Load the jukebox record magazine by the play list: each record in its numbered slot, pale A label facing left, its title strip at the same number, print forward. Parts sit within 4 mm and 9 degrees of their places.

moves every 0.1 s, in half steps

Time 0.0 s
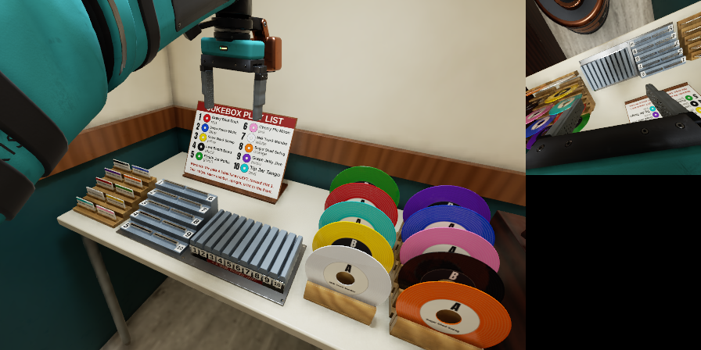C529 R486536374500600500415500553110

R501498497
E503510
E510534
E519562
E524578
E522572
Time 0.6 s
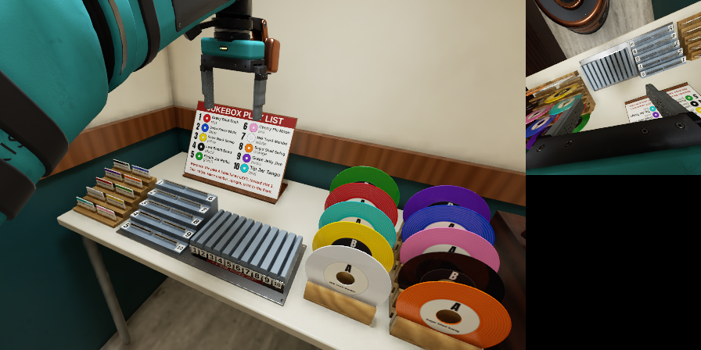C529 R486536374500600500415500553110

hold
hold
hold
hold
hold
hold
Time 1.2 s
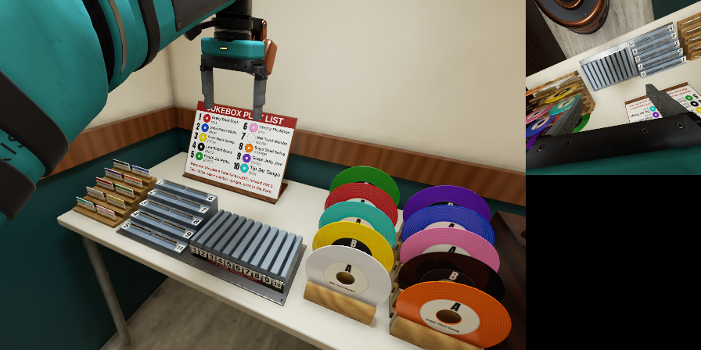C529 R486536374500600500415500553110

hold
R487502498500502500460
R469510500500506500460
R434526504500512500460
R400542507500520500460
R370556509500532500460
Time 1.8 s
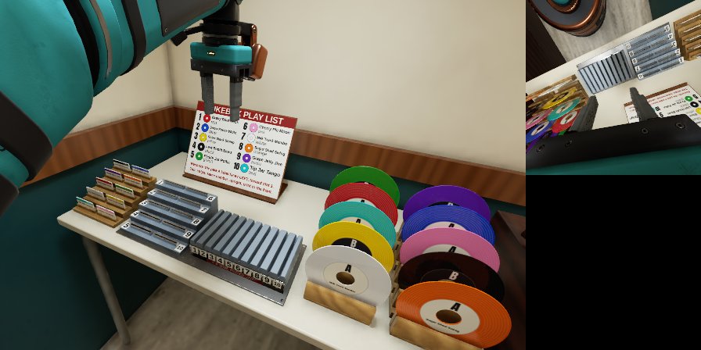C529 R479539375500600500418500557047

R350564512500542500469
R340568513501550502500
R336572514501556502500
R333572515501562501500
R334572513501566501500
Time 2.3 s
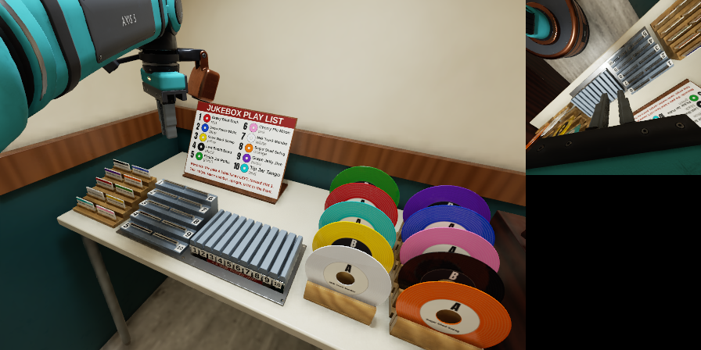C529 R449552378500600500440500580016

R332572514502568501500
R332572514502568501500
R333572513499568502500
R333572515499566502500
R333572514499562502500
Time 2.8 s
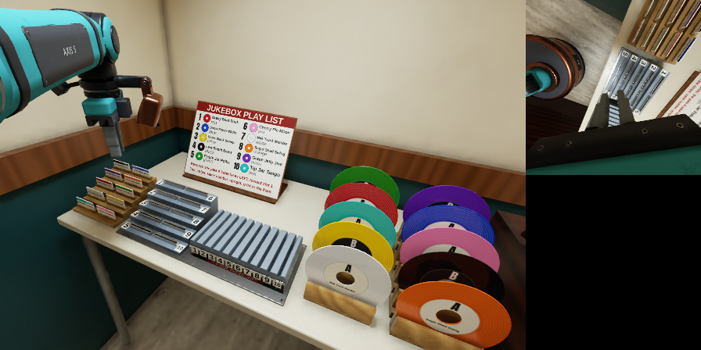C529 R417566381501600500481500598016

R334572515502556502500
R342568513502546502500
R356562511500538502500
R386548510500526502500
R418534507500516502500
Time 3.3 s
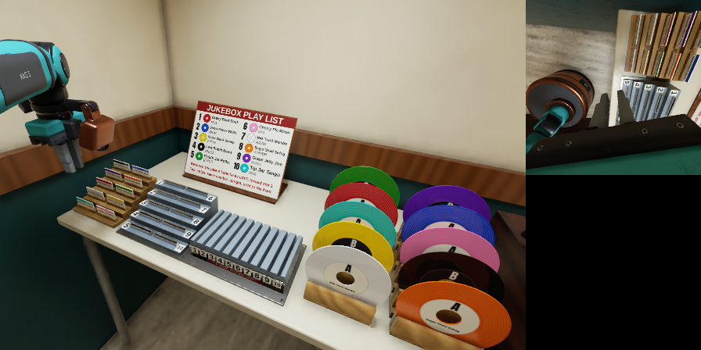C529 R387580384501600500512500599016

R454518503500508502500
hold
R493500497
hold
hold
hold
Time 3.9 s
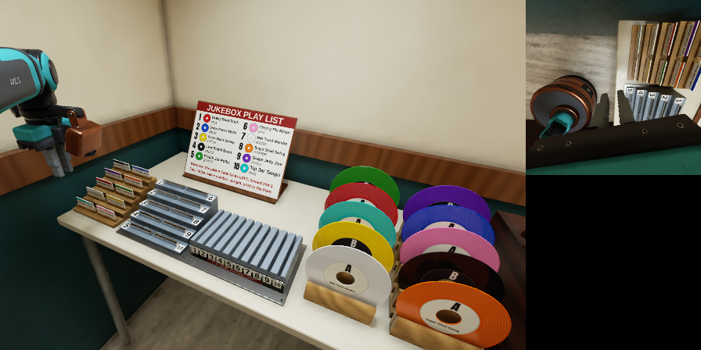C529 R381582384500600500515500599016

hold
R501496496
R501494496
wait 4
R499506508500502500500
R498516525
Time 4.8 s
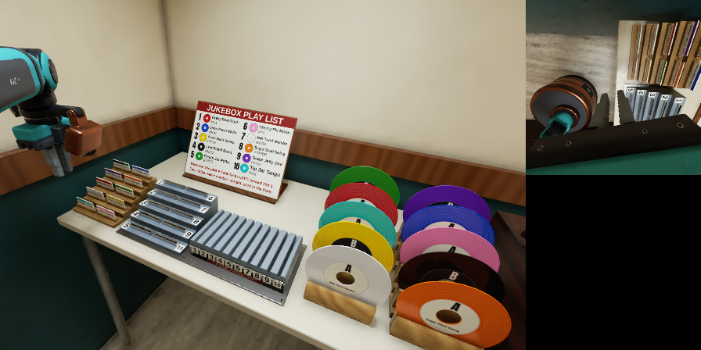C529 R381582384500600500515500599016

R496536555500508500500
R495554582500512500500
R491570607502520500500
R490578620502524500500
R490582627502528500500
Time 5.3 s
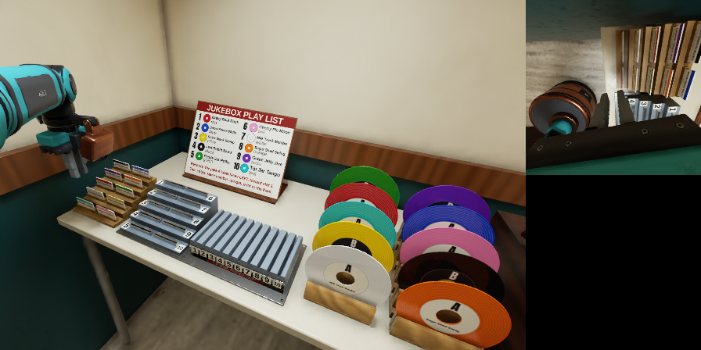C529 R380592400500600500524500597016

R492584626500528500500
R492584623500524500500
R491582613502520499500
R493576586502514499500
R497568557
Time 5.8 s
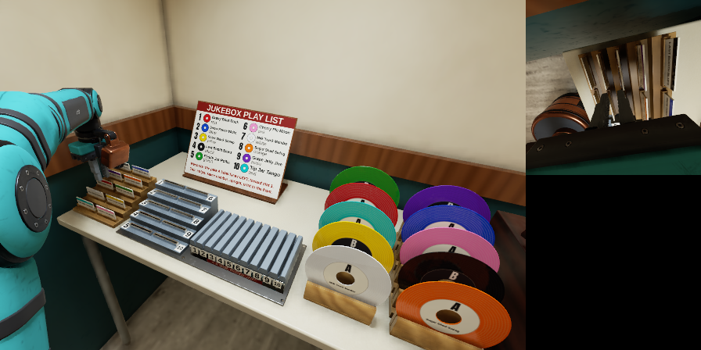C529 R378609423500600500539500592016

R499554529
R500542511
R499528503
hold
hold
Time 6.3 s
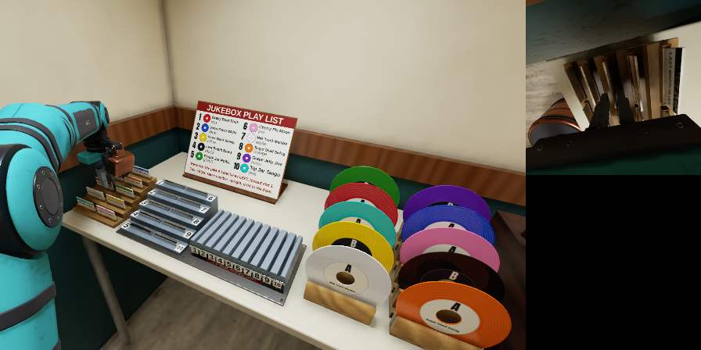C529 R378618427500600500540500592016

hold
hold
R501496497500500500484
hold
hold
hold
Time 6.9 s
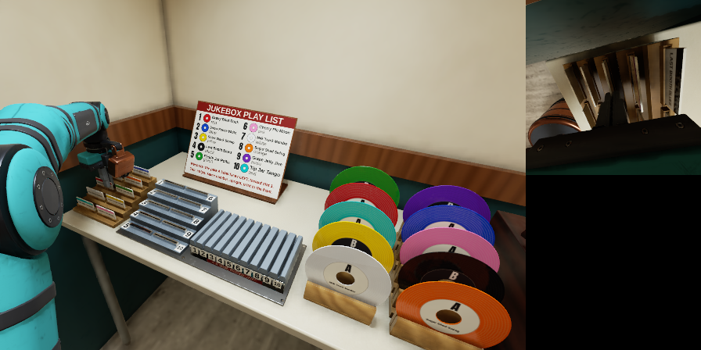C529 R378618427500600500540500592002

R501490497
R501476497
R505454498
R515428495
R539416494
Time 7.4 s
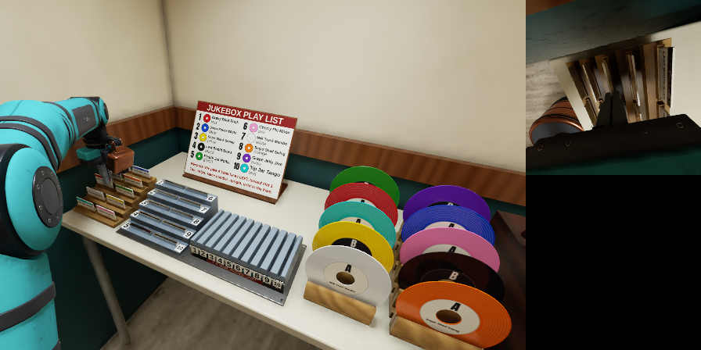C529 R379613427500600500540500592002

R572414490
R604428487
R631446484
R646466484
R654482483500502500500
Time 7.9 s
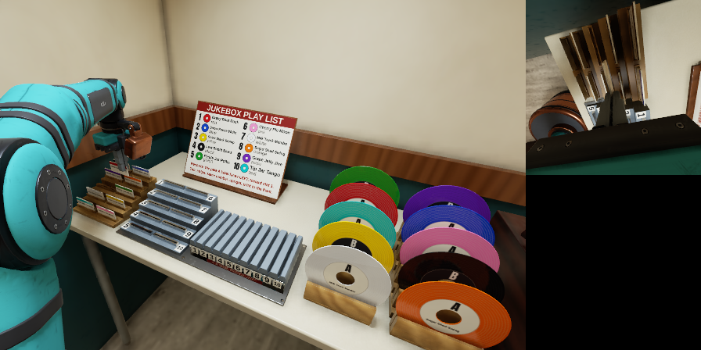C529 R397600425500600500540500592002

R658490483
R658496481
R654500482
R645504481
R622508485
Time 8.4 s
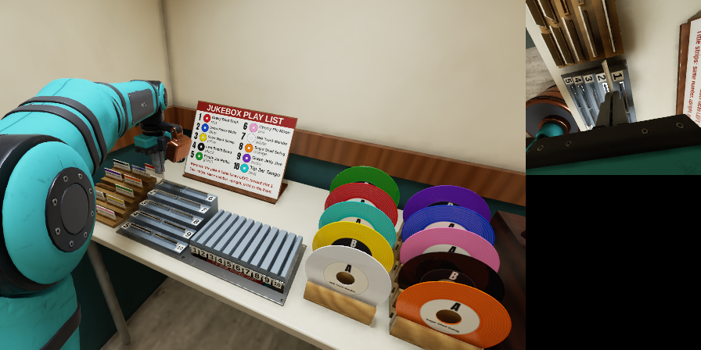C529 R427600422499600500541500591002

R589514489
R553512491
hold
R509504496
hold
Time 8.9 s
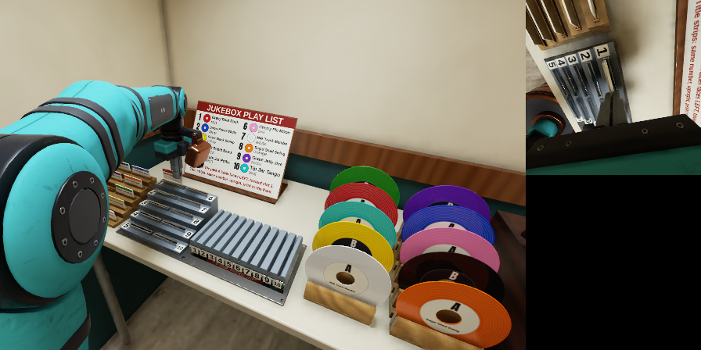C529 R439602421500600500541500591002

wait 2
R501496497
R501500497
R501506497
R502514499501498502500
R502520499
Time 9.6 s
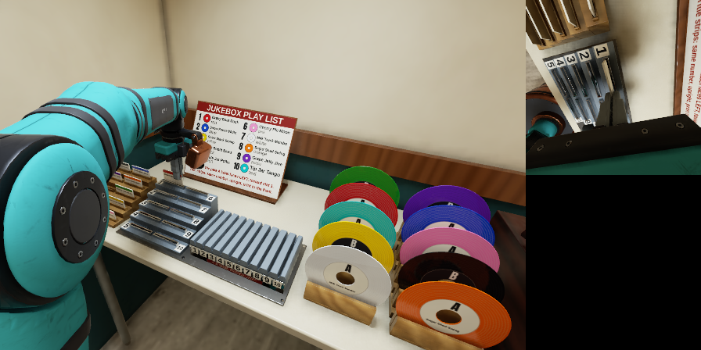C529 R439604421500600500541500591002

R502520499
R501516497
R501510497
R501506497
R501500497502500499514
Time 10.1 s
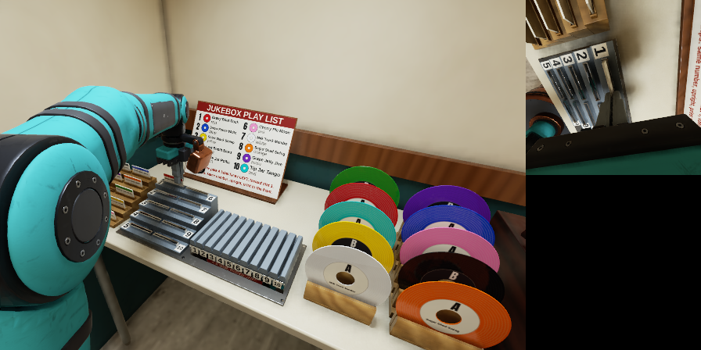C529 R439607421499600500540500592002

hold
hold
R499498498500500500500
hold
hold
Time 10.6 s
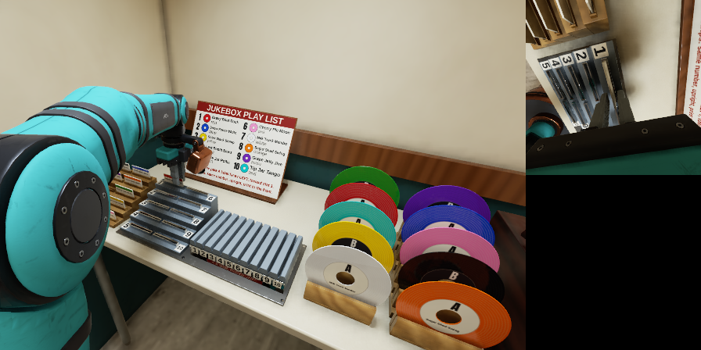C529 R439608421500600500540500592016

R501496497
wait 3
R501484497
R499472498
R495460498
R484458503
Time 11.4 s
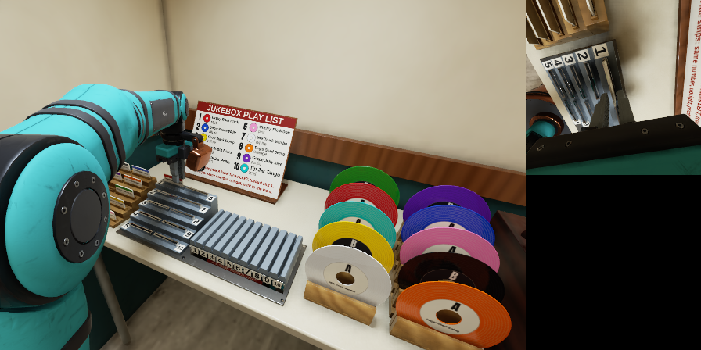C529 R439605421500600500540500592016

R460468513
R433478527
R406488539
R386494548
R375500553500502500500
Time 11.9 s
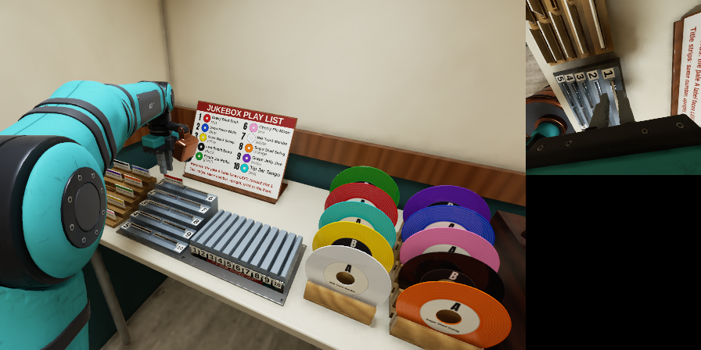C529 R426601427500600500540500592016

R373504554
R382508550
R398510541
R427520528
R456530515
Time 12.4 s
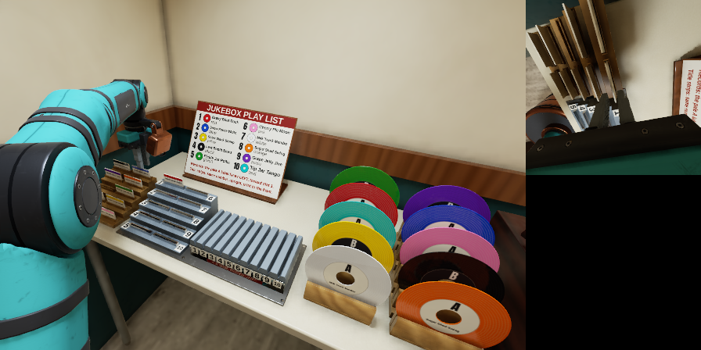C529 R404603436500600500541500591016

R479536507
R492534501
R497522499
hold
hold
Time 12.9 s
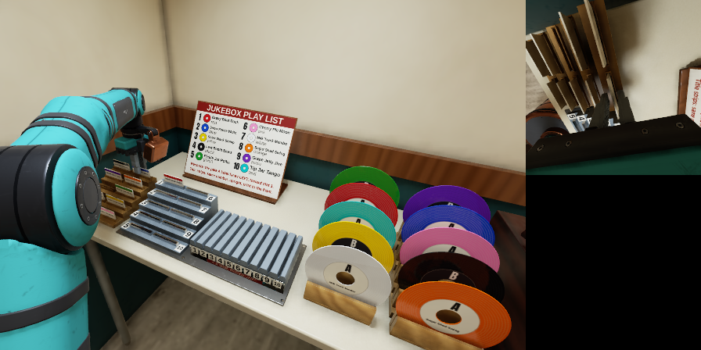C529 R402609437500600500541500591016

hold
hold
R501496497500500500484
hold
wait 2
R501490497
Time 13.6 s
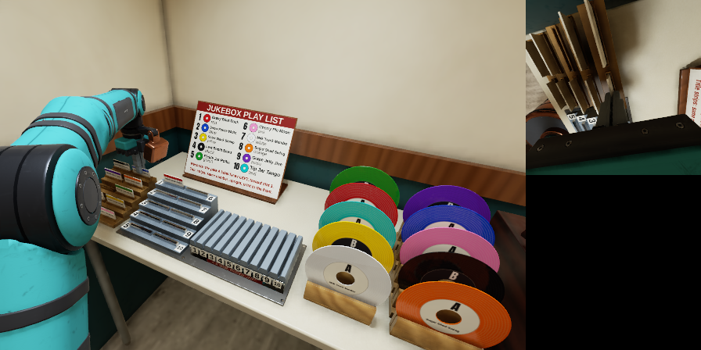C529 R402609437500600500541500591002

R501478497
R506468493
R515464484
R536468468
R562478448500498500500
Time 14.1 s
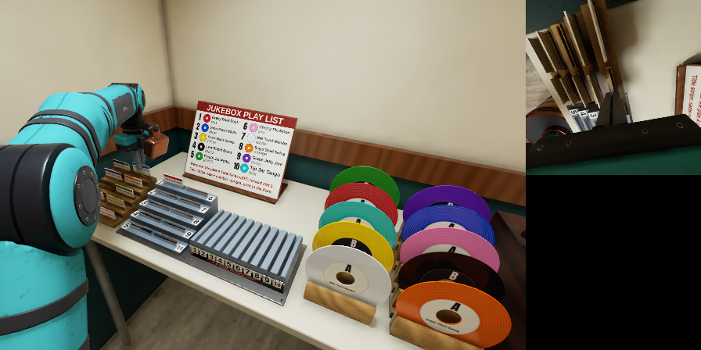C529 R403605436500600500541500591002

R588488427
R606496413
R611502409
R604506413
R586512427
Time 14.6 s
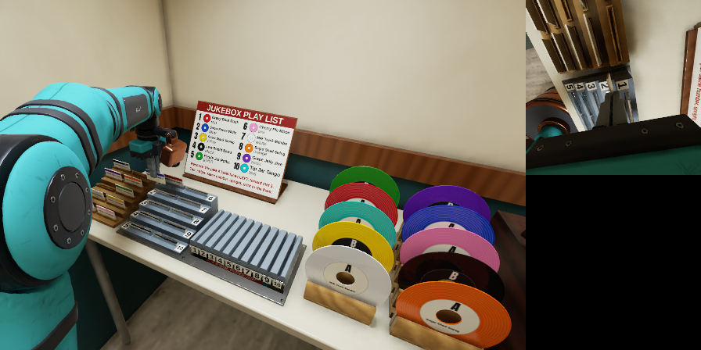C529 R422604421499600500540500592002

R560516447
R536516469
R517510484
hold
hold
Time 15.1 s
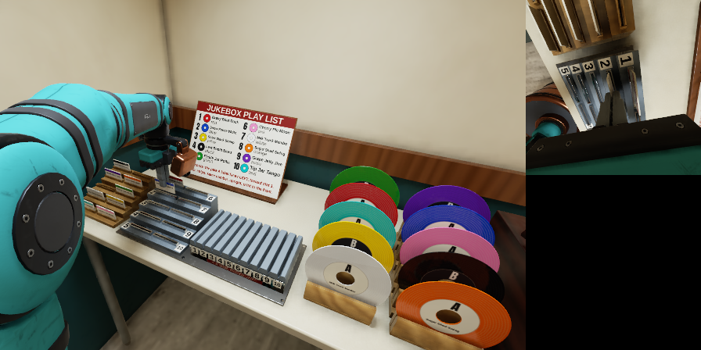C529 R430607415500600500540500592002

hold
hold
R501506497
R501514497
R501520497
R501520497
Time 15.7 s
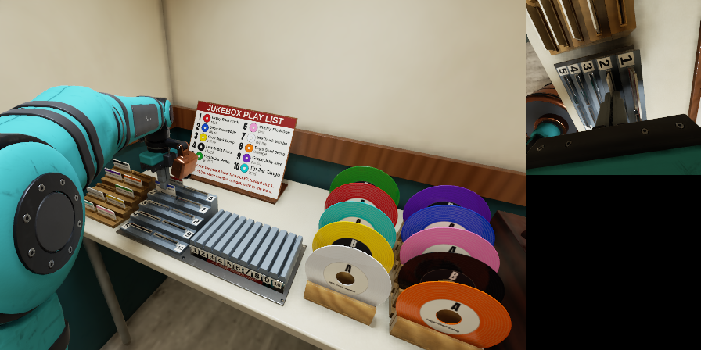C529 R430609415500600500540500592002

R500516496
R501512497
R501508497
R501504497502500499514
hold
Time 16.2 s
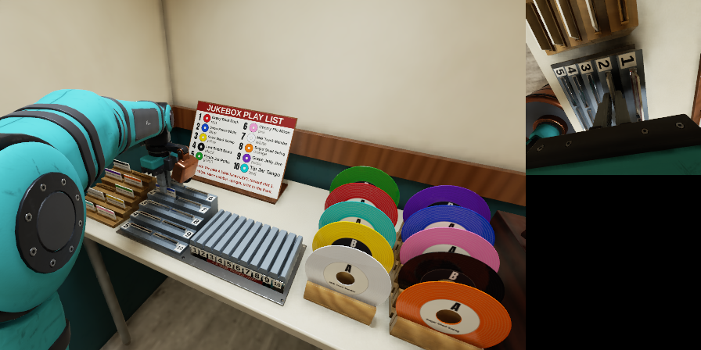C529 R430612415500600500540500592016

hold
hold
hold
hold
R501484497
R499472498
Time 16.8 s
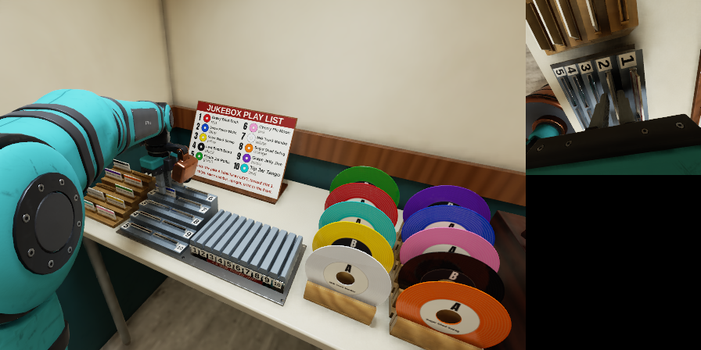C529 R430611415500600500540499592016

R494458496
R483452496
R458460494
R429474492
R397492491
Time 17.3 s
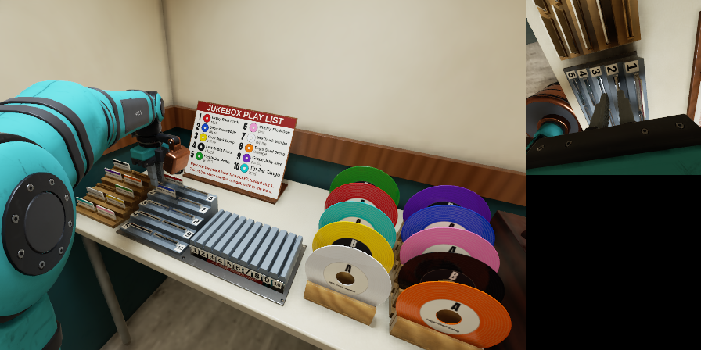C529 R423605414500600501540499592016

R375506489
R363516486
R360526485
R374538486499500503500
R392552489
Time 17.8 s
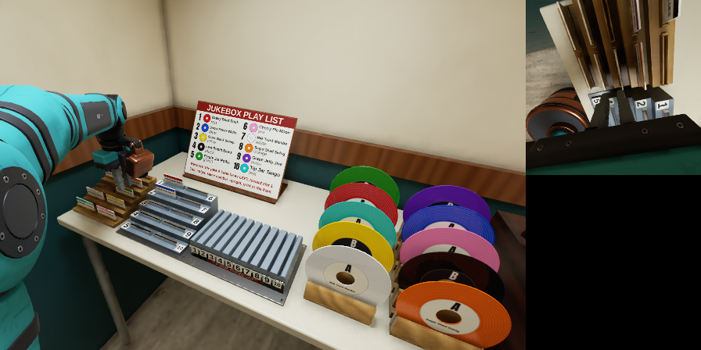C529 R398609412501600500540499591016

R426562491
R456566493
R481558495
R492546497
R498528496
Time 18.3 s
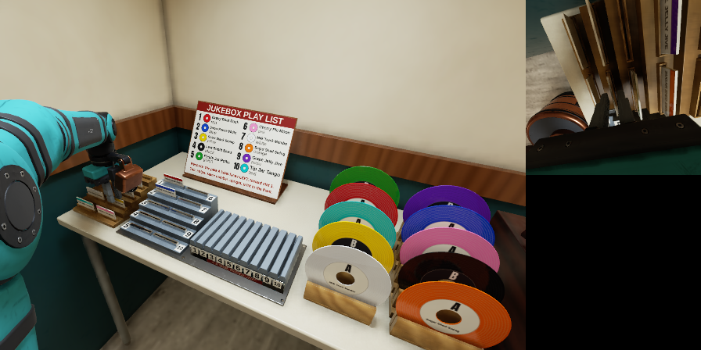C529 R390621411500600500540500591016

hold
R501502497
hold
hold
R499498498500500500484
hold
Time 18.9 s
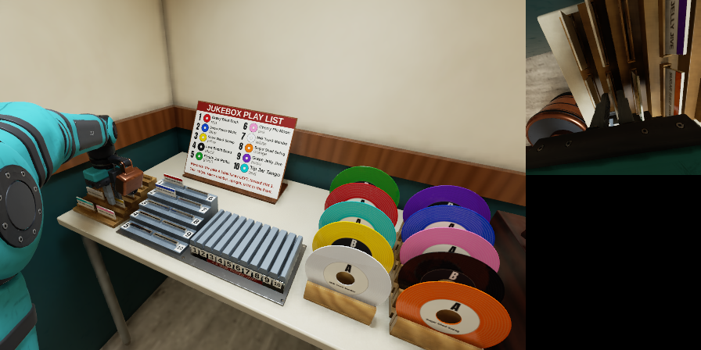C529 R390622411500600500540500592003

hold
R501496497
R501490497
R501478497
R507464497
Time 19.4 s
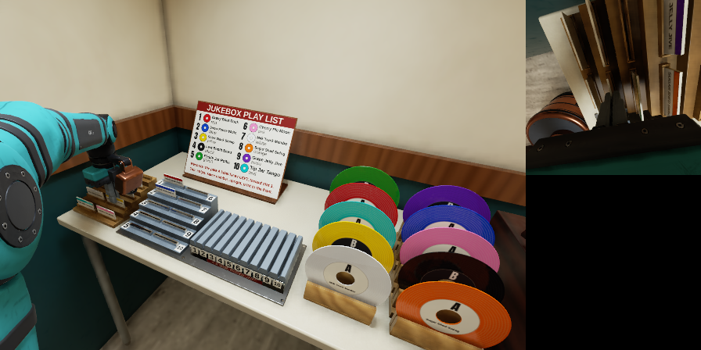C529 R390621411500600500540500592002

R520452496
R548450490
R581452486
R611458479
R634464476502500499500
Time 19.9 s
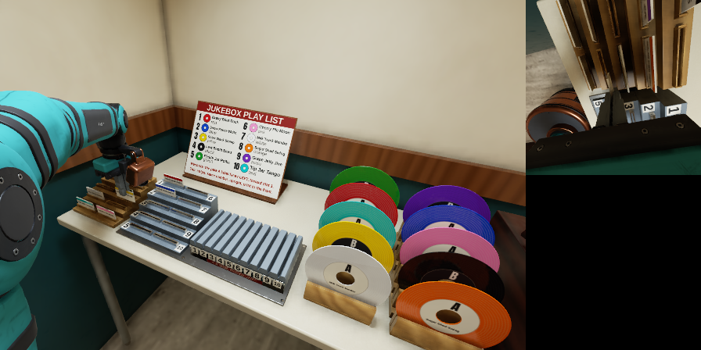C529 R403613409499600500540500592002

R638472476
R634480476
R609490480
R579500485
R546506491
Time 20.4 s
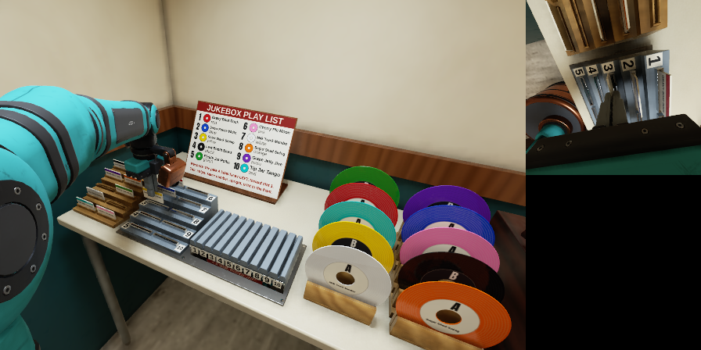C529 R424611406499600501540500592002

R524506494
R509502496
hold
hold
R501504497
R499512498
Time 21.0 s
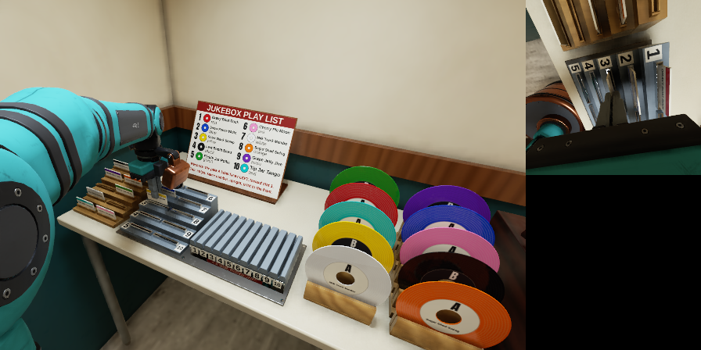C529 R426612406500600500540500592002

R499520498
R499520498
R501518497
R501512497
R501508497
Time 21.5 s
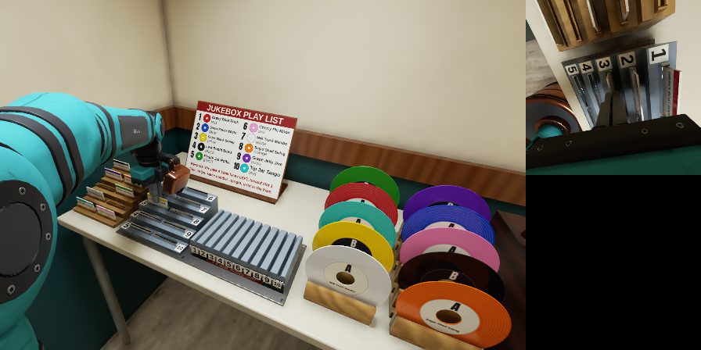C529 R426616406500600501540500592002

R501504497500500500514
hold
hold
hold
hold
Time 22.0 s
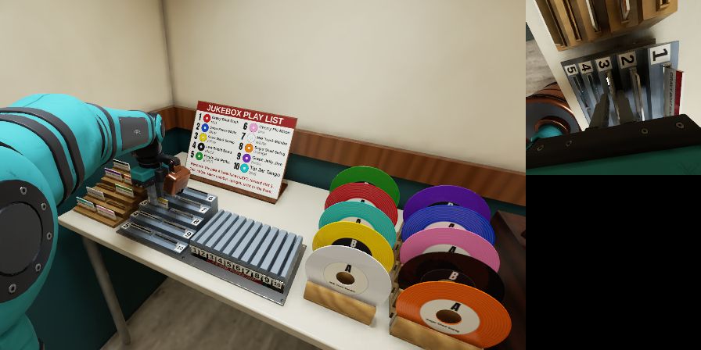C529 R426617406500600500540500592016

hold
R499484498
R500468500
R495442502
R489424509
R469420529
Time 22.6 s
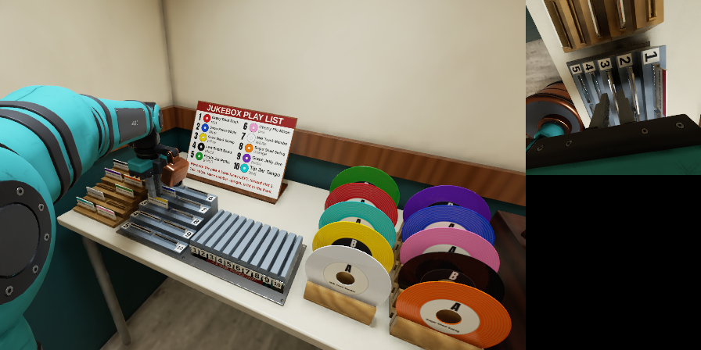C529 R425609407500600500540500592016

R447428549
R423446573
R403464588
R394480597
R389494601
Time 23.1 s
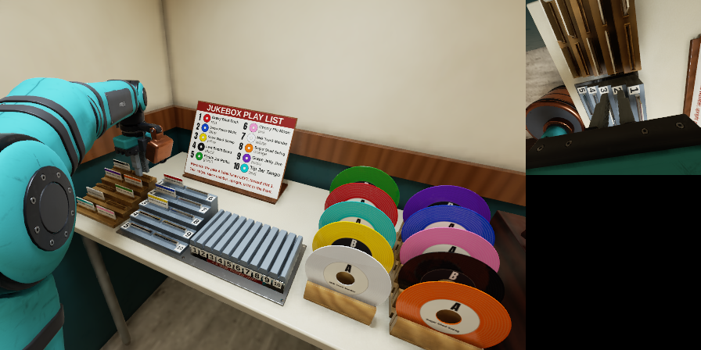C529 R410600422500600500540500592016

R388502604
R390508603
R396512596
R408516584
R433522562
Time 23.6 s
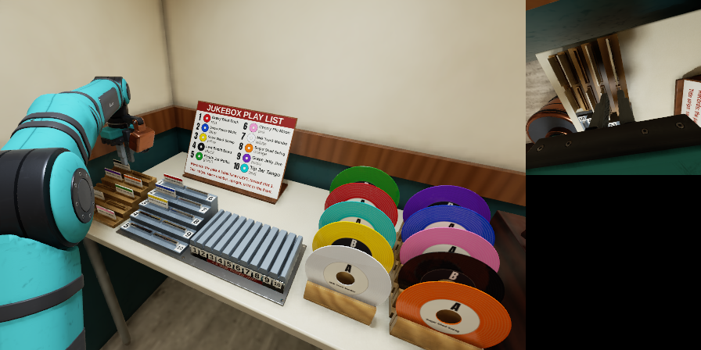C529 R390602441500600500540500592016

R458530538
R479536518
R490534507
R496524502
R499512498
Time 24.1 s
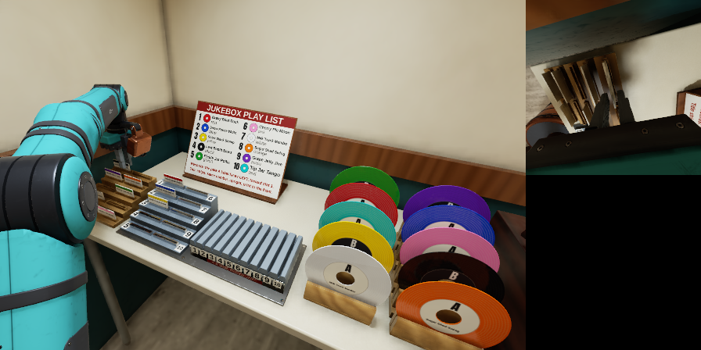C529 R386609445500600500540500592016

hold
hold
hold
R501498497500500500484
hold
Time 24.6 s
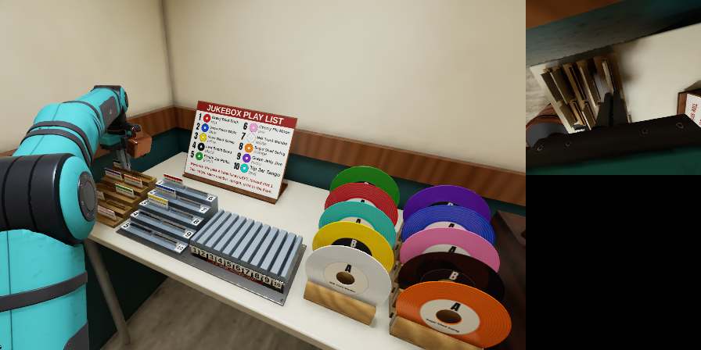C529 R386609444500600500540500592002

hold
hold
R501494497
R501484497
R503472497
R510464487
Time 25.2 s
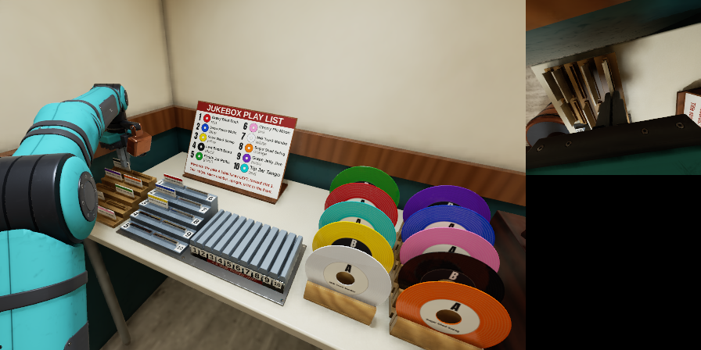C529 R386607444500600500540500592002

R522464471
R545468443
R567472418
R584474398
R594476386
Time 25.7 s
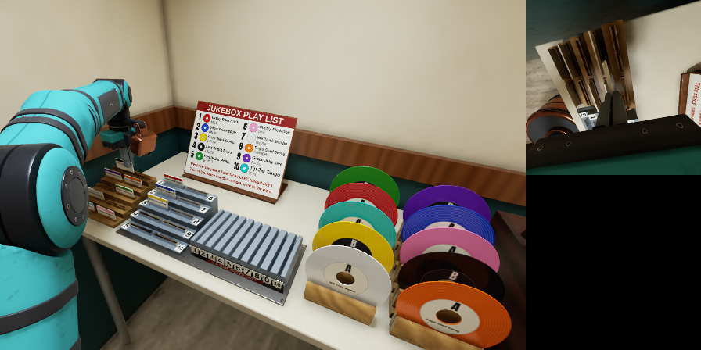C529 R396602432500600501540500592002

R596480381
R598484380
R597492378
R600500380
R595518384
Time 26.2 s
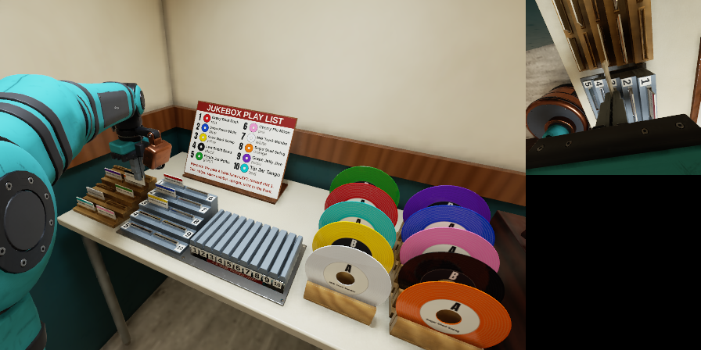C529 R415601410500600501540500592002

R589536393
R572558411
R553574433
R533572457
R516560478
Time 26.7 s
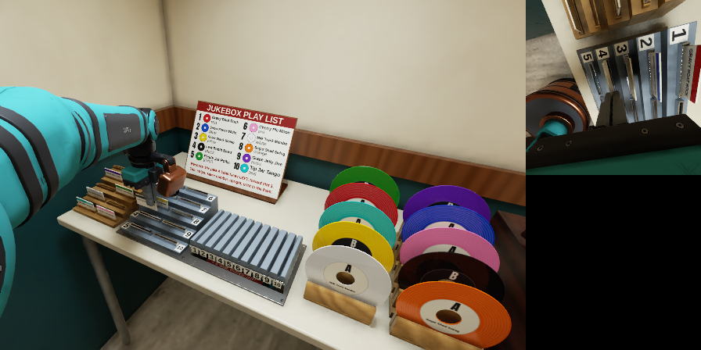C529 R427613396500600500540500592002

R507536490
hold
hold
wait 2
R501504497
R501512497
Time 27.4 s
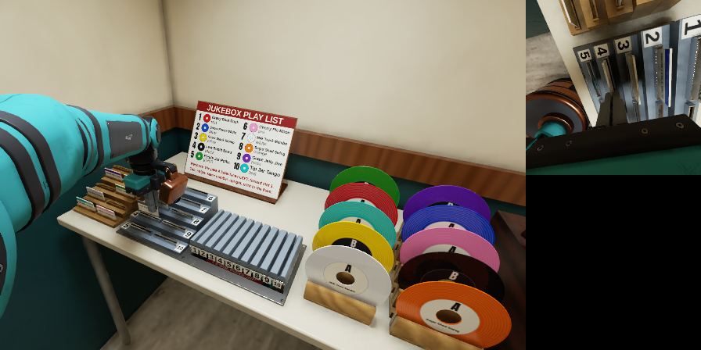C529 R427616395500600500540500592002

R501520497
R499522498
R499518498
R499512498
R501508497
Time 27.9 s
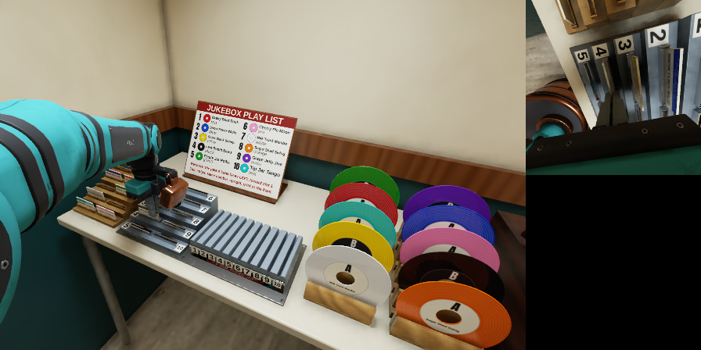C529 R427620395500600500540500592002

R501504497500500500514
hold
hold
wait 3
R501484497
R499470498
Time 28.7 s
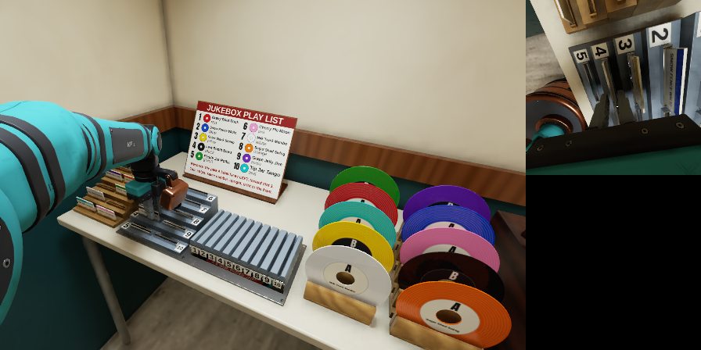C529 R427621395500600500540500592016

R496450500
R488438507
R467438523
R443446540
R417464560
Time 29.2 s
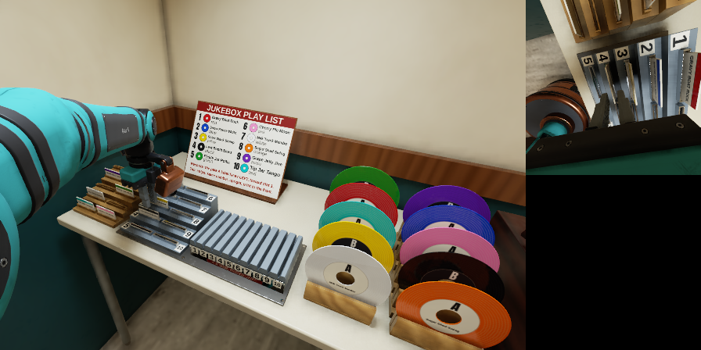C529 R423611398500600500540500592016

R400482575
R388496584
R385504586
R392510578
R407514567
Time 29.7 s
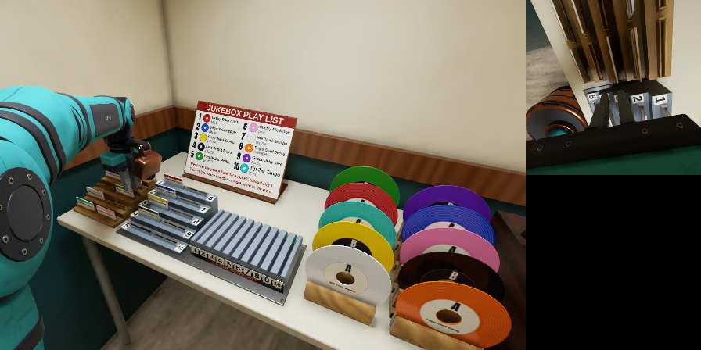C529 R403610413501600500540500592016

R433524547
R460532528
R480536513
R493534503
R497524499
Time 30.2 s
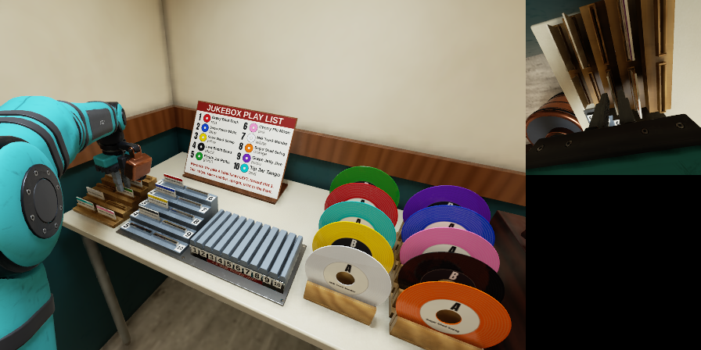C529 R394616420500600500540500592016

hold
hold
hold
hold
R501496497500500500484
hold
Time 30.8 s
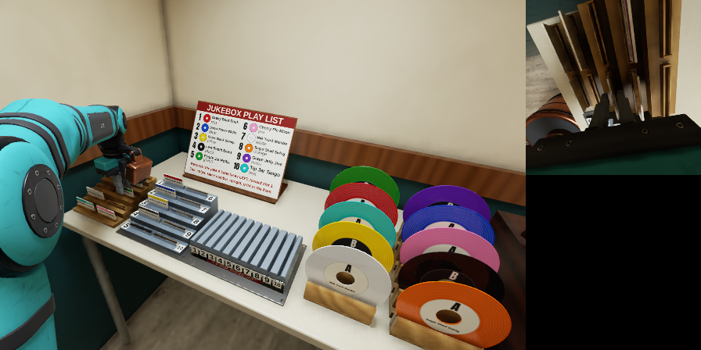C529 R394618420500600500540500592007

hold
hold
R501490497
R501478497
R505466491
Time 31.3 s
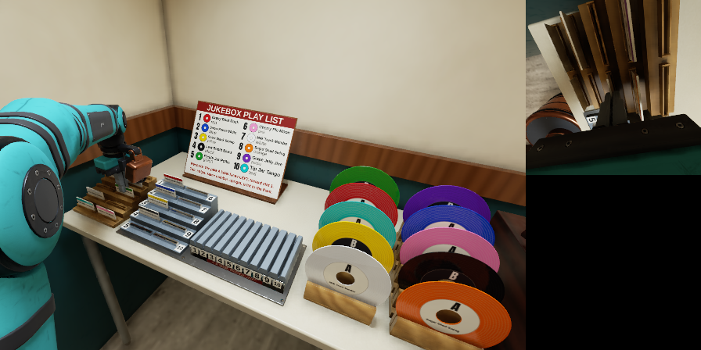C529 R394617420500600500540500592002

R514460478
R532460458
R554462428
R572466405
R583468387
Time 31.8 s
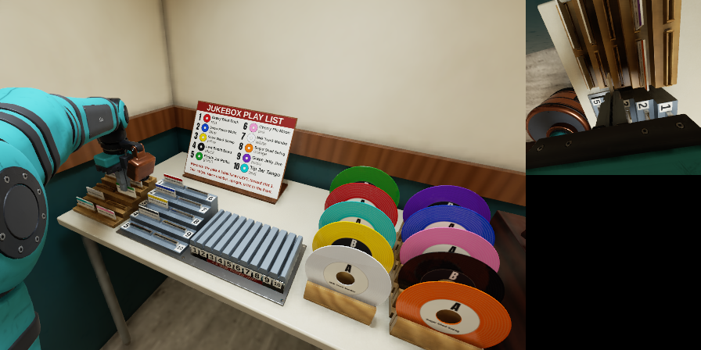C529 R402610410500600500540500592002

R589480384
R584498389
R574524404
R557552425
R538564448
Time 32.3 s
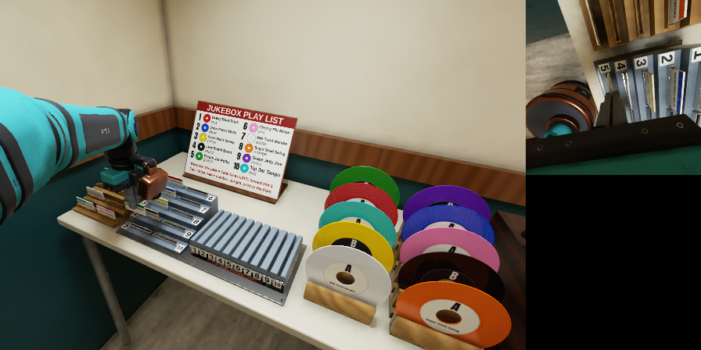C529 R417613391500600500540500592002

R521562469
R511546484
hold
R501510497
hold
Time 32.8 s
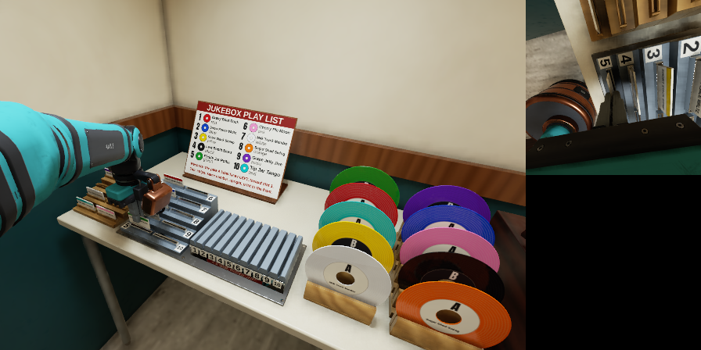C529 R418621388500600500540500592002

hold
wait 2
R501504497
R501512497
R501518497
R499520498
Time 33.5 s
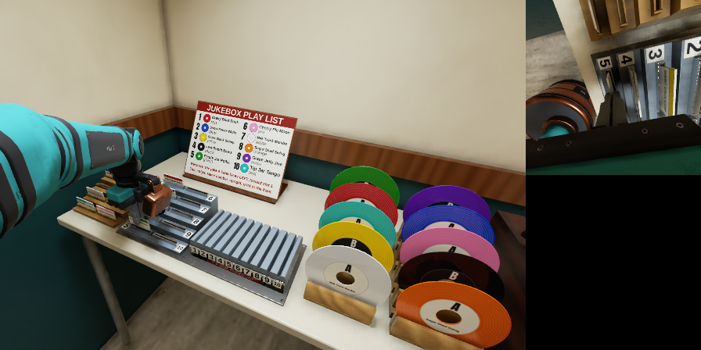C529 R418622388500600500540500592002

R499518498
R499514498
hold
R501502497501500502514
hold
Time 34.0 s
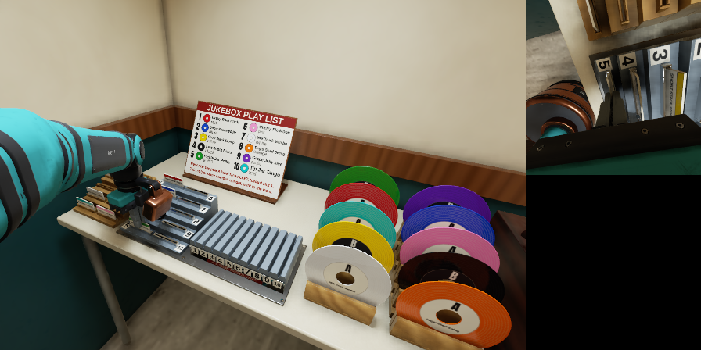C529 R418625389500600500540500592003

R501498497
hold
hold
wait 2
R501484497
R499470498
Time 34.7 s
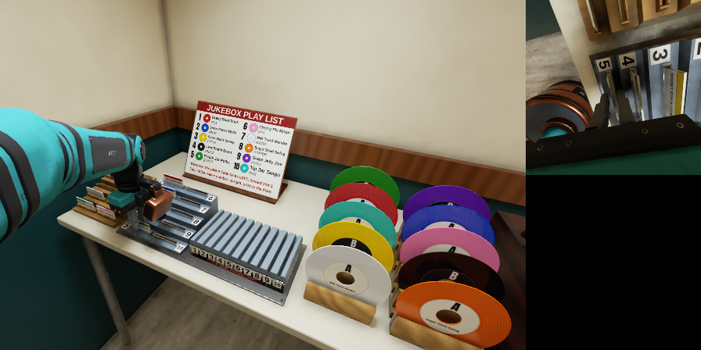C529 R418625388499600500540500592016

R492458501
R479458507
R450468520
R421480535499500498500
R391490546
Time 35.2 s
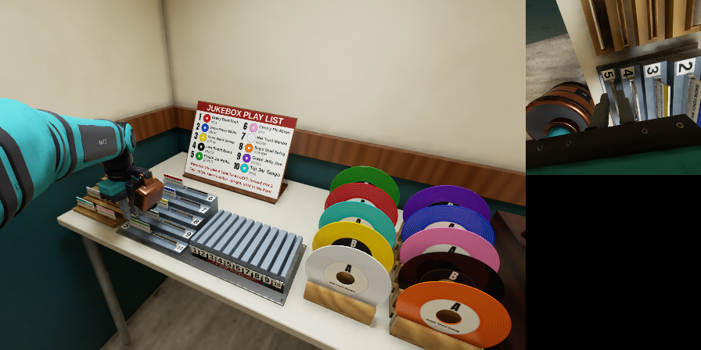C529 R411619392500600500540500591016

R376498555
R373504554
R384510549
R412520534
R443530521
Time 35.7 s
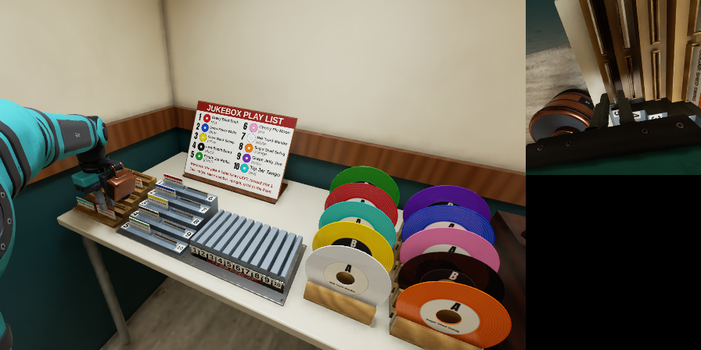C529 R389621402501600499540500591016

R472536510
R488536503
R496526500
R499514498
hold
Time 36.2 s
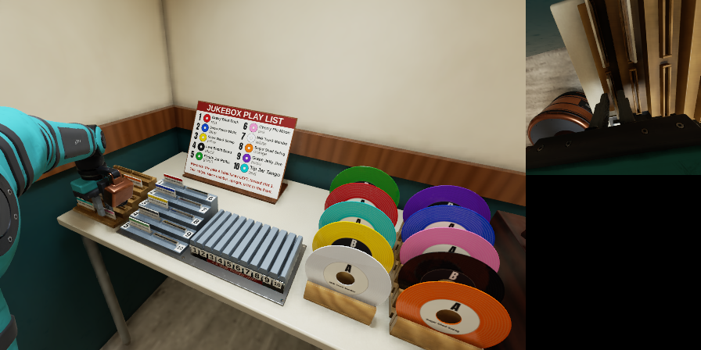C529 R386627403500600500540500592016

hold
hold
R501498497500500500484
hold
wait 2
R501490497
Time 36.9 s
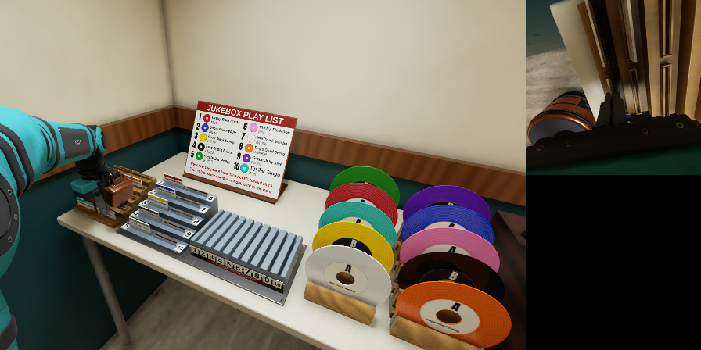C529 R386627403500600500540500592002

R501478497
R504452498
R508422499
R522394501
R544378505
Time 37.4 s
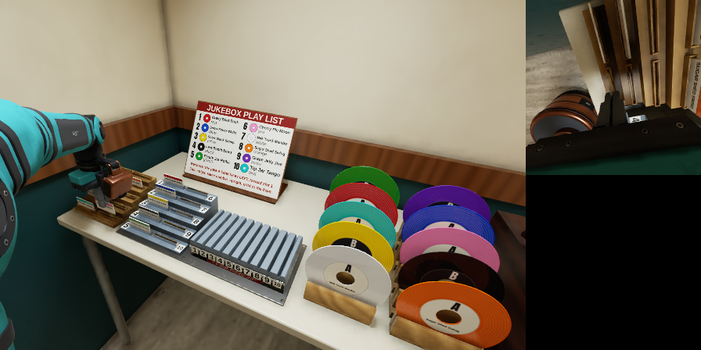C529 R387618403500600500540500592002

R569378509
R593390513
R615410517
R631430519
R640446519
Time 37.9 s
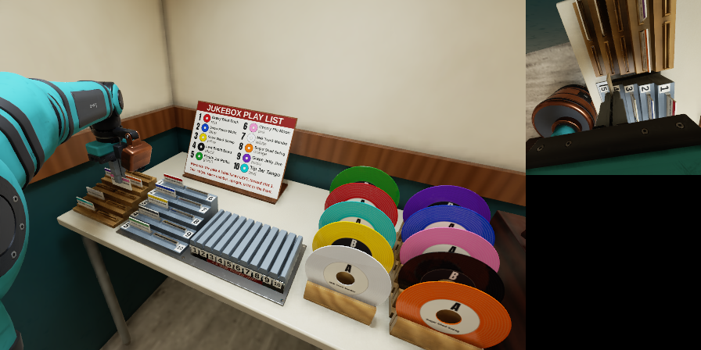C529 R405598406500600500540501592002

R646460519502500499500
R647472521
R649480522
R649492522
R649502522
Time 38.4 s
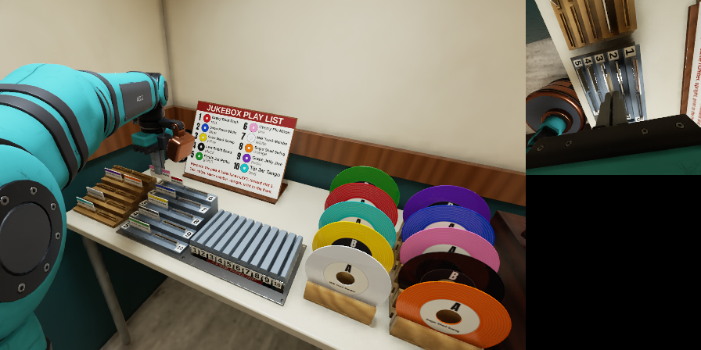C529 R433593410499600500540500592002

R637520519
R614536516
R584548511
R549548507
R525538502
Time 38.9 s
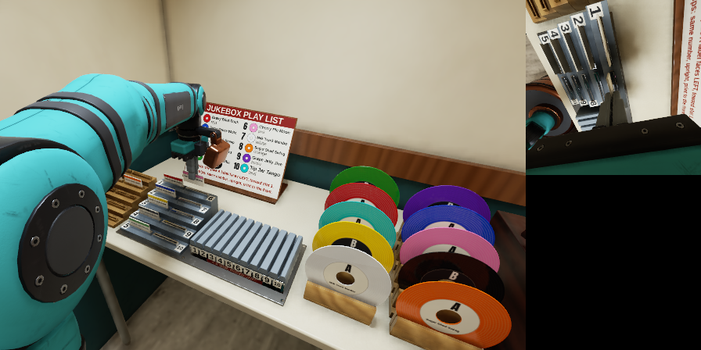C529 R454600414500600500540500592002

R510522498
hold
hold
hold
hold
R499506498
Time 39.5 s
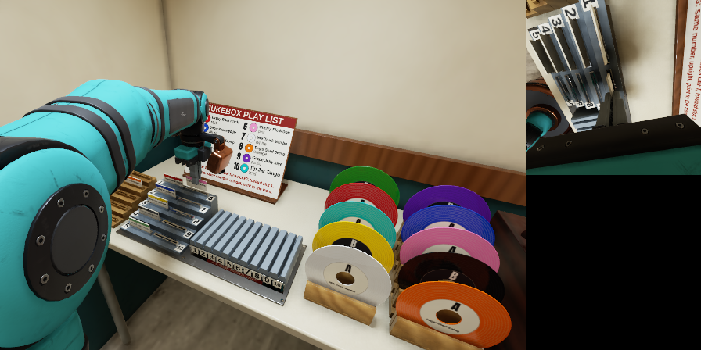C529 R455603414500600500540500592002

R499514498
R499520498
R501520497
R501516497
R501512497
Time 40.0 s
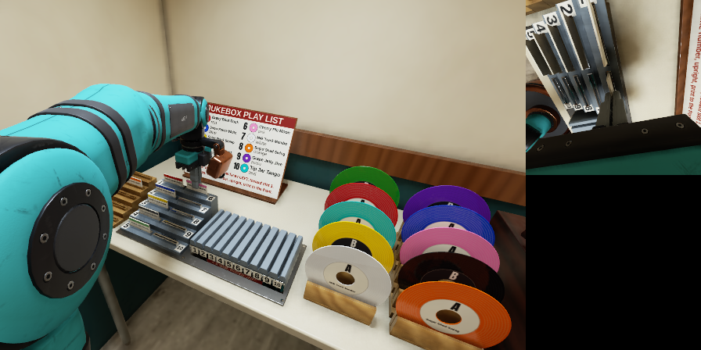C529 R455607414500600500540500592002

R501508497
R501504497500502500514
hold
hold
hold
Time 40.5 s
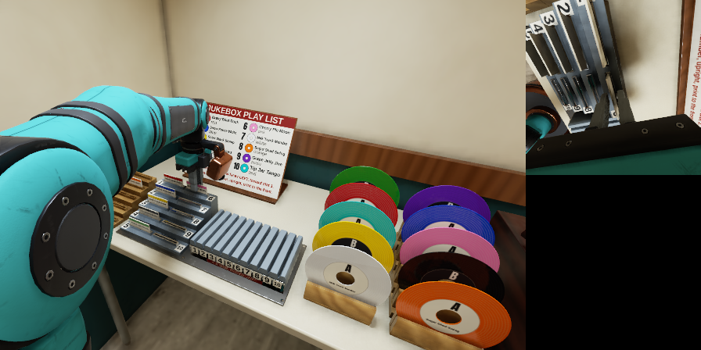C529 R455608414500600500541500591016

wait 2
R501482497
R499468498
R493452499
R479446498
R450456501
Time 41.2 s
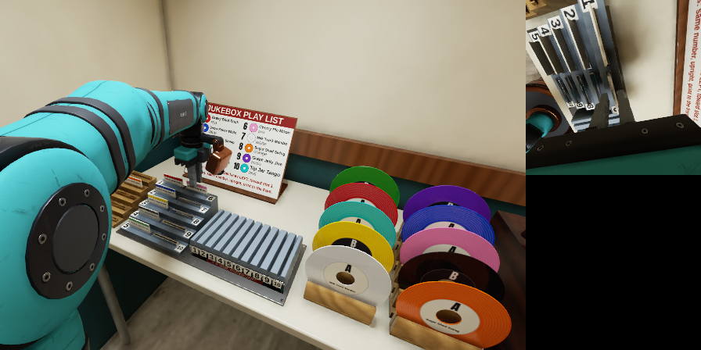C529 R454602414500600500541500591016

R418470502
R383490504
R365506506
R353518505
R349526506
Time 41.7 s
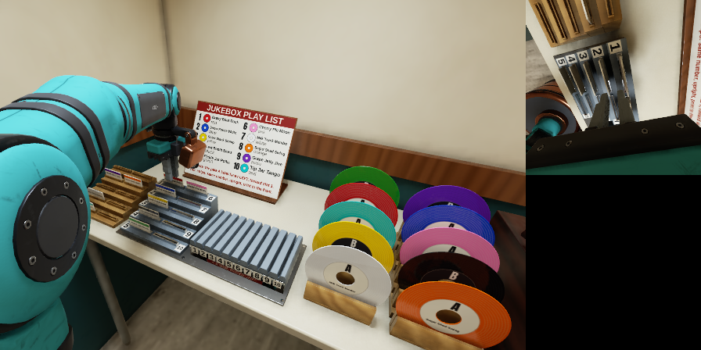C529 R433601415501600500541500591016

R349530506
R349532506
R349534506
R349538505
R350538504
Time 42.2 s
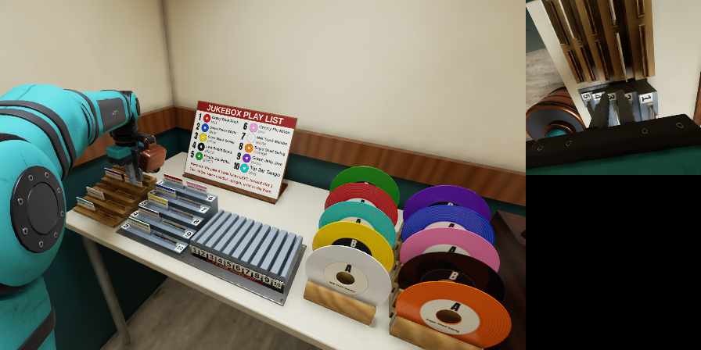C529 R404607417501600500541500591016

R353538505
R362538505
R375540504
R405540503
R436542500
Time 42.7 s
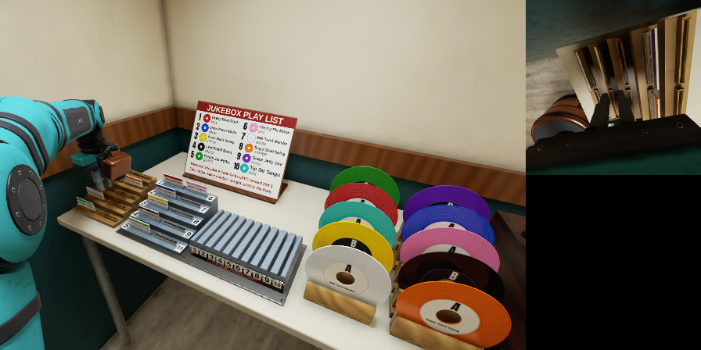C529 R378615418501600500541500591016

R469542499
R486536498
R495526498
hold
hold
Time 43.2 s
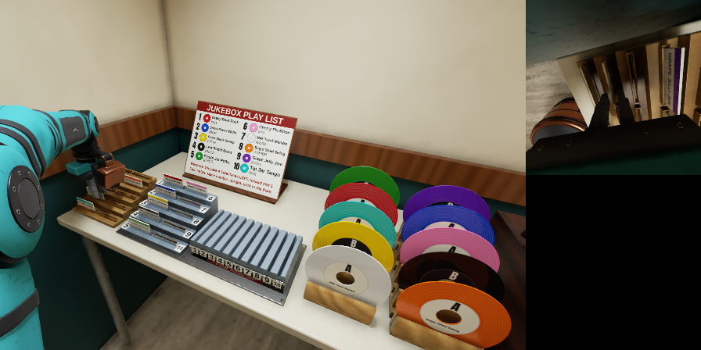C529 R374622419500600500541500591016

R501498497
hold
hold
R501496497500500500484
hold
hold
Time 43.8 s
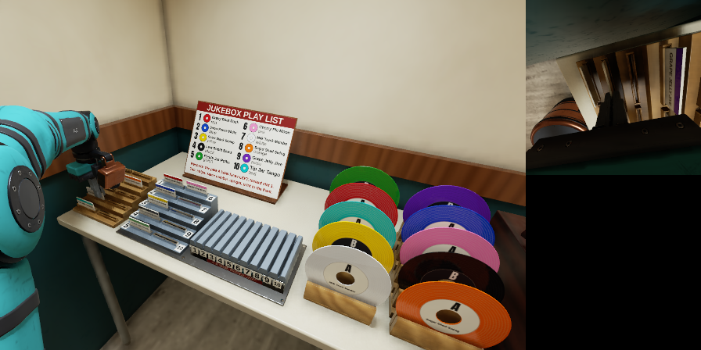C529 R374623418500600500541500591002

hold
R501490497
R501478497
R507468497
R519460494
R545458488
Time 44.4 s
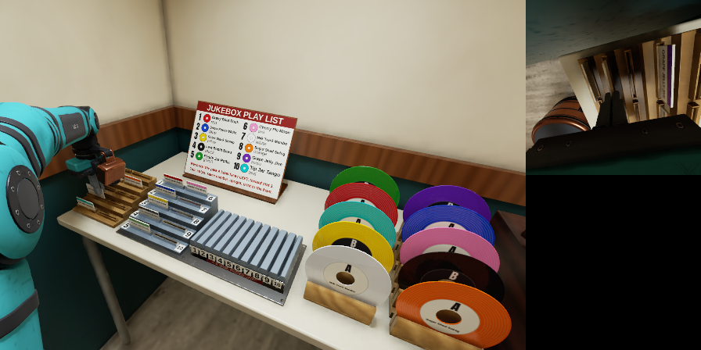C529 R376619418500600500541500591002

R576454483
R604452477
R625450475
R632452471
R636452472
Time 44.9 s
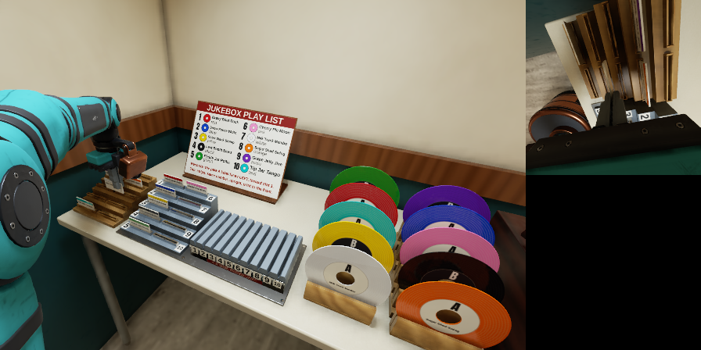C529 R396610414500600500541500591002

R638452471
R638454471
R640456470
R641458472
R641462472
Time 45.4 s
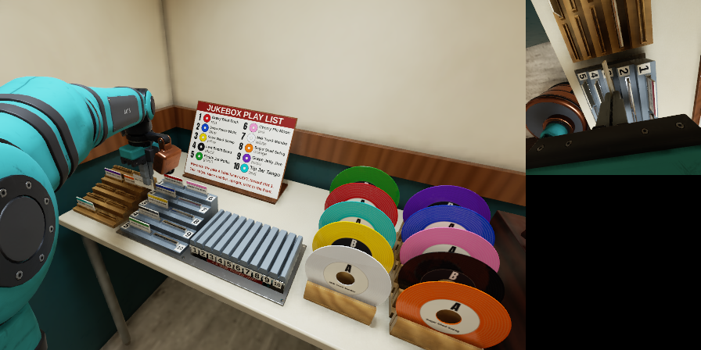C529 R423602409500600500541500591002

R643468471
R640478470
R638490471
R624508473
R600528479
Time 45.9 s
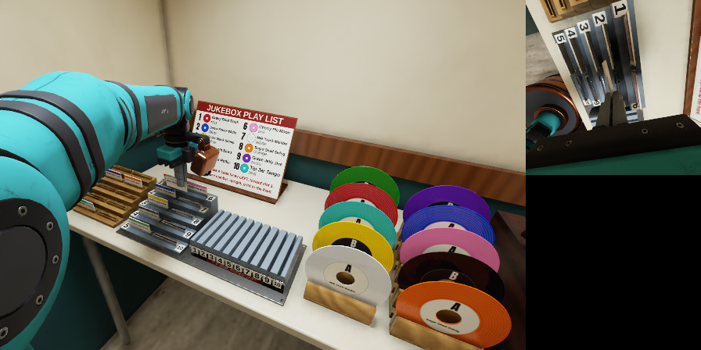C529 R449600404499600500541500591002

R570540484
R542544490
R519536494
R509522496
hold
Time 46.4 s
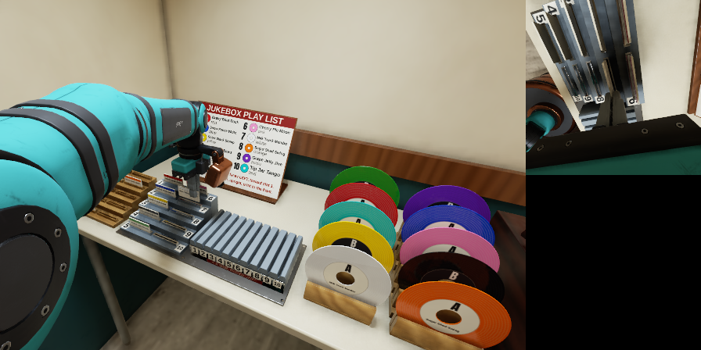C529 R456607403500600500541500591002

hold
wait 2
R501504497500498500500
R501512497
R501518497
R501520497
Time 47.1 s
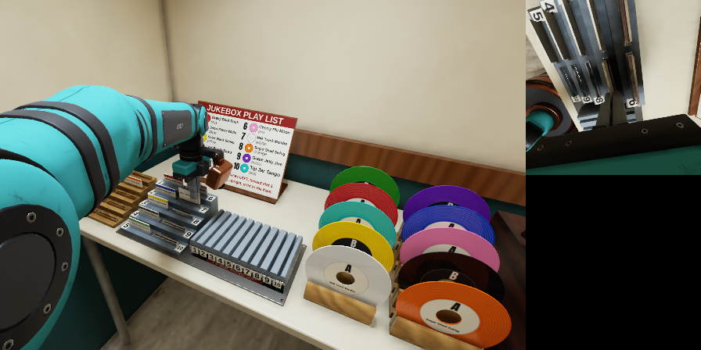C529 R456609403500600500540500592002

R501518497
R501514497
hold
R499504498501500502514
hold
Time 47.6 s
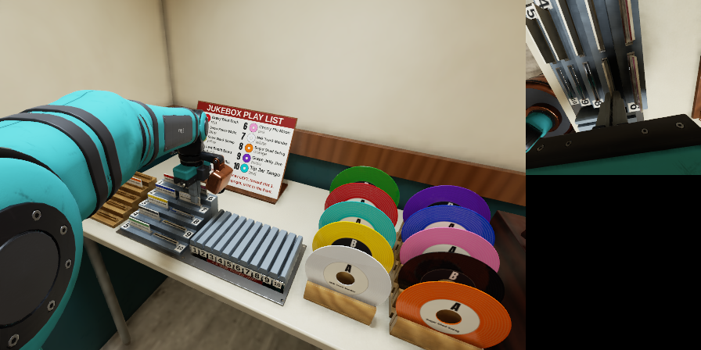C529 R456612403500600500540500592005

hold
hold
R501496497
hold
hold
R501484497
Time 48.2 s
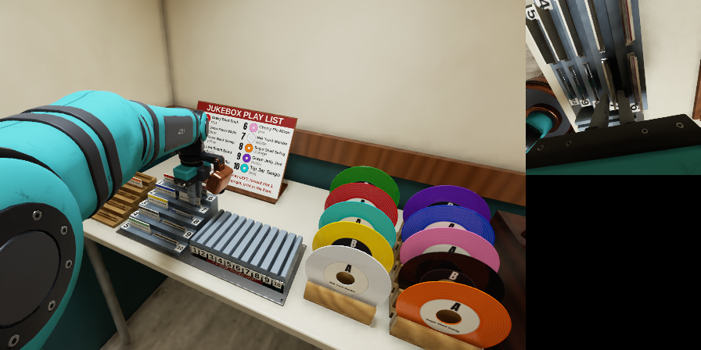C529 R456612403499600500540500592016

R499472498
R496458500
R485454505
R461460515
R433470527
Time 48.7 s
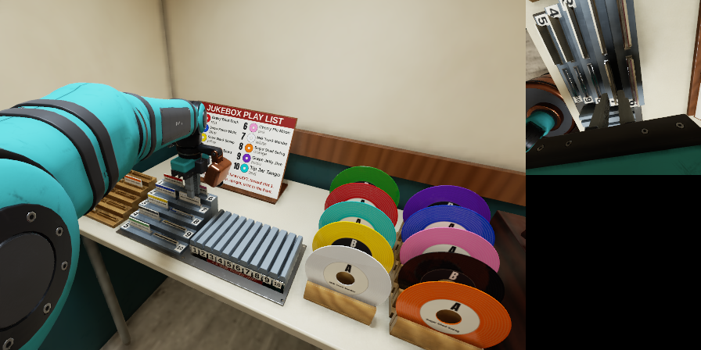C529 R454606404499600500540500592016

R405480542
R386488548
R375496553500500500500
R369500555
R367502556
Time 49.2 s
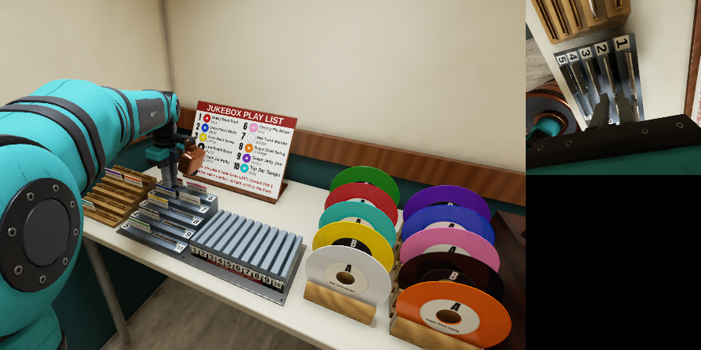C529 R433604413500600500540500592016

R366504557
R367506556
R369508555
R379510549
R396514541
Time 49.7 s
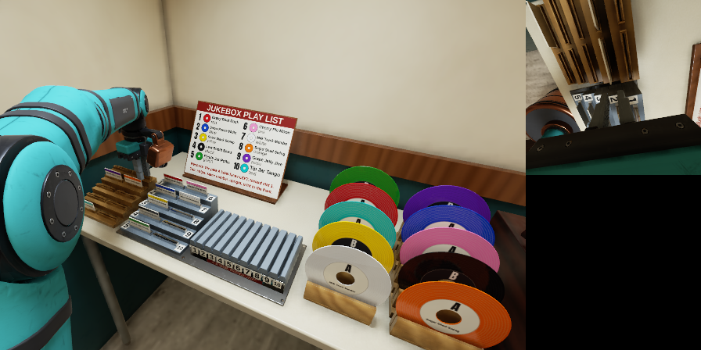C529 R408606424500600500540500592016

R425522529
R455528517
R479534507
R492532501
R497524499
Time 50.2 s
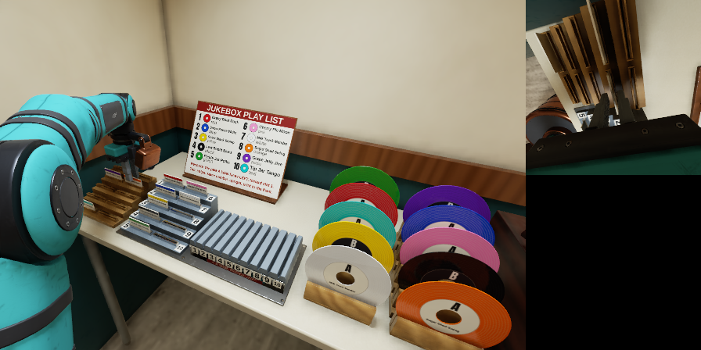C529 R398611429500600500540500592016

hold
hold
hold
hold
R501496497500500500484
hold
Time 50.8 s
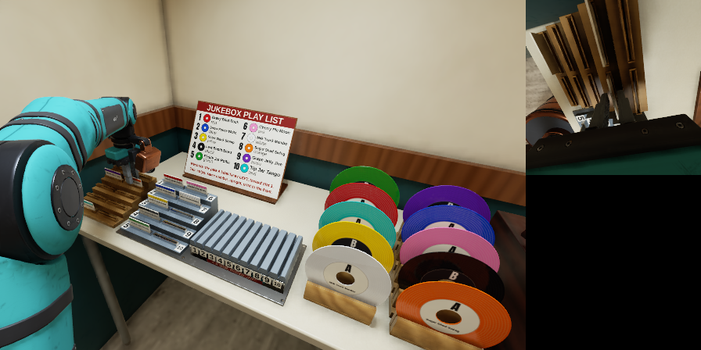C529 R398614429500600500540500592014

hold
hold
R501488497
R501474497
R506456493
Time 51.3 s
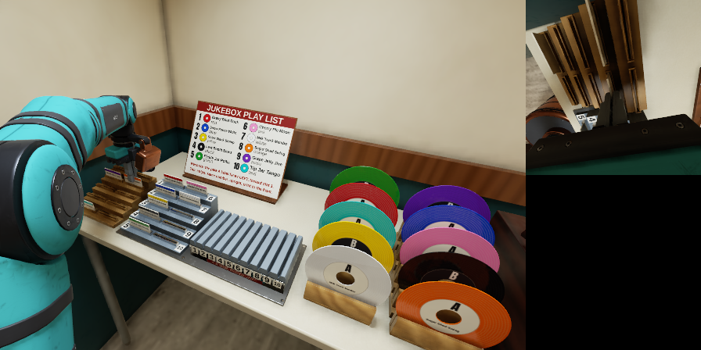C529 R398612429500600500540500592002

R518438486
R542432471
R574434450
R601446432
R621462418
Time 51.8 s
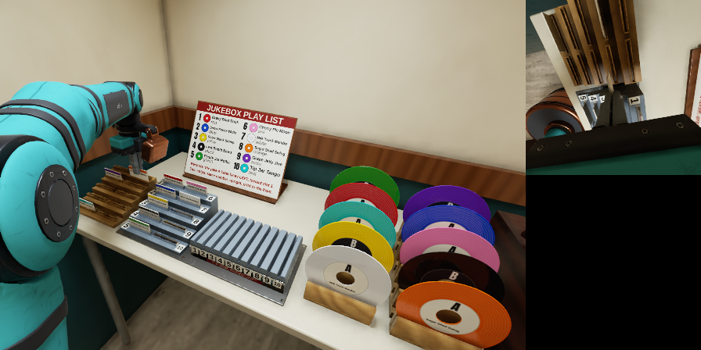C529 R409601422499600500540500592002

R630476412
R633488411
R634500408
R634512408
R624530415
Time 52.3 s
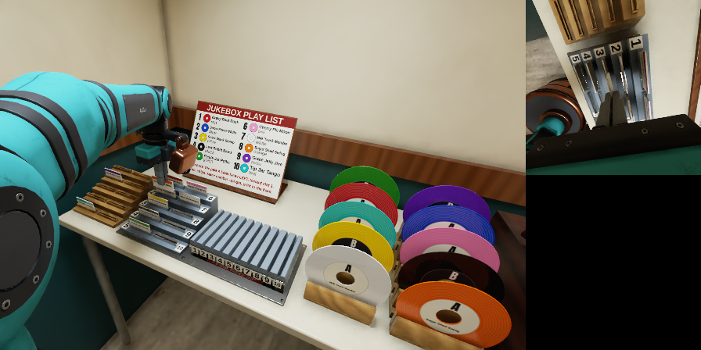C529 R435600405499600500540500592002

R604548428
R577558446
R547560468
R525544482
R509528492
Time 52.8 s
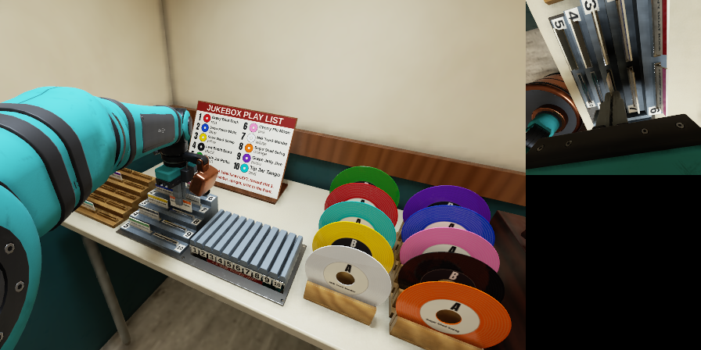C529 R447611397500600500540500592002

hold
hold
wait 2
R501504497
R501510497
R501518497
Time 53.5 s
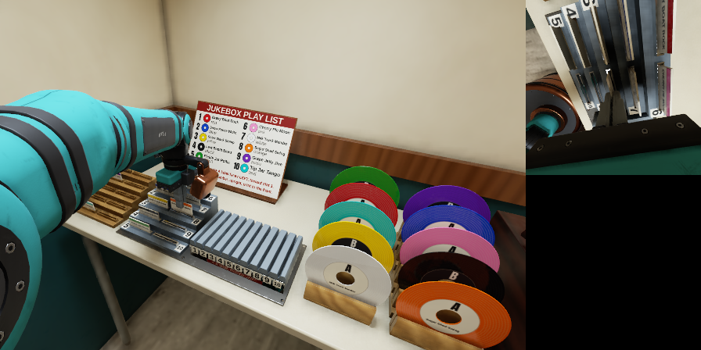C529 R447613396500600500540500592002

R500520500502500499500
R500518500
R499514498
R501508497
R501504497500500500514
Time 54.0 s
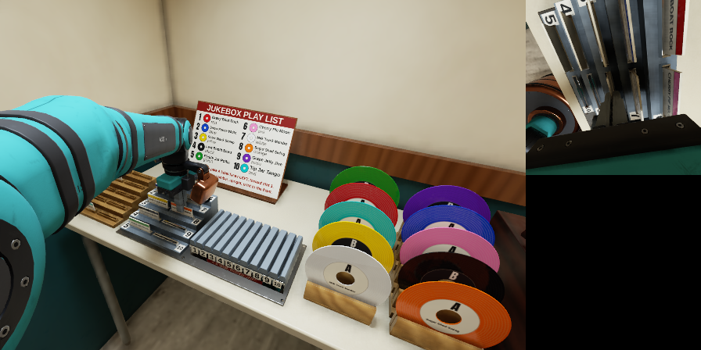C529 R447616397500600500540500592002

hold
R501498497
hold
hold
hold
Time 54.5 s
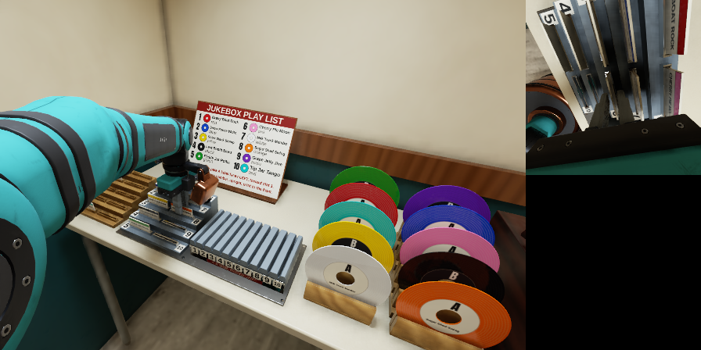C529 R447617397500600500540500592016

hold
hold
hold
R501484497
R499470498
R496452500
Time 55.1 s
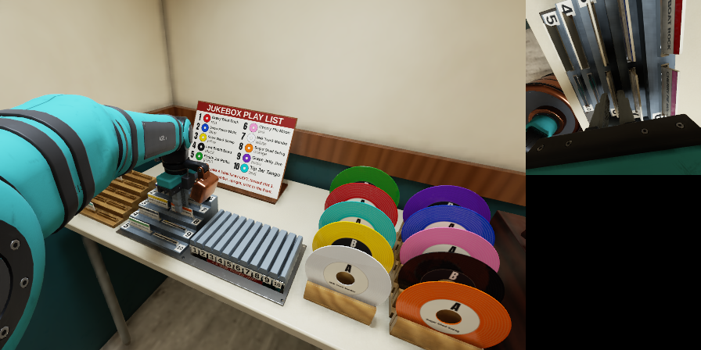C529 R447614397500600500540500592016

R485444506
R461444521
R436452537
R408464554
R390474564
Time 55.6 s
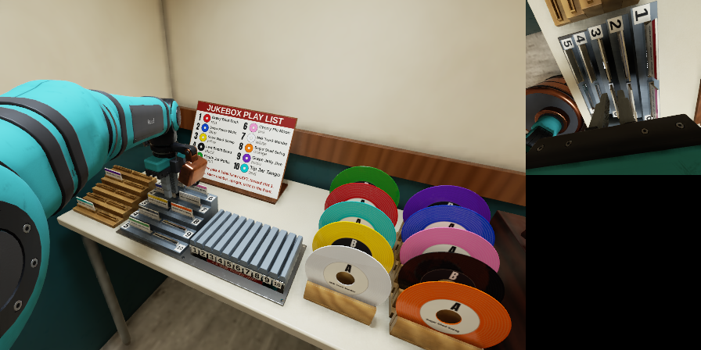C529 R437606403500600500540500592016

R380484570
R375492573
R375498573
R375500573
R375502573
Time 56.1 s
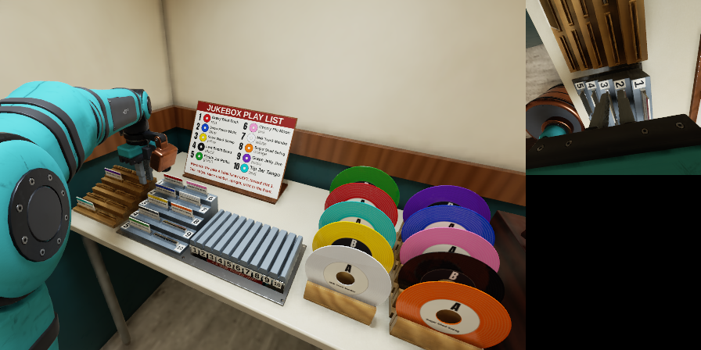C529 R413605417501600500540500592016

R373502574
R373504574
R374506571
R385508566
R402512556
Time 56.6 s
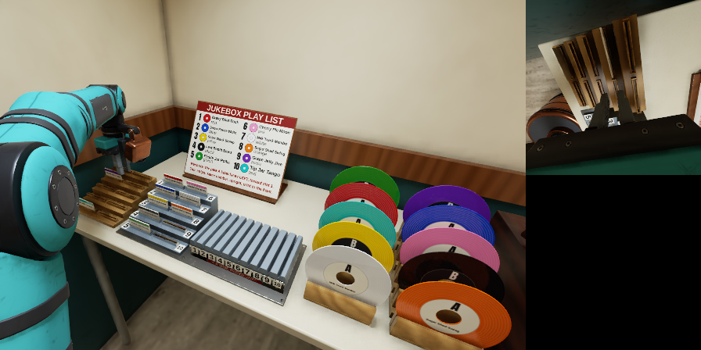C529 R390606431501600500540500592016

R430520540
R456530524
R478534510
R490532502
R497522499
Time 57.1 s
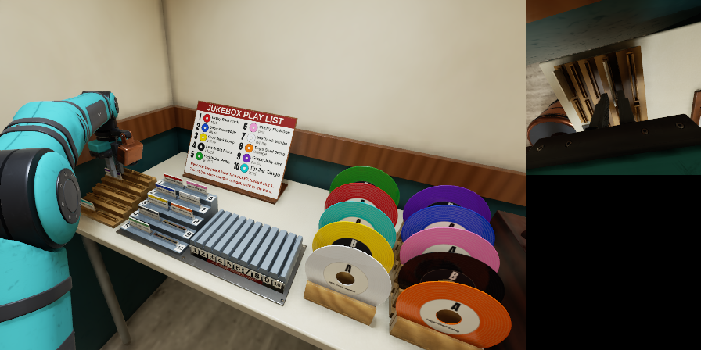C529 R382612436500600500540500592016

hold
hold
hold
hold
R501498497500500500484
hold
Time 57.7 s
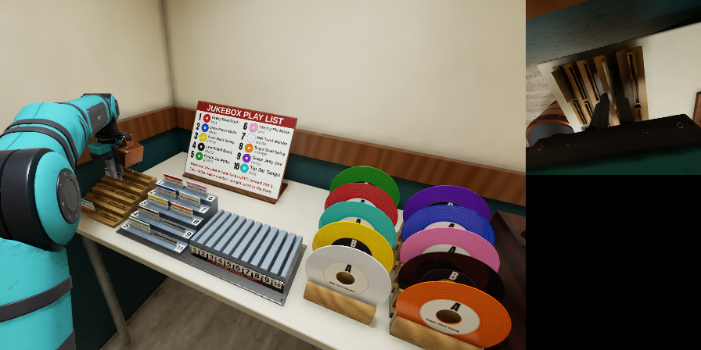C529 R382613436500600500540500592007

hold
hold
R501494497
R501484497
R503474497
R511466491
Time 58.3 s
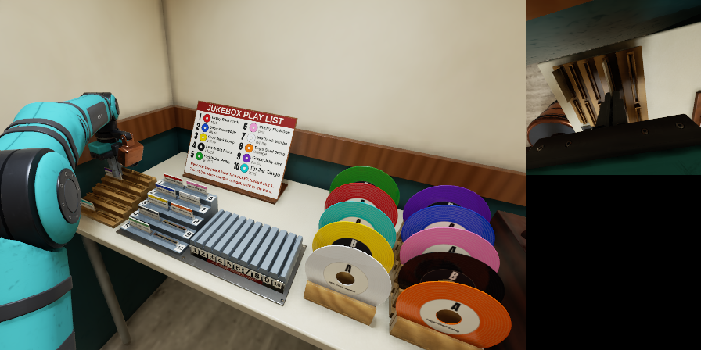C529 R382612436500600500540500592002

R524464481
R548466461
R573468442
R594472426
R607472416
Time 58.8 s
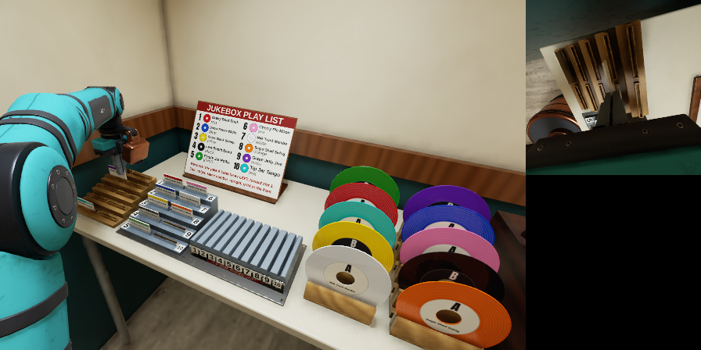C529 R391607429500600500540500592002

R614476411
R615476410
R617478409
R617480409
R617482409
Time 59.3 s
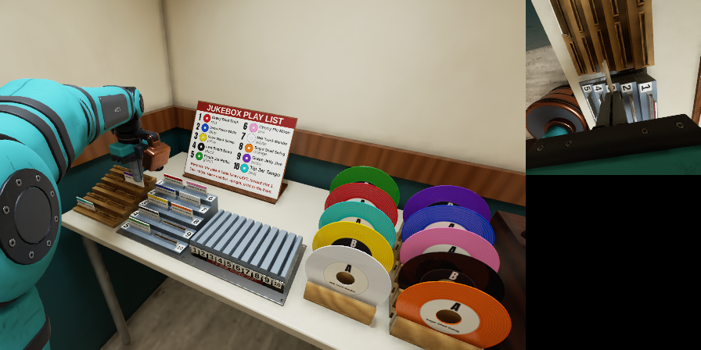C529 R413603412500600500540500592002

R617486409
R617492409
R616502410
R613518413
R603534417
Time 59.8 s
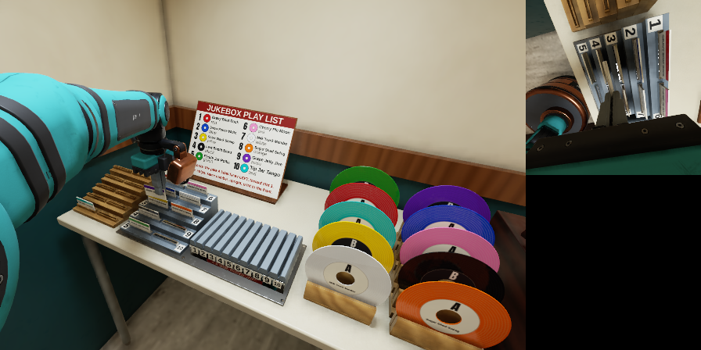C529 R436602395500600500540500592002

R586554432
R564566448
R538564468
R521552482
R509532492
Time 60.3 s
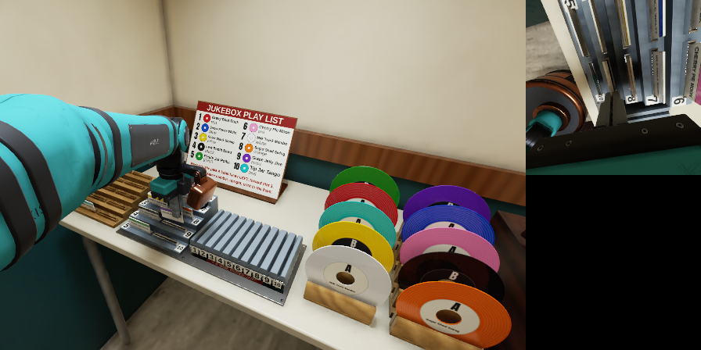C529 R448614386500600500540500592002

hold
hold
hold
hold
R499506498
R499512498
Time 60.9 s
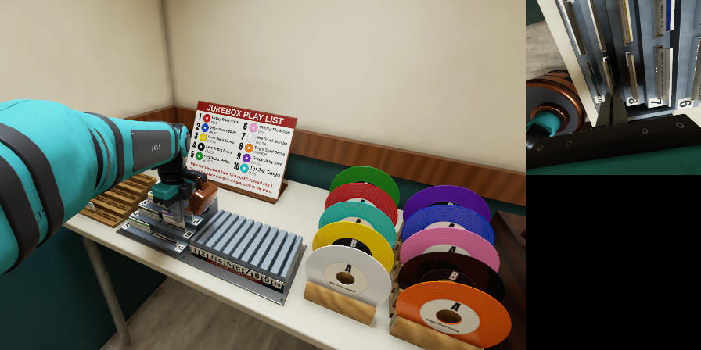C529 R448616386500600500540500592002

R501520497
R501520497
R501518497
R501514497
R503512497500500500500
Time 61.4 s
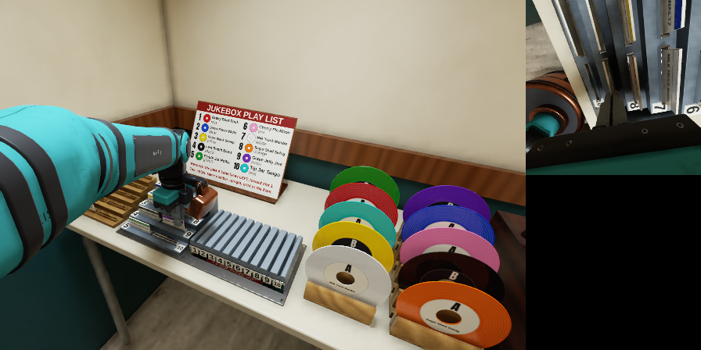C529 R448620386499600501540500592002

R501508497500500500514
hold
hold
hold
hold
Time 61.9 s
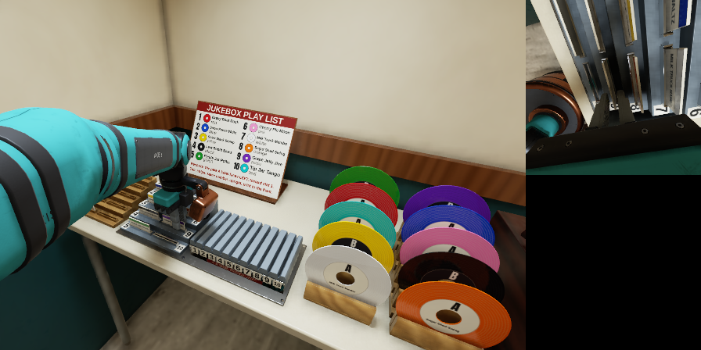C529 R448621386499600500540500592016

hold
hold
R501482497
R499468498
R494452501
R482444504
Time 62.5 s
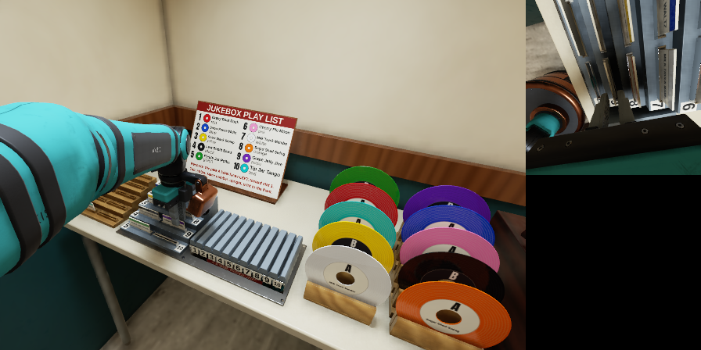C529 R448617386500600500540500592016

R451450513
R420462522
R388478534
R368492538
R358500541500500500500
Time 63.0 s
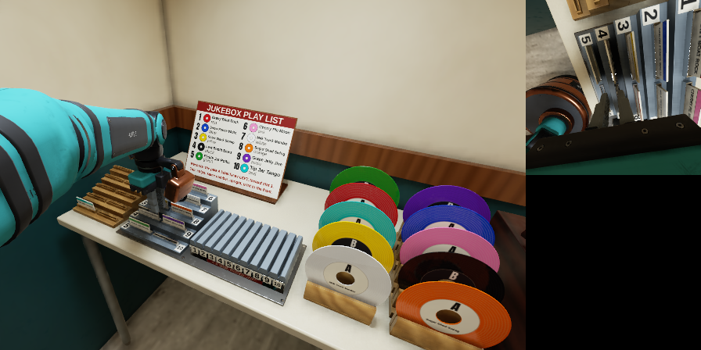C529 R430611391500600500540500592016

R355508542
R355514542
R355518542
R355520542
R355520542
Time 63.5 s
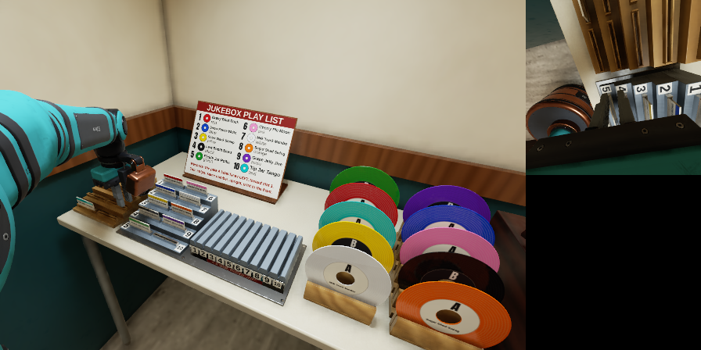C529 R402615400501600500540500591016

R353522543
R355522542
R362524539
R377526535
R411530526
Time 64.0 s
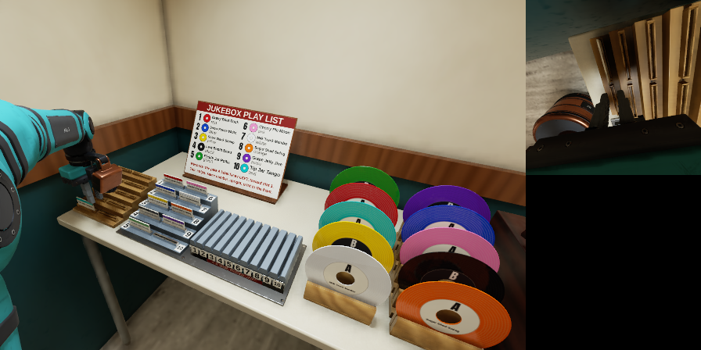C529 R376620408501600500540500591016

R442536517
R472536506
R487536501
R497524497
hold
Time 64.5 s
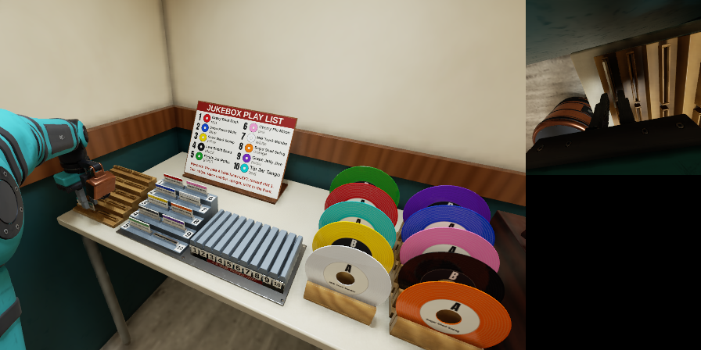C529 R370627410500600500540500591016

hold
hold
hold
R499496498500500500484
hold
hold
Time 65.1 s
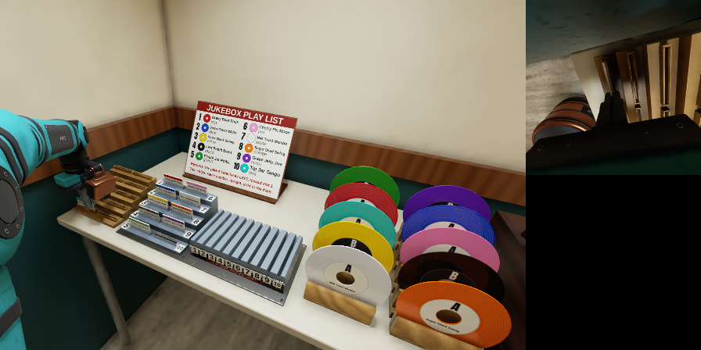C529 R370627410500600500540500591002

R501498497
R501490497
R501478497
R508466494
R523462488
R552460475
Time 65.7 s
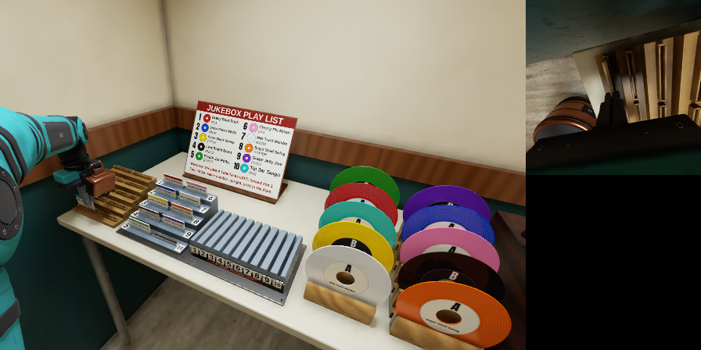C529 R371623409500600500540500592002

R585460460
R611460449
R629462441
R636464438
R640466436
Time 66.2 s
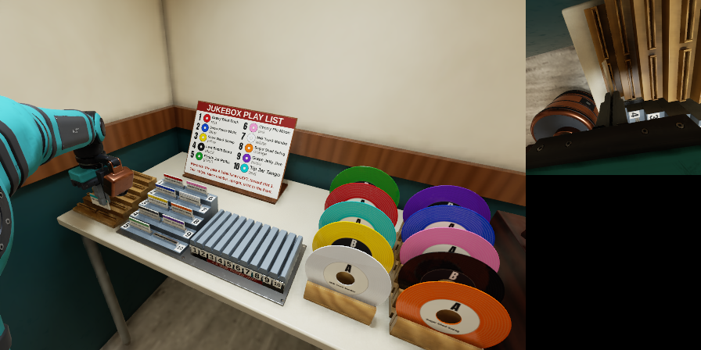C529 R391617401499600500540500591002

R642466435
R642468435
R642470435
R644476434
R643486433
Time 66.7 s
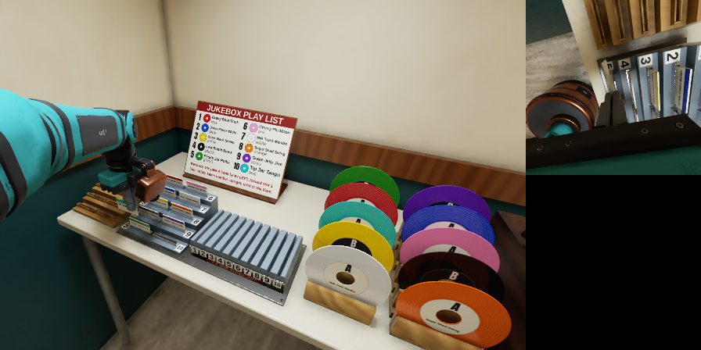C529 R418611389499600500540500591002

R641498433
R629516441
R607536451
R578548463
R547552477
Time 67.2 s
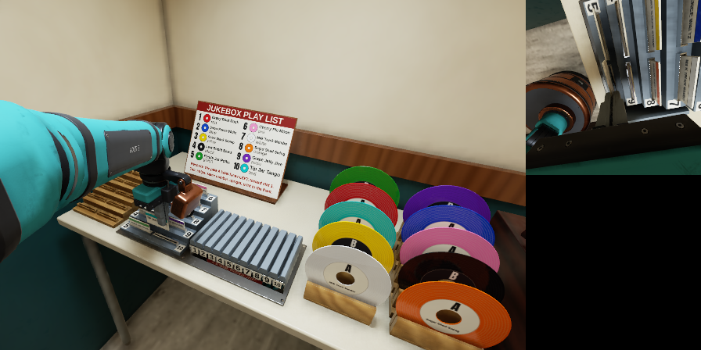C529 R442615378499600500540500592002

R523542488
hold
R503510497
hold
hold
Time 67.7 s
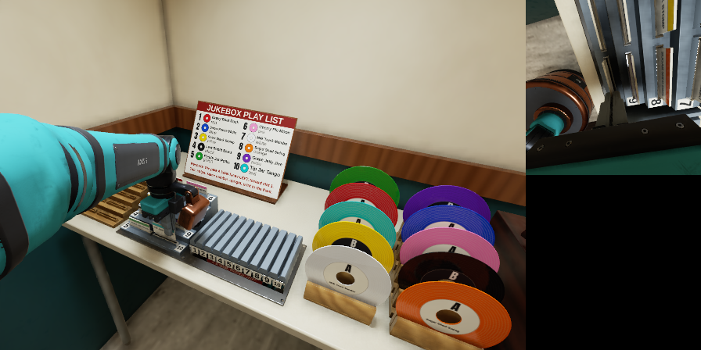C529 R445621377500600500540500591002

hold
R502506499
R502514499
R502520499
R501520497
R501518497
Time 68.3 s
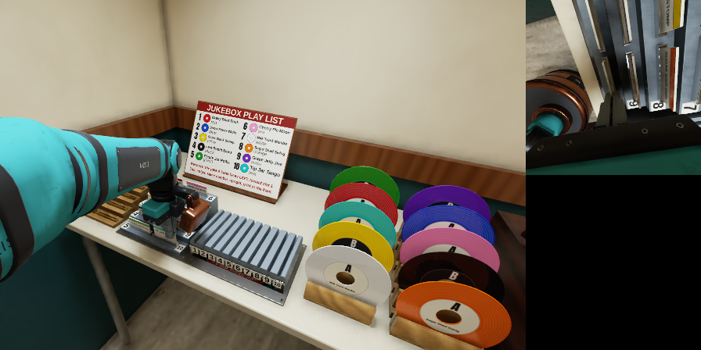C529 R445624377500600500540500591002

R501514497
hold
R501504497500500500514
hold
hold
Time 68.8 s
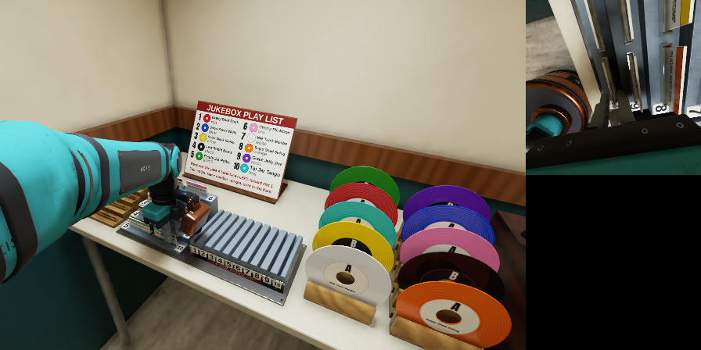C529 R445626377500600500540500591016

hold
hold
hold
R499482498
R502466499
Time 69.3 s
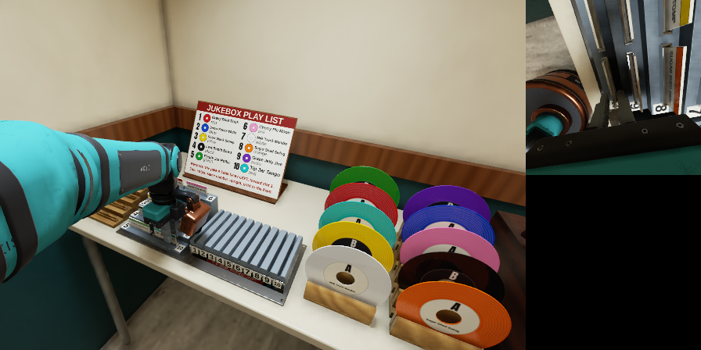C529 R445625377500600500540500591016

R510446498500496500500
R527432497501490502500
R562422497500476500500
R596414496502458499500
R629412495500434500500
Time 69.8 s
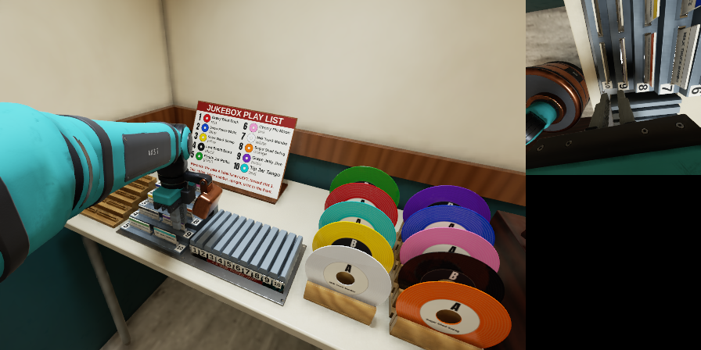C529 R454612377500600500527500596016

R647412494500414500500
R655418495500398500500
R656422494502386500500
R650428496502380498500
R647432496502376498500
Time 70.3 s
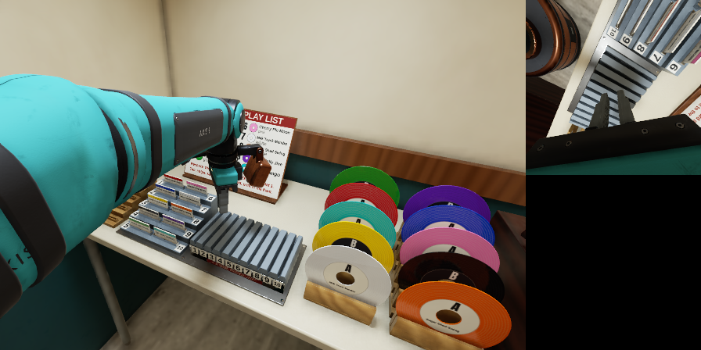C529 R483597376499600500459499591016

R642436495501376498500
R638440494501376498500
R633444493501376498500
R631444495501376499500
R630444495501376497500
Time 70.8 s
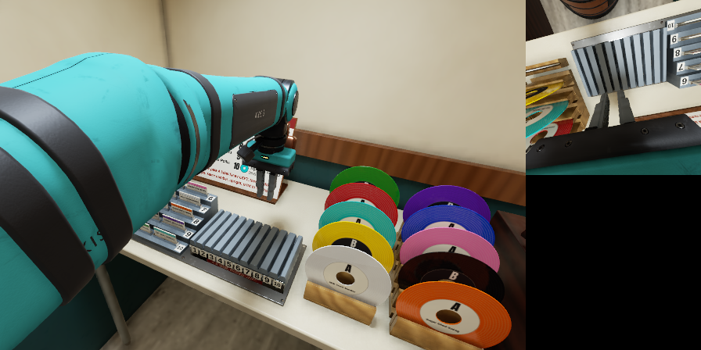C529 R509586376499600500405499532016

R633446495501376497500
R635446496500376498500
R640446496500376500500
R647444495500376500500
R654446495500378500500
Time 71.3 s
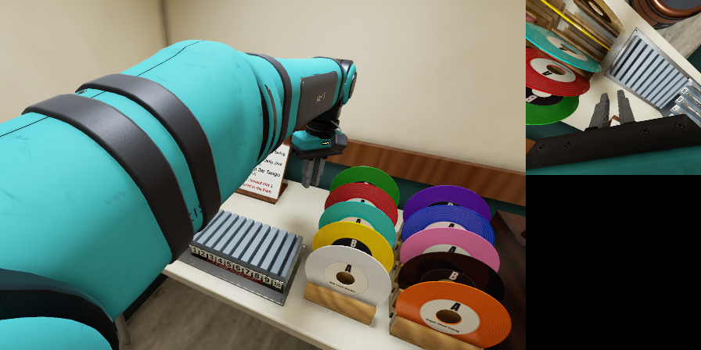C529 R536575376499600500413499452016

R663450494501386498500
R662458495501398498500
R644474494500418497500
R617494494499442498500
R576522496499464498500
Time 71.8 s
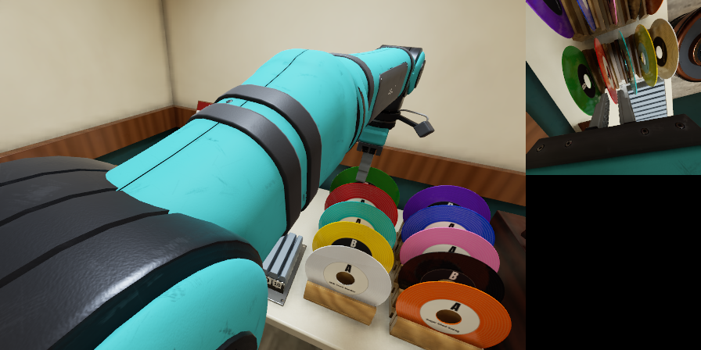C529 R564570375499600500455500411016

R542542498
R517550498
R505546498
R501530497
R499516498
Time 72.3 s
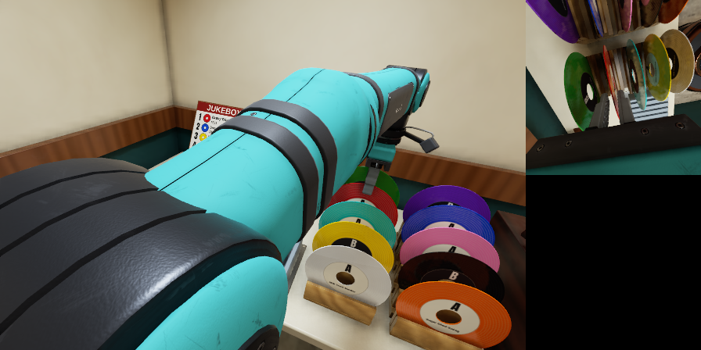C529 R568578375500600500459500409016

hold
hold
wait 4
R496496500
hold
hold
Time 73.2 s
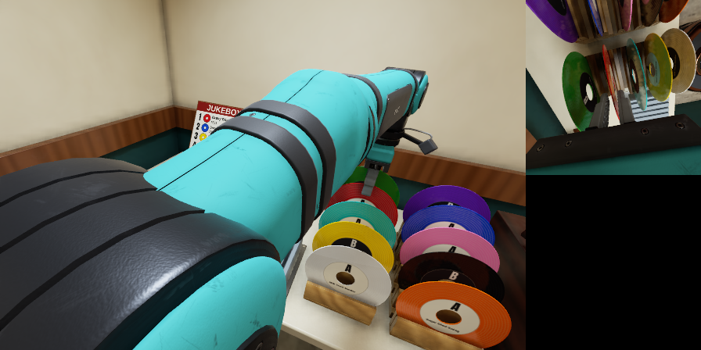C529 R567579375500600500459500409016

hold
hold
R499498498500500500484
hold
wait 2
R497490499
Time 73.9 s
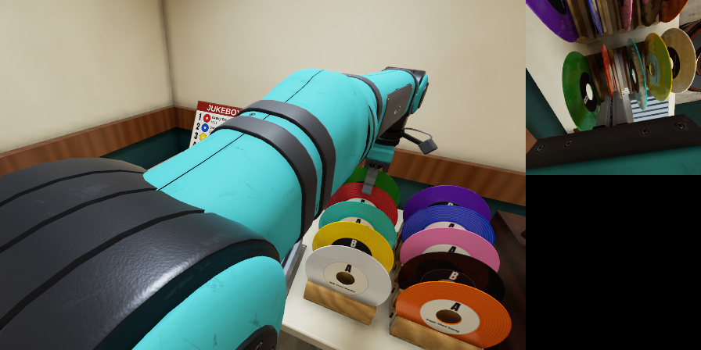C529 R567579375500600500459500409001

R497476499
R497448499
R497412499
R493380499
R481356502
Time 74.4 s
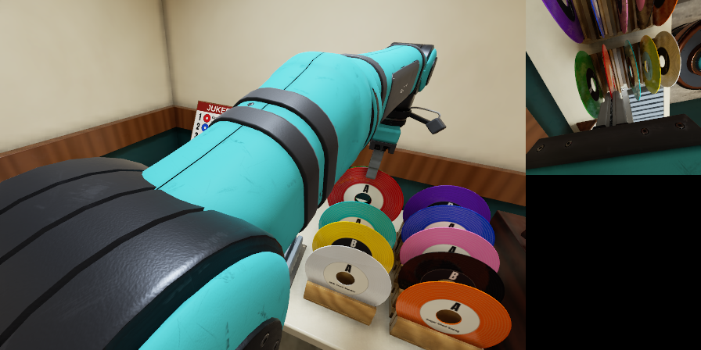C529 R567565375500600500459500409001

R462356504
R439372505
R409402508
R380436512500504500500
R355470514500518500500
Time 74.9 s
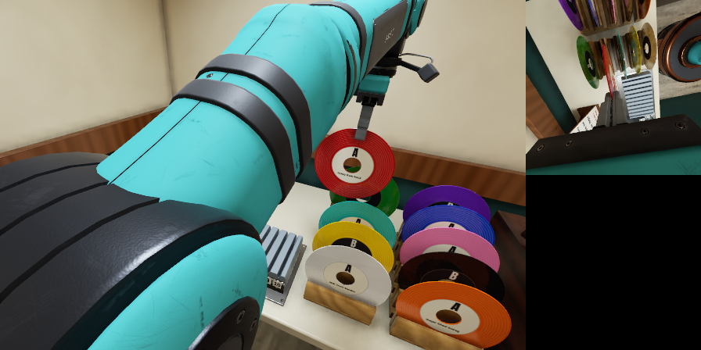C529 R553545377500600500459500409001

R339502518500540500500
R331528518500564500500
R331548518500584500500
R333562518500600500500
R335570517501610502500
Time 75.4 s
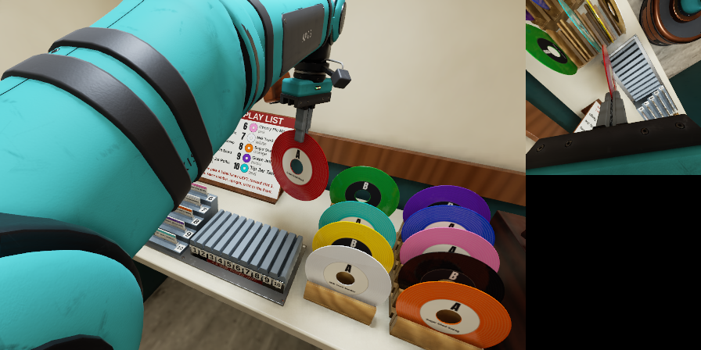C529 R521552381501600499422500438001

R338574516501616501500
R337576515502618501500
R338578516502616501500
R337580515502608501500
R345578514502596500500
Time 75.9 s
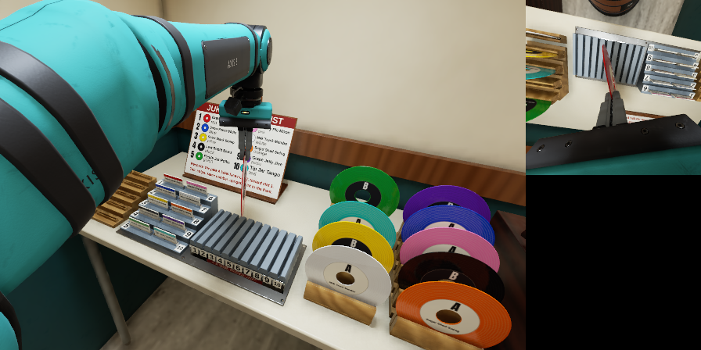C529 R490567384501600500400501508001

R356574513502578500500
R382564511502556502500
R417552507501534502500
R451536504501518502500
R477520501
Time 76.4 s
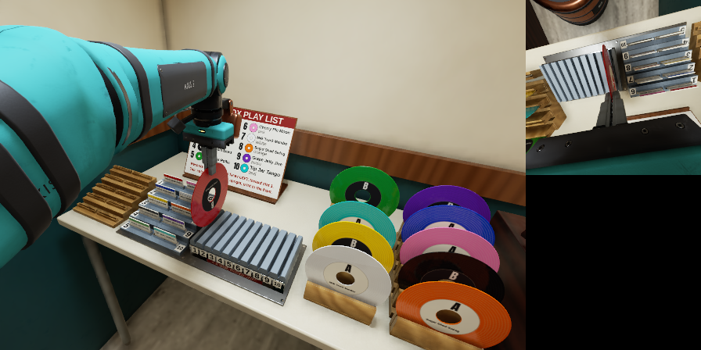C529 R471578386501600500408501539001

hold
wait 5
R502496495
hold
hold
R502506495
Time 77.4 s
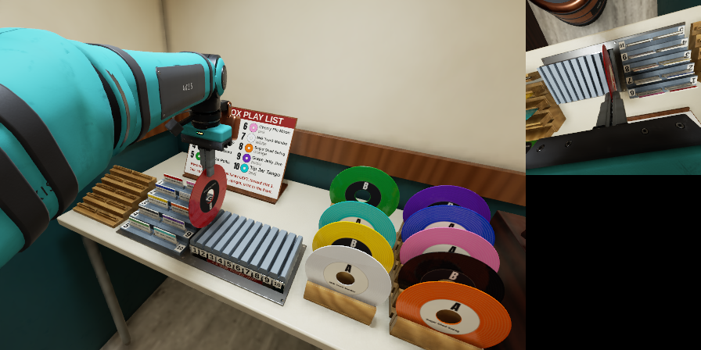C529 R470579386500600500408500540001

R502516495500502500500
R502530495
R503538497
R501548497
R501552497
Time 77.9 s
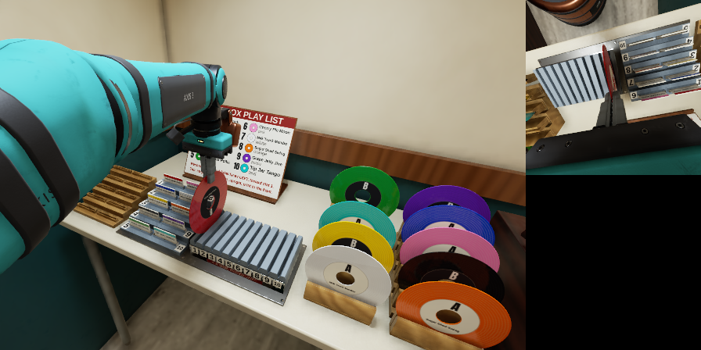C529 R470585386500600500409500541001

R501546497
R501536497
R501522497
R501512497500500500512
hold
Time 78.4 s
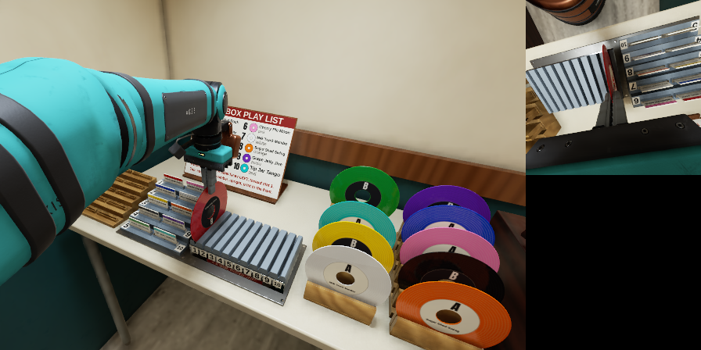C529 R471592386500600500409500541011

hold
hold
hold
hold
R501482497
R501468497
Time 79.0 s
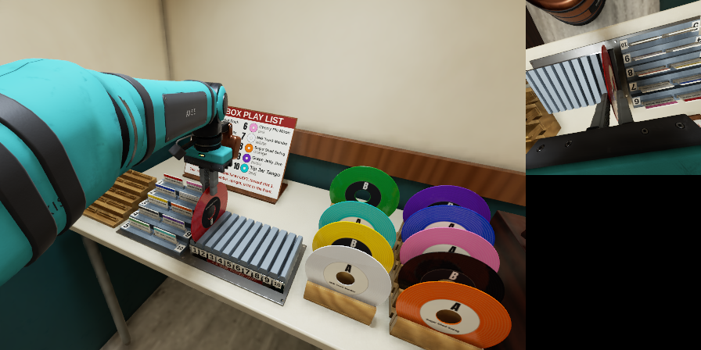C529 R471592386500600500409500541013

R505452496
R515446494502498499500
R543448488502492499500
R575456482500486500503
R613464475500476500500
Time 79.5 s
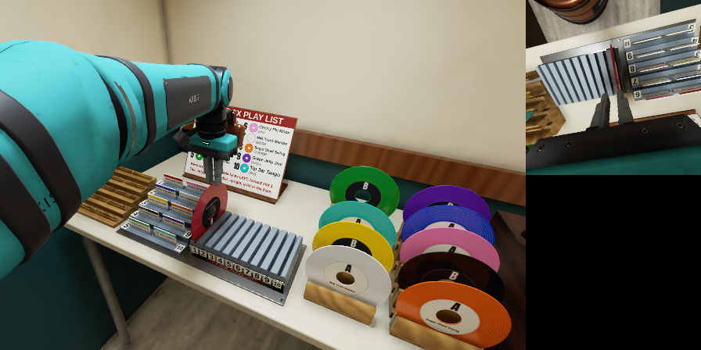C529 R475583385500600500407500538016

R643468470500466500500
R659472464500456500500
R669474462500448500500
R672476462499442498500
R674476462500438498500
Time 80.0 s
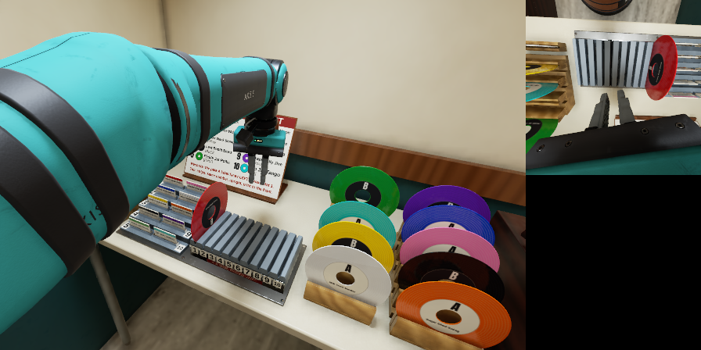C529 R504578379499600500401499511016

R675478459500434498500
R675478460500430498500
R675480461500428498500
R674480461500426498500
R674482460501426498500
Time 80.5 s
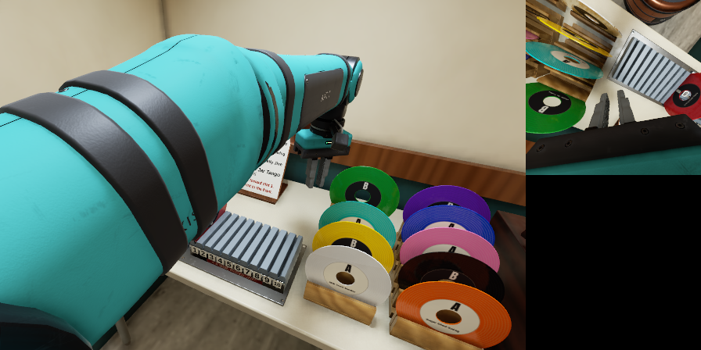C529 R538575372500600500406500466016

R674482462499426497500
R675482460499428497500
R676484462498432499500
R675484461498436499500
R674486461499440499500
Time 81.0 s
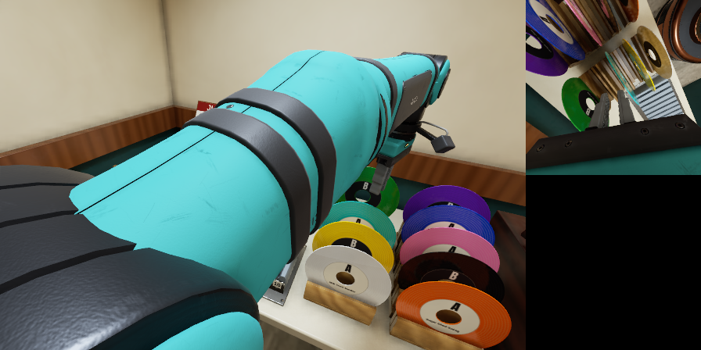C529 R571572365499600500432500427016

R671488461500446497500
R667492463500454497500
R645498468499464498500
R618506475499474498500
R577522483
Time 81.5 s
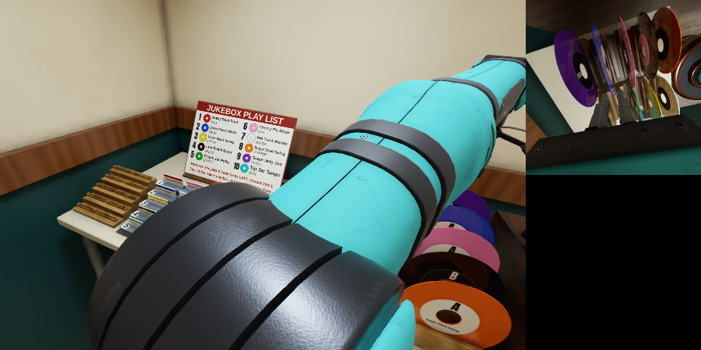C529 R602571358500600500457500410016

R542536491
R517542494
R504540498
R499528498
R497514499
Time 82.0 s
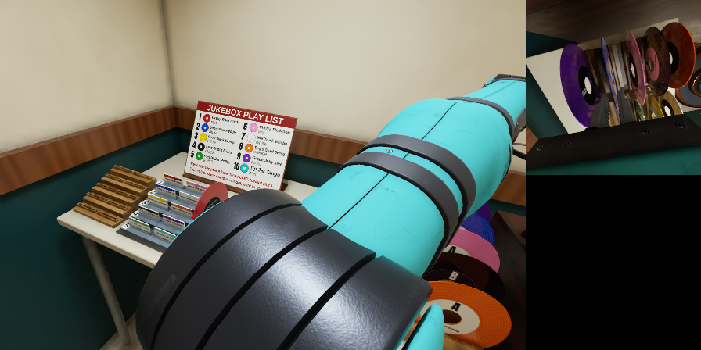C529 R608578357500600500460500409016

hold
hold
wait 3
R495498502
hold
hold
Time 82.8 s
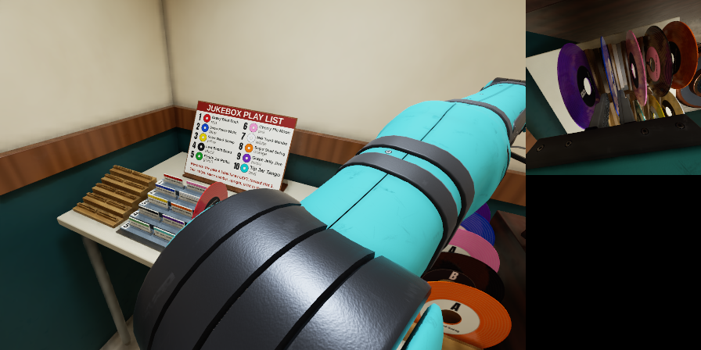C529 R607579357500600500459500409016

R496496500
hold
hold
R497496499500498500484
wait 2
R497498499
R497492499
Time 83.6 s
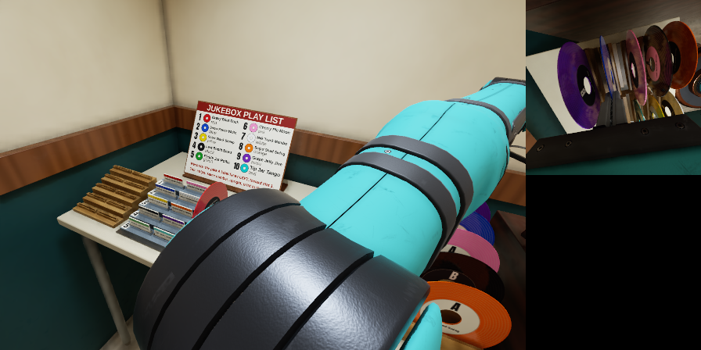C529 R607579357500600500460500408001

R497478499
R497450499
R496414500
R490380502
R476354504
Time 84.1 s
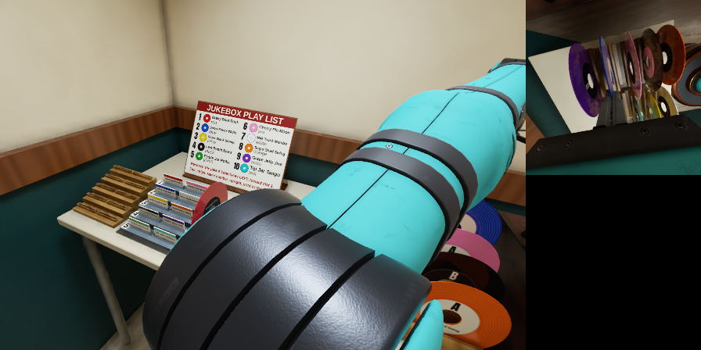C529 R607569357500600500460500408001

R454346509
R424354516500502500500
R392374523
R364398529
R344422532
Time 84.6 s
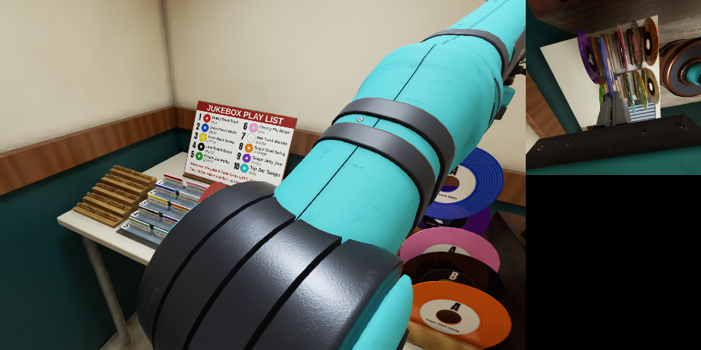C529 R593543361500600500460500409001

R332446535
R325468539
R322482538500502500500
R320494538501512502500
R322504538501532502500
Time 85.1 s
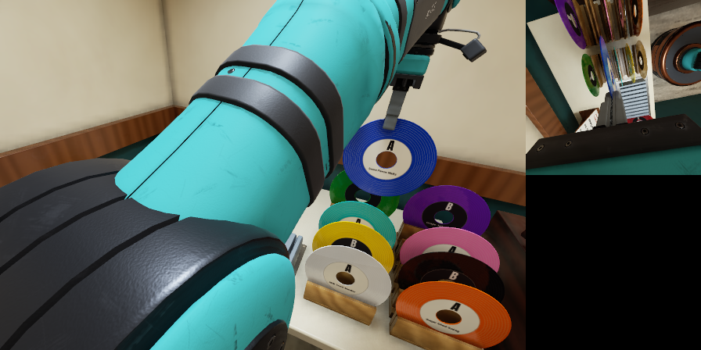C529 R561536368501600500458500409001

R322512538501558502500
R322520539501582502500
R324526537501600502500
R327532537503612500500
R330538535503620500500
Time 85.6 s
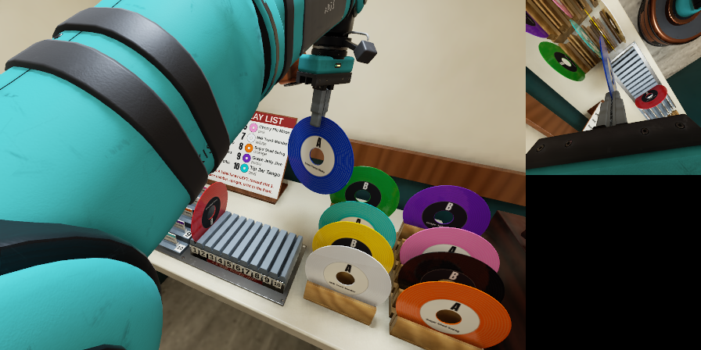C529 R527540376500600500419500441001

R332546536502622501500
R334556535502618501500
R338570535501610503500
R345584534502596502500
R360602530502578502500
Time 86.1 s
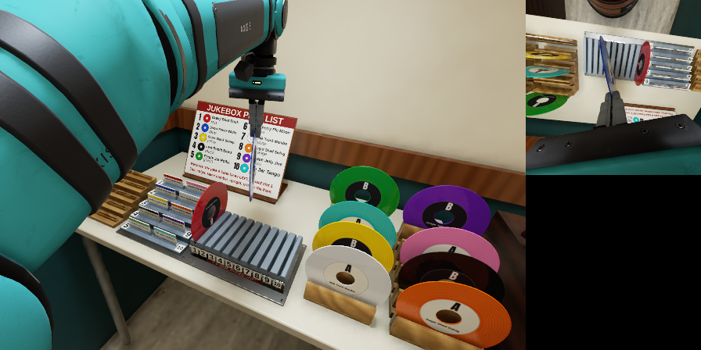C529 R496551383500600500401500513001

R382618525500560502500
R410630519500540500500
R440622511500524500500
R467598504
R487566499
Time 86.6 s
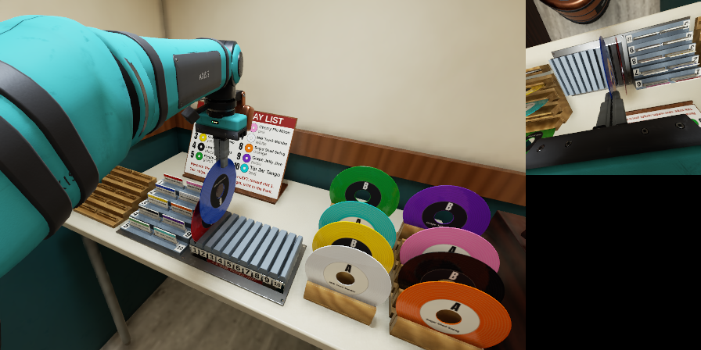C529 R478574387501600500408501540001

R495534498
hold
hold
hold
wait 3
R505498496
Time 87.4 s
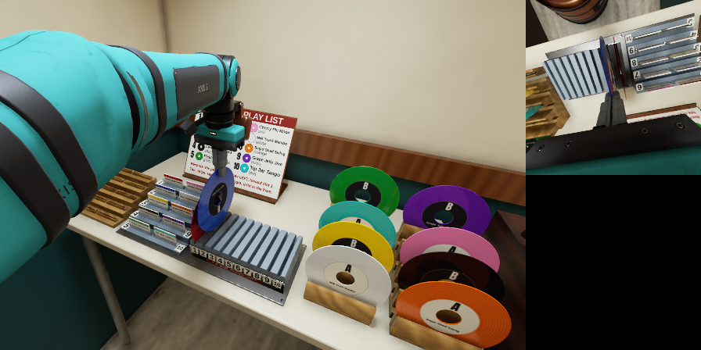C529 R478579387500600500409500541001

hold
hold
R502496495
hold
hold
R499504498
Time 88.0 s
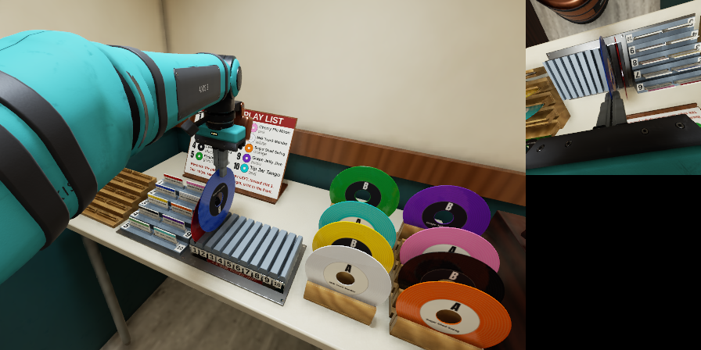C529 R478579387500600500409500541001

R496514500501500502500
R496530500
R497540497
R499550498
R501552497
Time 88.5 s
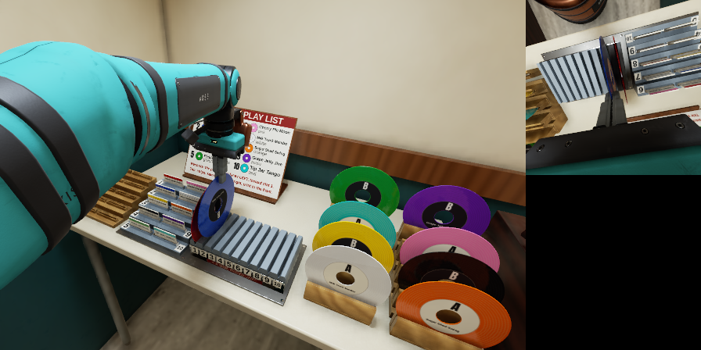C529 R478585387500600500409500541001

R501546497
R501534497
R500522496
R501512497500500500512
hold
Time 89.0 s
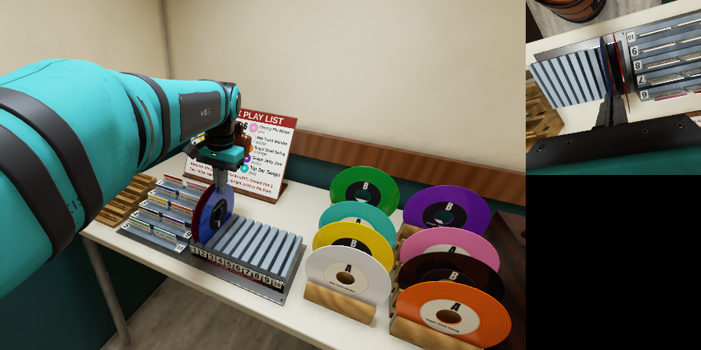C529 R478592387500600500409500541012

hold
hold
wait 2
R501482497
R501468497
R504452494
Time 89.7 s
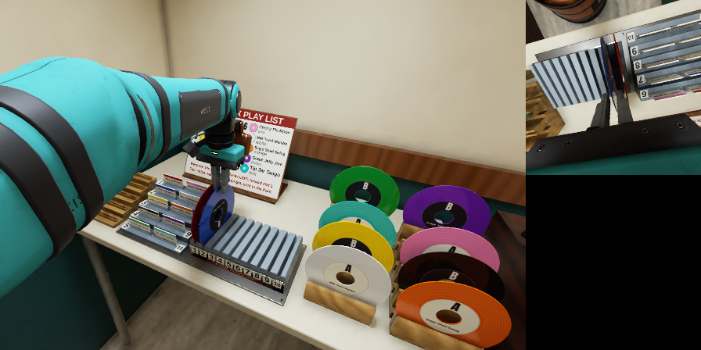C529 R478590387500600500409500541013

R513444490500504500500
R539450478500514500500
R570458464500526500503
R608468448500546500500
R635474435500566500500
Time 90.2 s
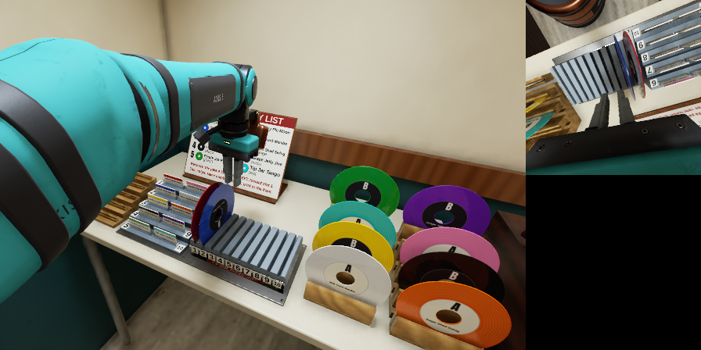C529 R489582382499600500416499554016

R652480427500586500500
R659484424499600498500
R661486422500610497500
R664488421500616497500
R663492420499616497500
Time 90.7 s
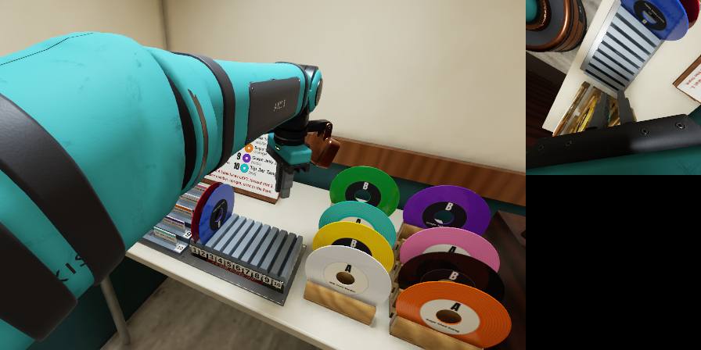C529 R519579368499600501468499595016

R664494420498614499500
R662496421498604500500
R658500424498592498500
R639506433498572498500
R614514443500552498500
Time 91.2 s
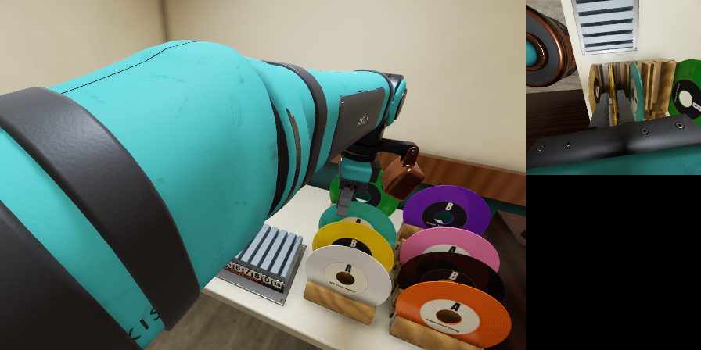C529 R548579354499600500531500595016

R577528462499530498500
R544542476499516498500
R519546488
R507544495
R499530498
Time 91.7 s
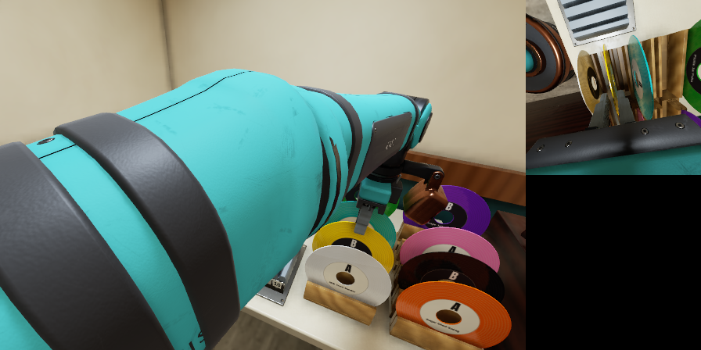C529 R556587350500600500540500592016

hold
R497504499
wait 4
R496498502
hold
hold
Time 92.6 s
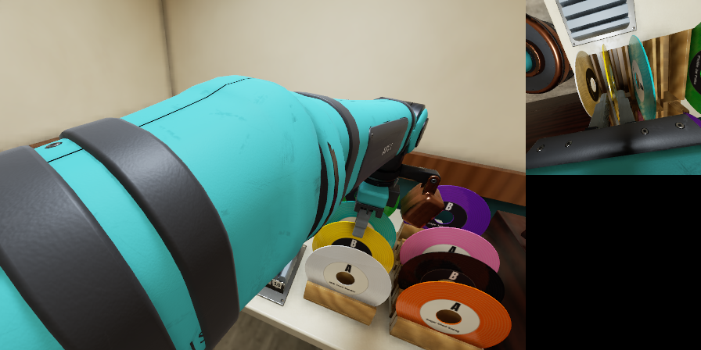C529 R556589350500600500540500592016

hold
hold
R499498498500500500484
hold
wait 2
R499490498
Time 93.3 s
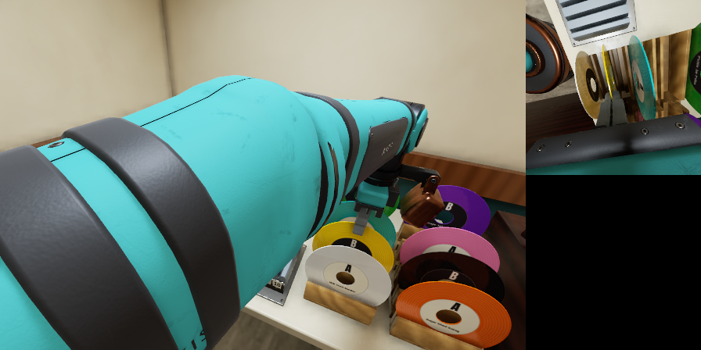C529 R556589350500600500540500592001

R499478498
R497450499
R497418499
R492390501
R482376504
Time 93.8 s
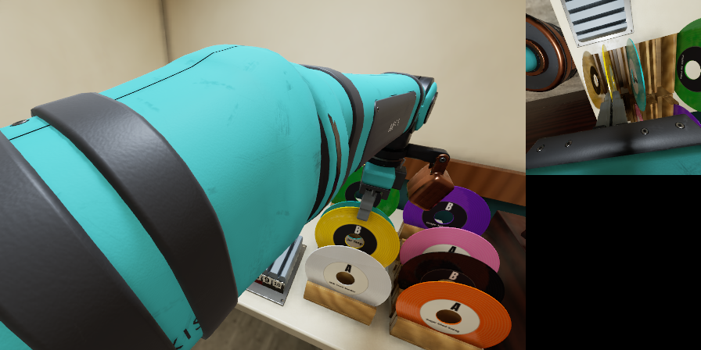C529 R556577350500600500540500592001

R462382512
R436400524
R407428537500492500500
R379456549500480500500
R361482556500456500500
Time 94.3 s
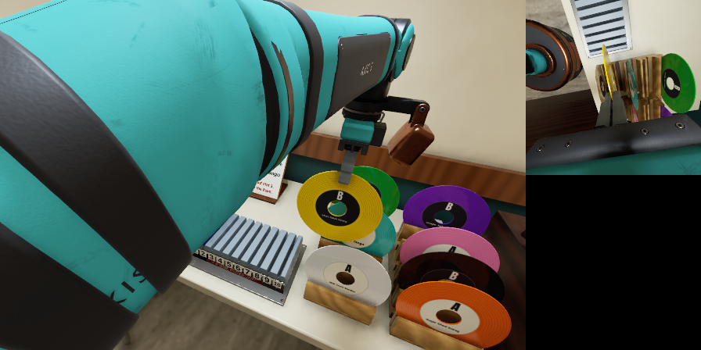C529 R541561356500600500535500594001

R351504558500428500500
R353522557501404502500
R361532554500390502500
R369538552500384502500
R374540551502382502500
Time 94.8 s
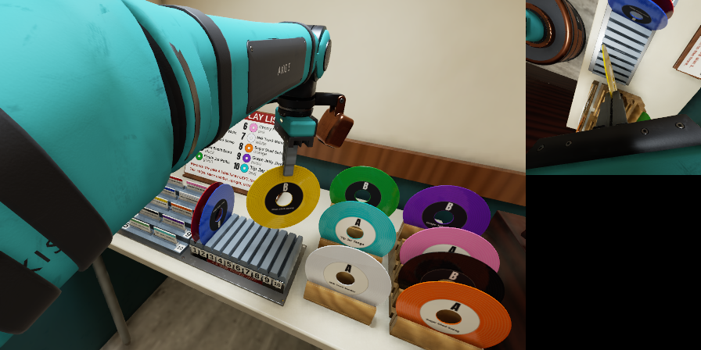C529 R514565367500600500473501596001

R373542552502380502500
R367544553502380501500
R369548553502390501500
R373548550502406501500
R396544541501430501500
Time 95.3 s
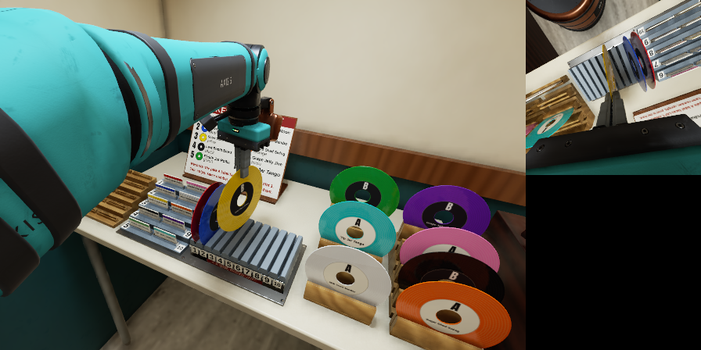C529 R490574378500600500416500554001

R425538529501456502500
R454528517501476502500
hold
hold
hold
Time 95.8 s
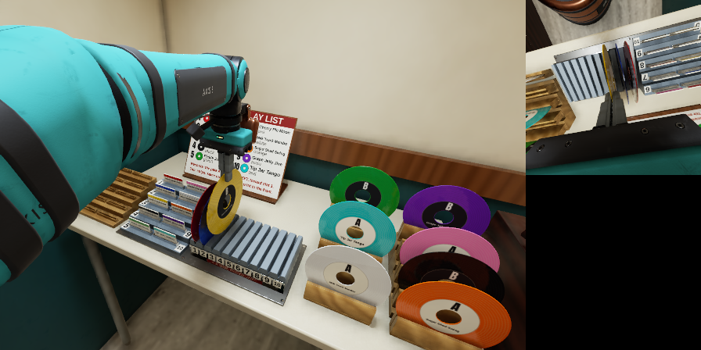C529 R482579381500600500409500540001

hold
hold
hold
R503498497
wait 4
R499504498
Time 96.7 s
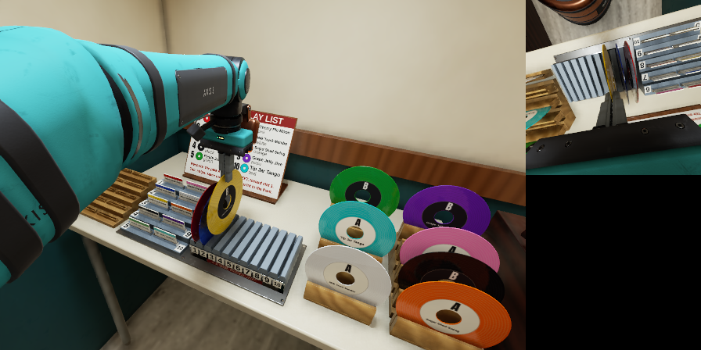C529 R482579381500600500409500540001

R499514498
R499528498
R499540498
R499548498
R498554496
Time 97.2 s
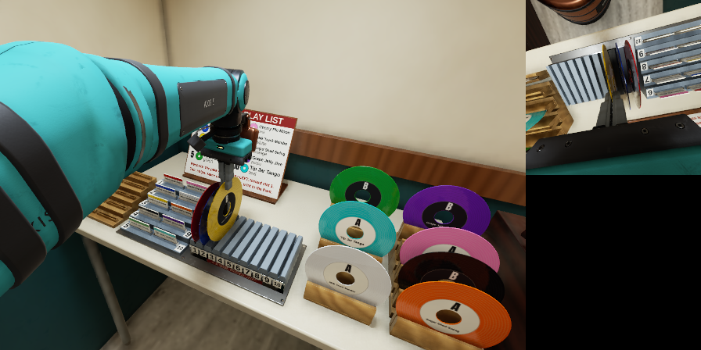C529 R482586381500600500409500540001

R501546497
R501536497
R501520497
R501510497500500500512
hold
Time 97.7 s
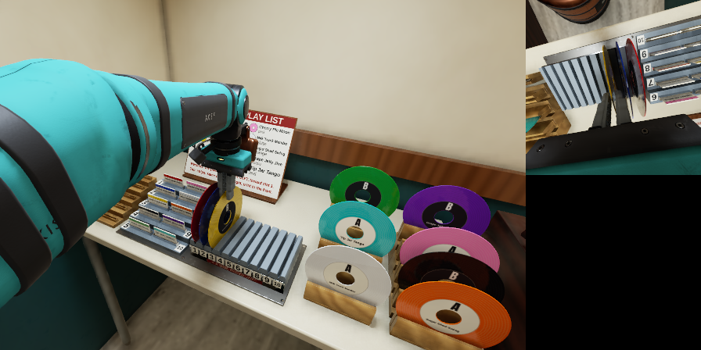C529 R482592381500600500409500540013

hold
hold
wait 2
R499484498
R501470497
R505454496
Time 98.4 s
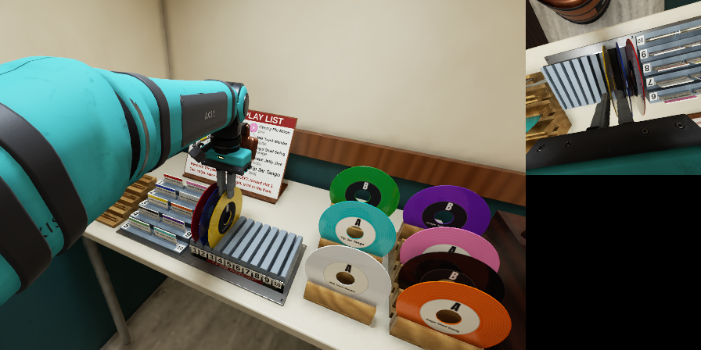C529 R482590381500600500409500540013

R512446493500502500500
R536450482500508500500
R565460469500514500503
R602470454500526500500
R632478441500538500500
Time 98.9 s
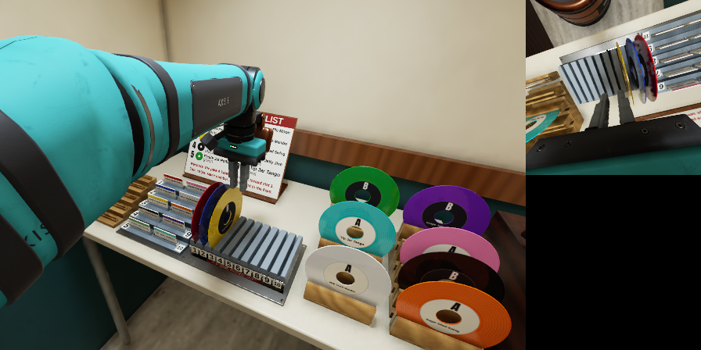C529 R492582376499600500412500548016

R650486434500550500500
R659490431499560498500
R662492429499566498500
R662494427500572497500
R661496428500576497500
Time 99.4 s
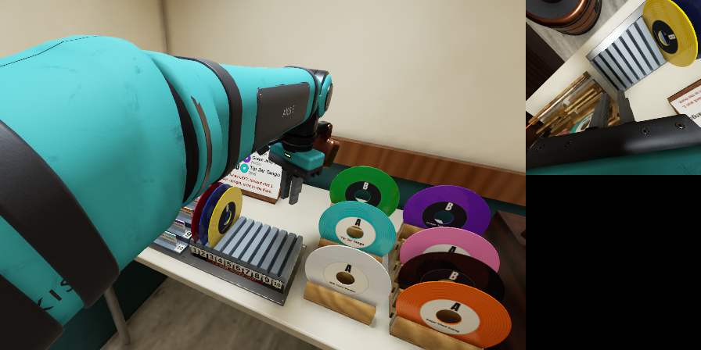C529 R522581364499600500439499579016

R662496429500580497500
R662496428500582497500
R663496428498582499500
R663496427499582497500
R662498429499578498500
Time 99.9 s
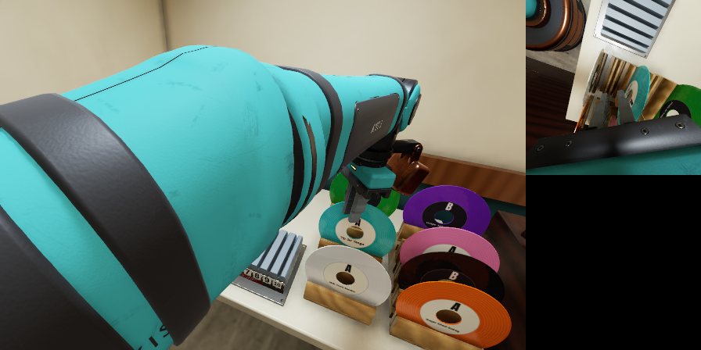C529 R554580350499600500488499599016

R663498429498574498500
R661500429498570498500
R660500429500562498500
R655502431500554498500
R634504439500540498500
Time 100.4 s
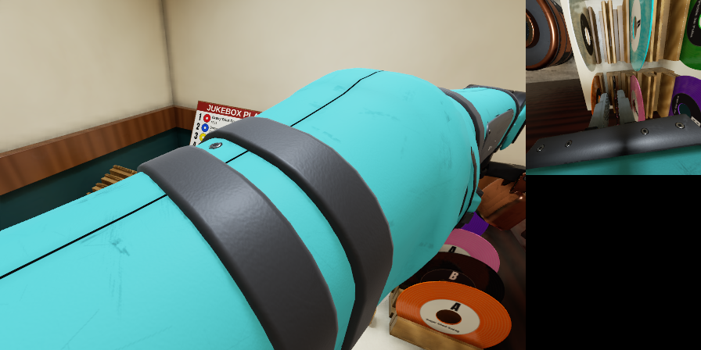C529 R584580337500600501531499595016

R609508450498530499500
R572522469
R540534482
R517542493
R503540497
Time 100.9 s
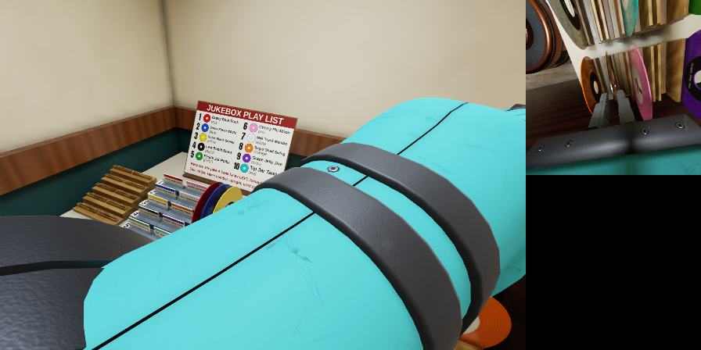C529 R596586332500600500540500592016

R499526498
hold
hold
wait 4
R494498501
hold
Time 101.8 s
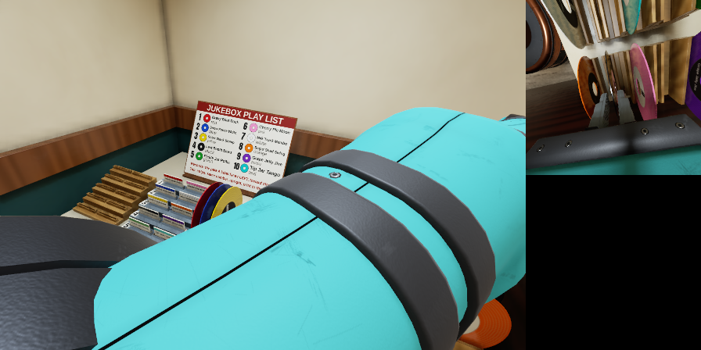C529 R596589332500600500540500592016

hold
R496496502
hold
hold
hold
R497498499502502499484
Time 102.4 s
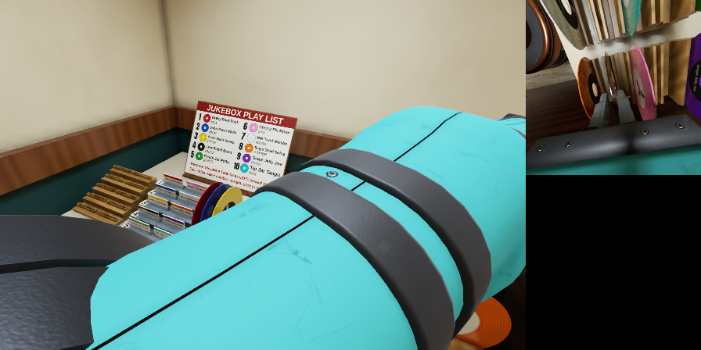C529 R596589332500600500540500592016

hold
hold
R497498499500500500500
R497494499
R497484499
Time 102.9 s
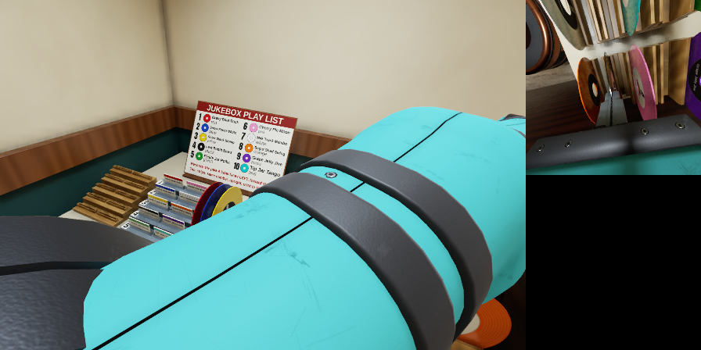C529 R596589332500600500540500591001

R497464499
R497430499
R496396500
R485368505
R467354510
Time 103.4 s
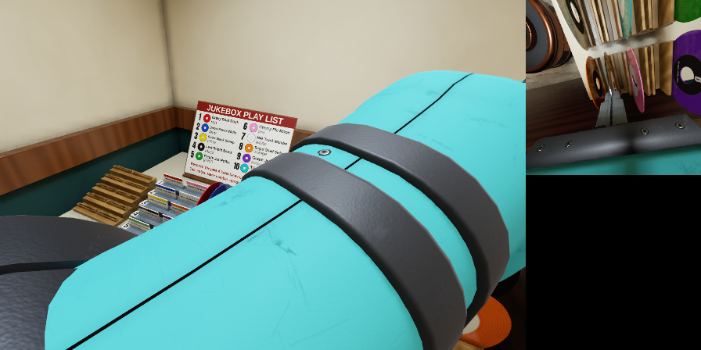C529 R595573333500600500540500591001

R439356520
R412366533
R382388544500498500500
R361410552500494500500
R348432556501480502500
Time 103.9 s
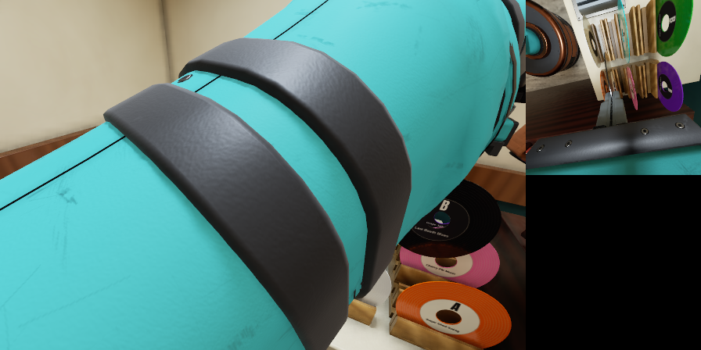C529 R577550340501600500539500592001

R340448558501462502500
R335466561501440502500
R331478563501424502500
R331488564501410502500
R330496563500402502500
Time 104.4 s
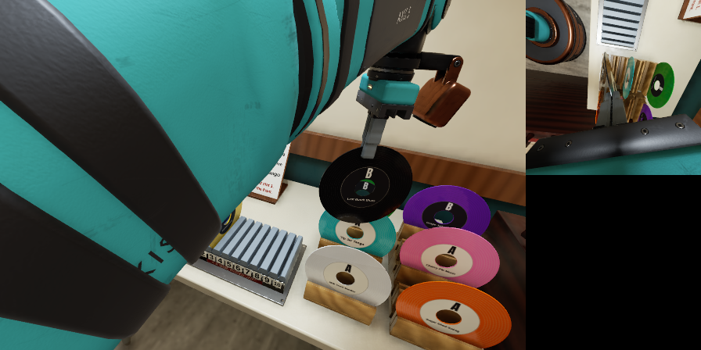C529 R546545352500600500497500600001

R332504563500394500500
R331512563500392500500
R333522563502392500500
R335532564501398503500
R341548561501406503500
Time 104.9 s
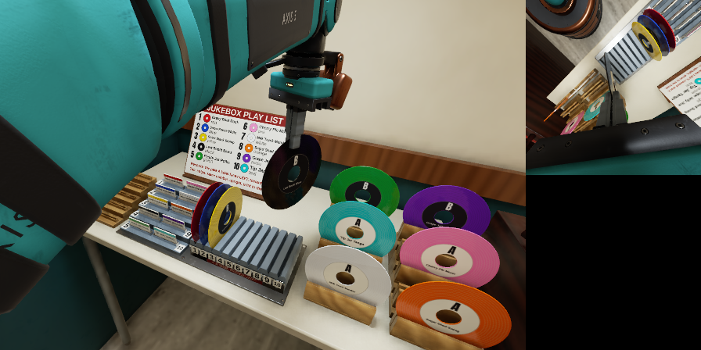C529 R514548364501600500434501575001

R346564558500418503500
R359586551501432501500
R377604545501448502500
R407618533501466502500
R437622522501480502500
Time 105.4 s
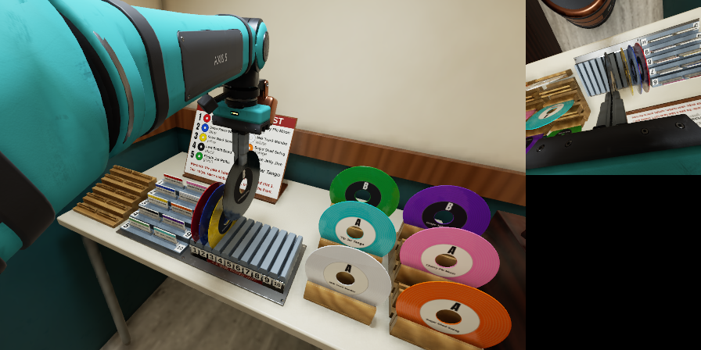C529 R490566374501600499410501544001

R463604512501490502500
R482578504
R493546499
hold
hold
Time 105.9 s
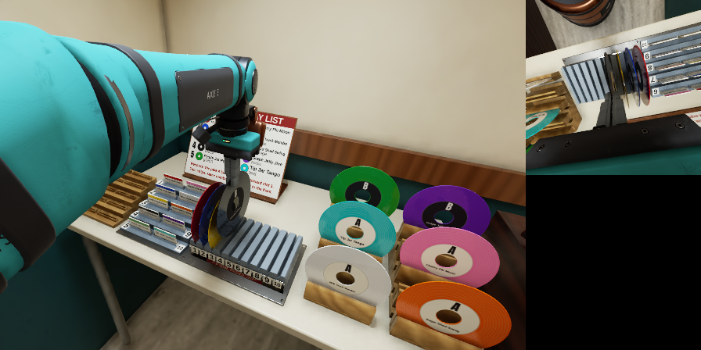C529 R486579375500600500409500541001

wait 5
R503498497
hold
hold
hold
hold
R499504498502498499500
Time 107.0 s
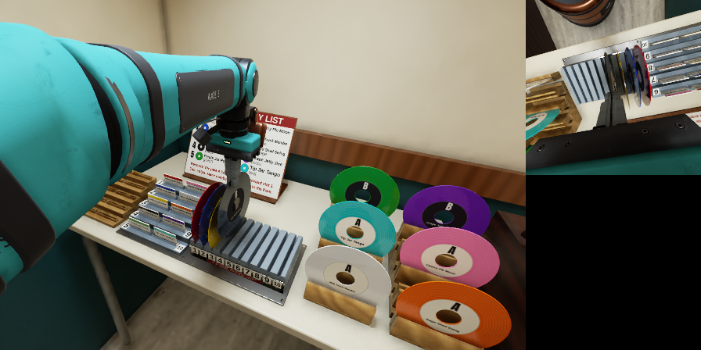C529 R487579375500600500409500541001

R497514499
R497528499
R497540499
R499550498
R501554497
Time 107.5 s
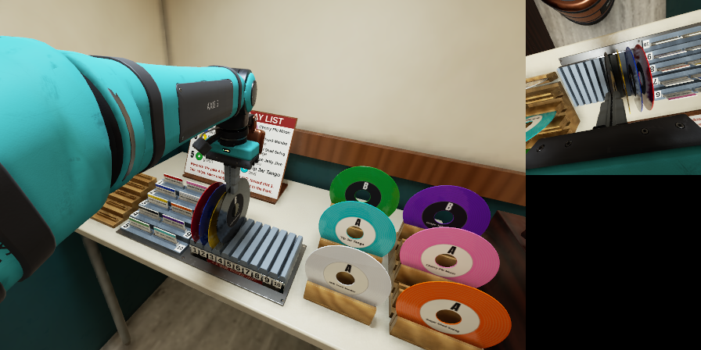C529 R486585375500600500408500540001

R501546497
R501536497
R499520498
R499512498500500500512
hold
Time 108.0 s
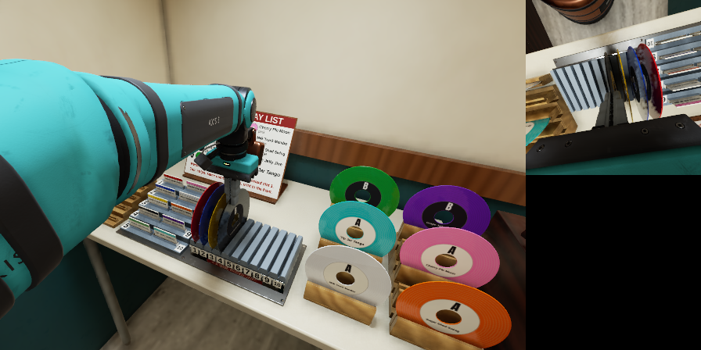C529 R486592375500600500408500540012

hold
hold
hold
hold
R501482497
R501466497
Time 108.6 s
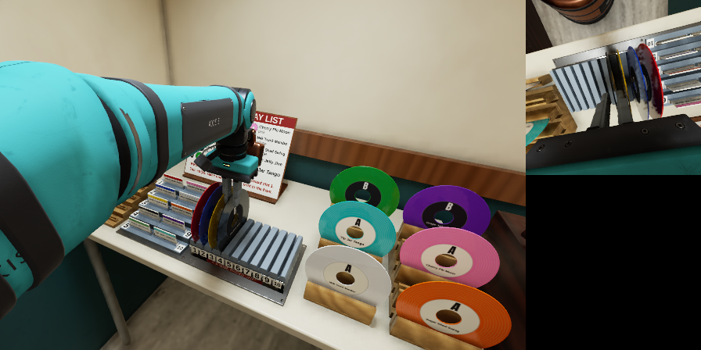C529 R486592375500600500408500540013

R507452497
R517446499500504500500
R548448505500514500500
R583450509500530500503
R622452516500550500500
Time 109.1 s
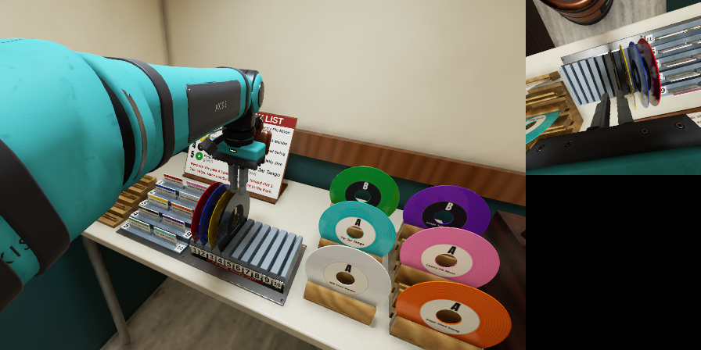C529 R492583376500600500411500545016

R649450519500570500500
R667450522500588500500
R674450522500600500500
R676452522500610500500
R678452522500614500500
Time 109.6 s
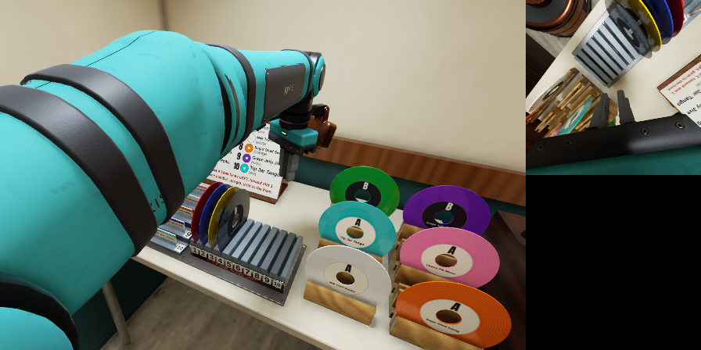C529 R522574380499600500448499586016

R678454523498616499500
R678454523498612499500
R677458524499604498500
R671464522500592498500
R651480519500570498500
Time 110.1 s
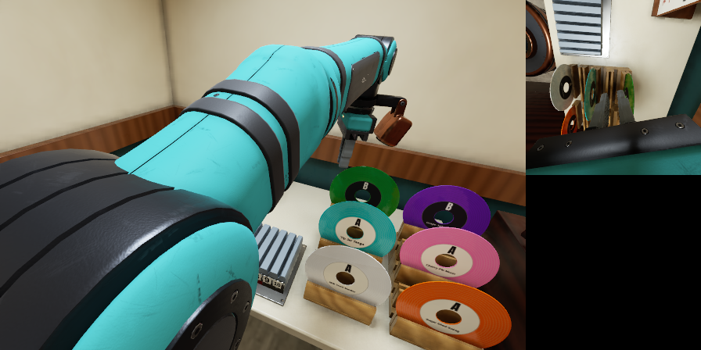C529 R556565385499600500518500598016

R623498516500550498500
R584524509499530498500
R546542505
R520550501
R504546500
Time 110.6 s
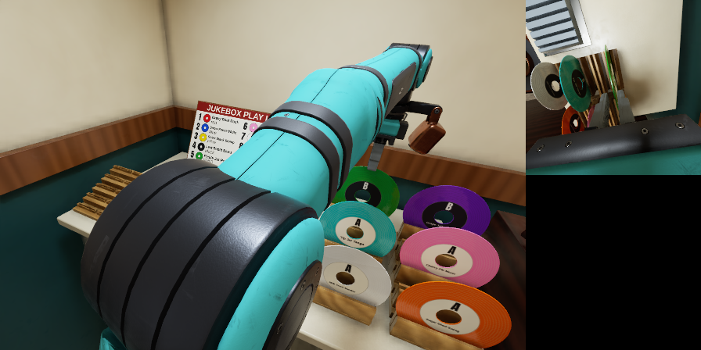C529 R573569387500600500540500592016

R500530500
hold
R499504498
hold
hold
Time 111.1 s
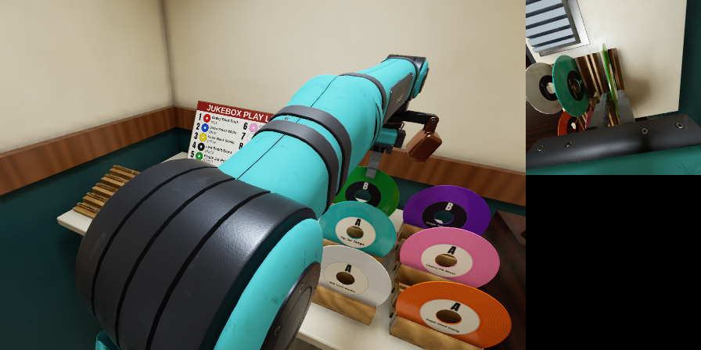C529 R573574387500600500540500592016

hold
R497498499
R496498500
hold
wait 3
R499496498500500500484
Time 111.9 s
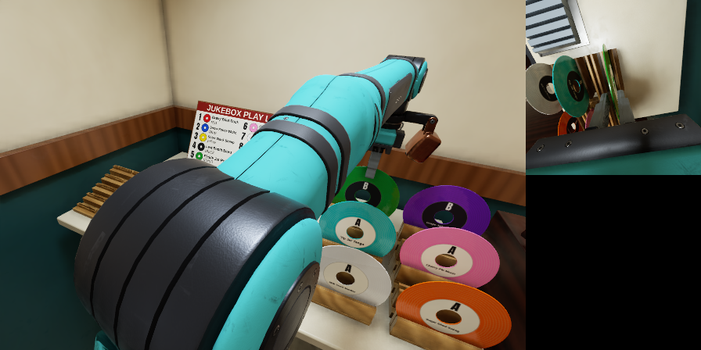C529 R573574388500600500540500592016

hold
hold
hold
R497490499
R497476499
R497454499
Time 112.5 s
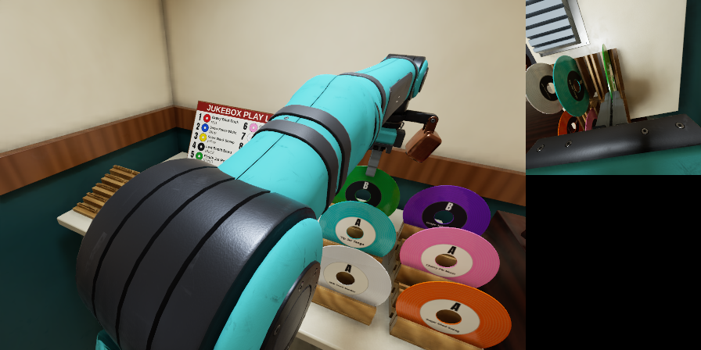C529 R573573388500600500540500592001

R497428499
R490418498500498500500
R478424494500494500500
R448446492500484500500
R411470486500466500500
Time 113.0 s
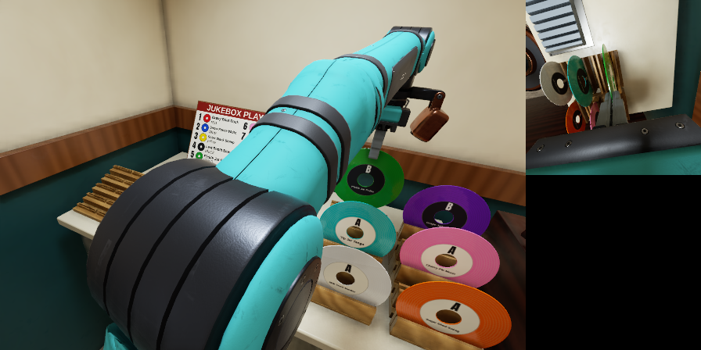C529 R570560387500600500538500593001

R375494479500444500500
R349512475500420500500
R337526472500402500500
R333534472500390500500
R333540473500384500500
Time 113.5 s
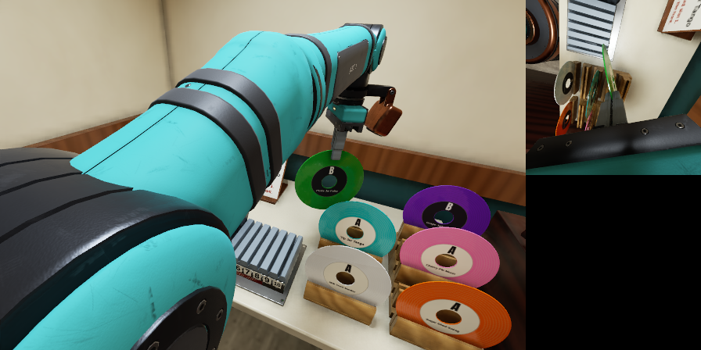C529 R543562383500600500488500599001

R332542471500380502500
R331546473499382502500
R332548472501388503500
R339548472502402501500
R351546475501422501500
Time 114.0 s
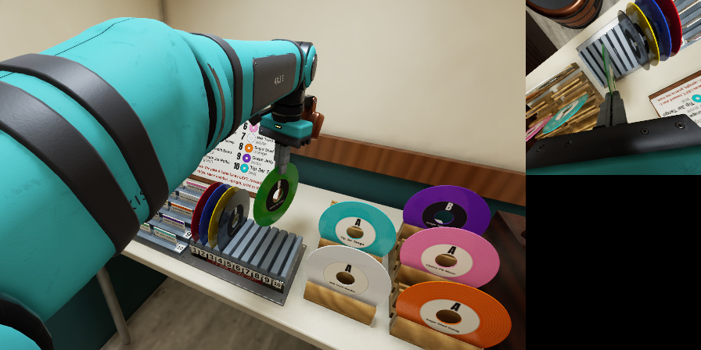C529 R511572378500600500422500563001

R379542478501444502500
R414536484501466502500
R449526489501482502500
hold
R490506498
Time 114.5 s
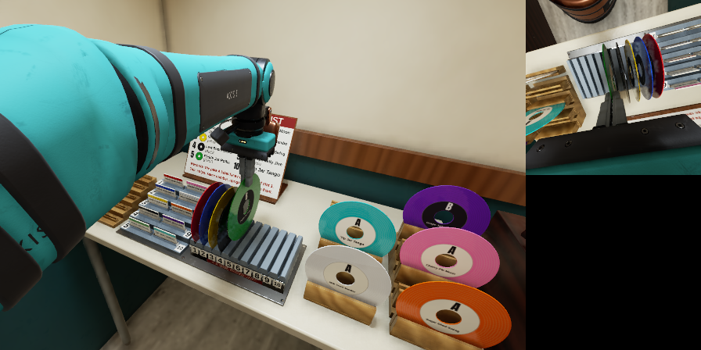C529 R494579376500600500409500541001

hold
hold
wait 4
R503496497
hold
hold
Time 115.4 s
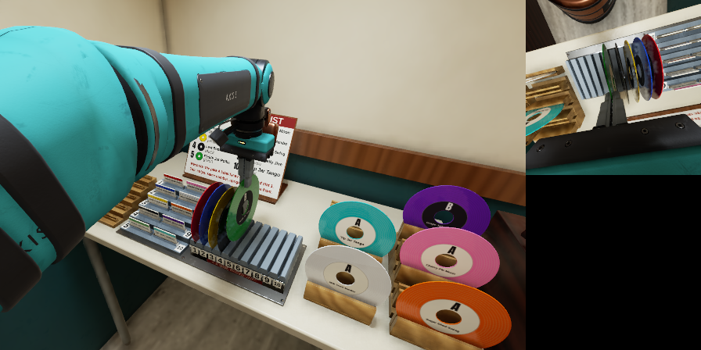C529 R494579376500600500409500541001

hold
hold
R497506497
R497516497500498500500
R497530497
R499542498
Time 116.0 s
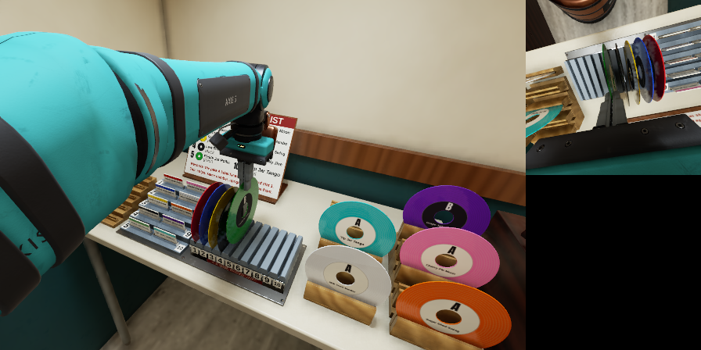C529 R494582376500600500408500540001

R499550498
R499552498
R499546498
R499536498
R501522497
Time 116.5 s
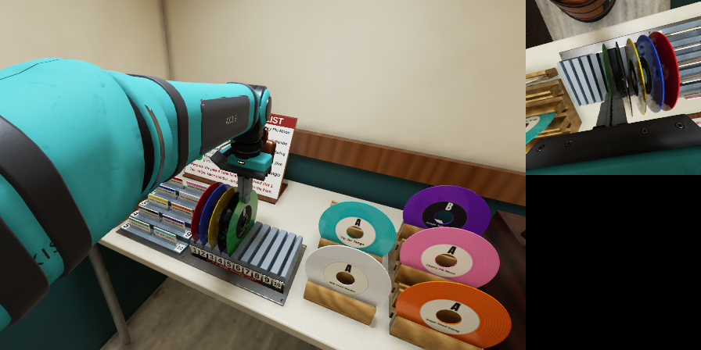C529 R494591376500600500408500540001

R501512497500500500512
hold
hold
hold
R499498498
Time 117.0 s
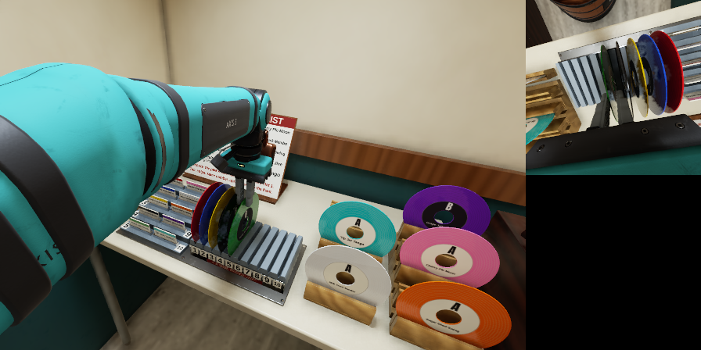C529 R494592376500600500408500540013

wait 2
R499484498
R501468497
R505442496
R515424494500498500500
R540416487500492500500
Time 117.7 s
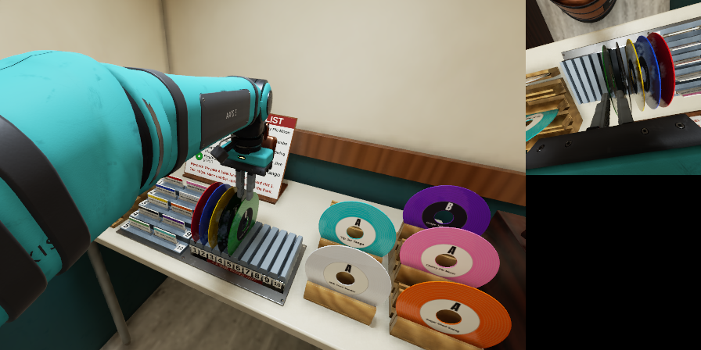C529 R494586376500600500408500540013

R569420479500484500503
R608434467500470500500
R636448459500456500500
R657464452500442500500
R666476449500430500500
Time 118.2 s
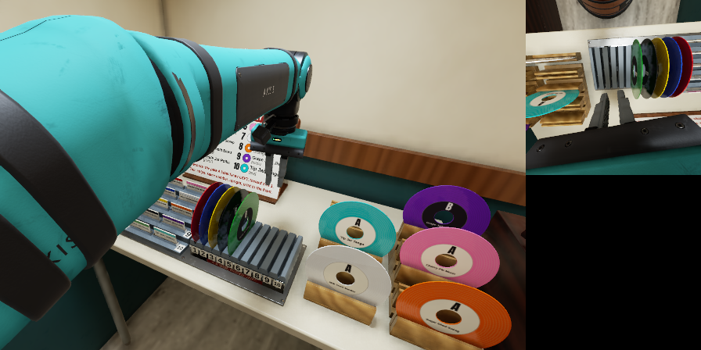C529 R514574370500600500402499520016

R669486448500422498500
R671494446500416498500
R672498447500412498500
R670502447500410498500
R672504448500410498500
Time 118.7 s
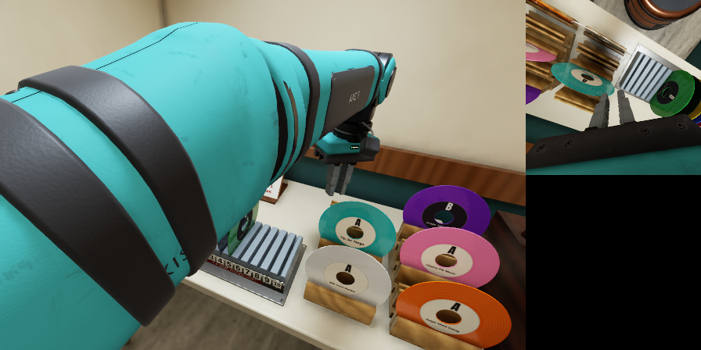C529 R546572361499600500406499466016

R671506448501410498500
R672506447499414497500
R671508447499418497500
R669510449498428499500
R662510450499436499500
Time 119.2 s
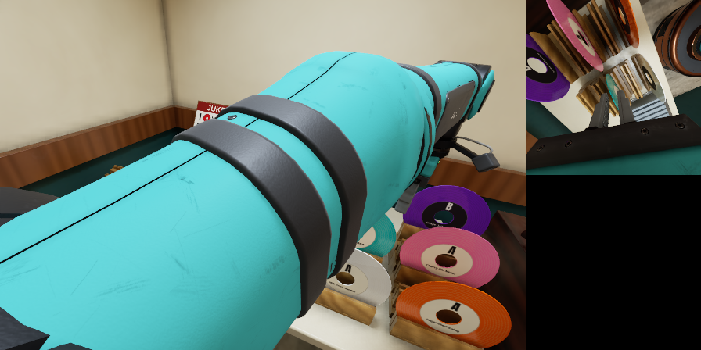C529 R579574351499600501438500421016

R644512456499452498500
R617514464499464498500
R576526476
R542538486
R517542494499496498500
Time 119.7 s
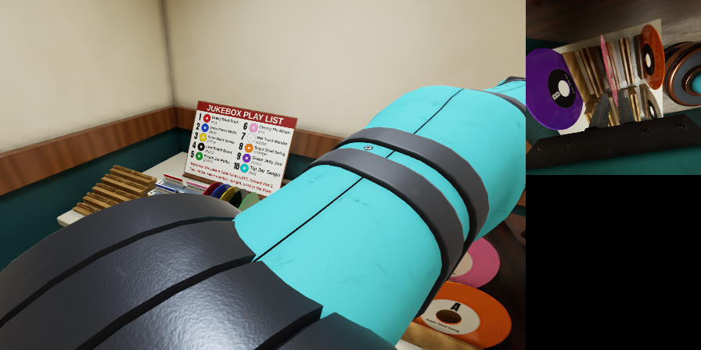C529 R601578345499600500459500409016

R505540498
R500528500
hold
hold
hold
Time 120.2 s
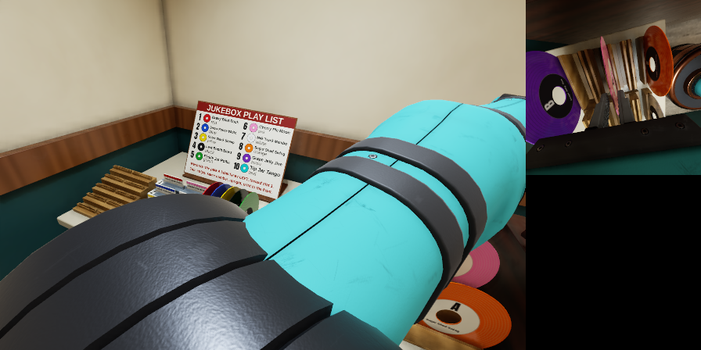C529 R602584345500600500459500409016

R497498499
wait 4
R496496500
hold
hold
R496498500500500500484
hold
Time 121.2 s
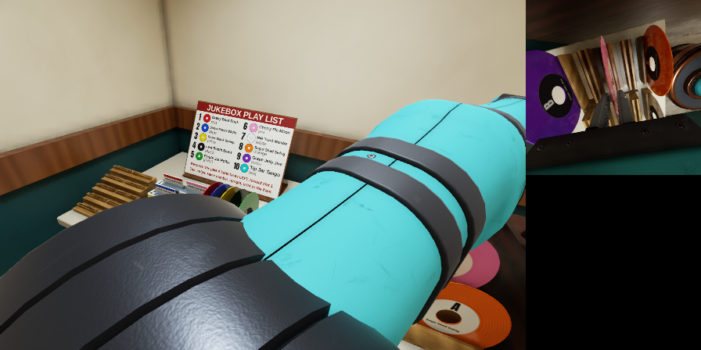C529 R602584345500600500459500409004

hold
hold
R497490499
R497478499
R497452499
R497420499
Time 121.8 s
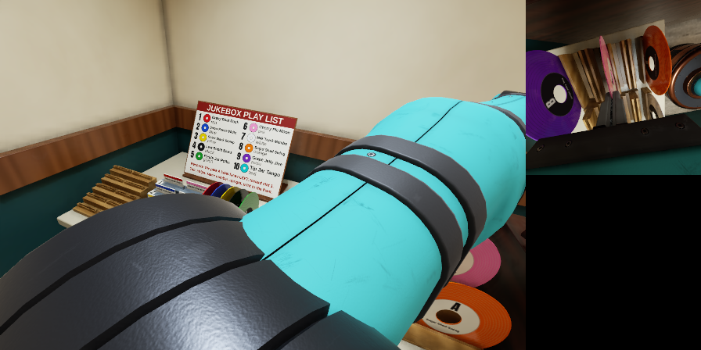C529 R602581345500600500459500409001

R494384501
R486358504
R471344509
R451344513
R426356520
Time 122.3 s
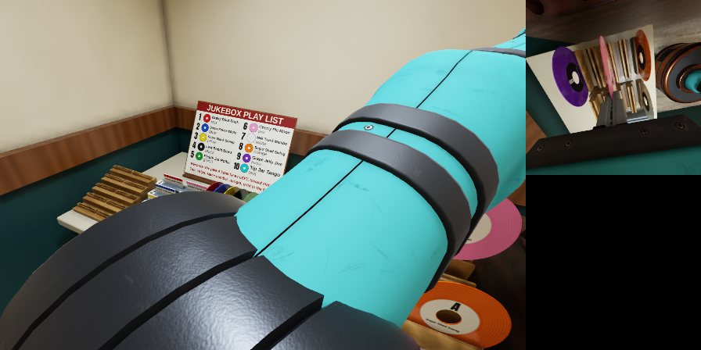C529 R599557346500600500459500409001

R399376529
R376402536500506500500
R357428542500520500500
R345456546500540500500
R337478549500560500500
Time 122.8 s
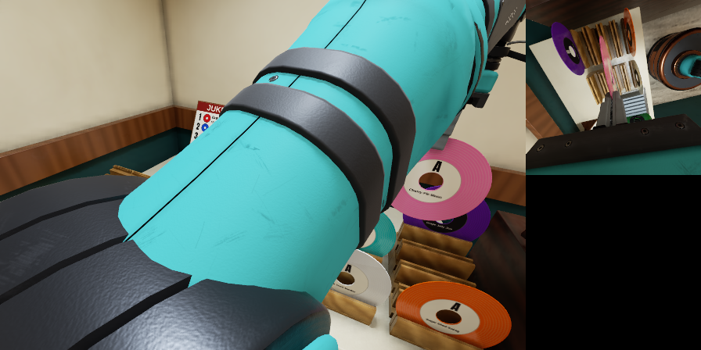C529 R577538353500600500452500412001

R333498550500580500500
R334512549500594500500
R334524550501606502500
R336532548501612501500
R339542547502612501500
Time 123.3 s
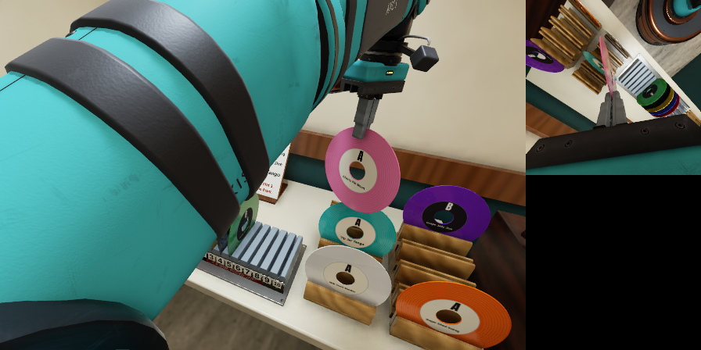C529 R545540362500600499411500455001

R341550548502610501500
R346562546502602501500
R350574545502592500500
R361590542502578500500
R375606535500562500500
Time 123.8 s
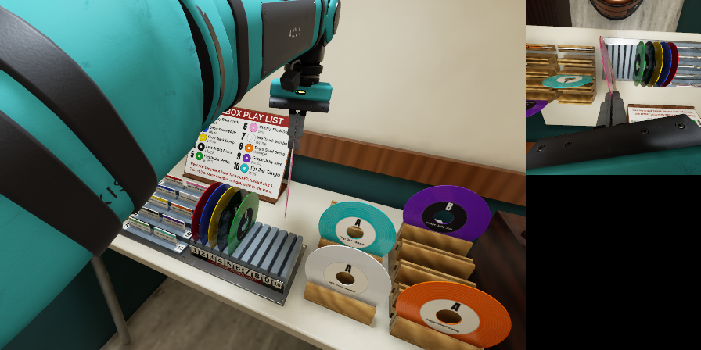C529 R516553372500600500402500519001

R398620528500546502500
R425626522501530502500
R452612513
R474586504
R488556498
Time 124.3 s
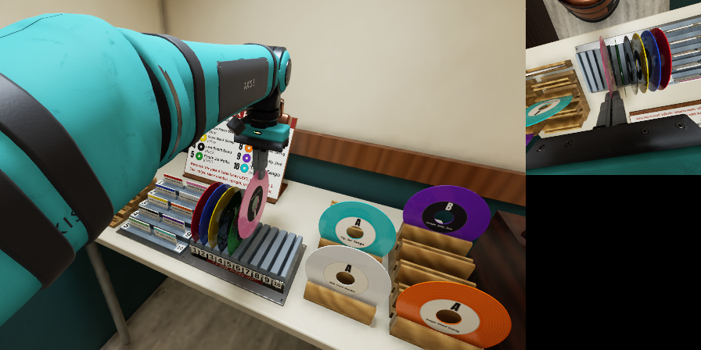C529 R502575376500600500408500540001

hold
R499512498
R499502498
hold
hold
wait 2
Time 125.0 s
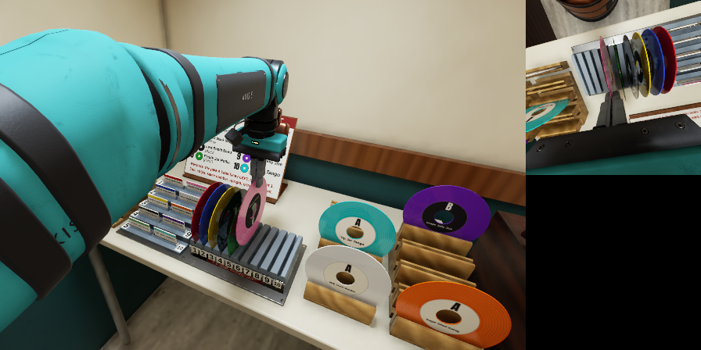C529 R501579376500600500408500540001

R501498497
R503498497
hold
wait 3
R499504498
R497514499500502500500
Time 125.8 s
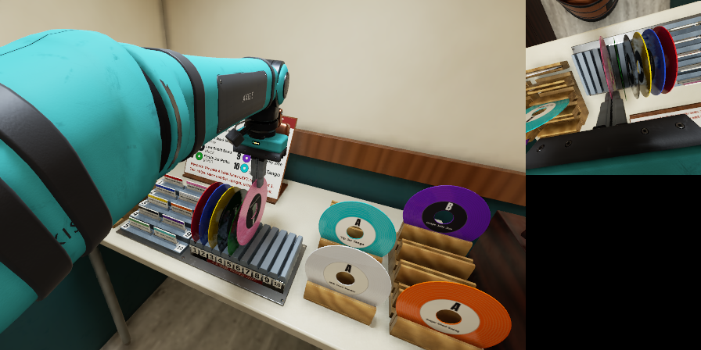C529 R501579376500600500408500540001

R497530499
R499542498
R499550498
R501552497
R499546498
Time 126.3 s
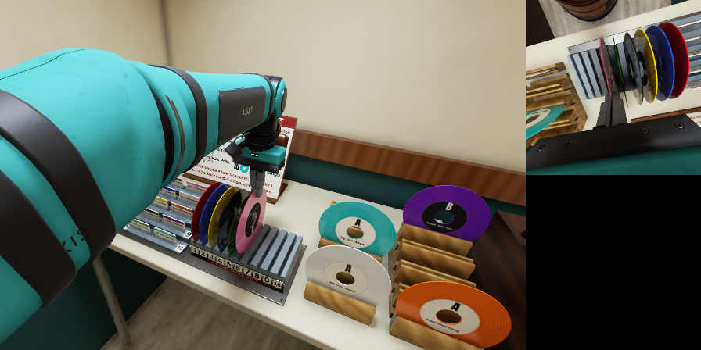C529 R501587376500600500409500541001

R499534498
R499522498
R499510498502500499512
hold
hold
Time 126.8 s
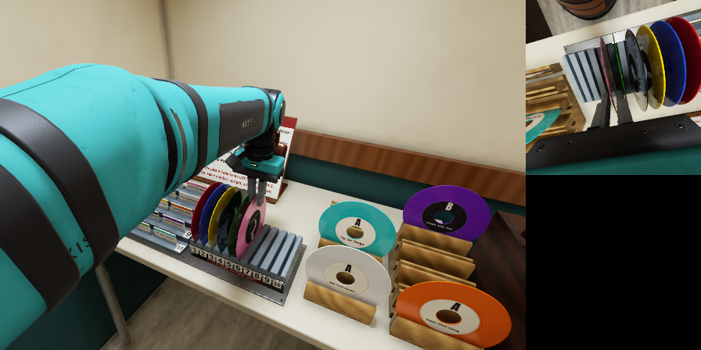C529 R501592376500600500409500541013

hold
R501498497
hold
hold
R499484498
R501470497
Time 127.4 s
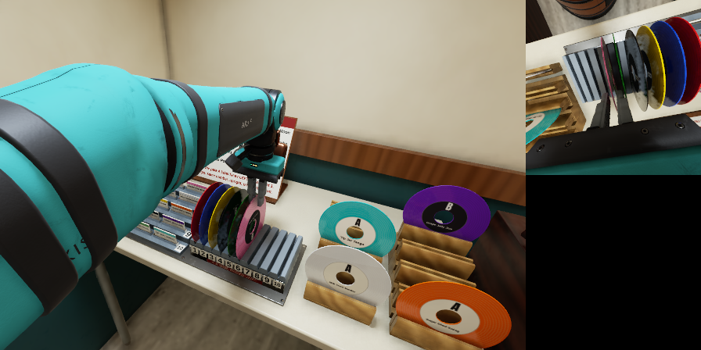C529 R501591376500600500409500541013

R504452494500498500500
R510446489500494500500
R533452472500480500500
R558464453500462500500
R586480430500434500500
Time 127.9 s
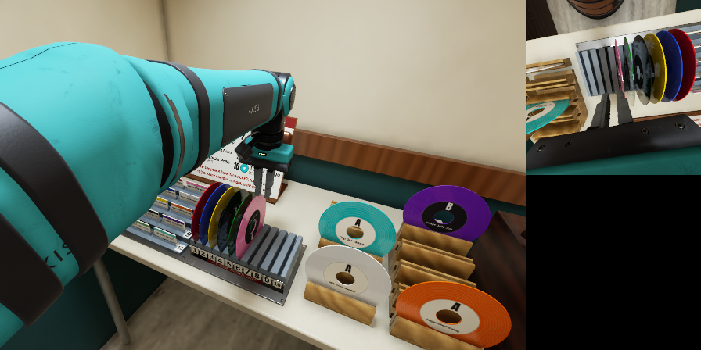C529 R506583372500600500405500530013

R604488417500410500503
R611496409500392500500
R611500411500382498500
R607504414500378498500
R607504413500378498500
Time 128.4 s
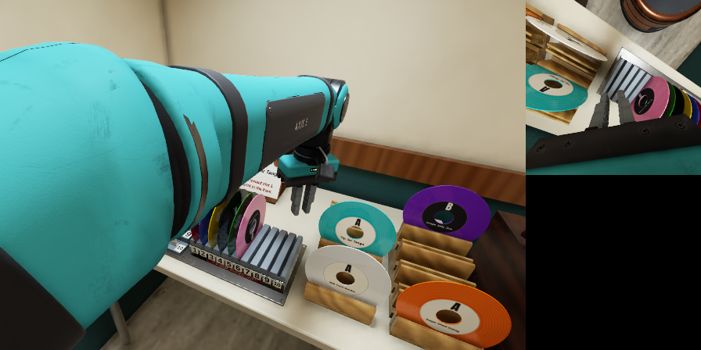C529 R527583356500600501409500459016

R610506409498380499500
R613506407498386499500
R606510413498404499500
R592516425499428499500
R562528449499456498500
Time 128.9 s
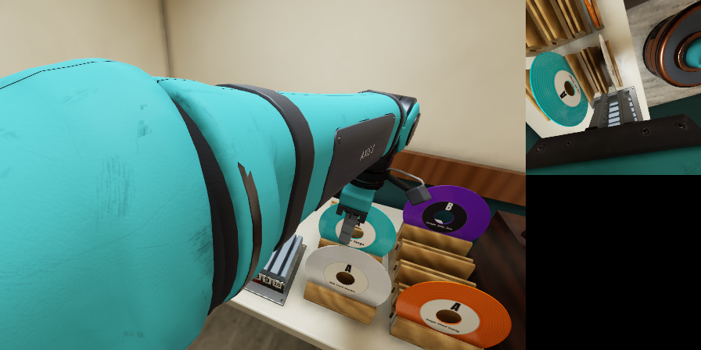C529 R547585340499600501453500412016

R536542470499476498500
R516548488
R506544493
R501530497
hold
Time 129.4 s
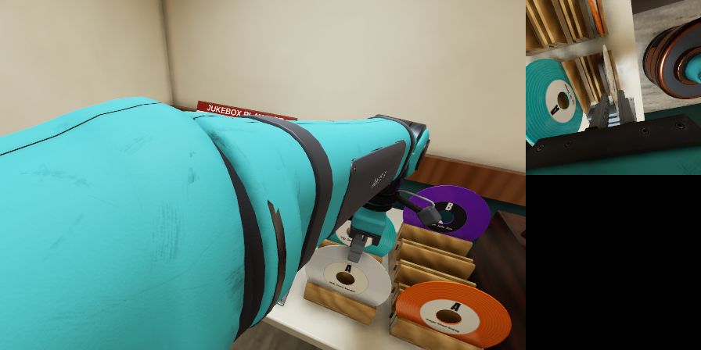C529 R551593337500600500460500408016

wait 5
R497498499
hold
hold
R497498499500500500484
hold
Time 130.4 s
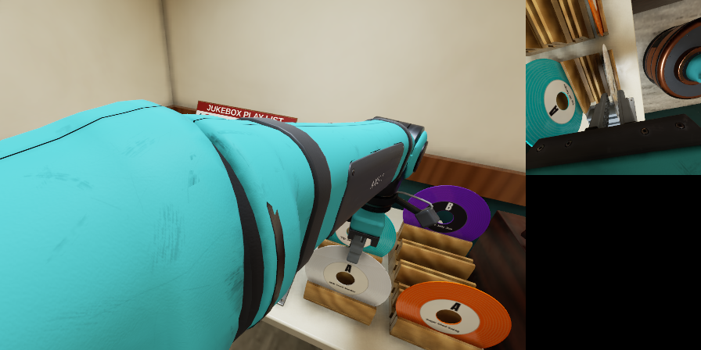C529 R550594337500600500460500409005

hold
hold
R500490500
R499476498
R499454498
R499428498
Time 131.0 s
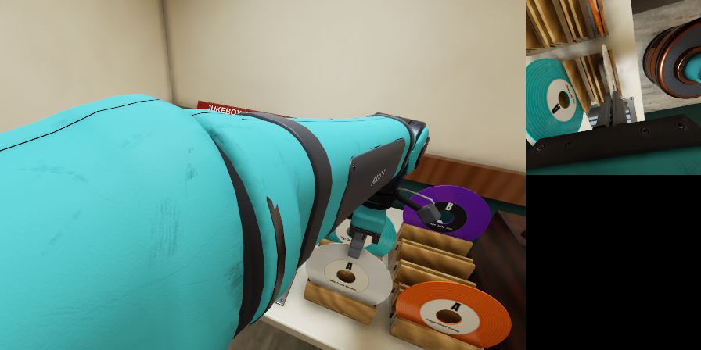C529 R550591337500600500460500408001

R491418504500504500500
R480426513500510500500
R455444531500530500500
R429462551500556500500
R408474566500584500500
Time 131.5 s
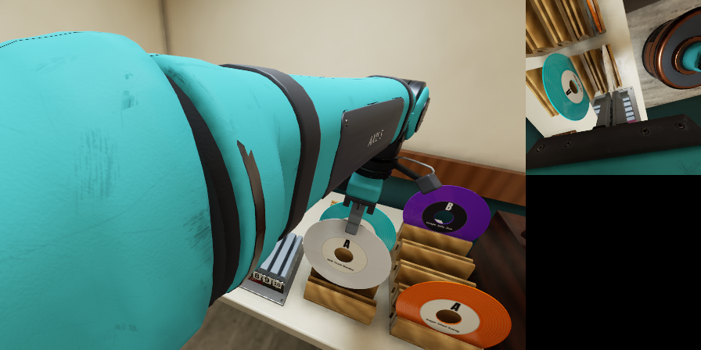C529 R546579341500600500449500414001

R399482572500604500500
R397488573500614500500
R400492570500620500500
R400494571503622500500
R399496573503624499500
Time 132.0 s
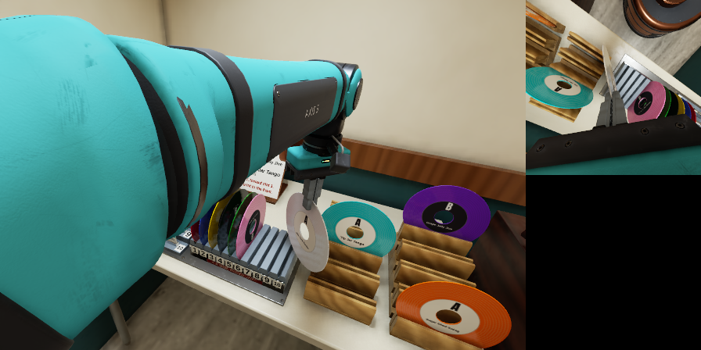C529 R527577355500600499404500471001

R396498573502616501500
R395500573502604500500
R410506565502582502500
R431510548502554500500
R458512529501530502500
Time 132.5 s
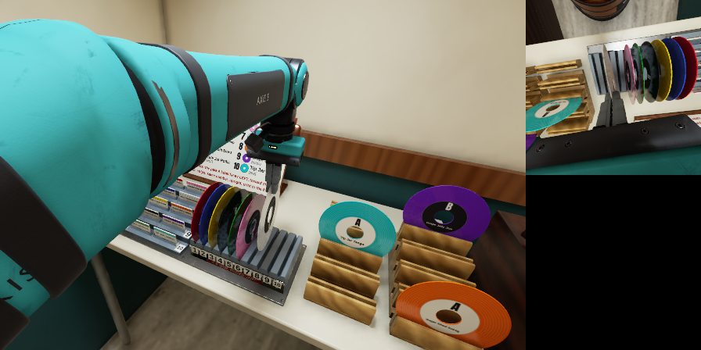C529 R508577369500600500406500535001

R479508512
hold
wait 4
R501498497
hold
hold
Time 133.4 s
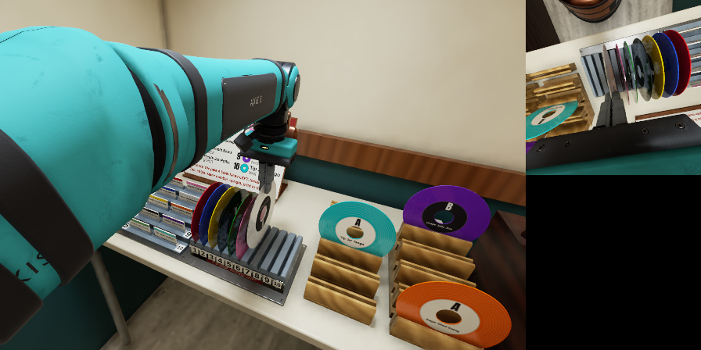C529 R506579370500600500408500540001

R501506497
R501514497
R501530497
R499540498
R499550498501500497500
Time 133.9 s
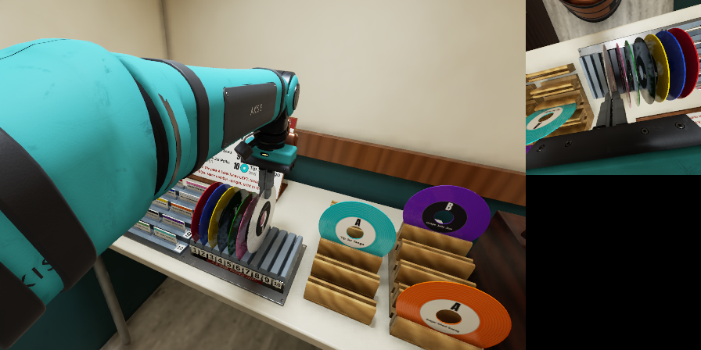C529 R506584370500600500408500540001

R498552496
R499546498
R499534498500500500500
R501522497
R501512497500500500512
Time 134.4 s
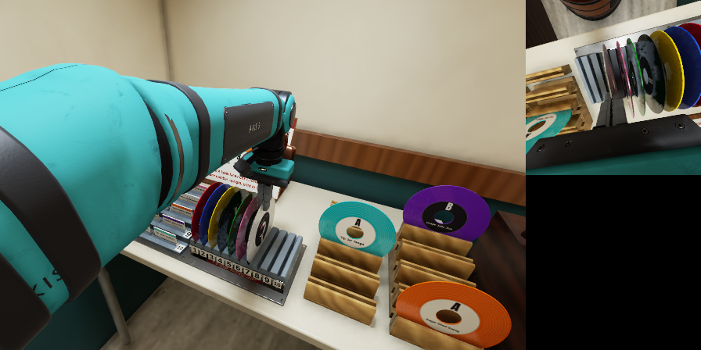C529 R506592370500600500408500540003

hold
hold
R499498498
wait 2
R499484498
R501470497
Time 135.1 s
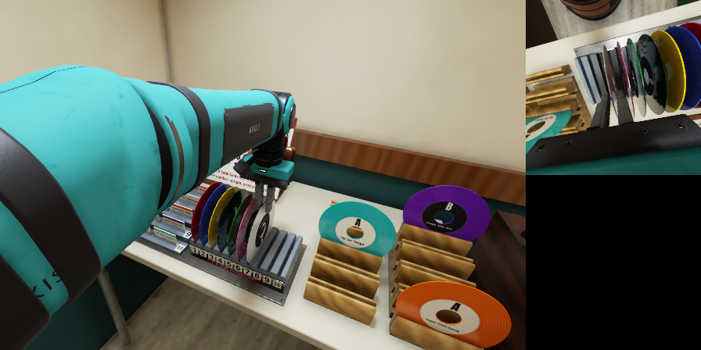C529 R506591370501600500408501540013

R503452497
R511446491500498500500
R534450478500490500500
R563462459500480500503
R596476440500462500500
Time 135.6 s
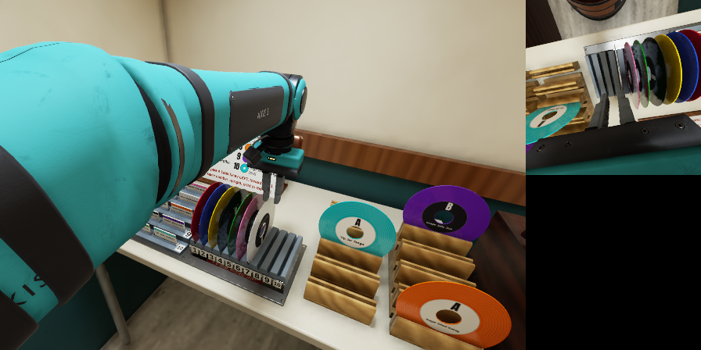C529 R512583367501600500406500535016

R623486424500446500500
R640494414500430500500
R648500410500418500500
R651502407500408500500
R651504406500402500500
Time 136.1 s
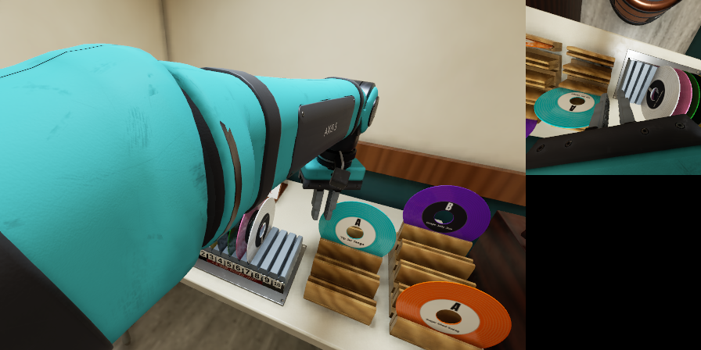C529 R538582351500600501401500486016

R651504405500398498500
R652506407498398498500
R652506407499400497500
R652506407499404497500
R650508407498414499500
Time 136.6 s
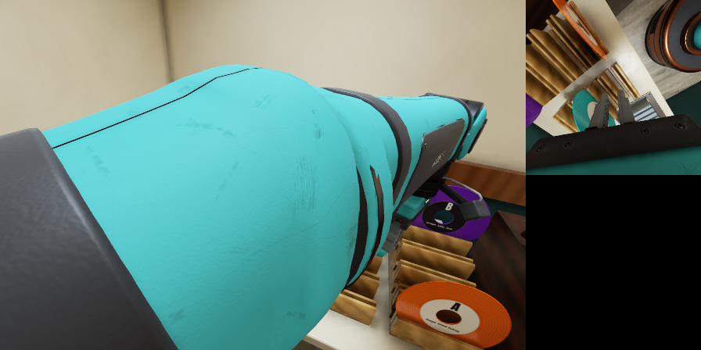C529 R567584334499600501430500428016

R646510408499424499500
R628512421499442498500
R605514434499458498500
R569524455499476498500
R539536475
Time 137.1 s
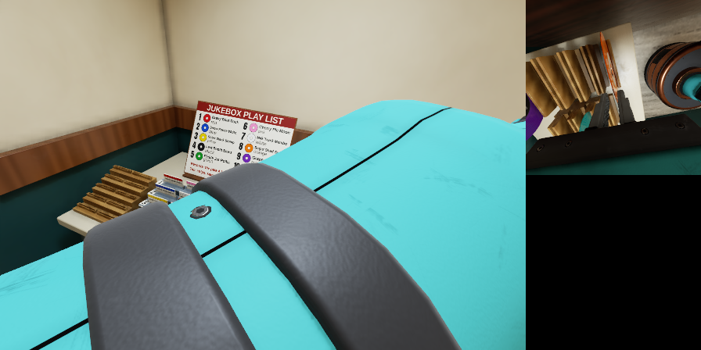C529 R589587320499600501458500409016

R515542491
R503542497499498498500
hold
R497516499
hold
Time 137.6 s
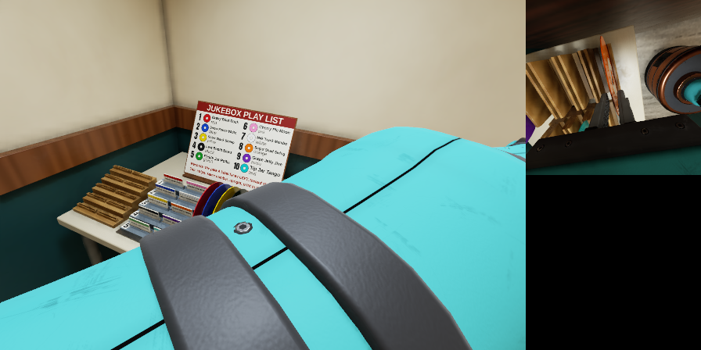C529 R591594319500600500459500409016

hold
R497498499
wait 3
R496496502
hold
hold
R496498500500500500484
hold
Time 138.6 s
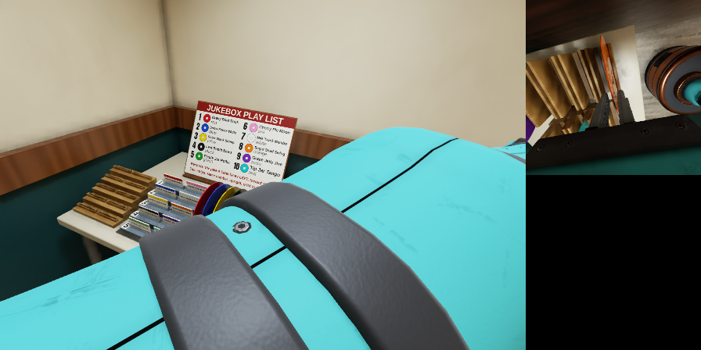C529 R590594320500600500459500409006

hold
hold
R498490501
R498476501
R497450499
R497420499
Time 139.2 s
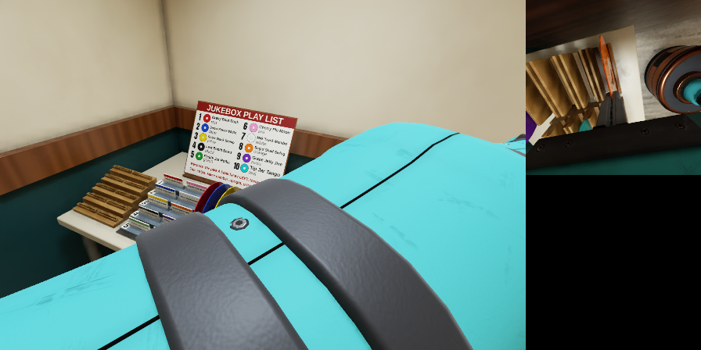C529 R590591320500600500459500409001

R490402502
R477400512
R452412530
R422428550
R393446570499508498500
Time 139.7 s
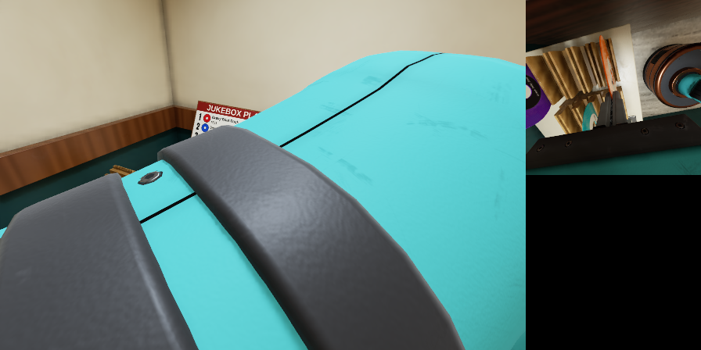C529 R585574323500600500459500409001

R368466583500524500500
R358482593500548500500
R353496596500574500500
R353504594500596500500
R358510593501610502500
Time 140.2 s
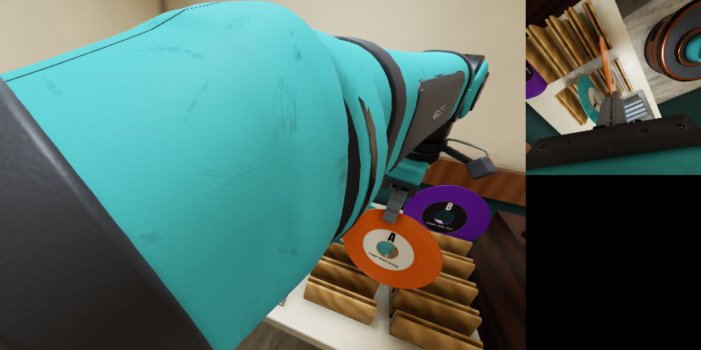C529 R560571340501600499432500426001

R362512589503618500500
R366514587503620500500
R364516588503620499500
R361518591502620501500
R363520588502608500500
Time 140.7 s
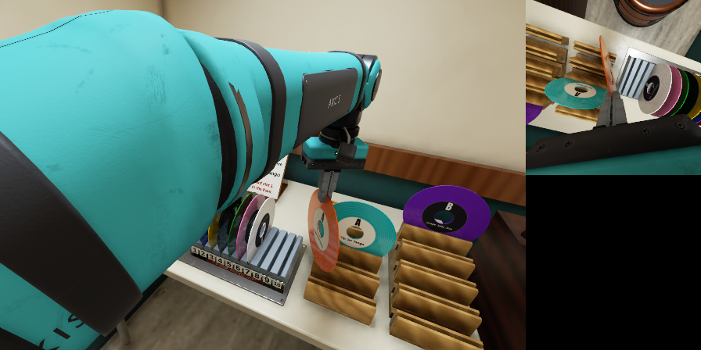C529 R533574358501600500400501496001

R370522582502590502500
R394522566502566502500
R424522546502542501500
R454518528
hold
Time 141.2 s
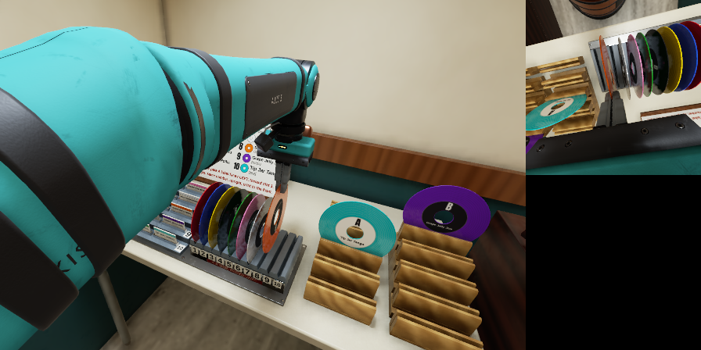C529 R514578370501600500408501539001

hold
hold
hold
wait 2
R502498499
R504498498
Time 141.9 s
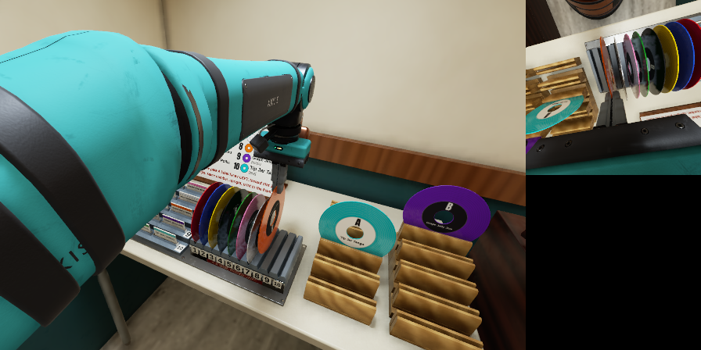C529 R513579371500600500408500540001

hold
R501498497
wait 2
R498506496500502500500
R498516496
R498530496
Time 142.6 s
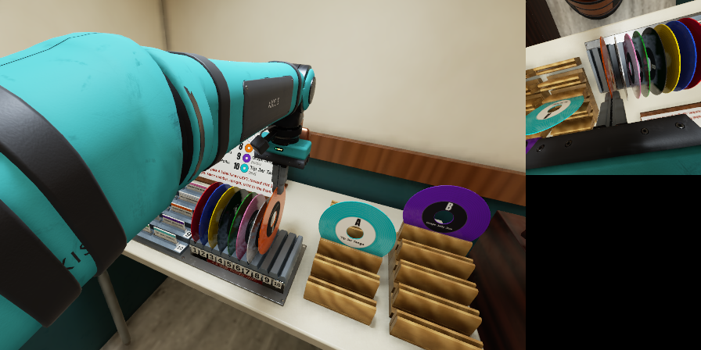C529 R513580371500600500409500540001

R499540498
R499550498
R499554498
R499546498
R499536498
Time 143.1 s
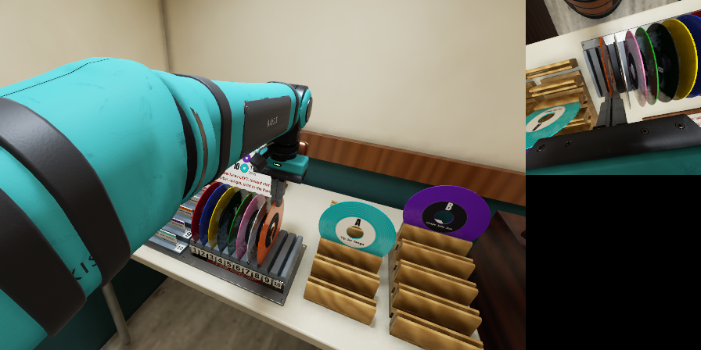C529 R513589371500600500409500541001

R499520498500500500500
R499512498500500500512
hold
hold
hold
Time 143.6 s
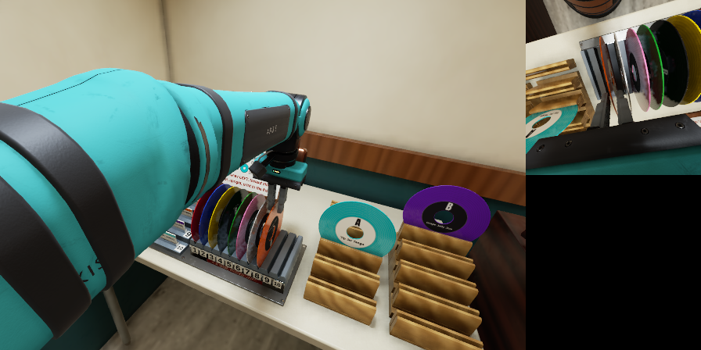C529 R513593371500600500409500541013

hold
hold
R499484498
R501468497
R505454498
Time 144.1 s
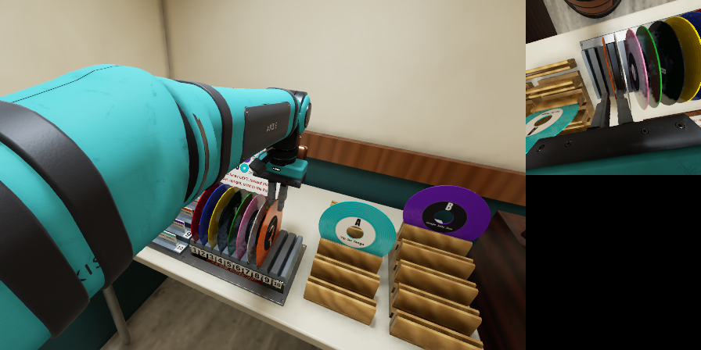C529 R513590371500600500409500541013

R516448497500504500500
R545450497500512500500
R578454498500522500503
R618458498500538500500
R647458498500554500500
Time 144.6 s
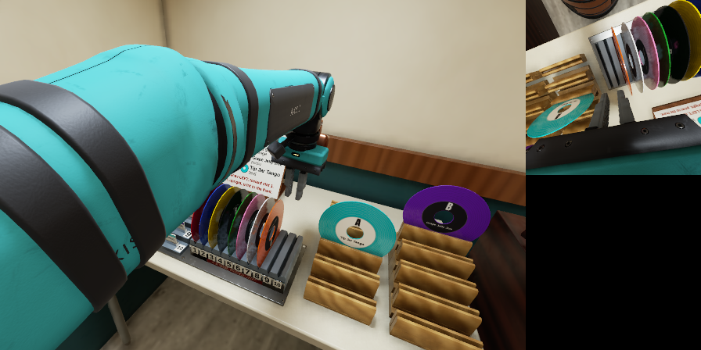C529 R526581371500600500415500552016

R665458496500572500500
R673460496500584500500
R676460494499592498500
R677460494499598499500
R676460496498600499500
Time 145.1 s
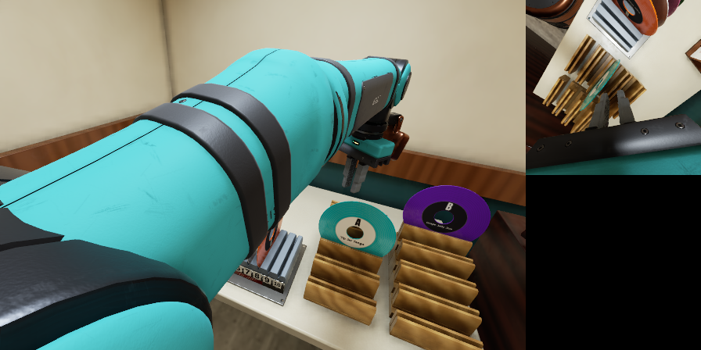C529 R559574371499600500456500590016

R678462496499602497500
R678462497499598497500
R677464496500594498500
R676466497500586498500
R670472495500576500500
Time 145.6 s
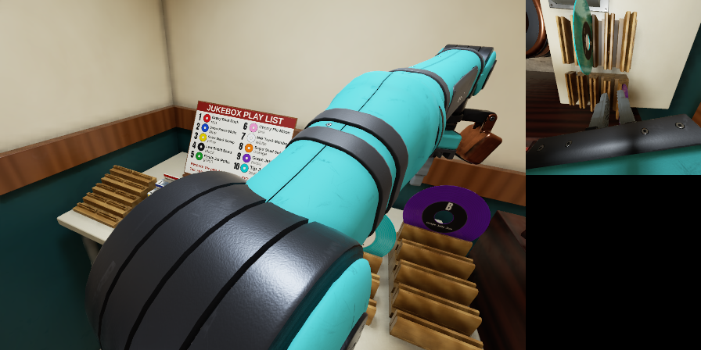C529 R593567370500600500518500598016

R649482496500558500500
R620494497500540498500
R579516498499524498500
R542534499
R517544499
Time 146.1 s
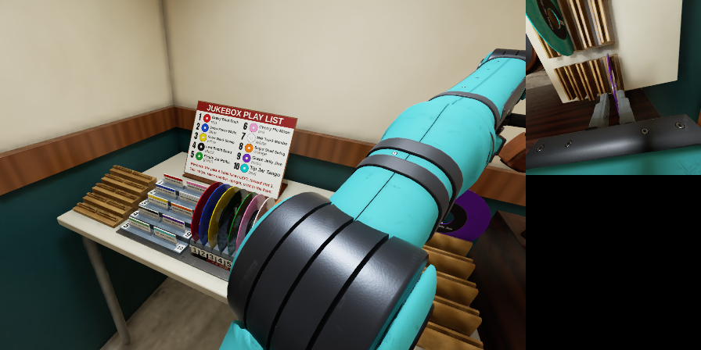C529 R612569370500600500540500592016

R504542498
R499528498
hold
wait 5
R496496502
R495496502
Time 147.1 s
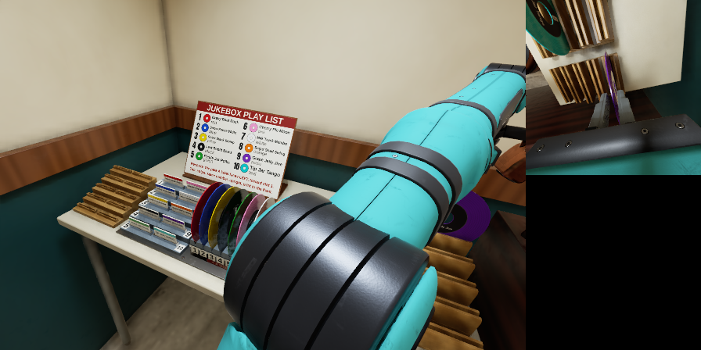C529 R613574370500600500540500592016

hold
hold
hold
hold
R497496499500500500484
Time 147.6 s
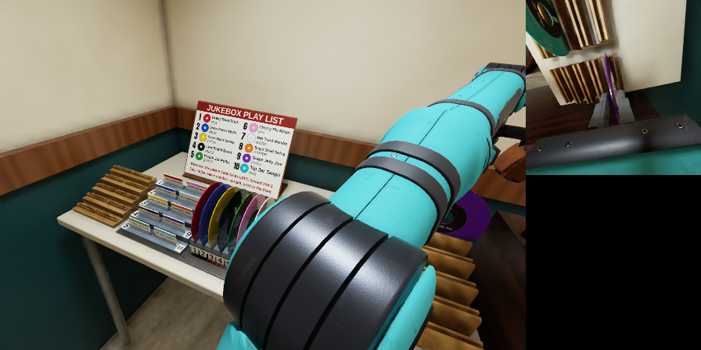C529 R612574370500600500540500592012

hold
hold
hold
R497490499
R497476499
R497448499
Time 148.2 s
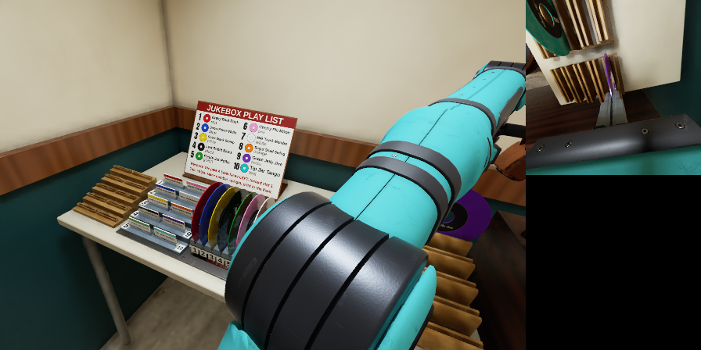C529 R613572370500600500540500592001

R497412499
R488382499
R474362496500496500500
R449360494500488500500
R420368491500476500500
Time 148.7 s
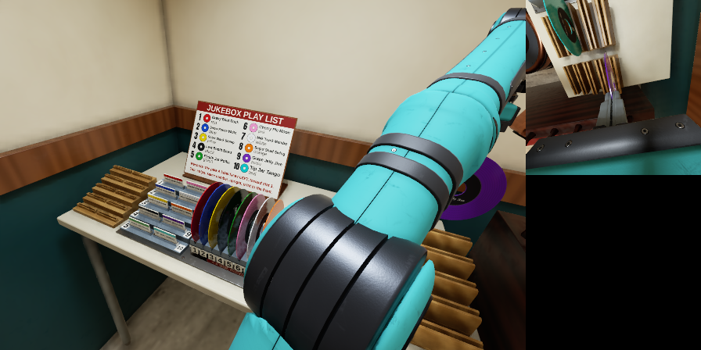C529 R609550370500600500538500593001

R386386487500462500500
R358408486500446500500
R339434484500430500500
R329456483500416500500
R323474483500406500500
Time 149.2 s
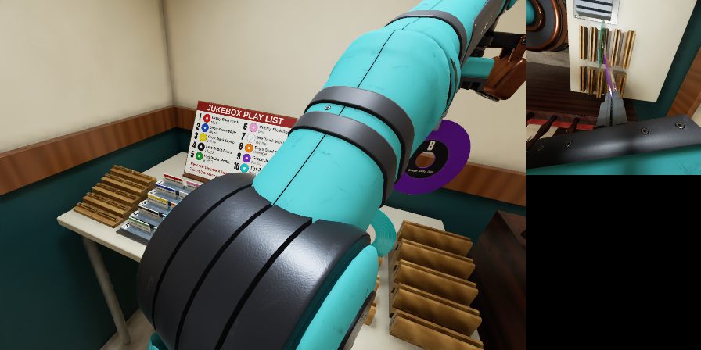C529 R582535367500600500498500600001

R319486483500398500500
R319498482500396500500
R322510482500396500500
R325526482500402500500
R329544482500408500500
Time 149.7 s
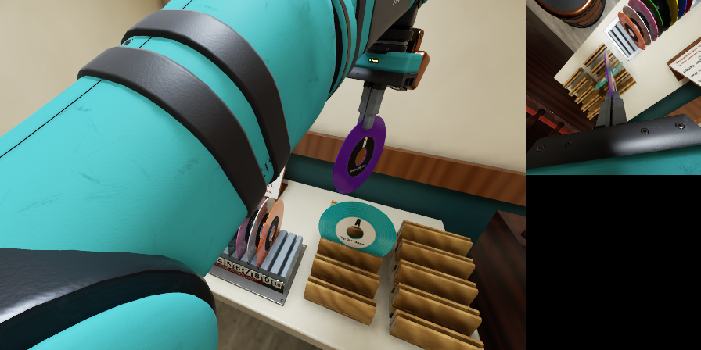C529 R548537364501600500435501576001

R338566483500420500500
R350590486501432501500
R370614488501448502500
R396636489501464502500
R423646491501478502500
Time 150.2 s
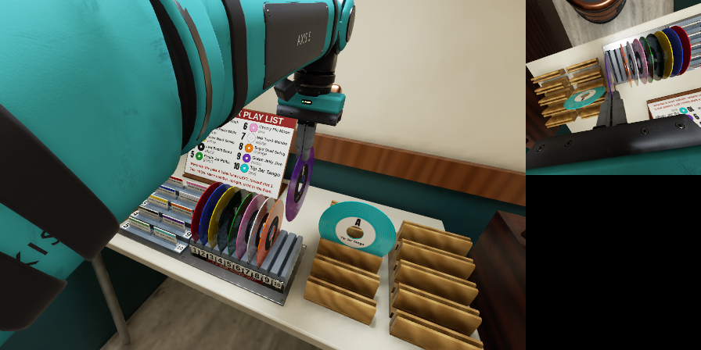C529 R521556362501600500410501544001

R449648493501488502500
R469628495501494502500
R483598497
R492562497
hold
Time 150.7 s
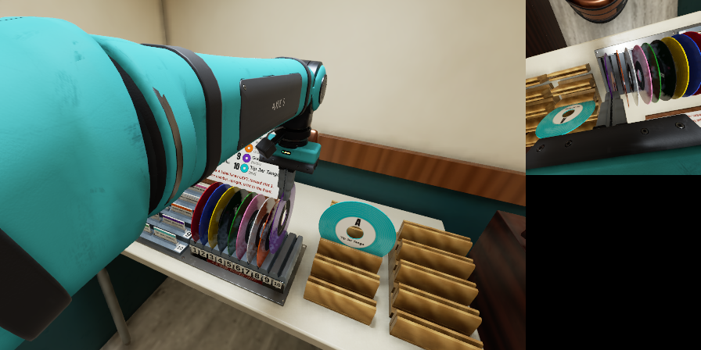C529 R516578362500600500409500541001

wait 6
R501498497
hold
hold
R501506497
R501516497500498500500
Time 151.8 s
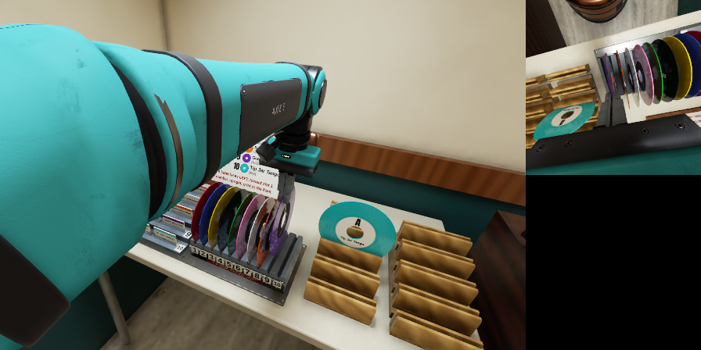C529 R516579361500600500409500541001

R501530497
R499542498
R499550498
R499554498
R499546498
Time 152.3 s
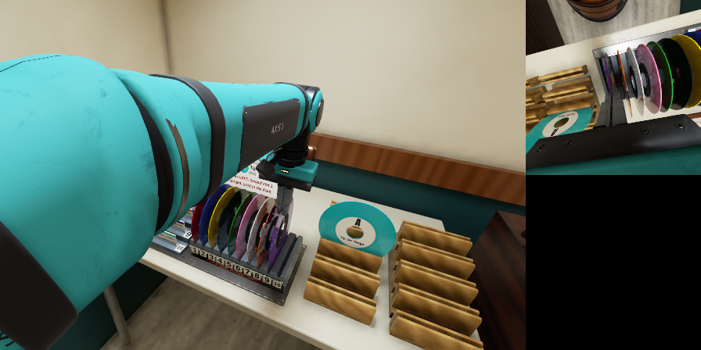C529 R516588362500600500408500540001

R499536498
R499522498
R499512498499500498512
hold
hold
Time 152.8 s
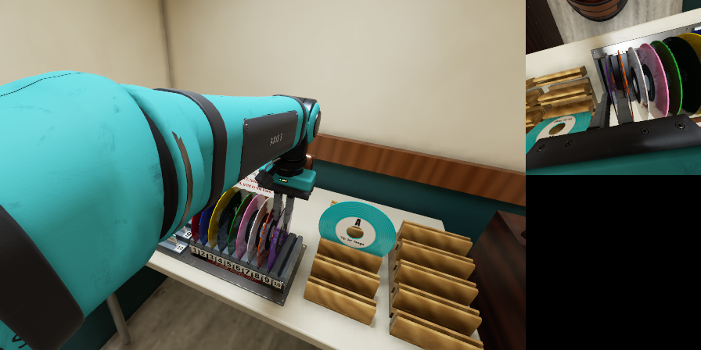C529 R516592362500600500408500540013

hold
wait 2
R501484497
R501470497
R504454498
R512446497501494502500
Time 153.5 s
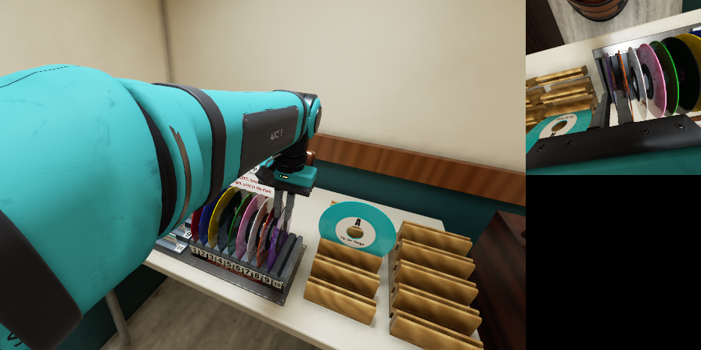C529 R516589361500600499408501540013

R535446500503476501500
R561452500500454500500
R584458501500426500500
R597462502500406500503
R598466500500392500500
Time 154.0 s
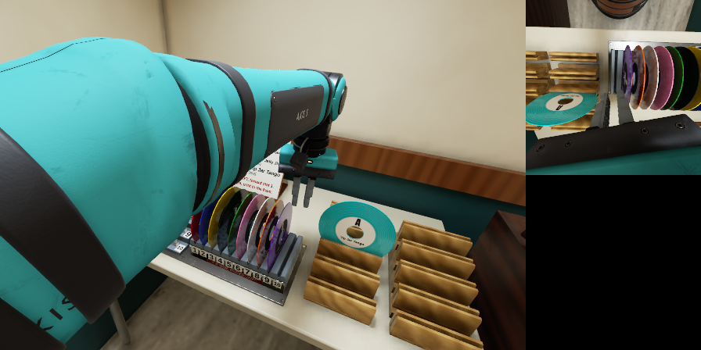C529 R527580362500600500400500509016

R597468501500386500500
R594472499500382500500
R594474499500382500500
R598476501500384500500
R599482500501390498500
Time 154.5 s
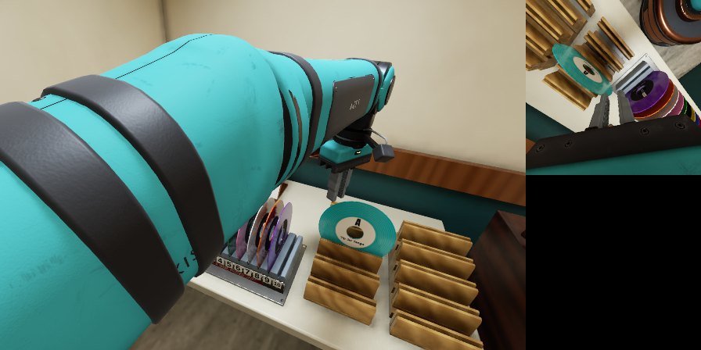C529 R546575362499600500422500437016

R595494500500408497500
R584508499499430499500
R558526499499456498500
R531544498
R513550498
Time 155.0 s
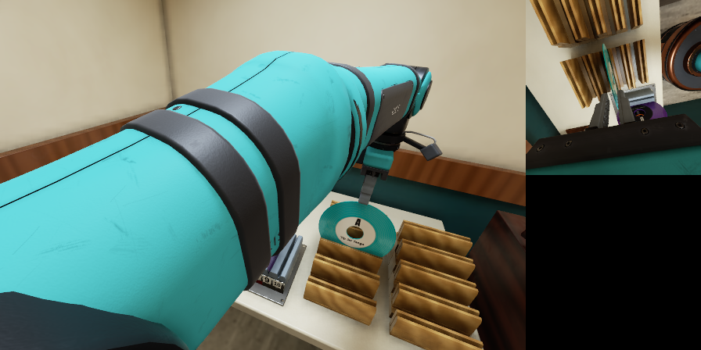C529 R561578363500600500459500409016

R501544497
R500528500
R499514498
hold
hold
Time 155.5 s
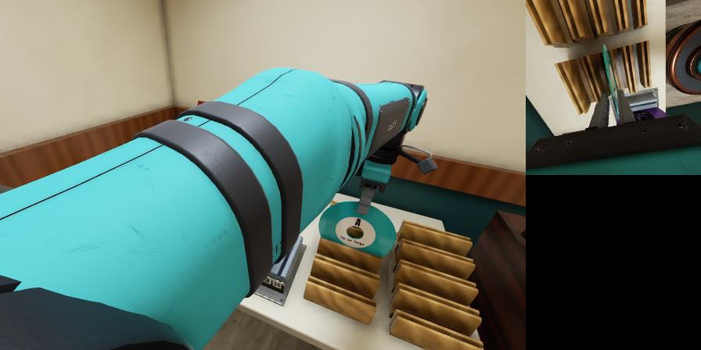C529 R562584362500600500459500409016

hold
R497498499500500500484
hold
hold
hold
R497496499
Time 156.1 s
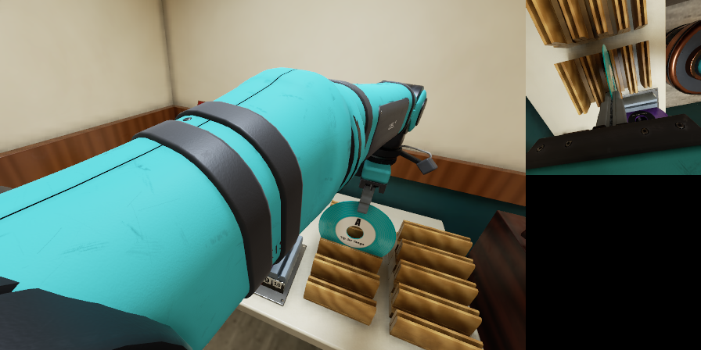C529 R562584362500600500459500409001

R499484498
R499466498
R499436498
R497412497
R486408498500508500500
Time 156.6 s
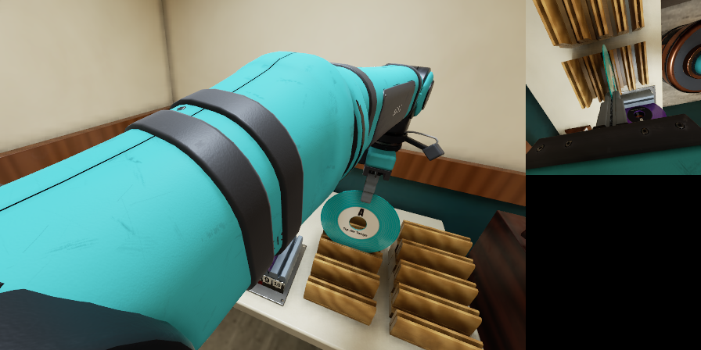C529 R561575362500600500459500409001

R471418498500520500500
R451446498500542500500
R435470498500564500500
R423494497500588500500
R418508497500604500500
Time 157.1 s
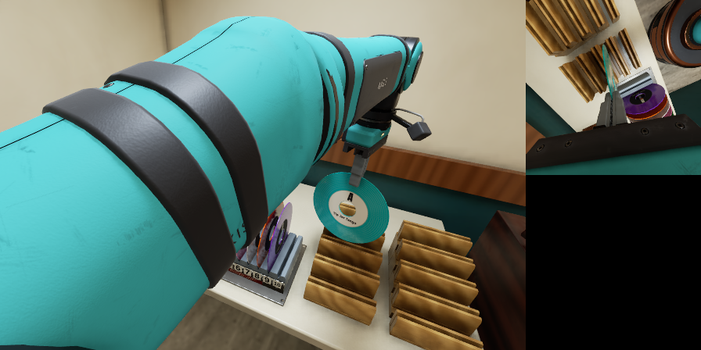C529 R551567362500600499430500429001

R416518498502614499500
R418524497501620498500
R416528498503622499500
R416532498502620501500
R412534499502612500500
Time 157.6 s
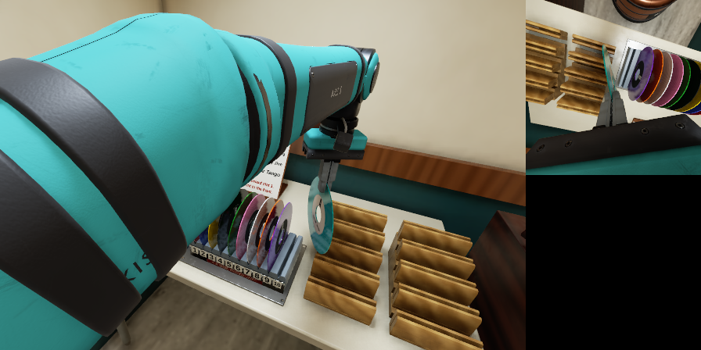C529 R536572362501600500400501500001

R414538499500600500500
R430536497500574500500
R449534499500548500500
R472522497
hold
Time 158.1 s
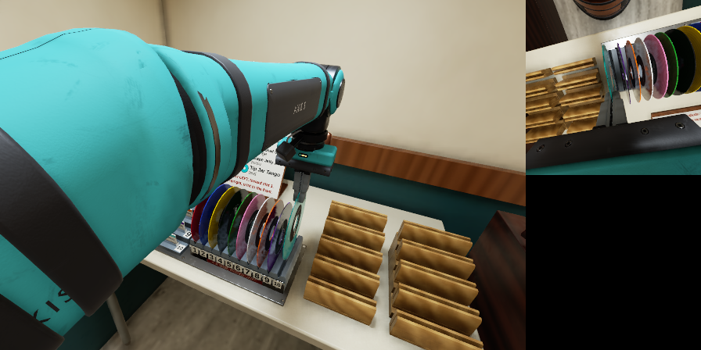C529 R524579362501600500408501540001

hold
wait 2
R500506500501500502500
R498516501
R498530501
R497542499
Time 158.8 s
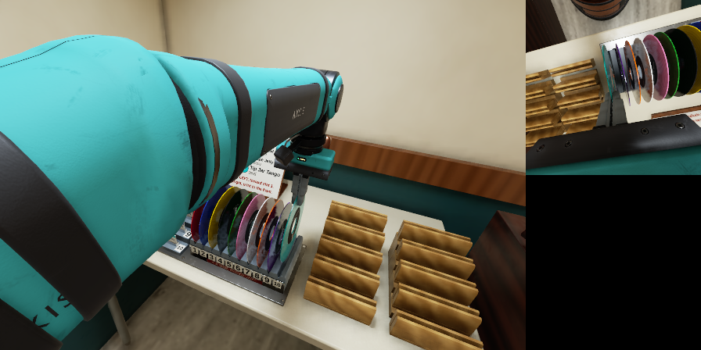C529 R524581362500600500409500541001

R499550498
R499554498
R499546498
R499536498
R499520498
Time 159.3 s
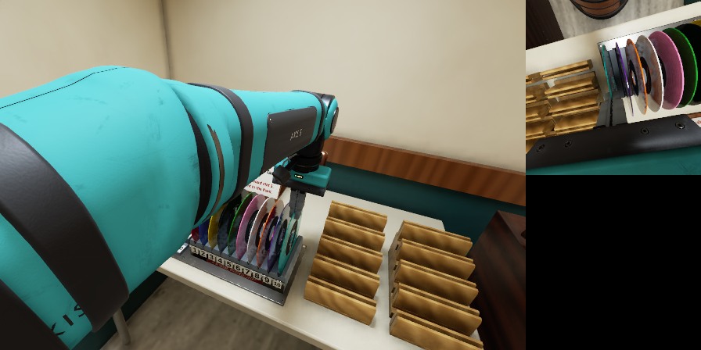C529 R524591362500600500409500541001

R499510498500500500512
R499504498
hold
hold
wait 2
R499486498
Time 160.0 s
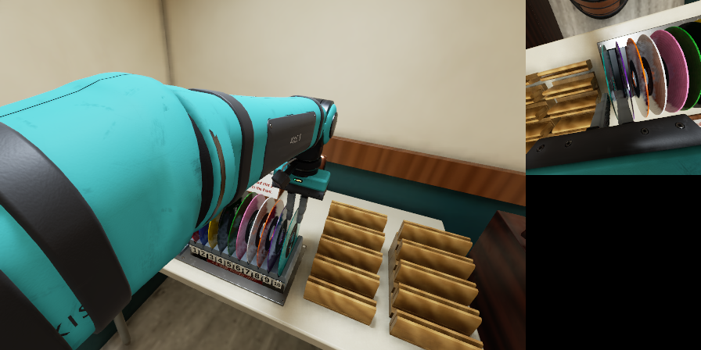C529 R524592363500600500409500541013

R498470496
R498440496
R497412493
R493386484
R487374471
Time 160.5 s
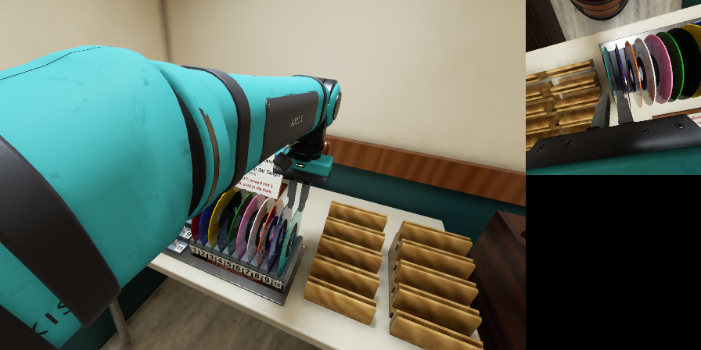C529 R523581362500600500409500541013

R481376456
R477388449500500500540
R478414451500500500540
R482442460500500500540
R489468474500500500524
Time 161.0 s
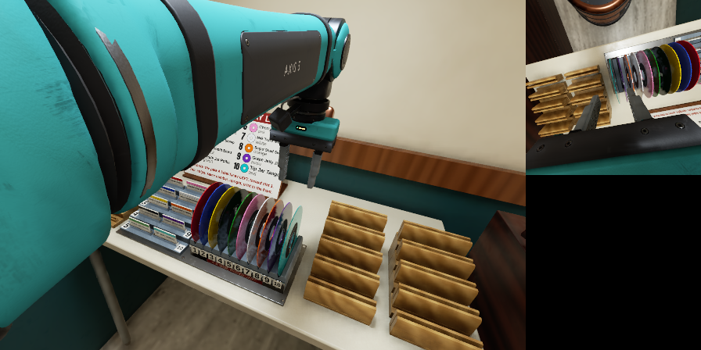C529 R520562354500600500409500541054

hold
hold
hold
hold
hold
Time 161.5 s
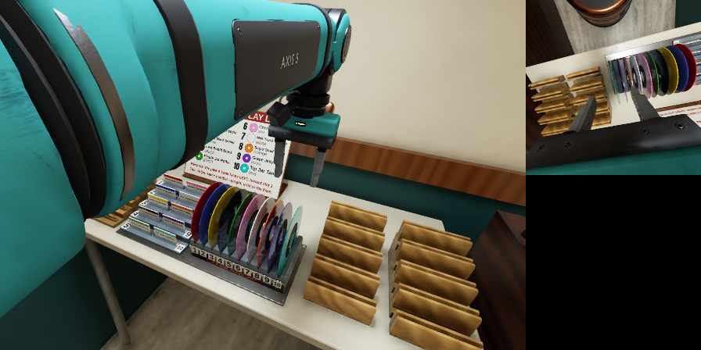C529 R519560352500600500409500541060

hold
hold
hold
hold
hold
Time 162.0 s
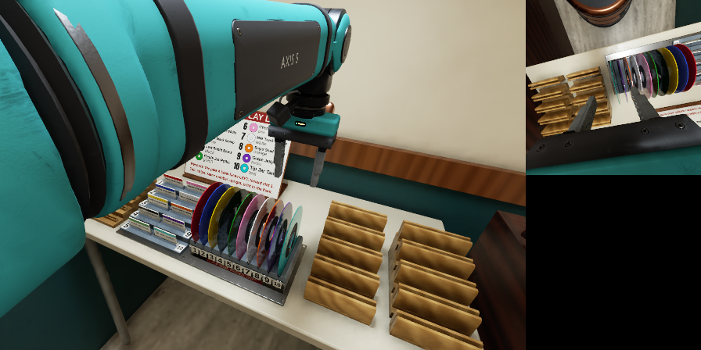C529 R519560352500600500409500541060

done
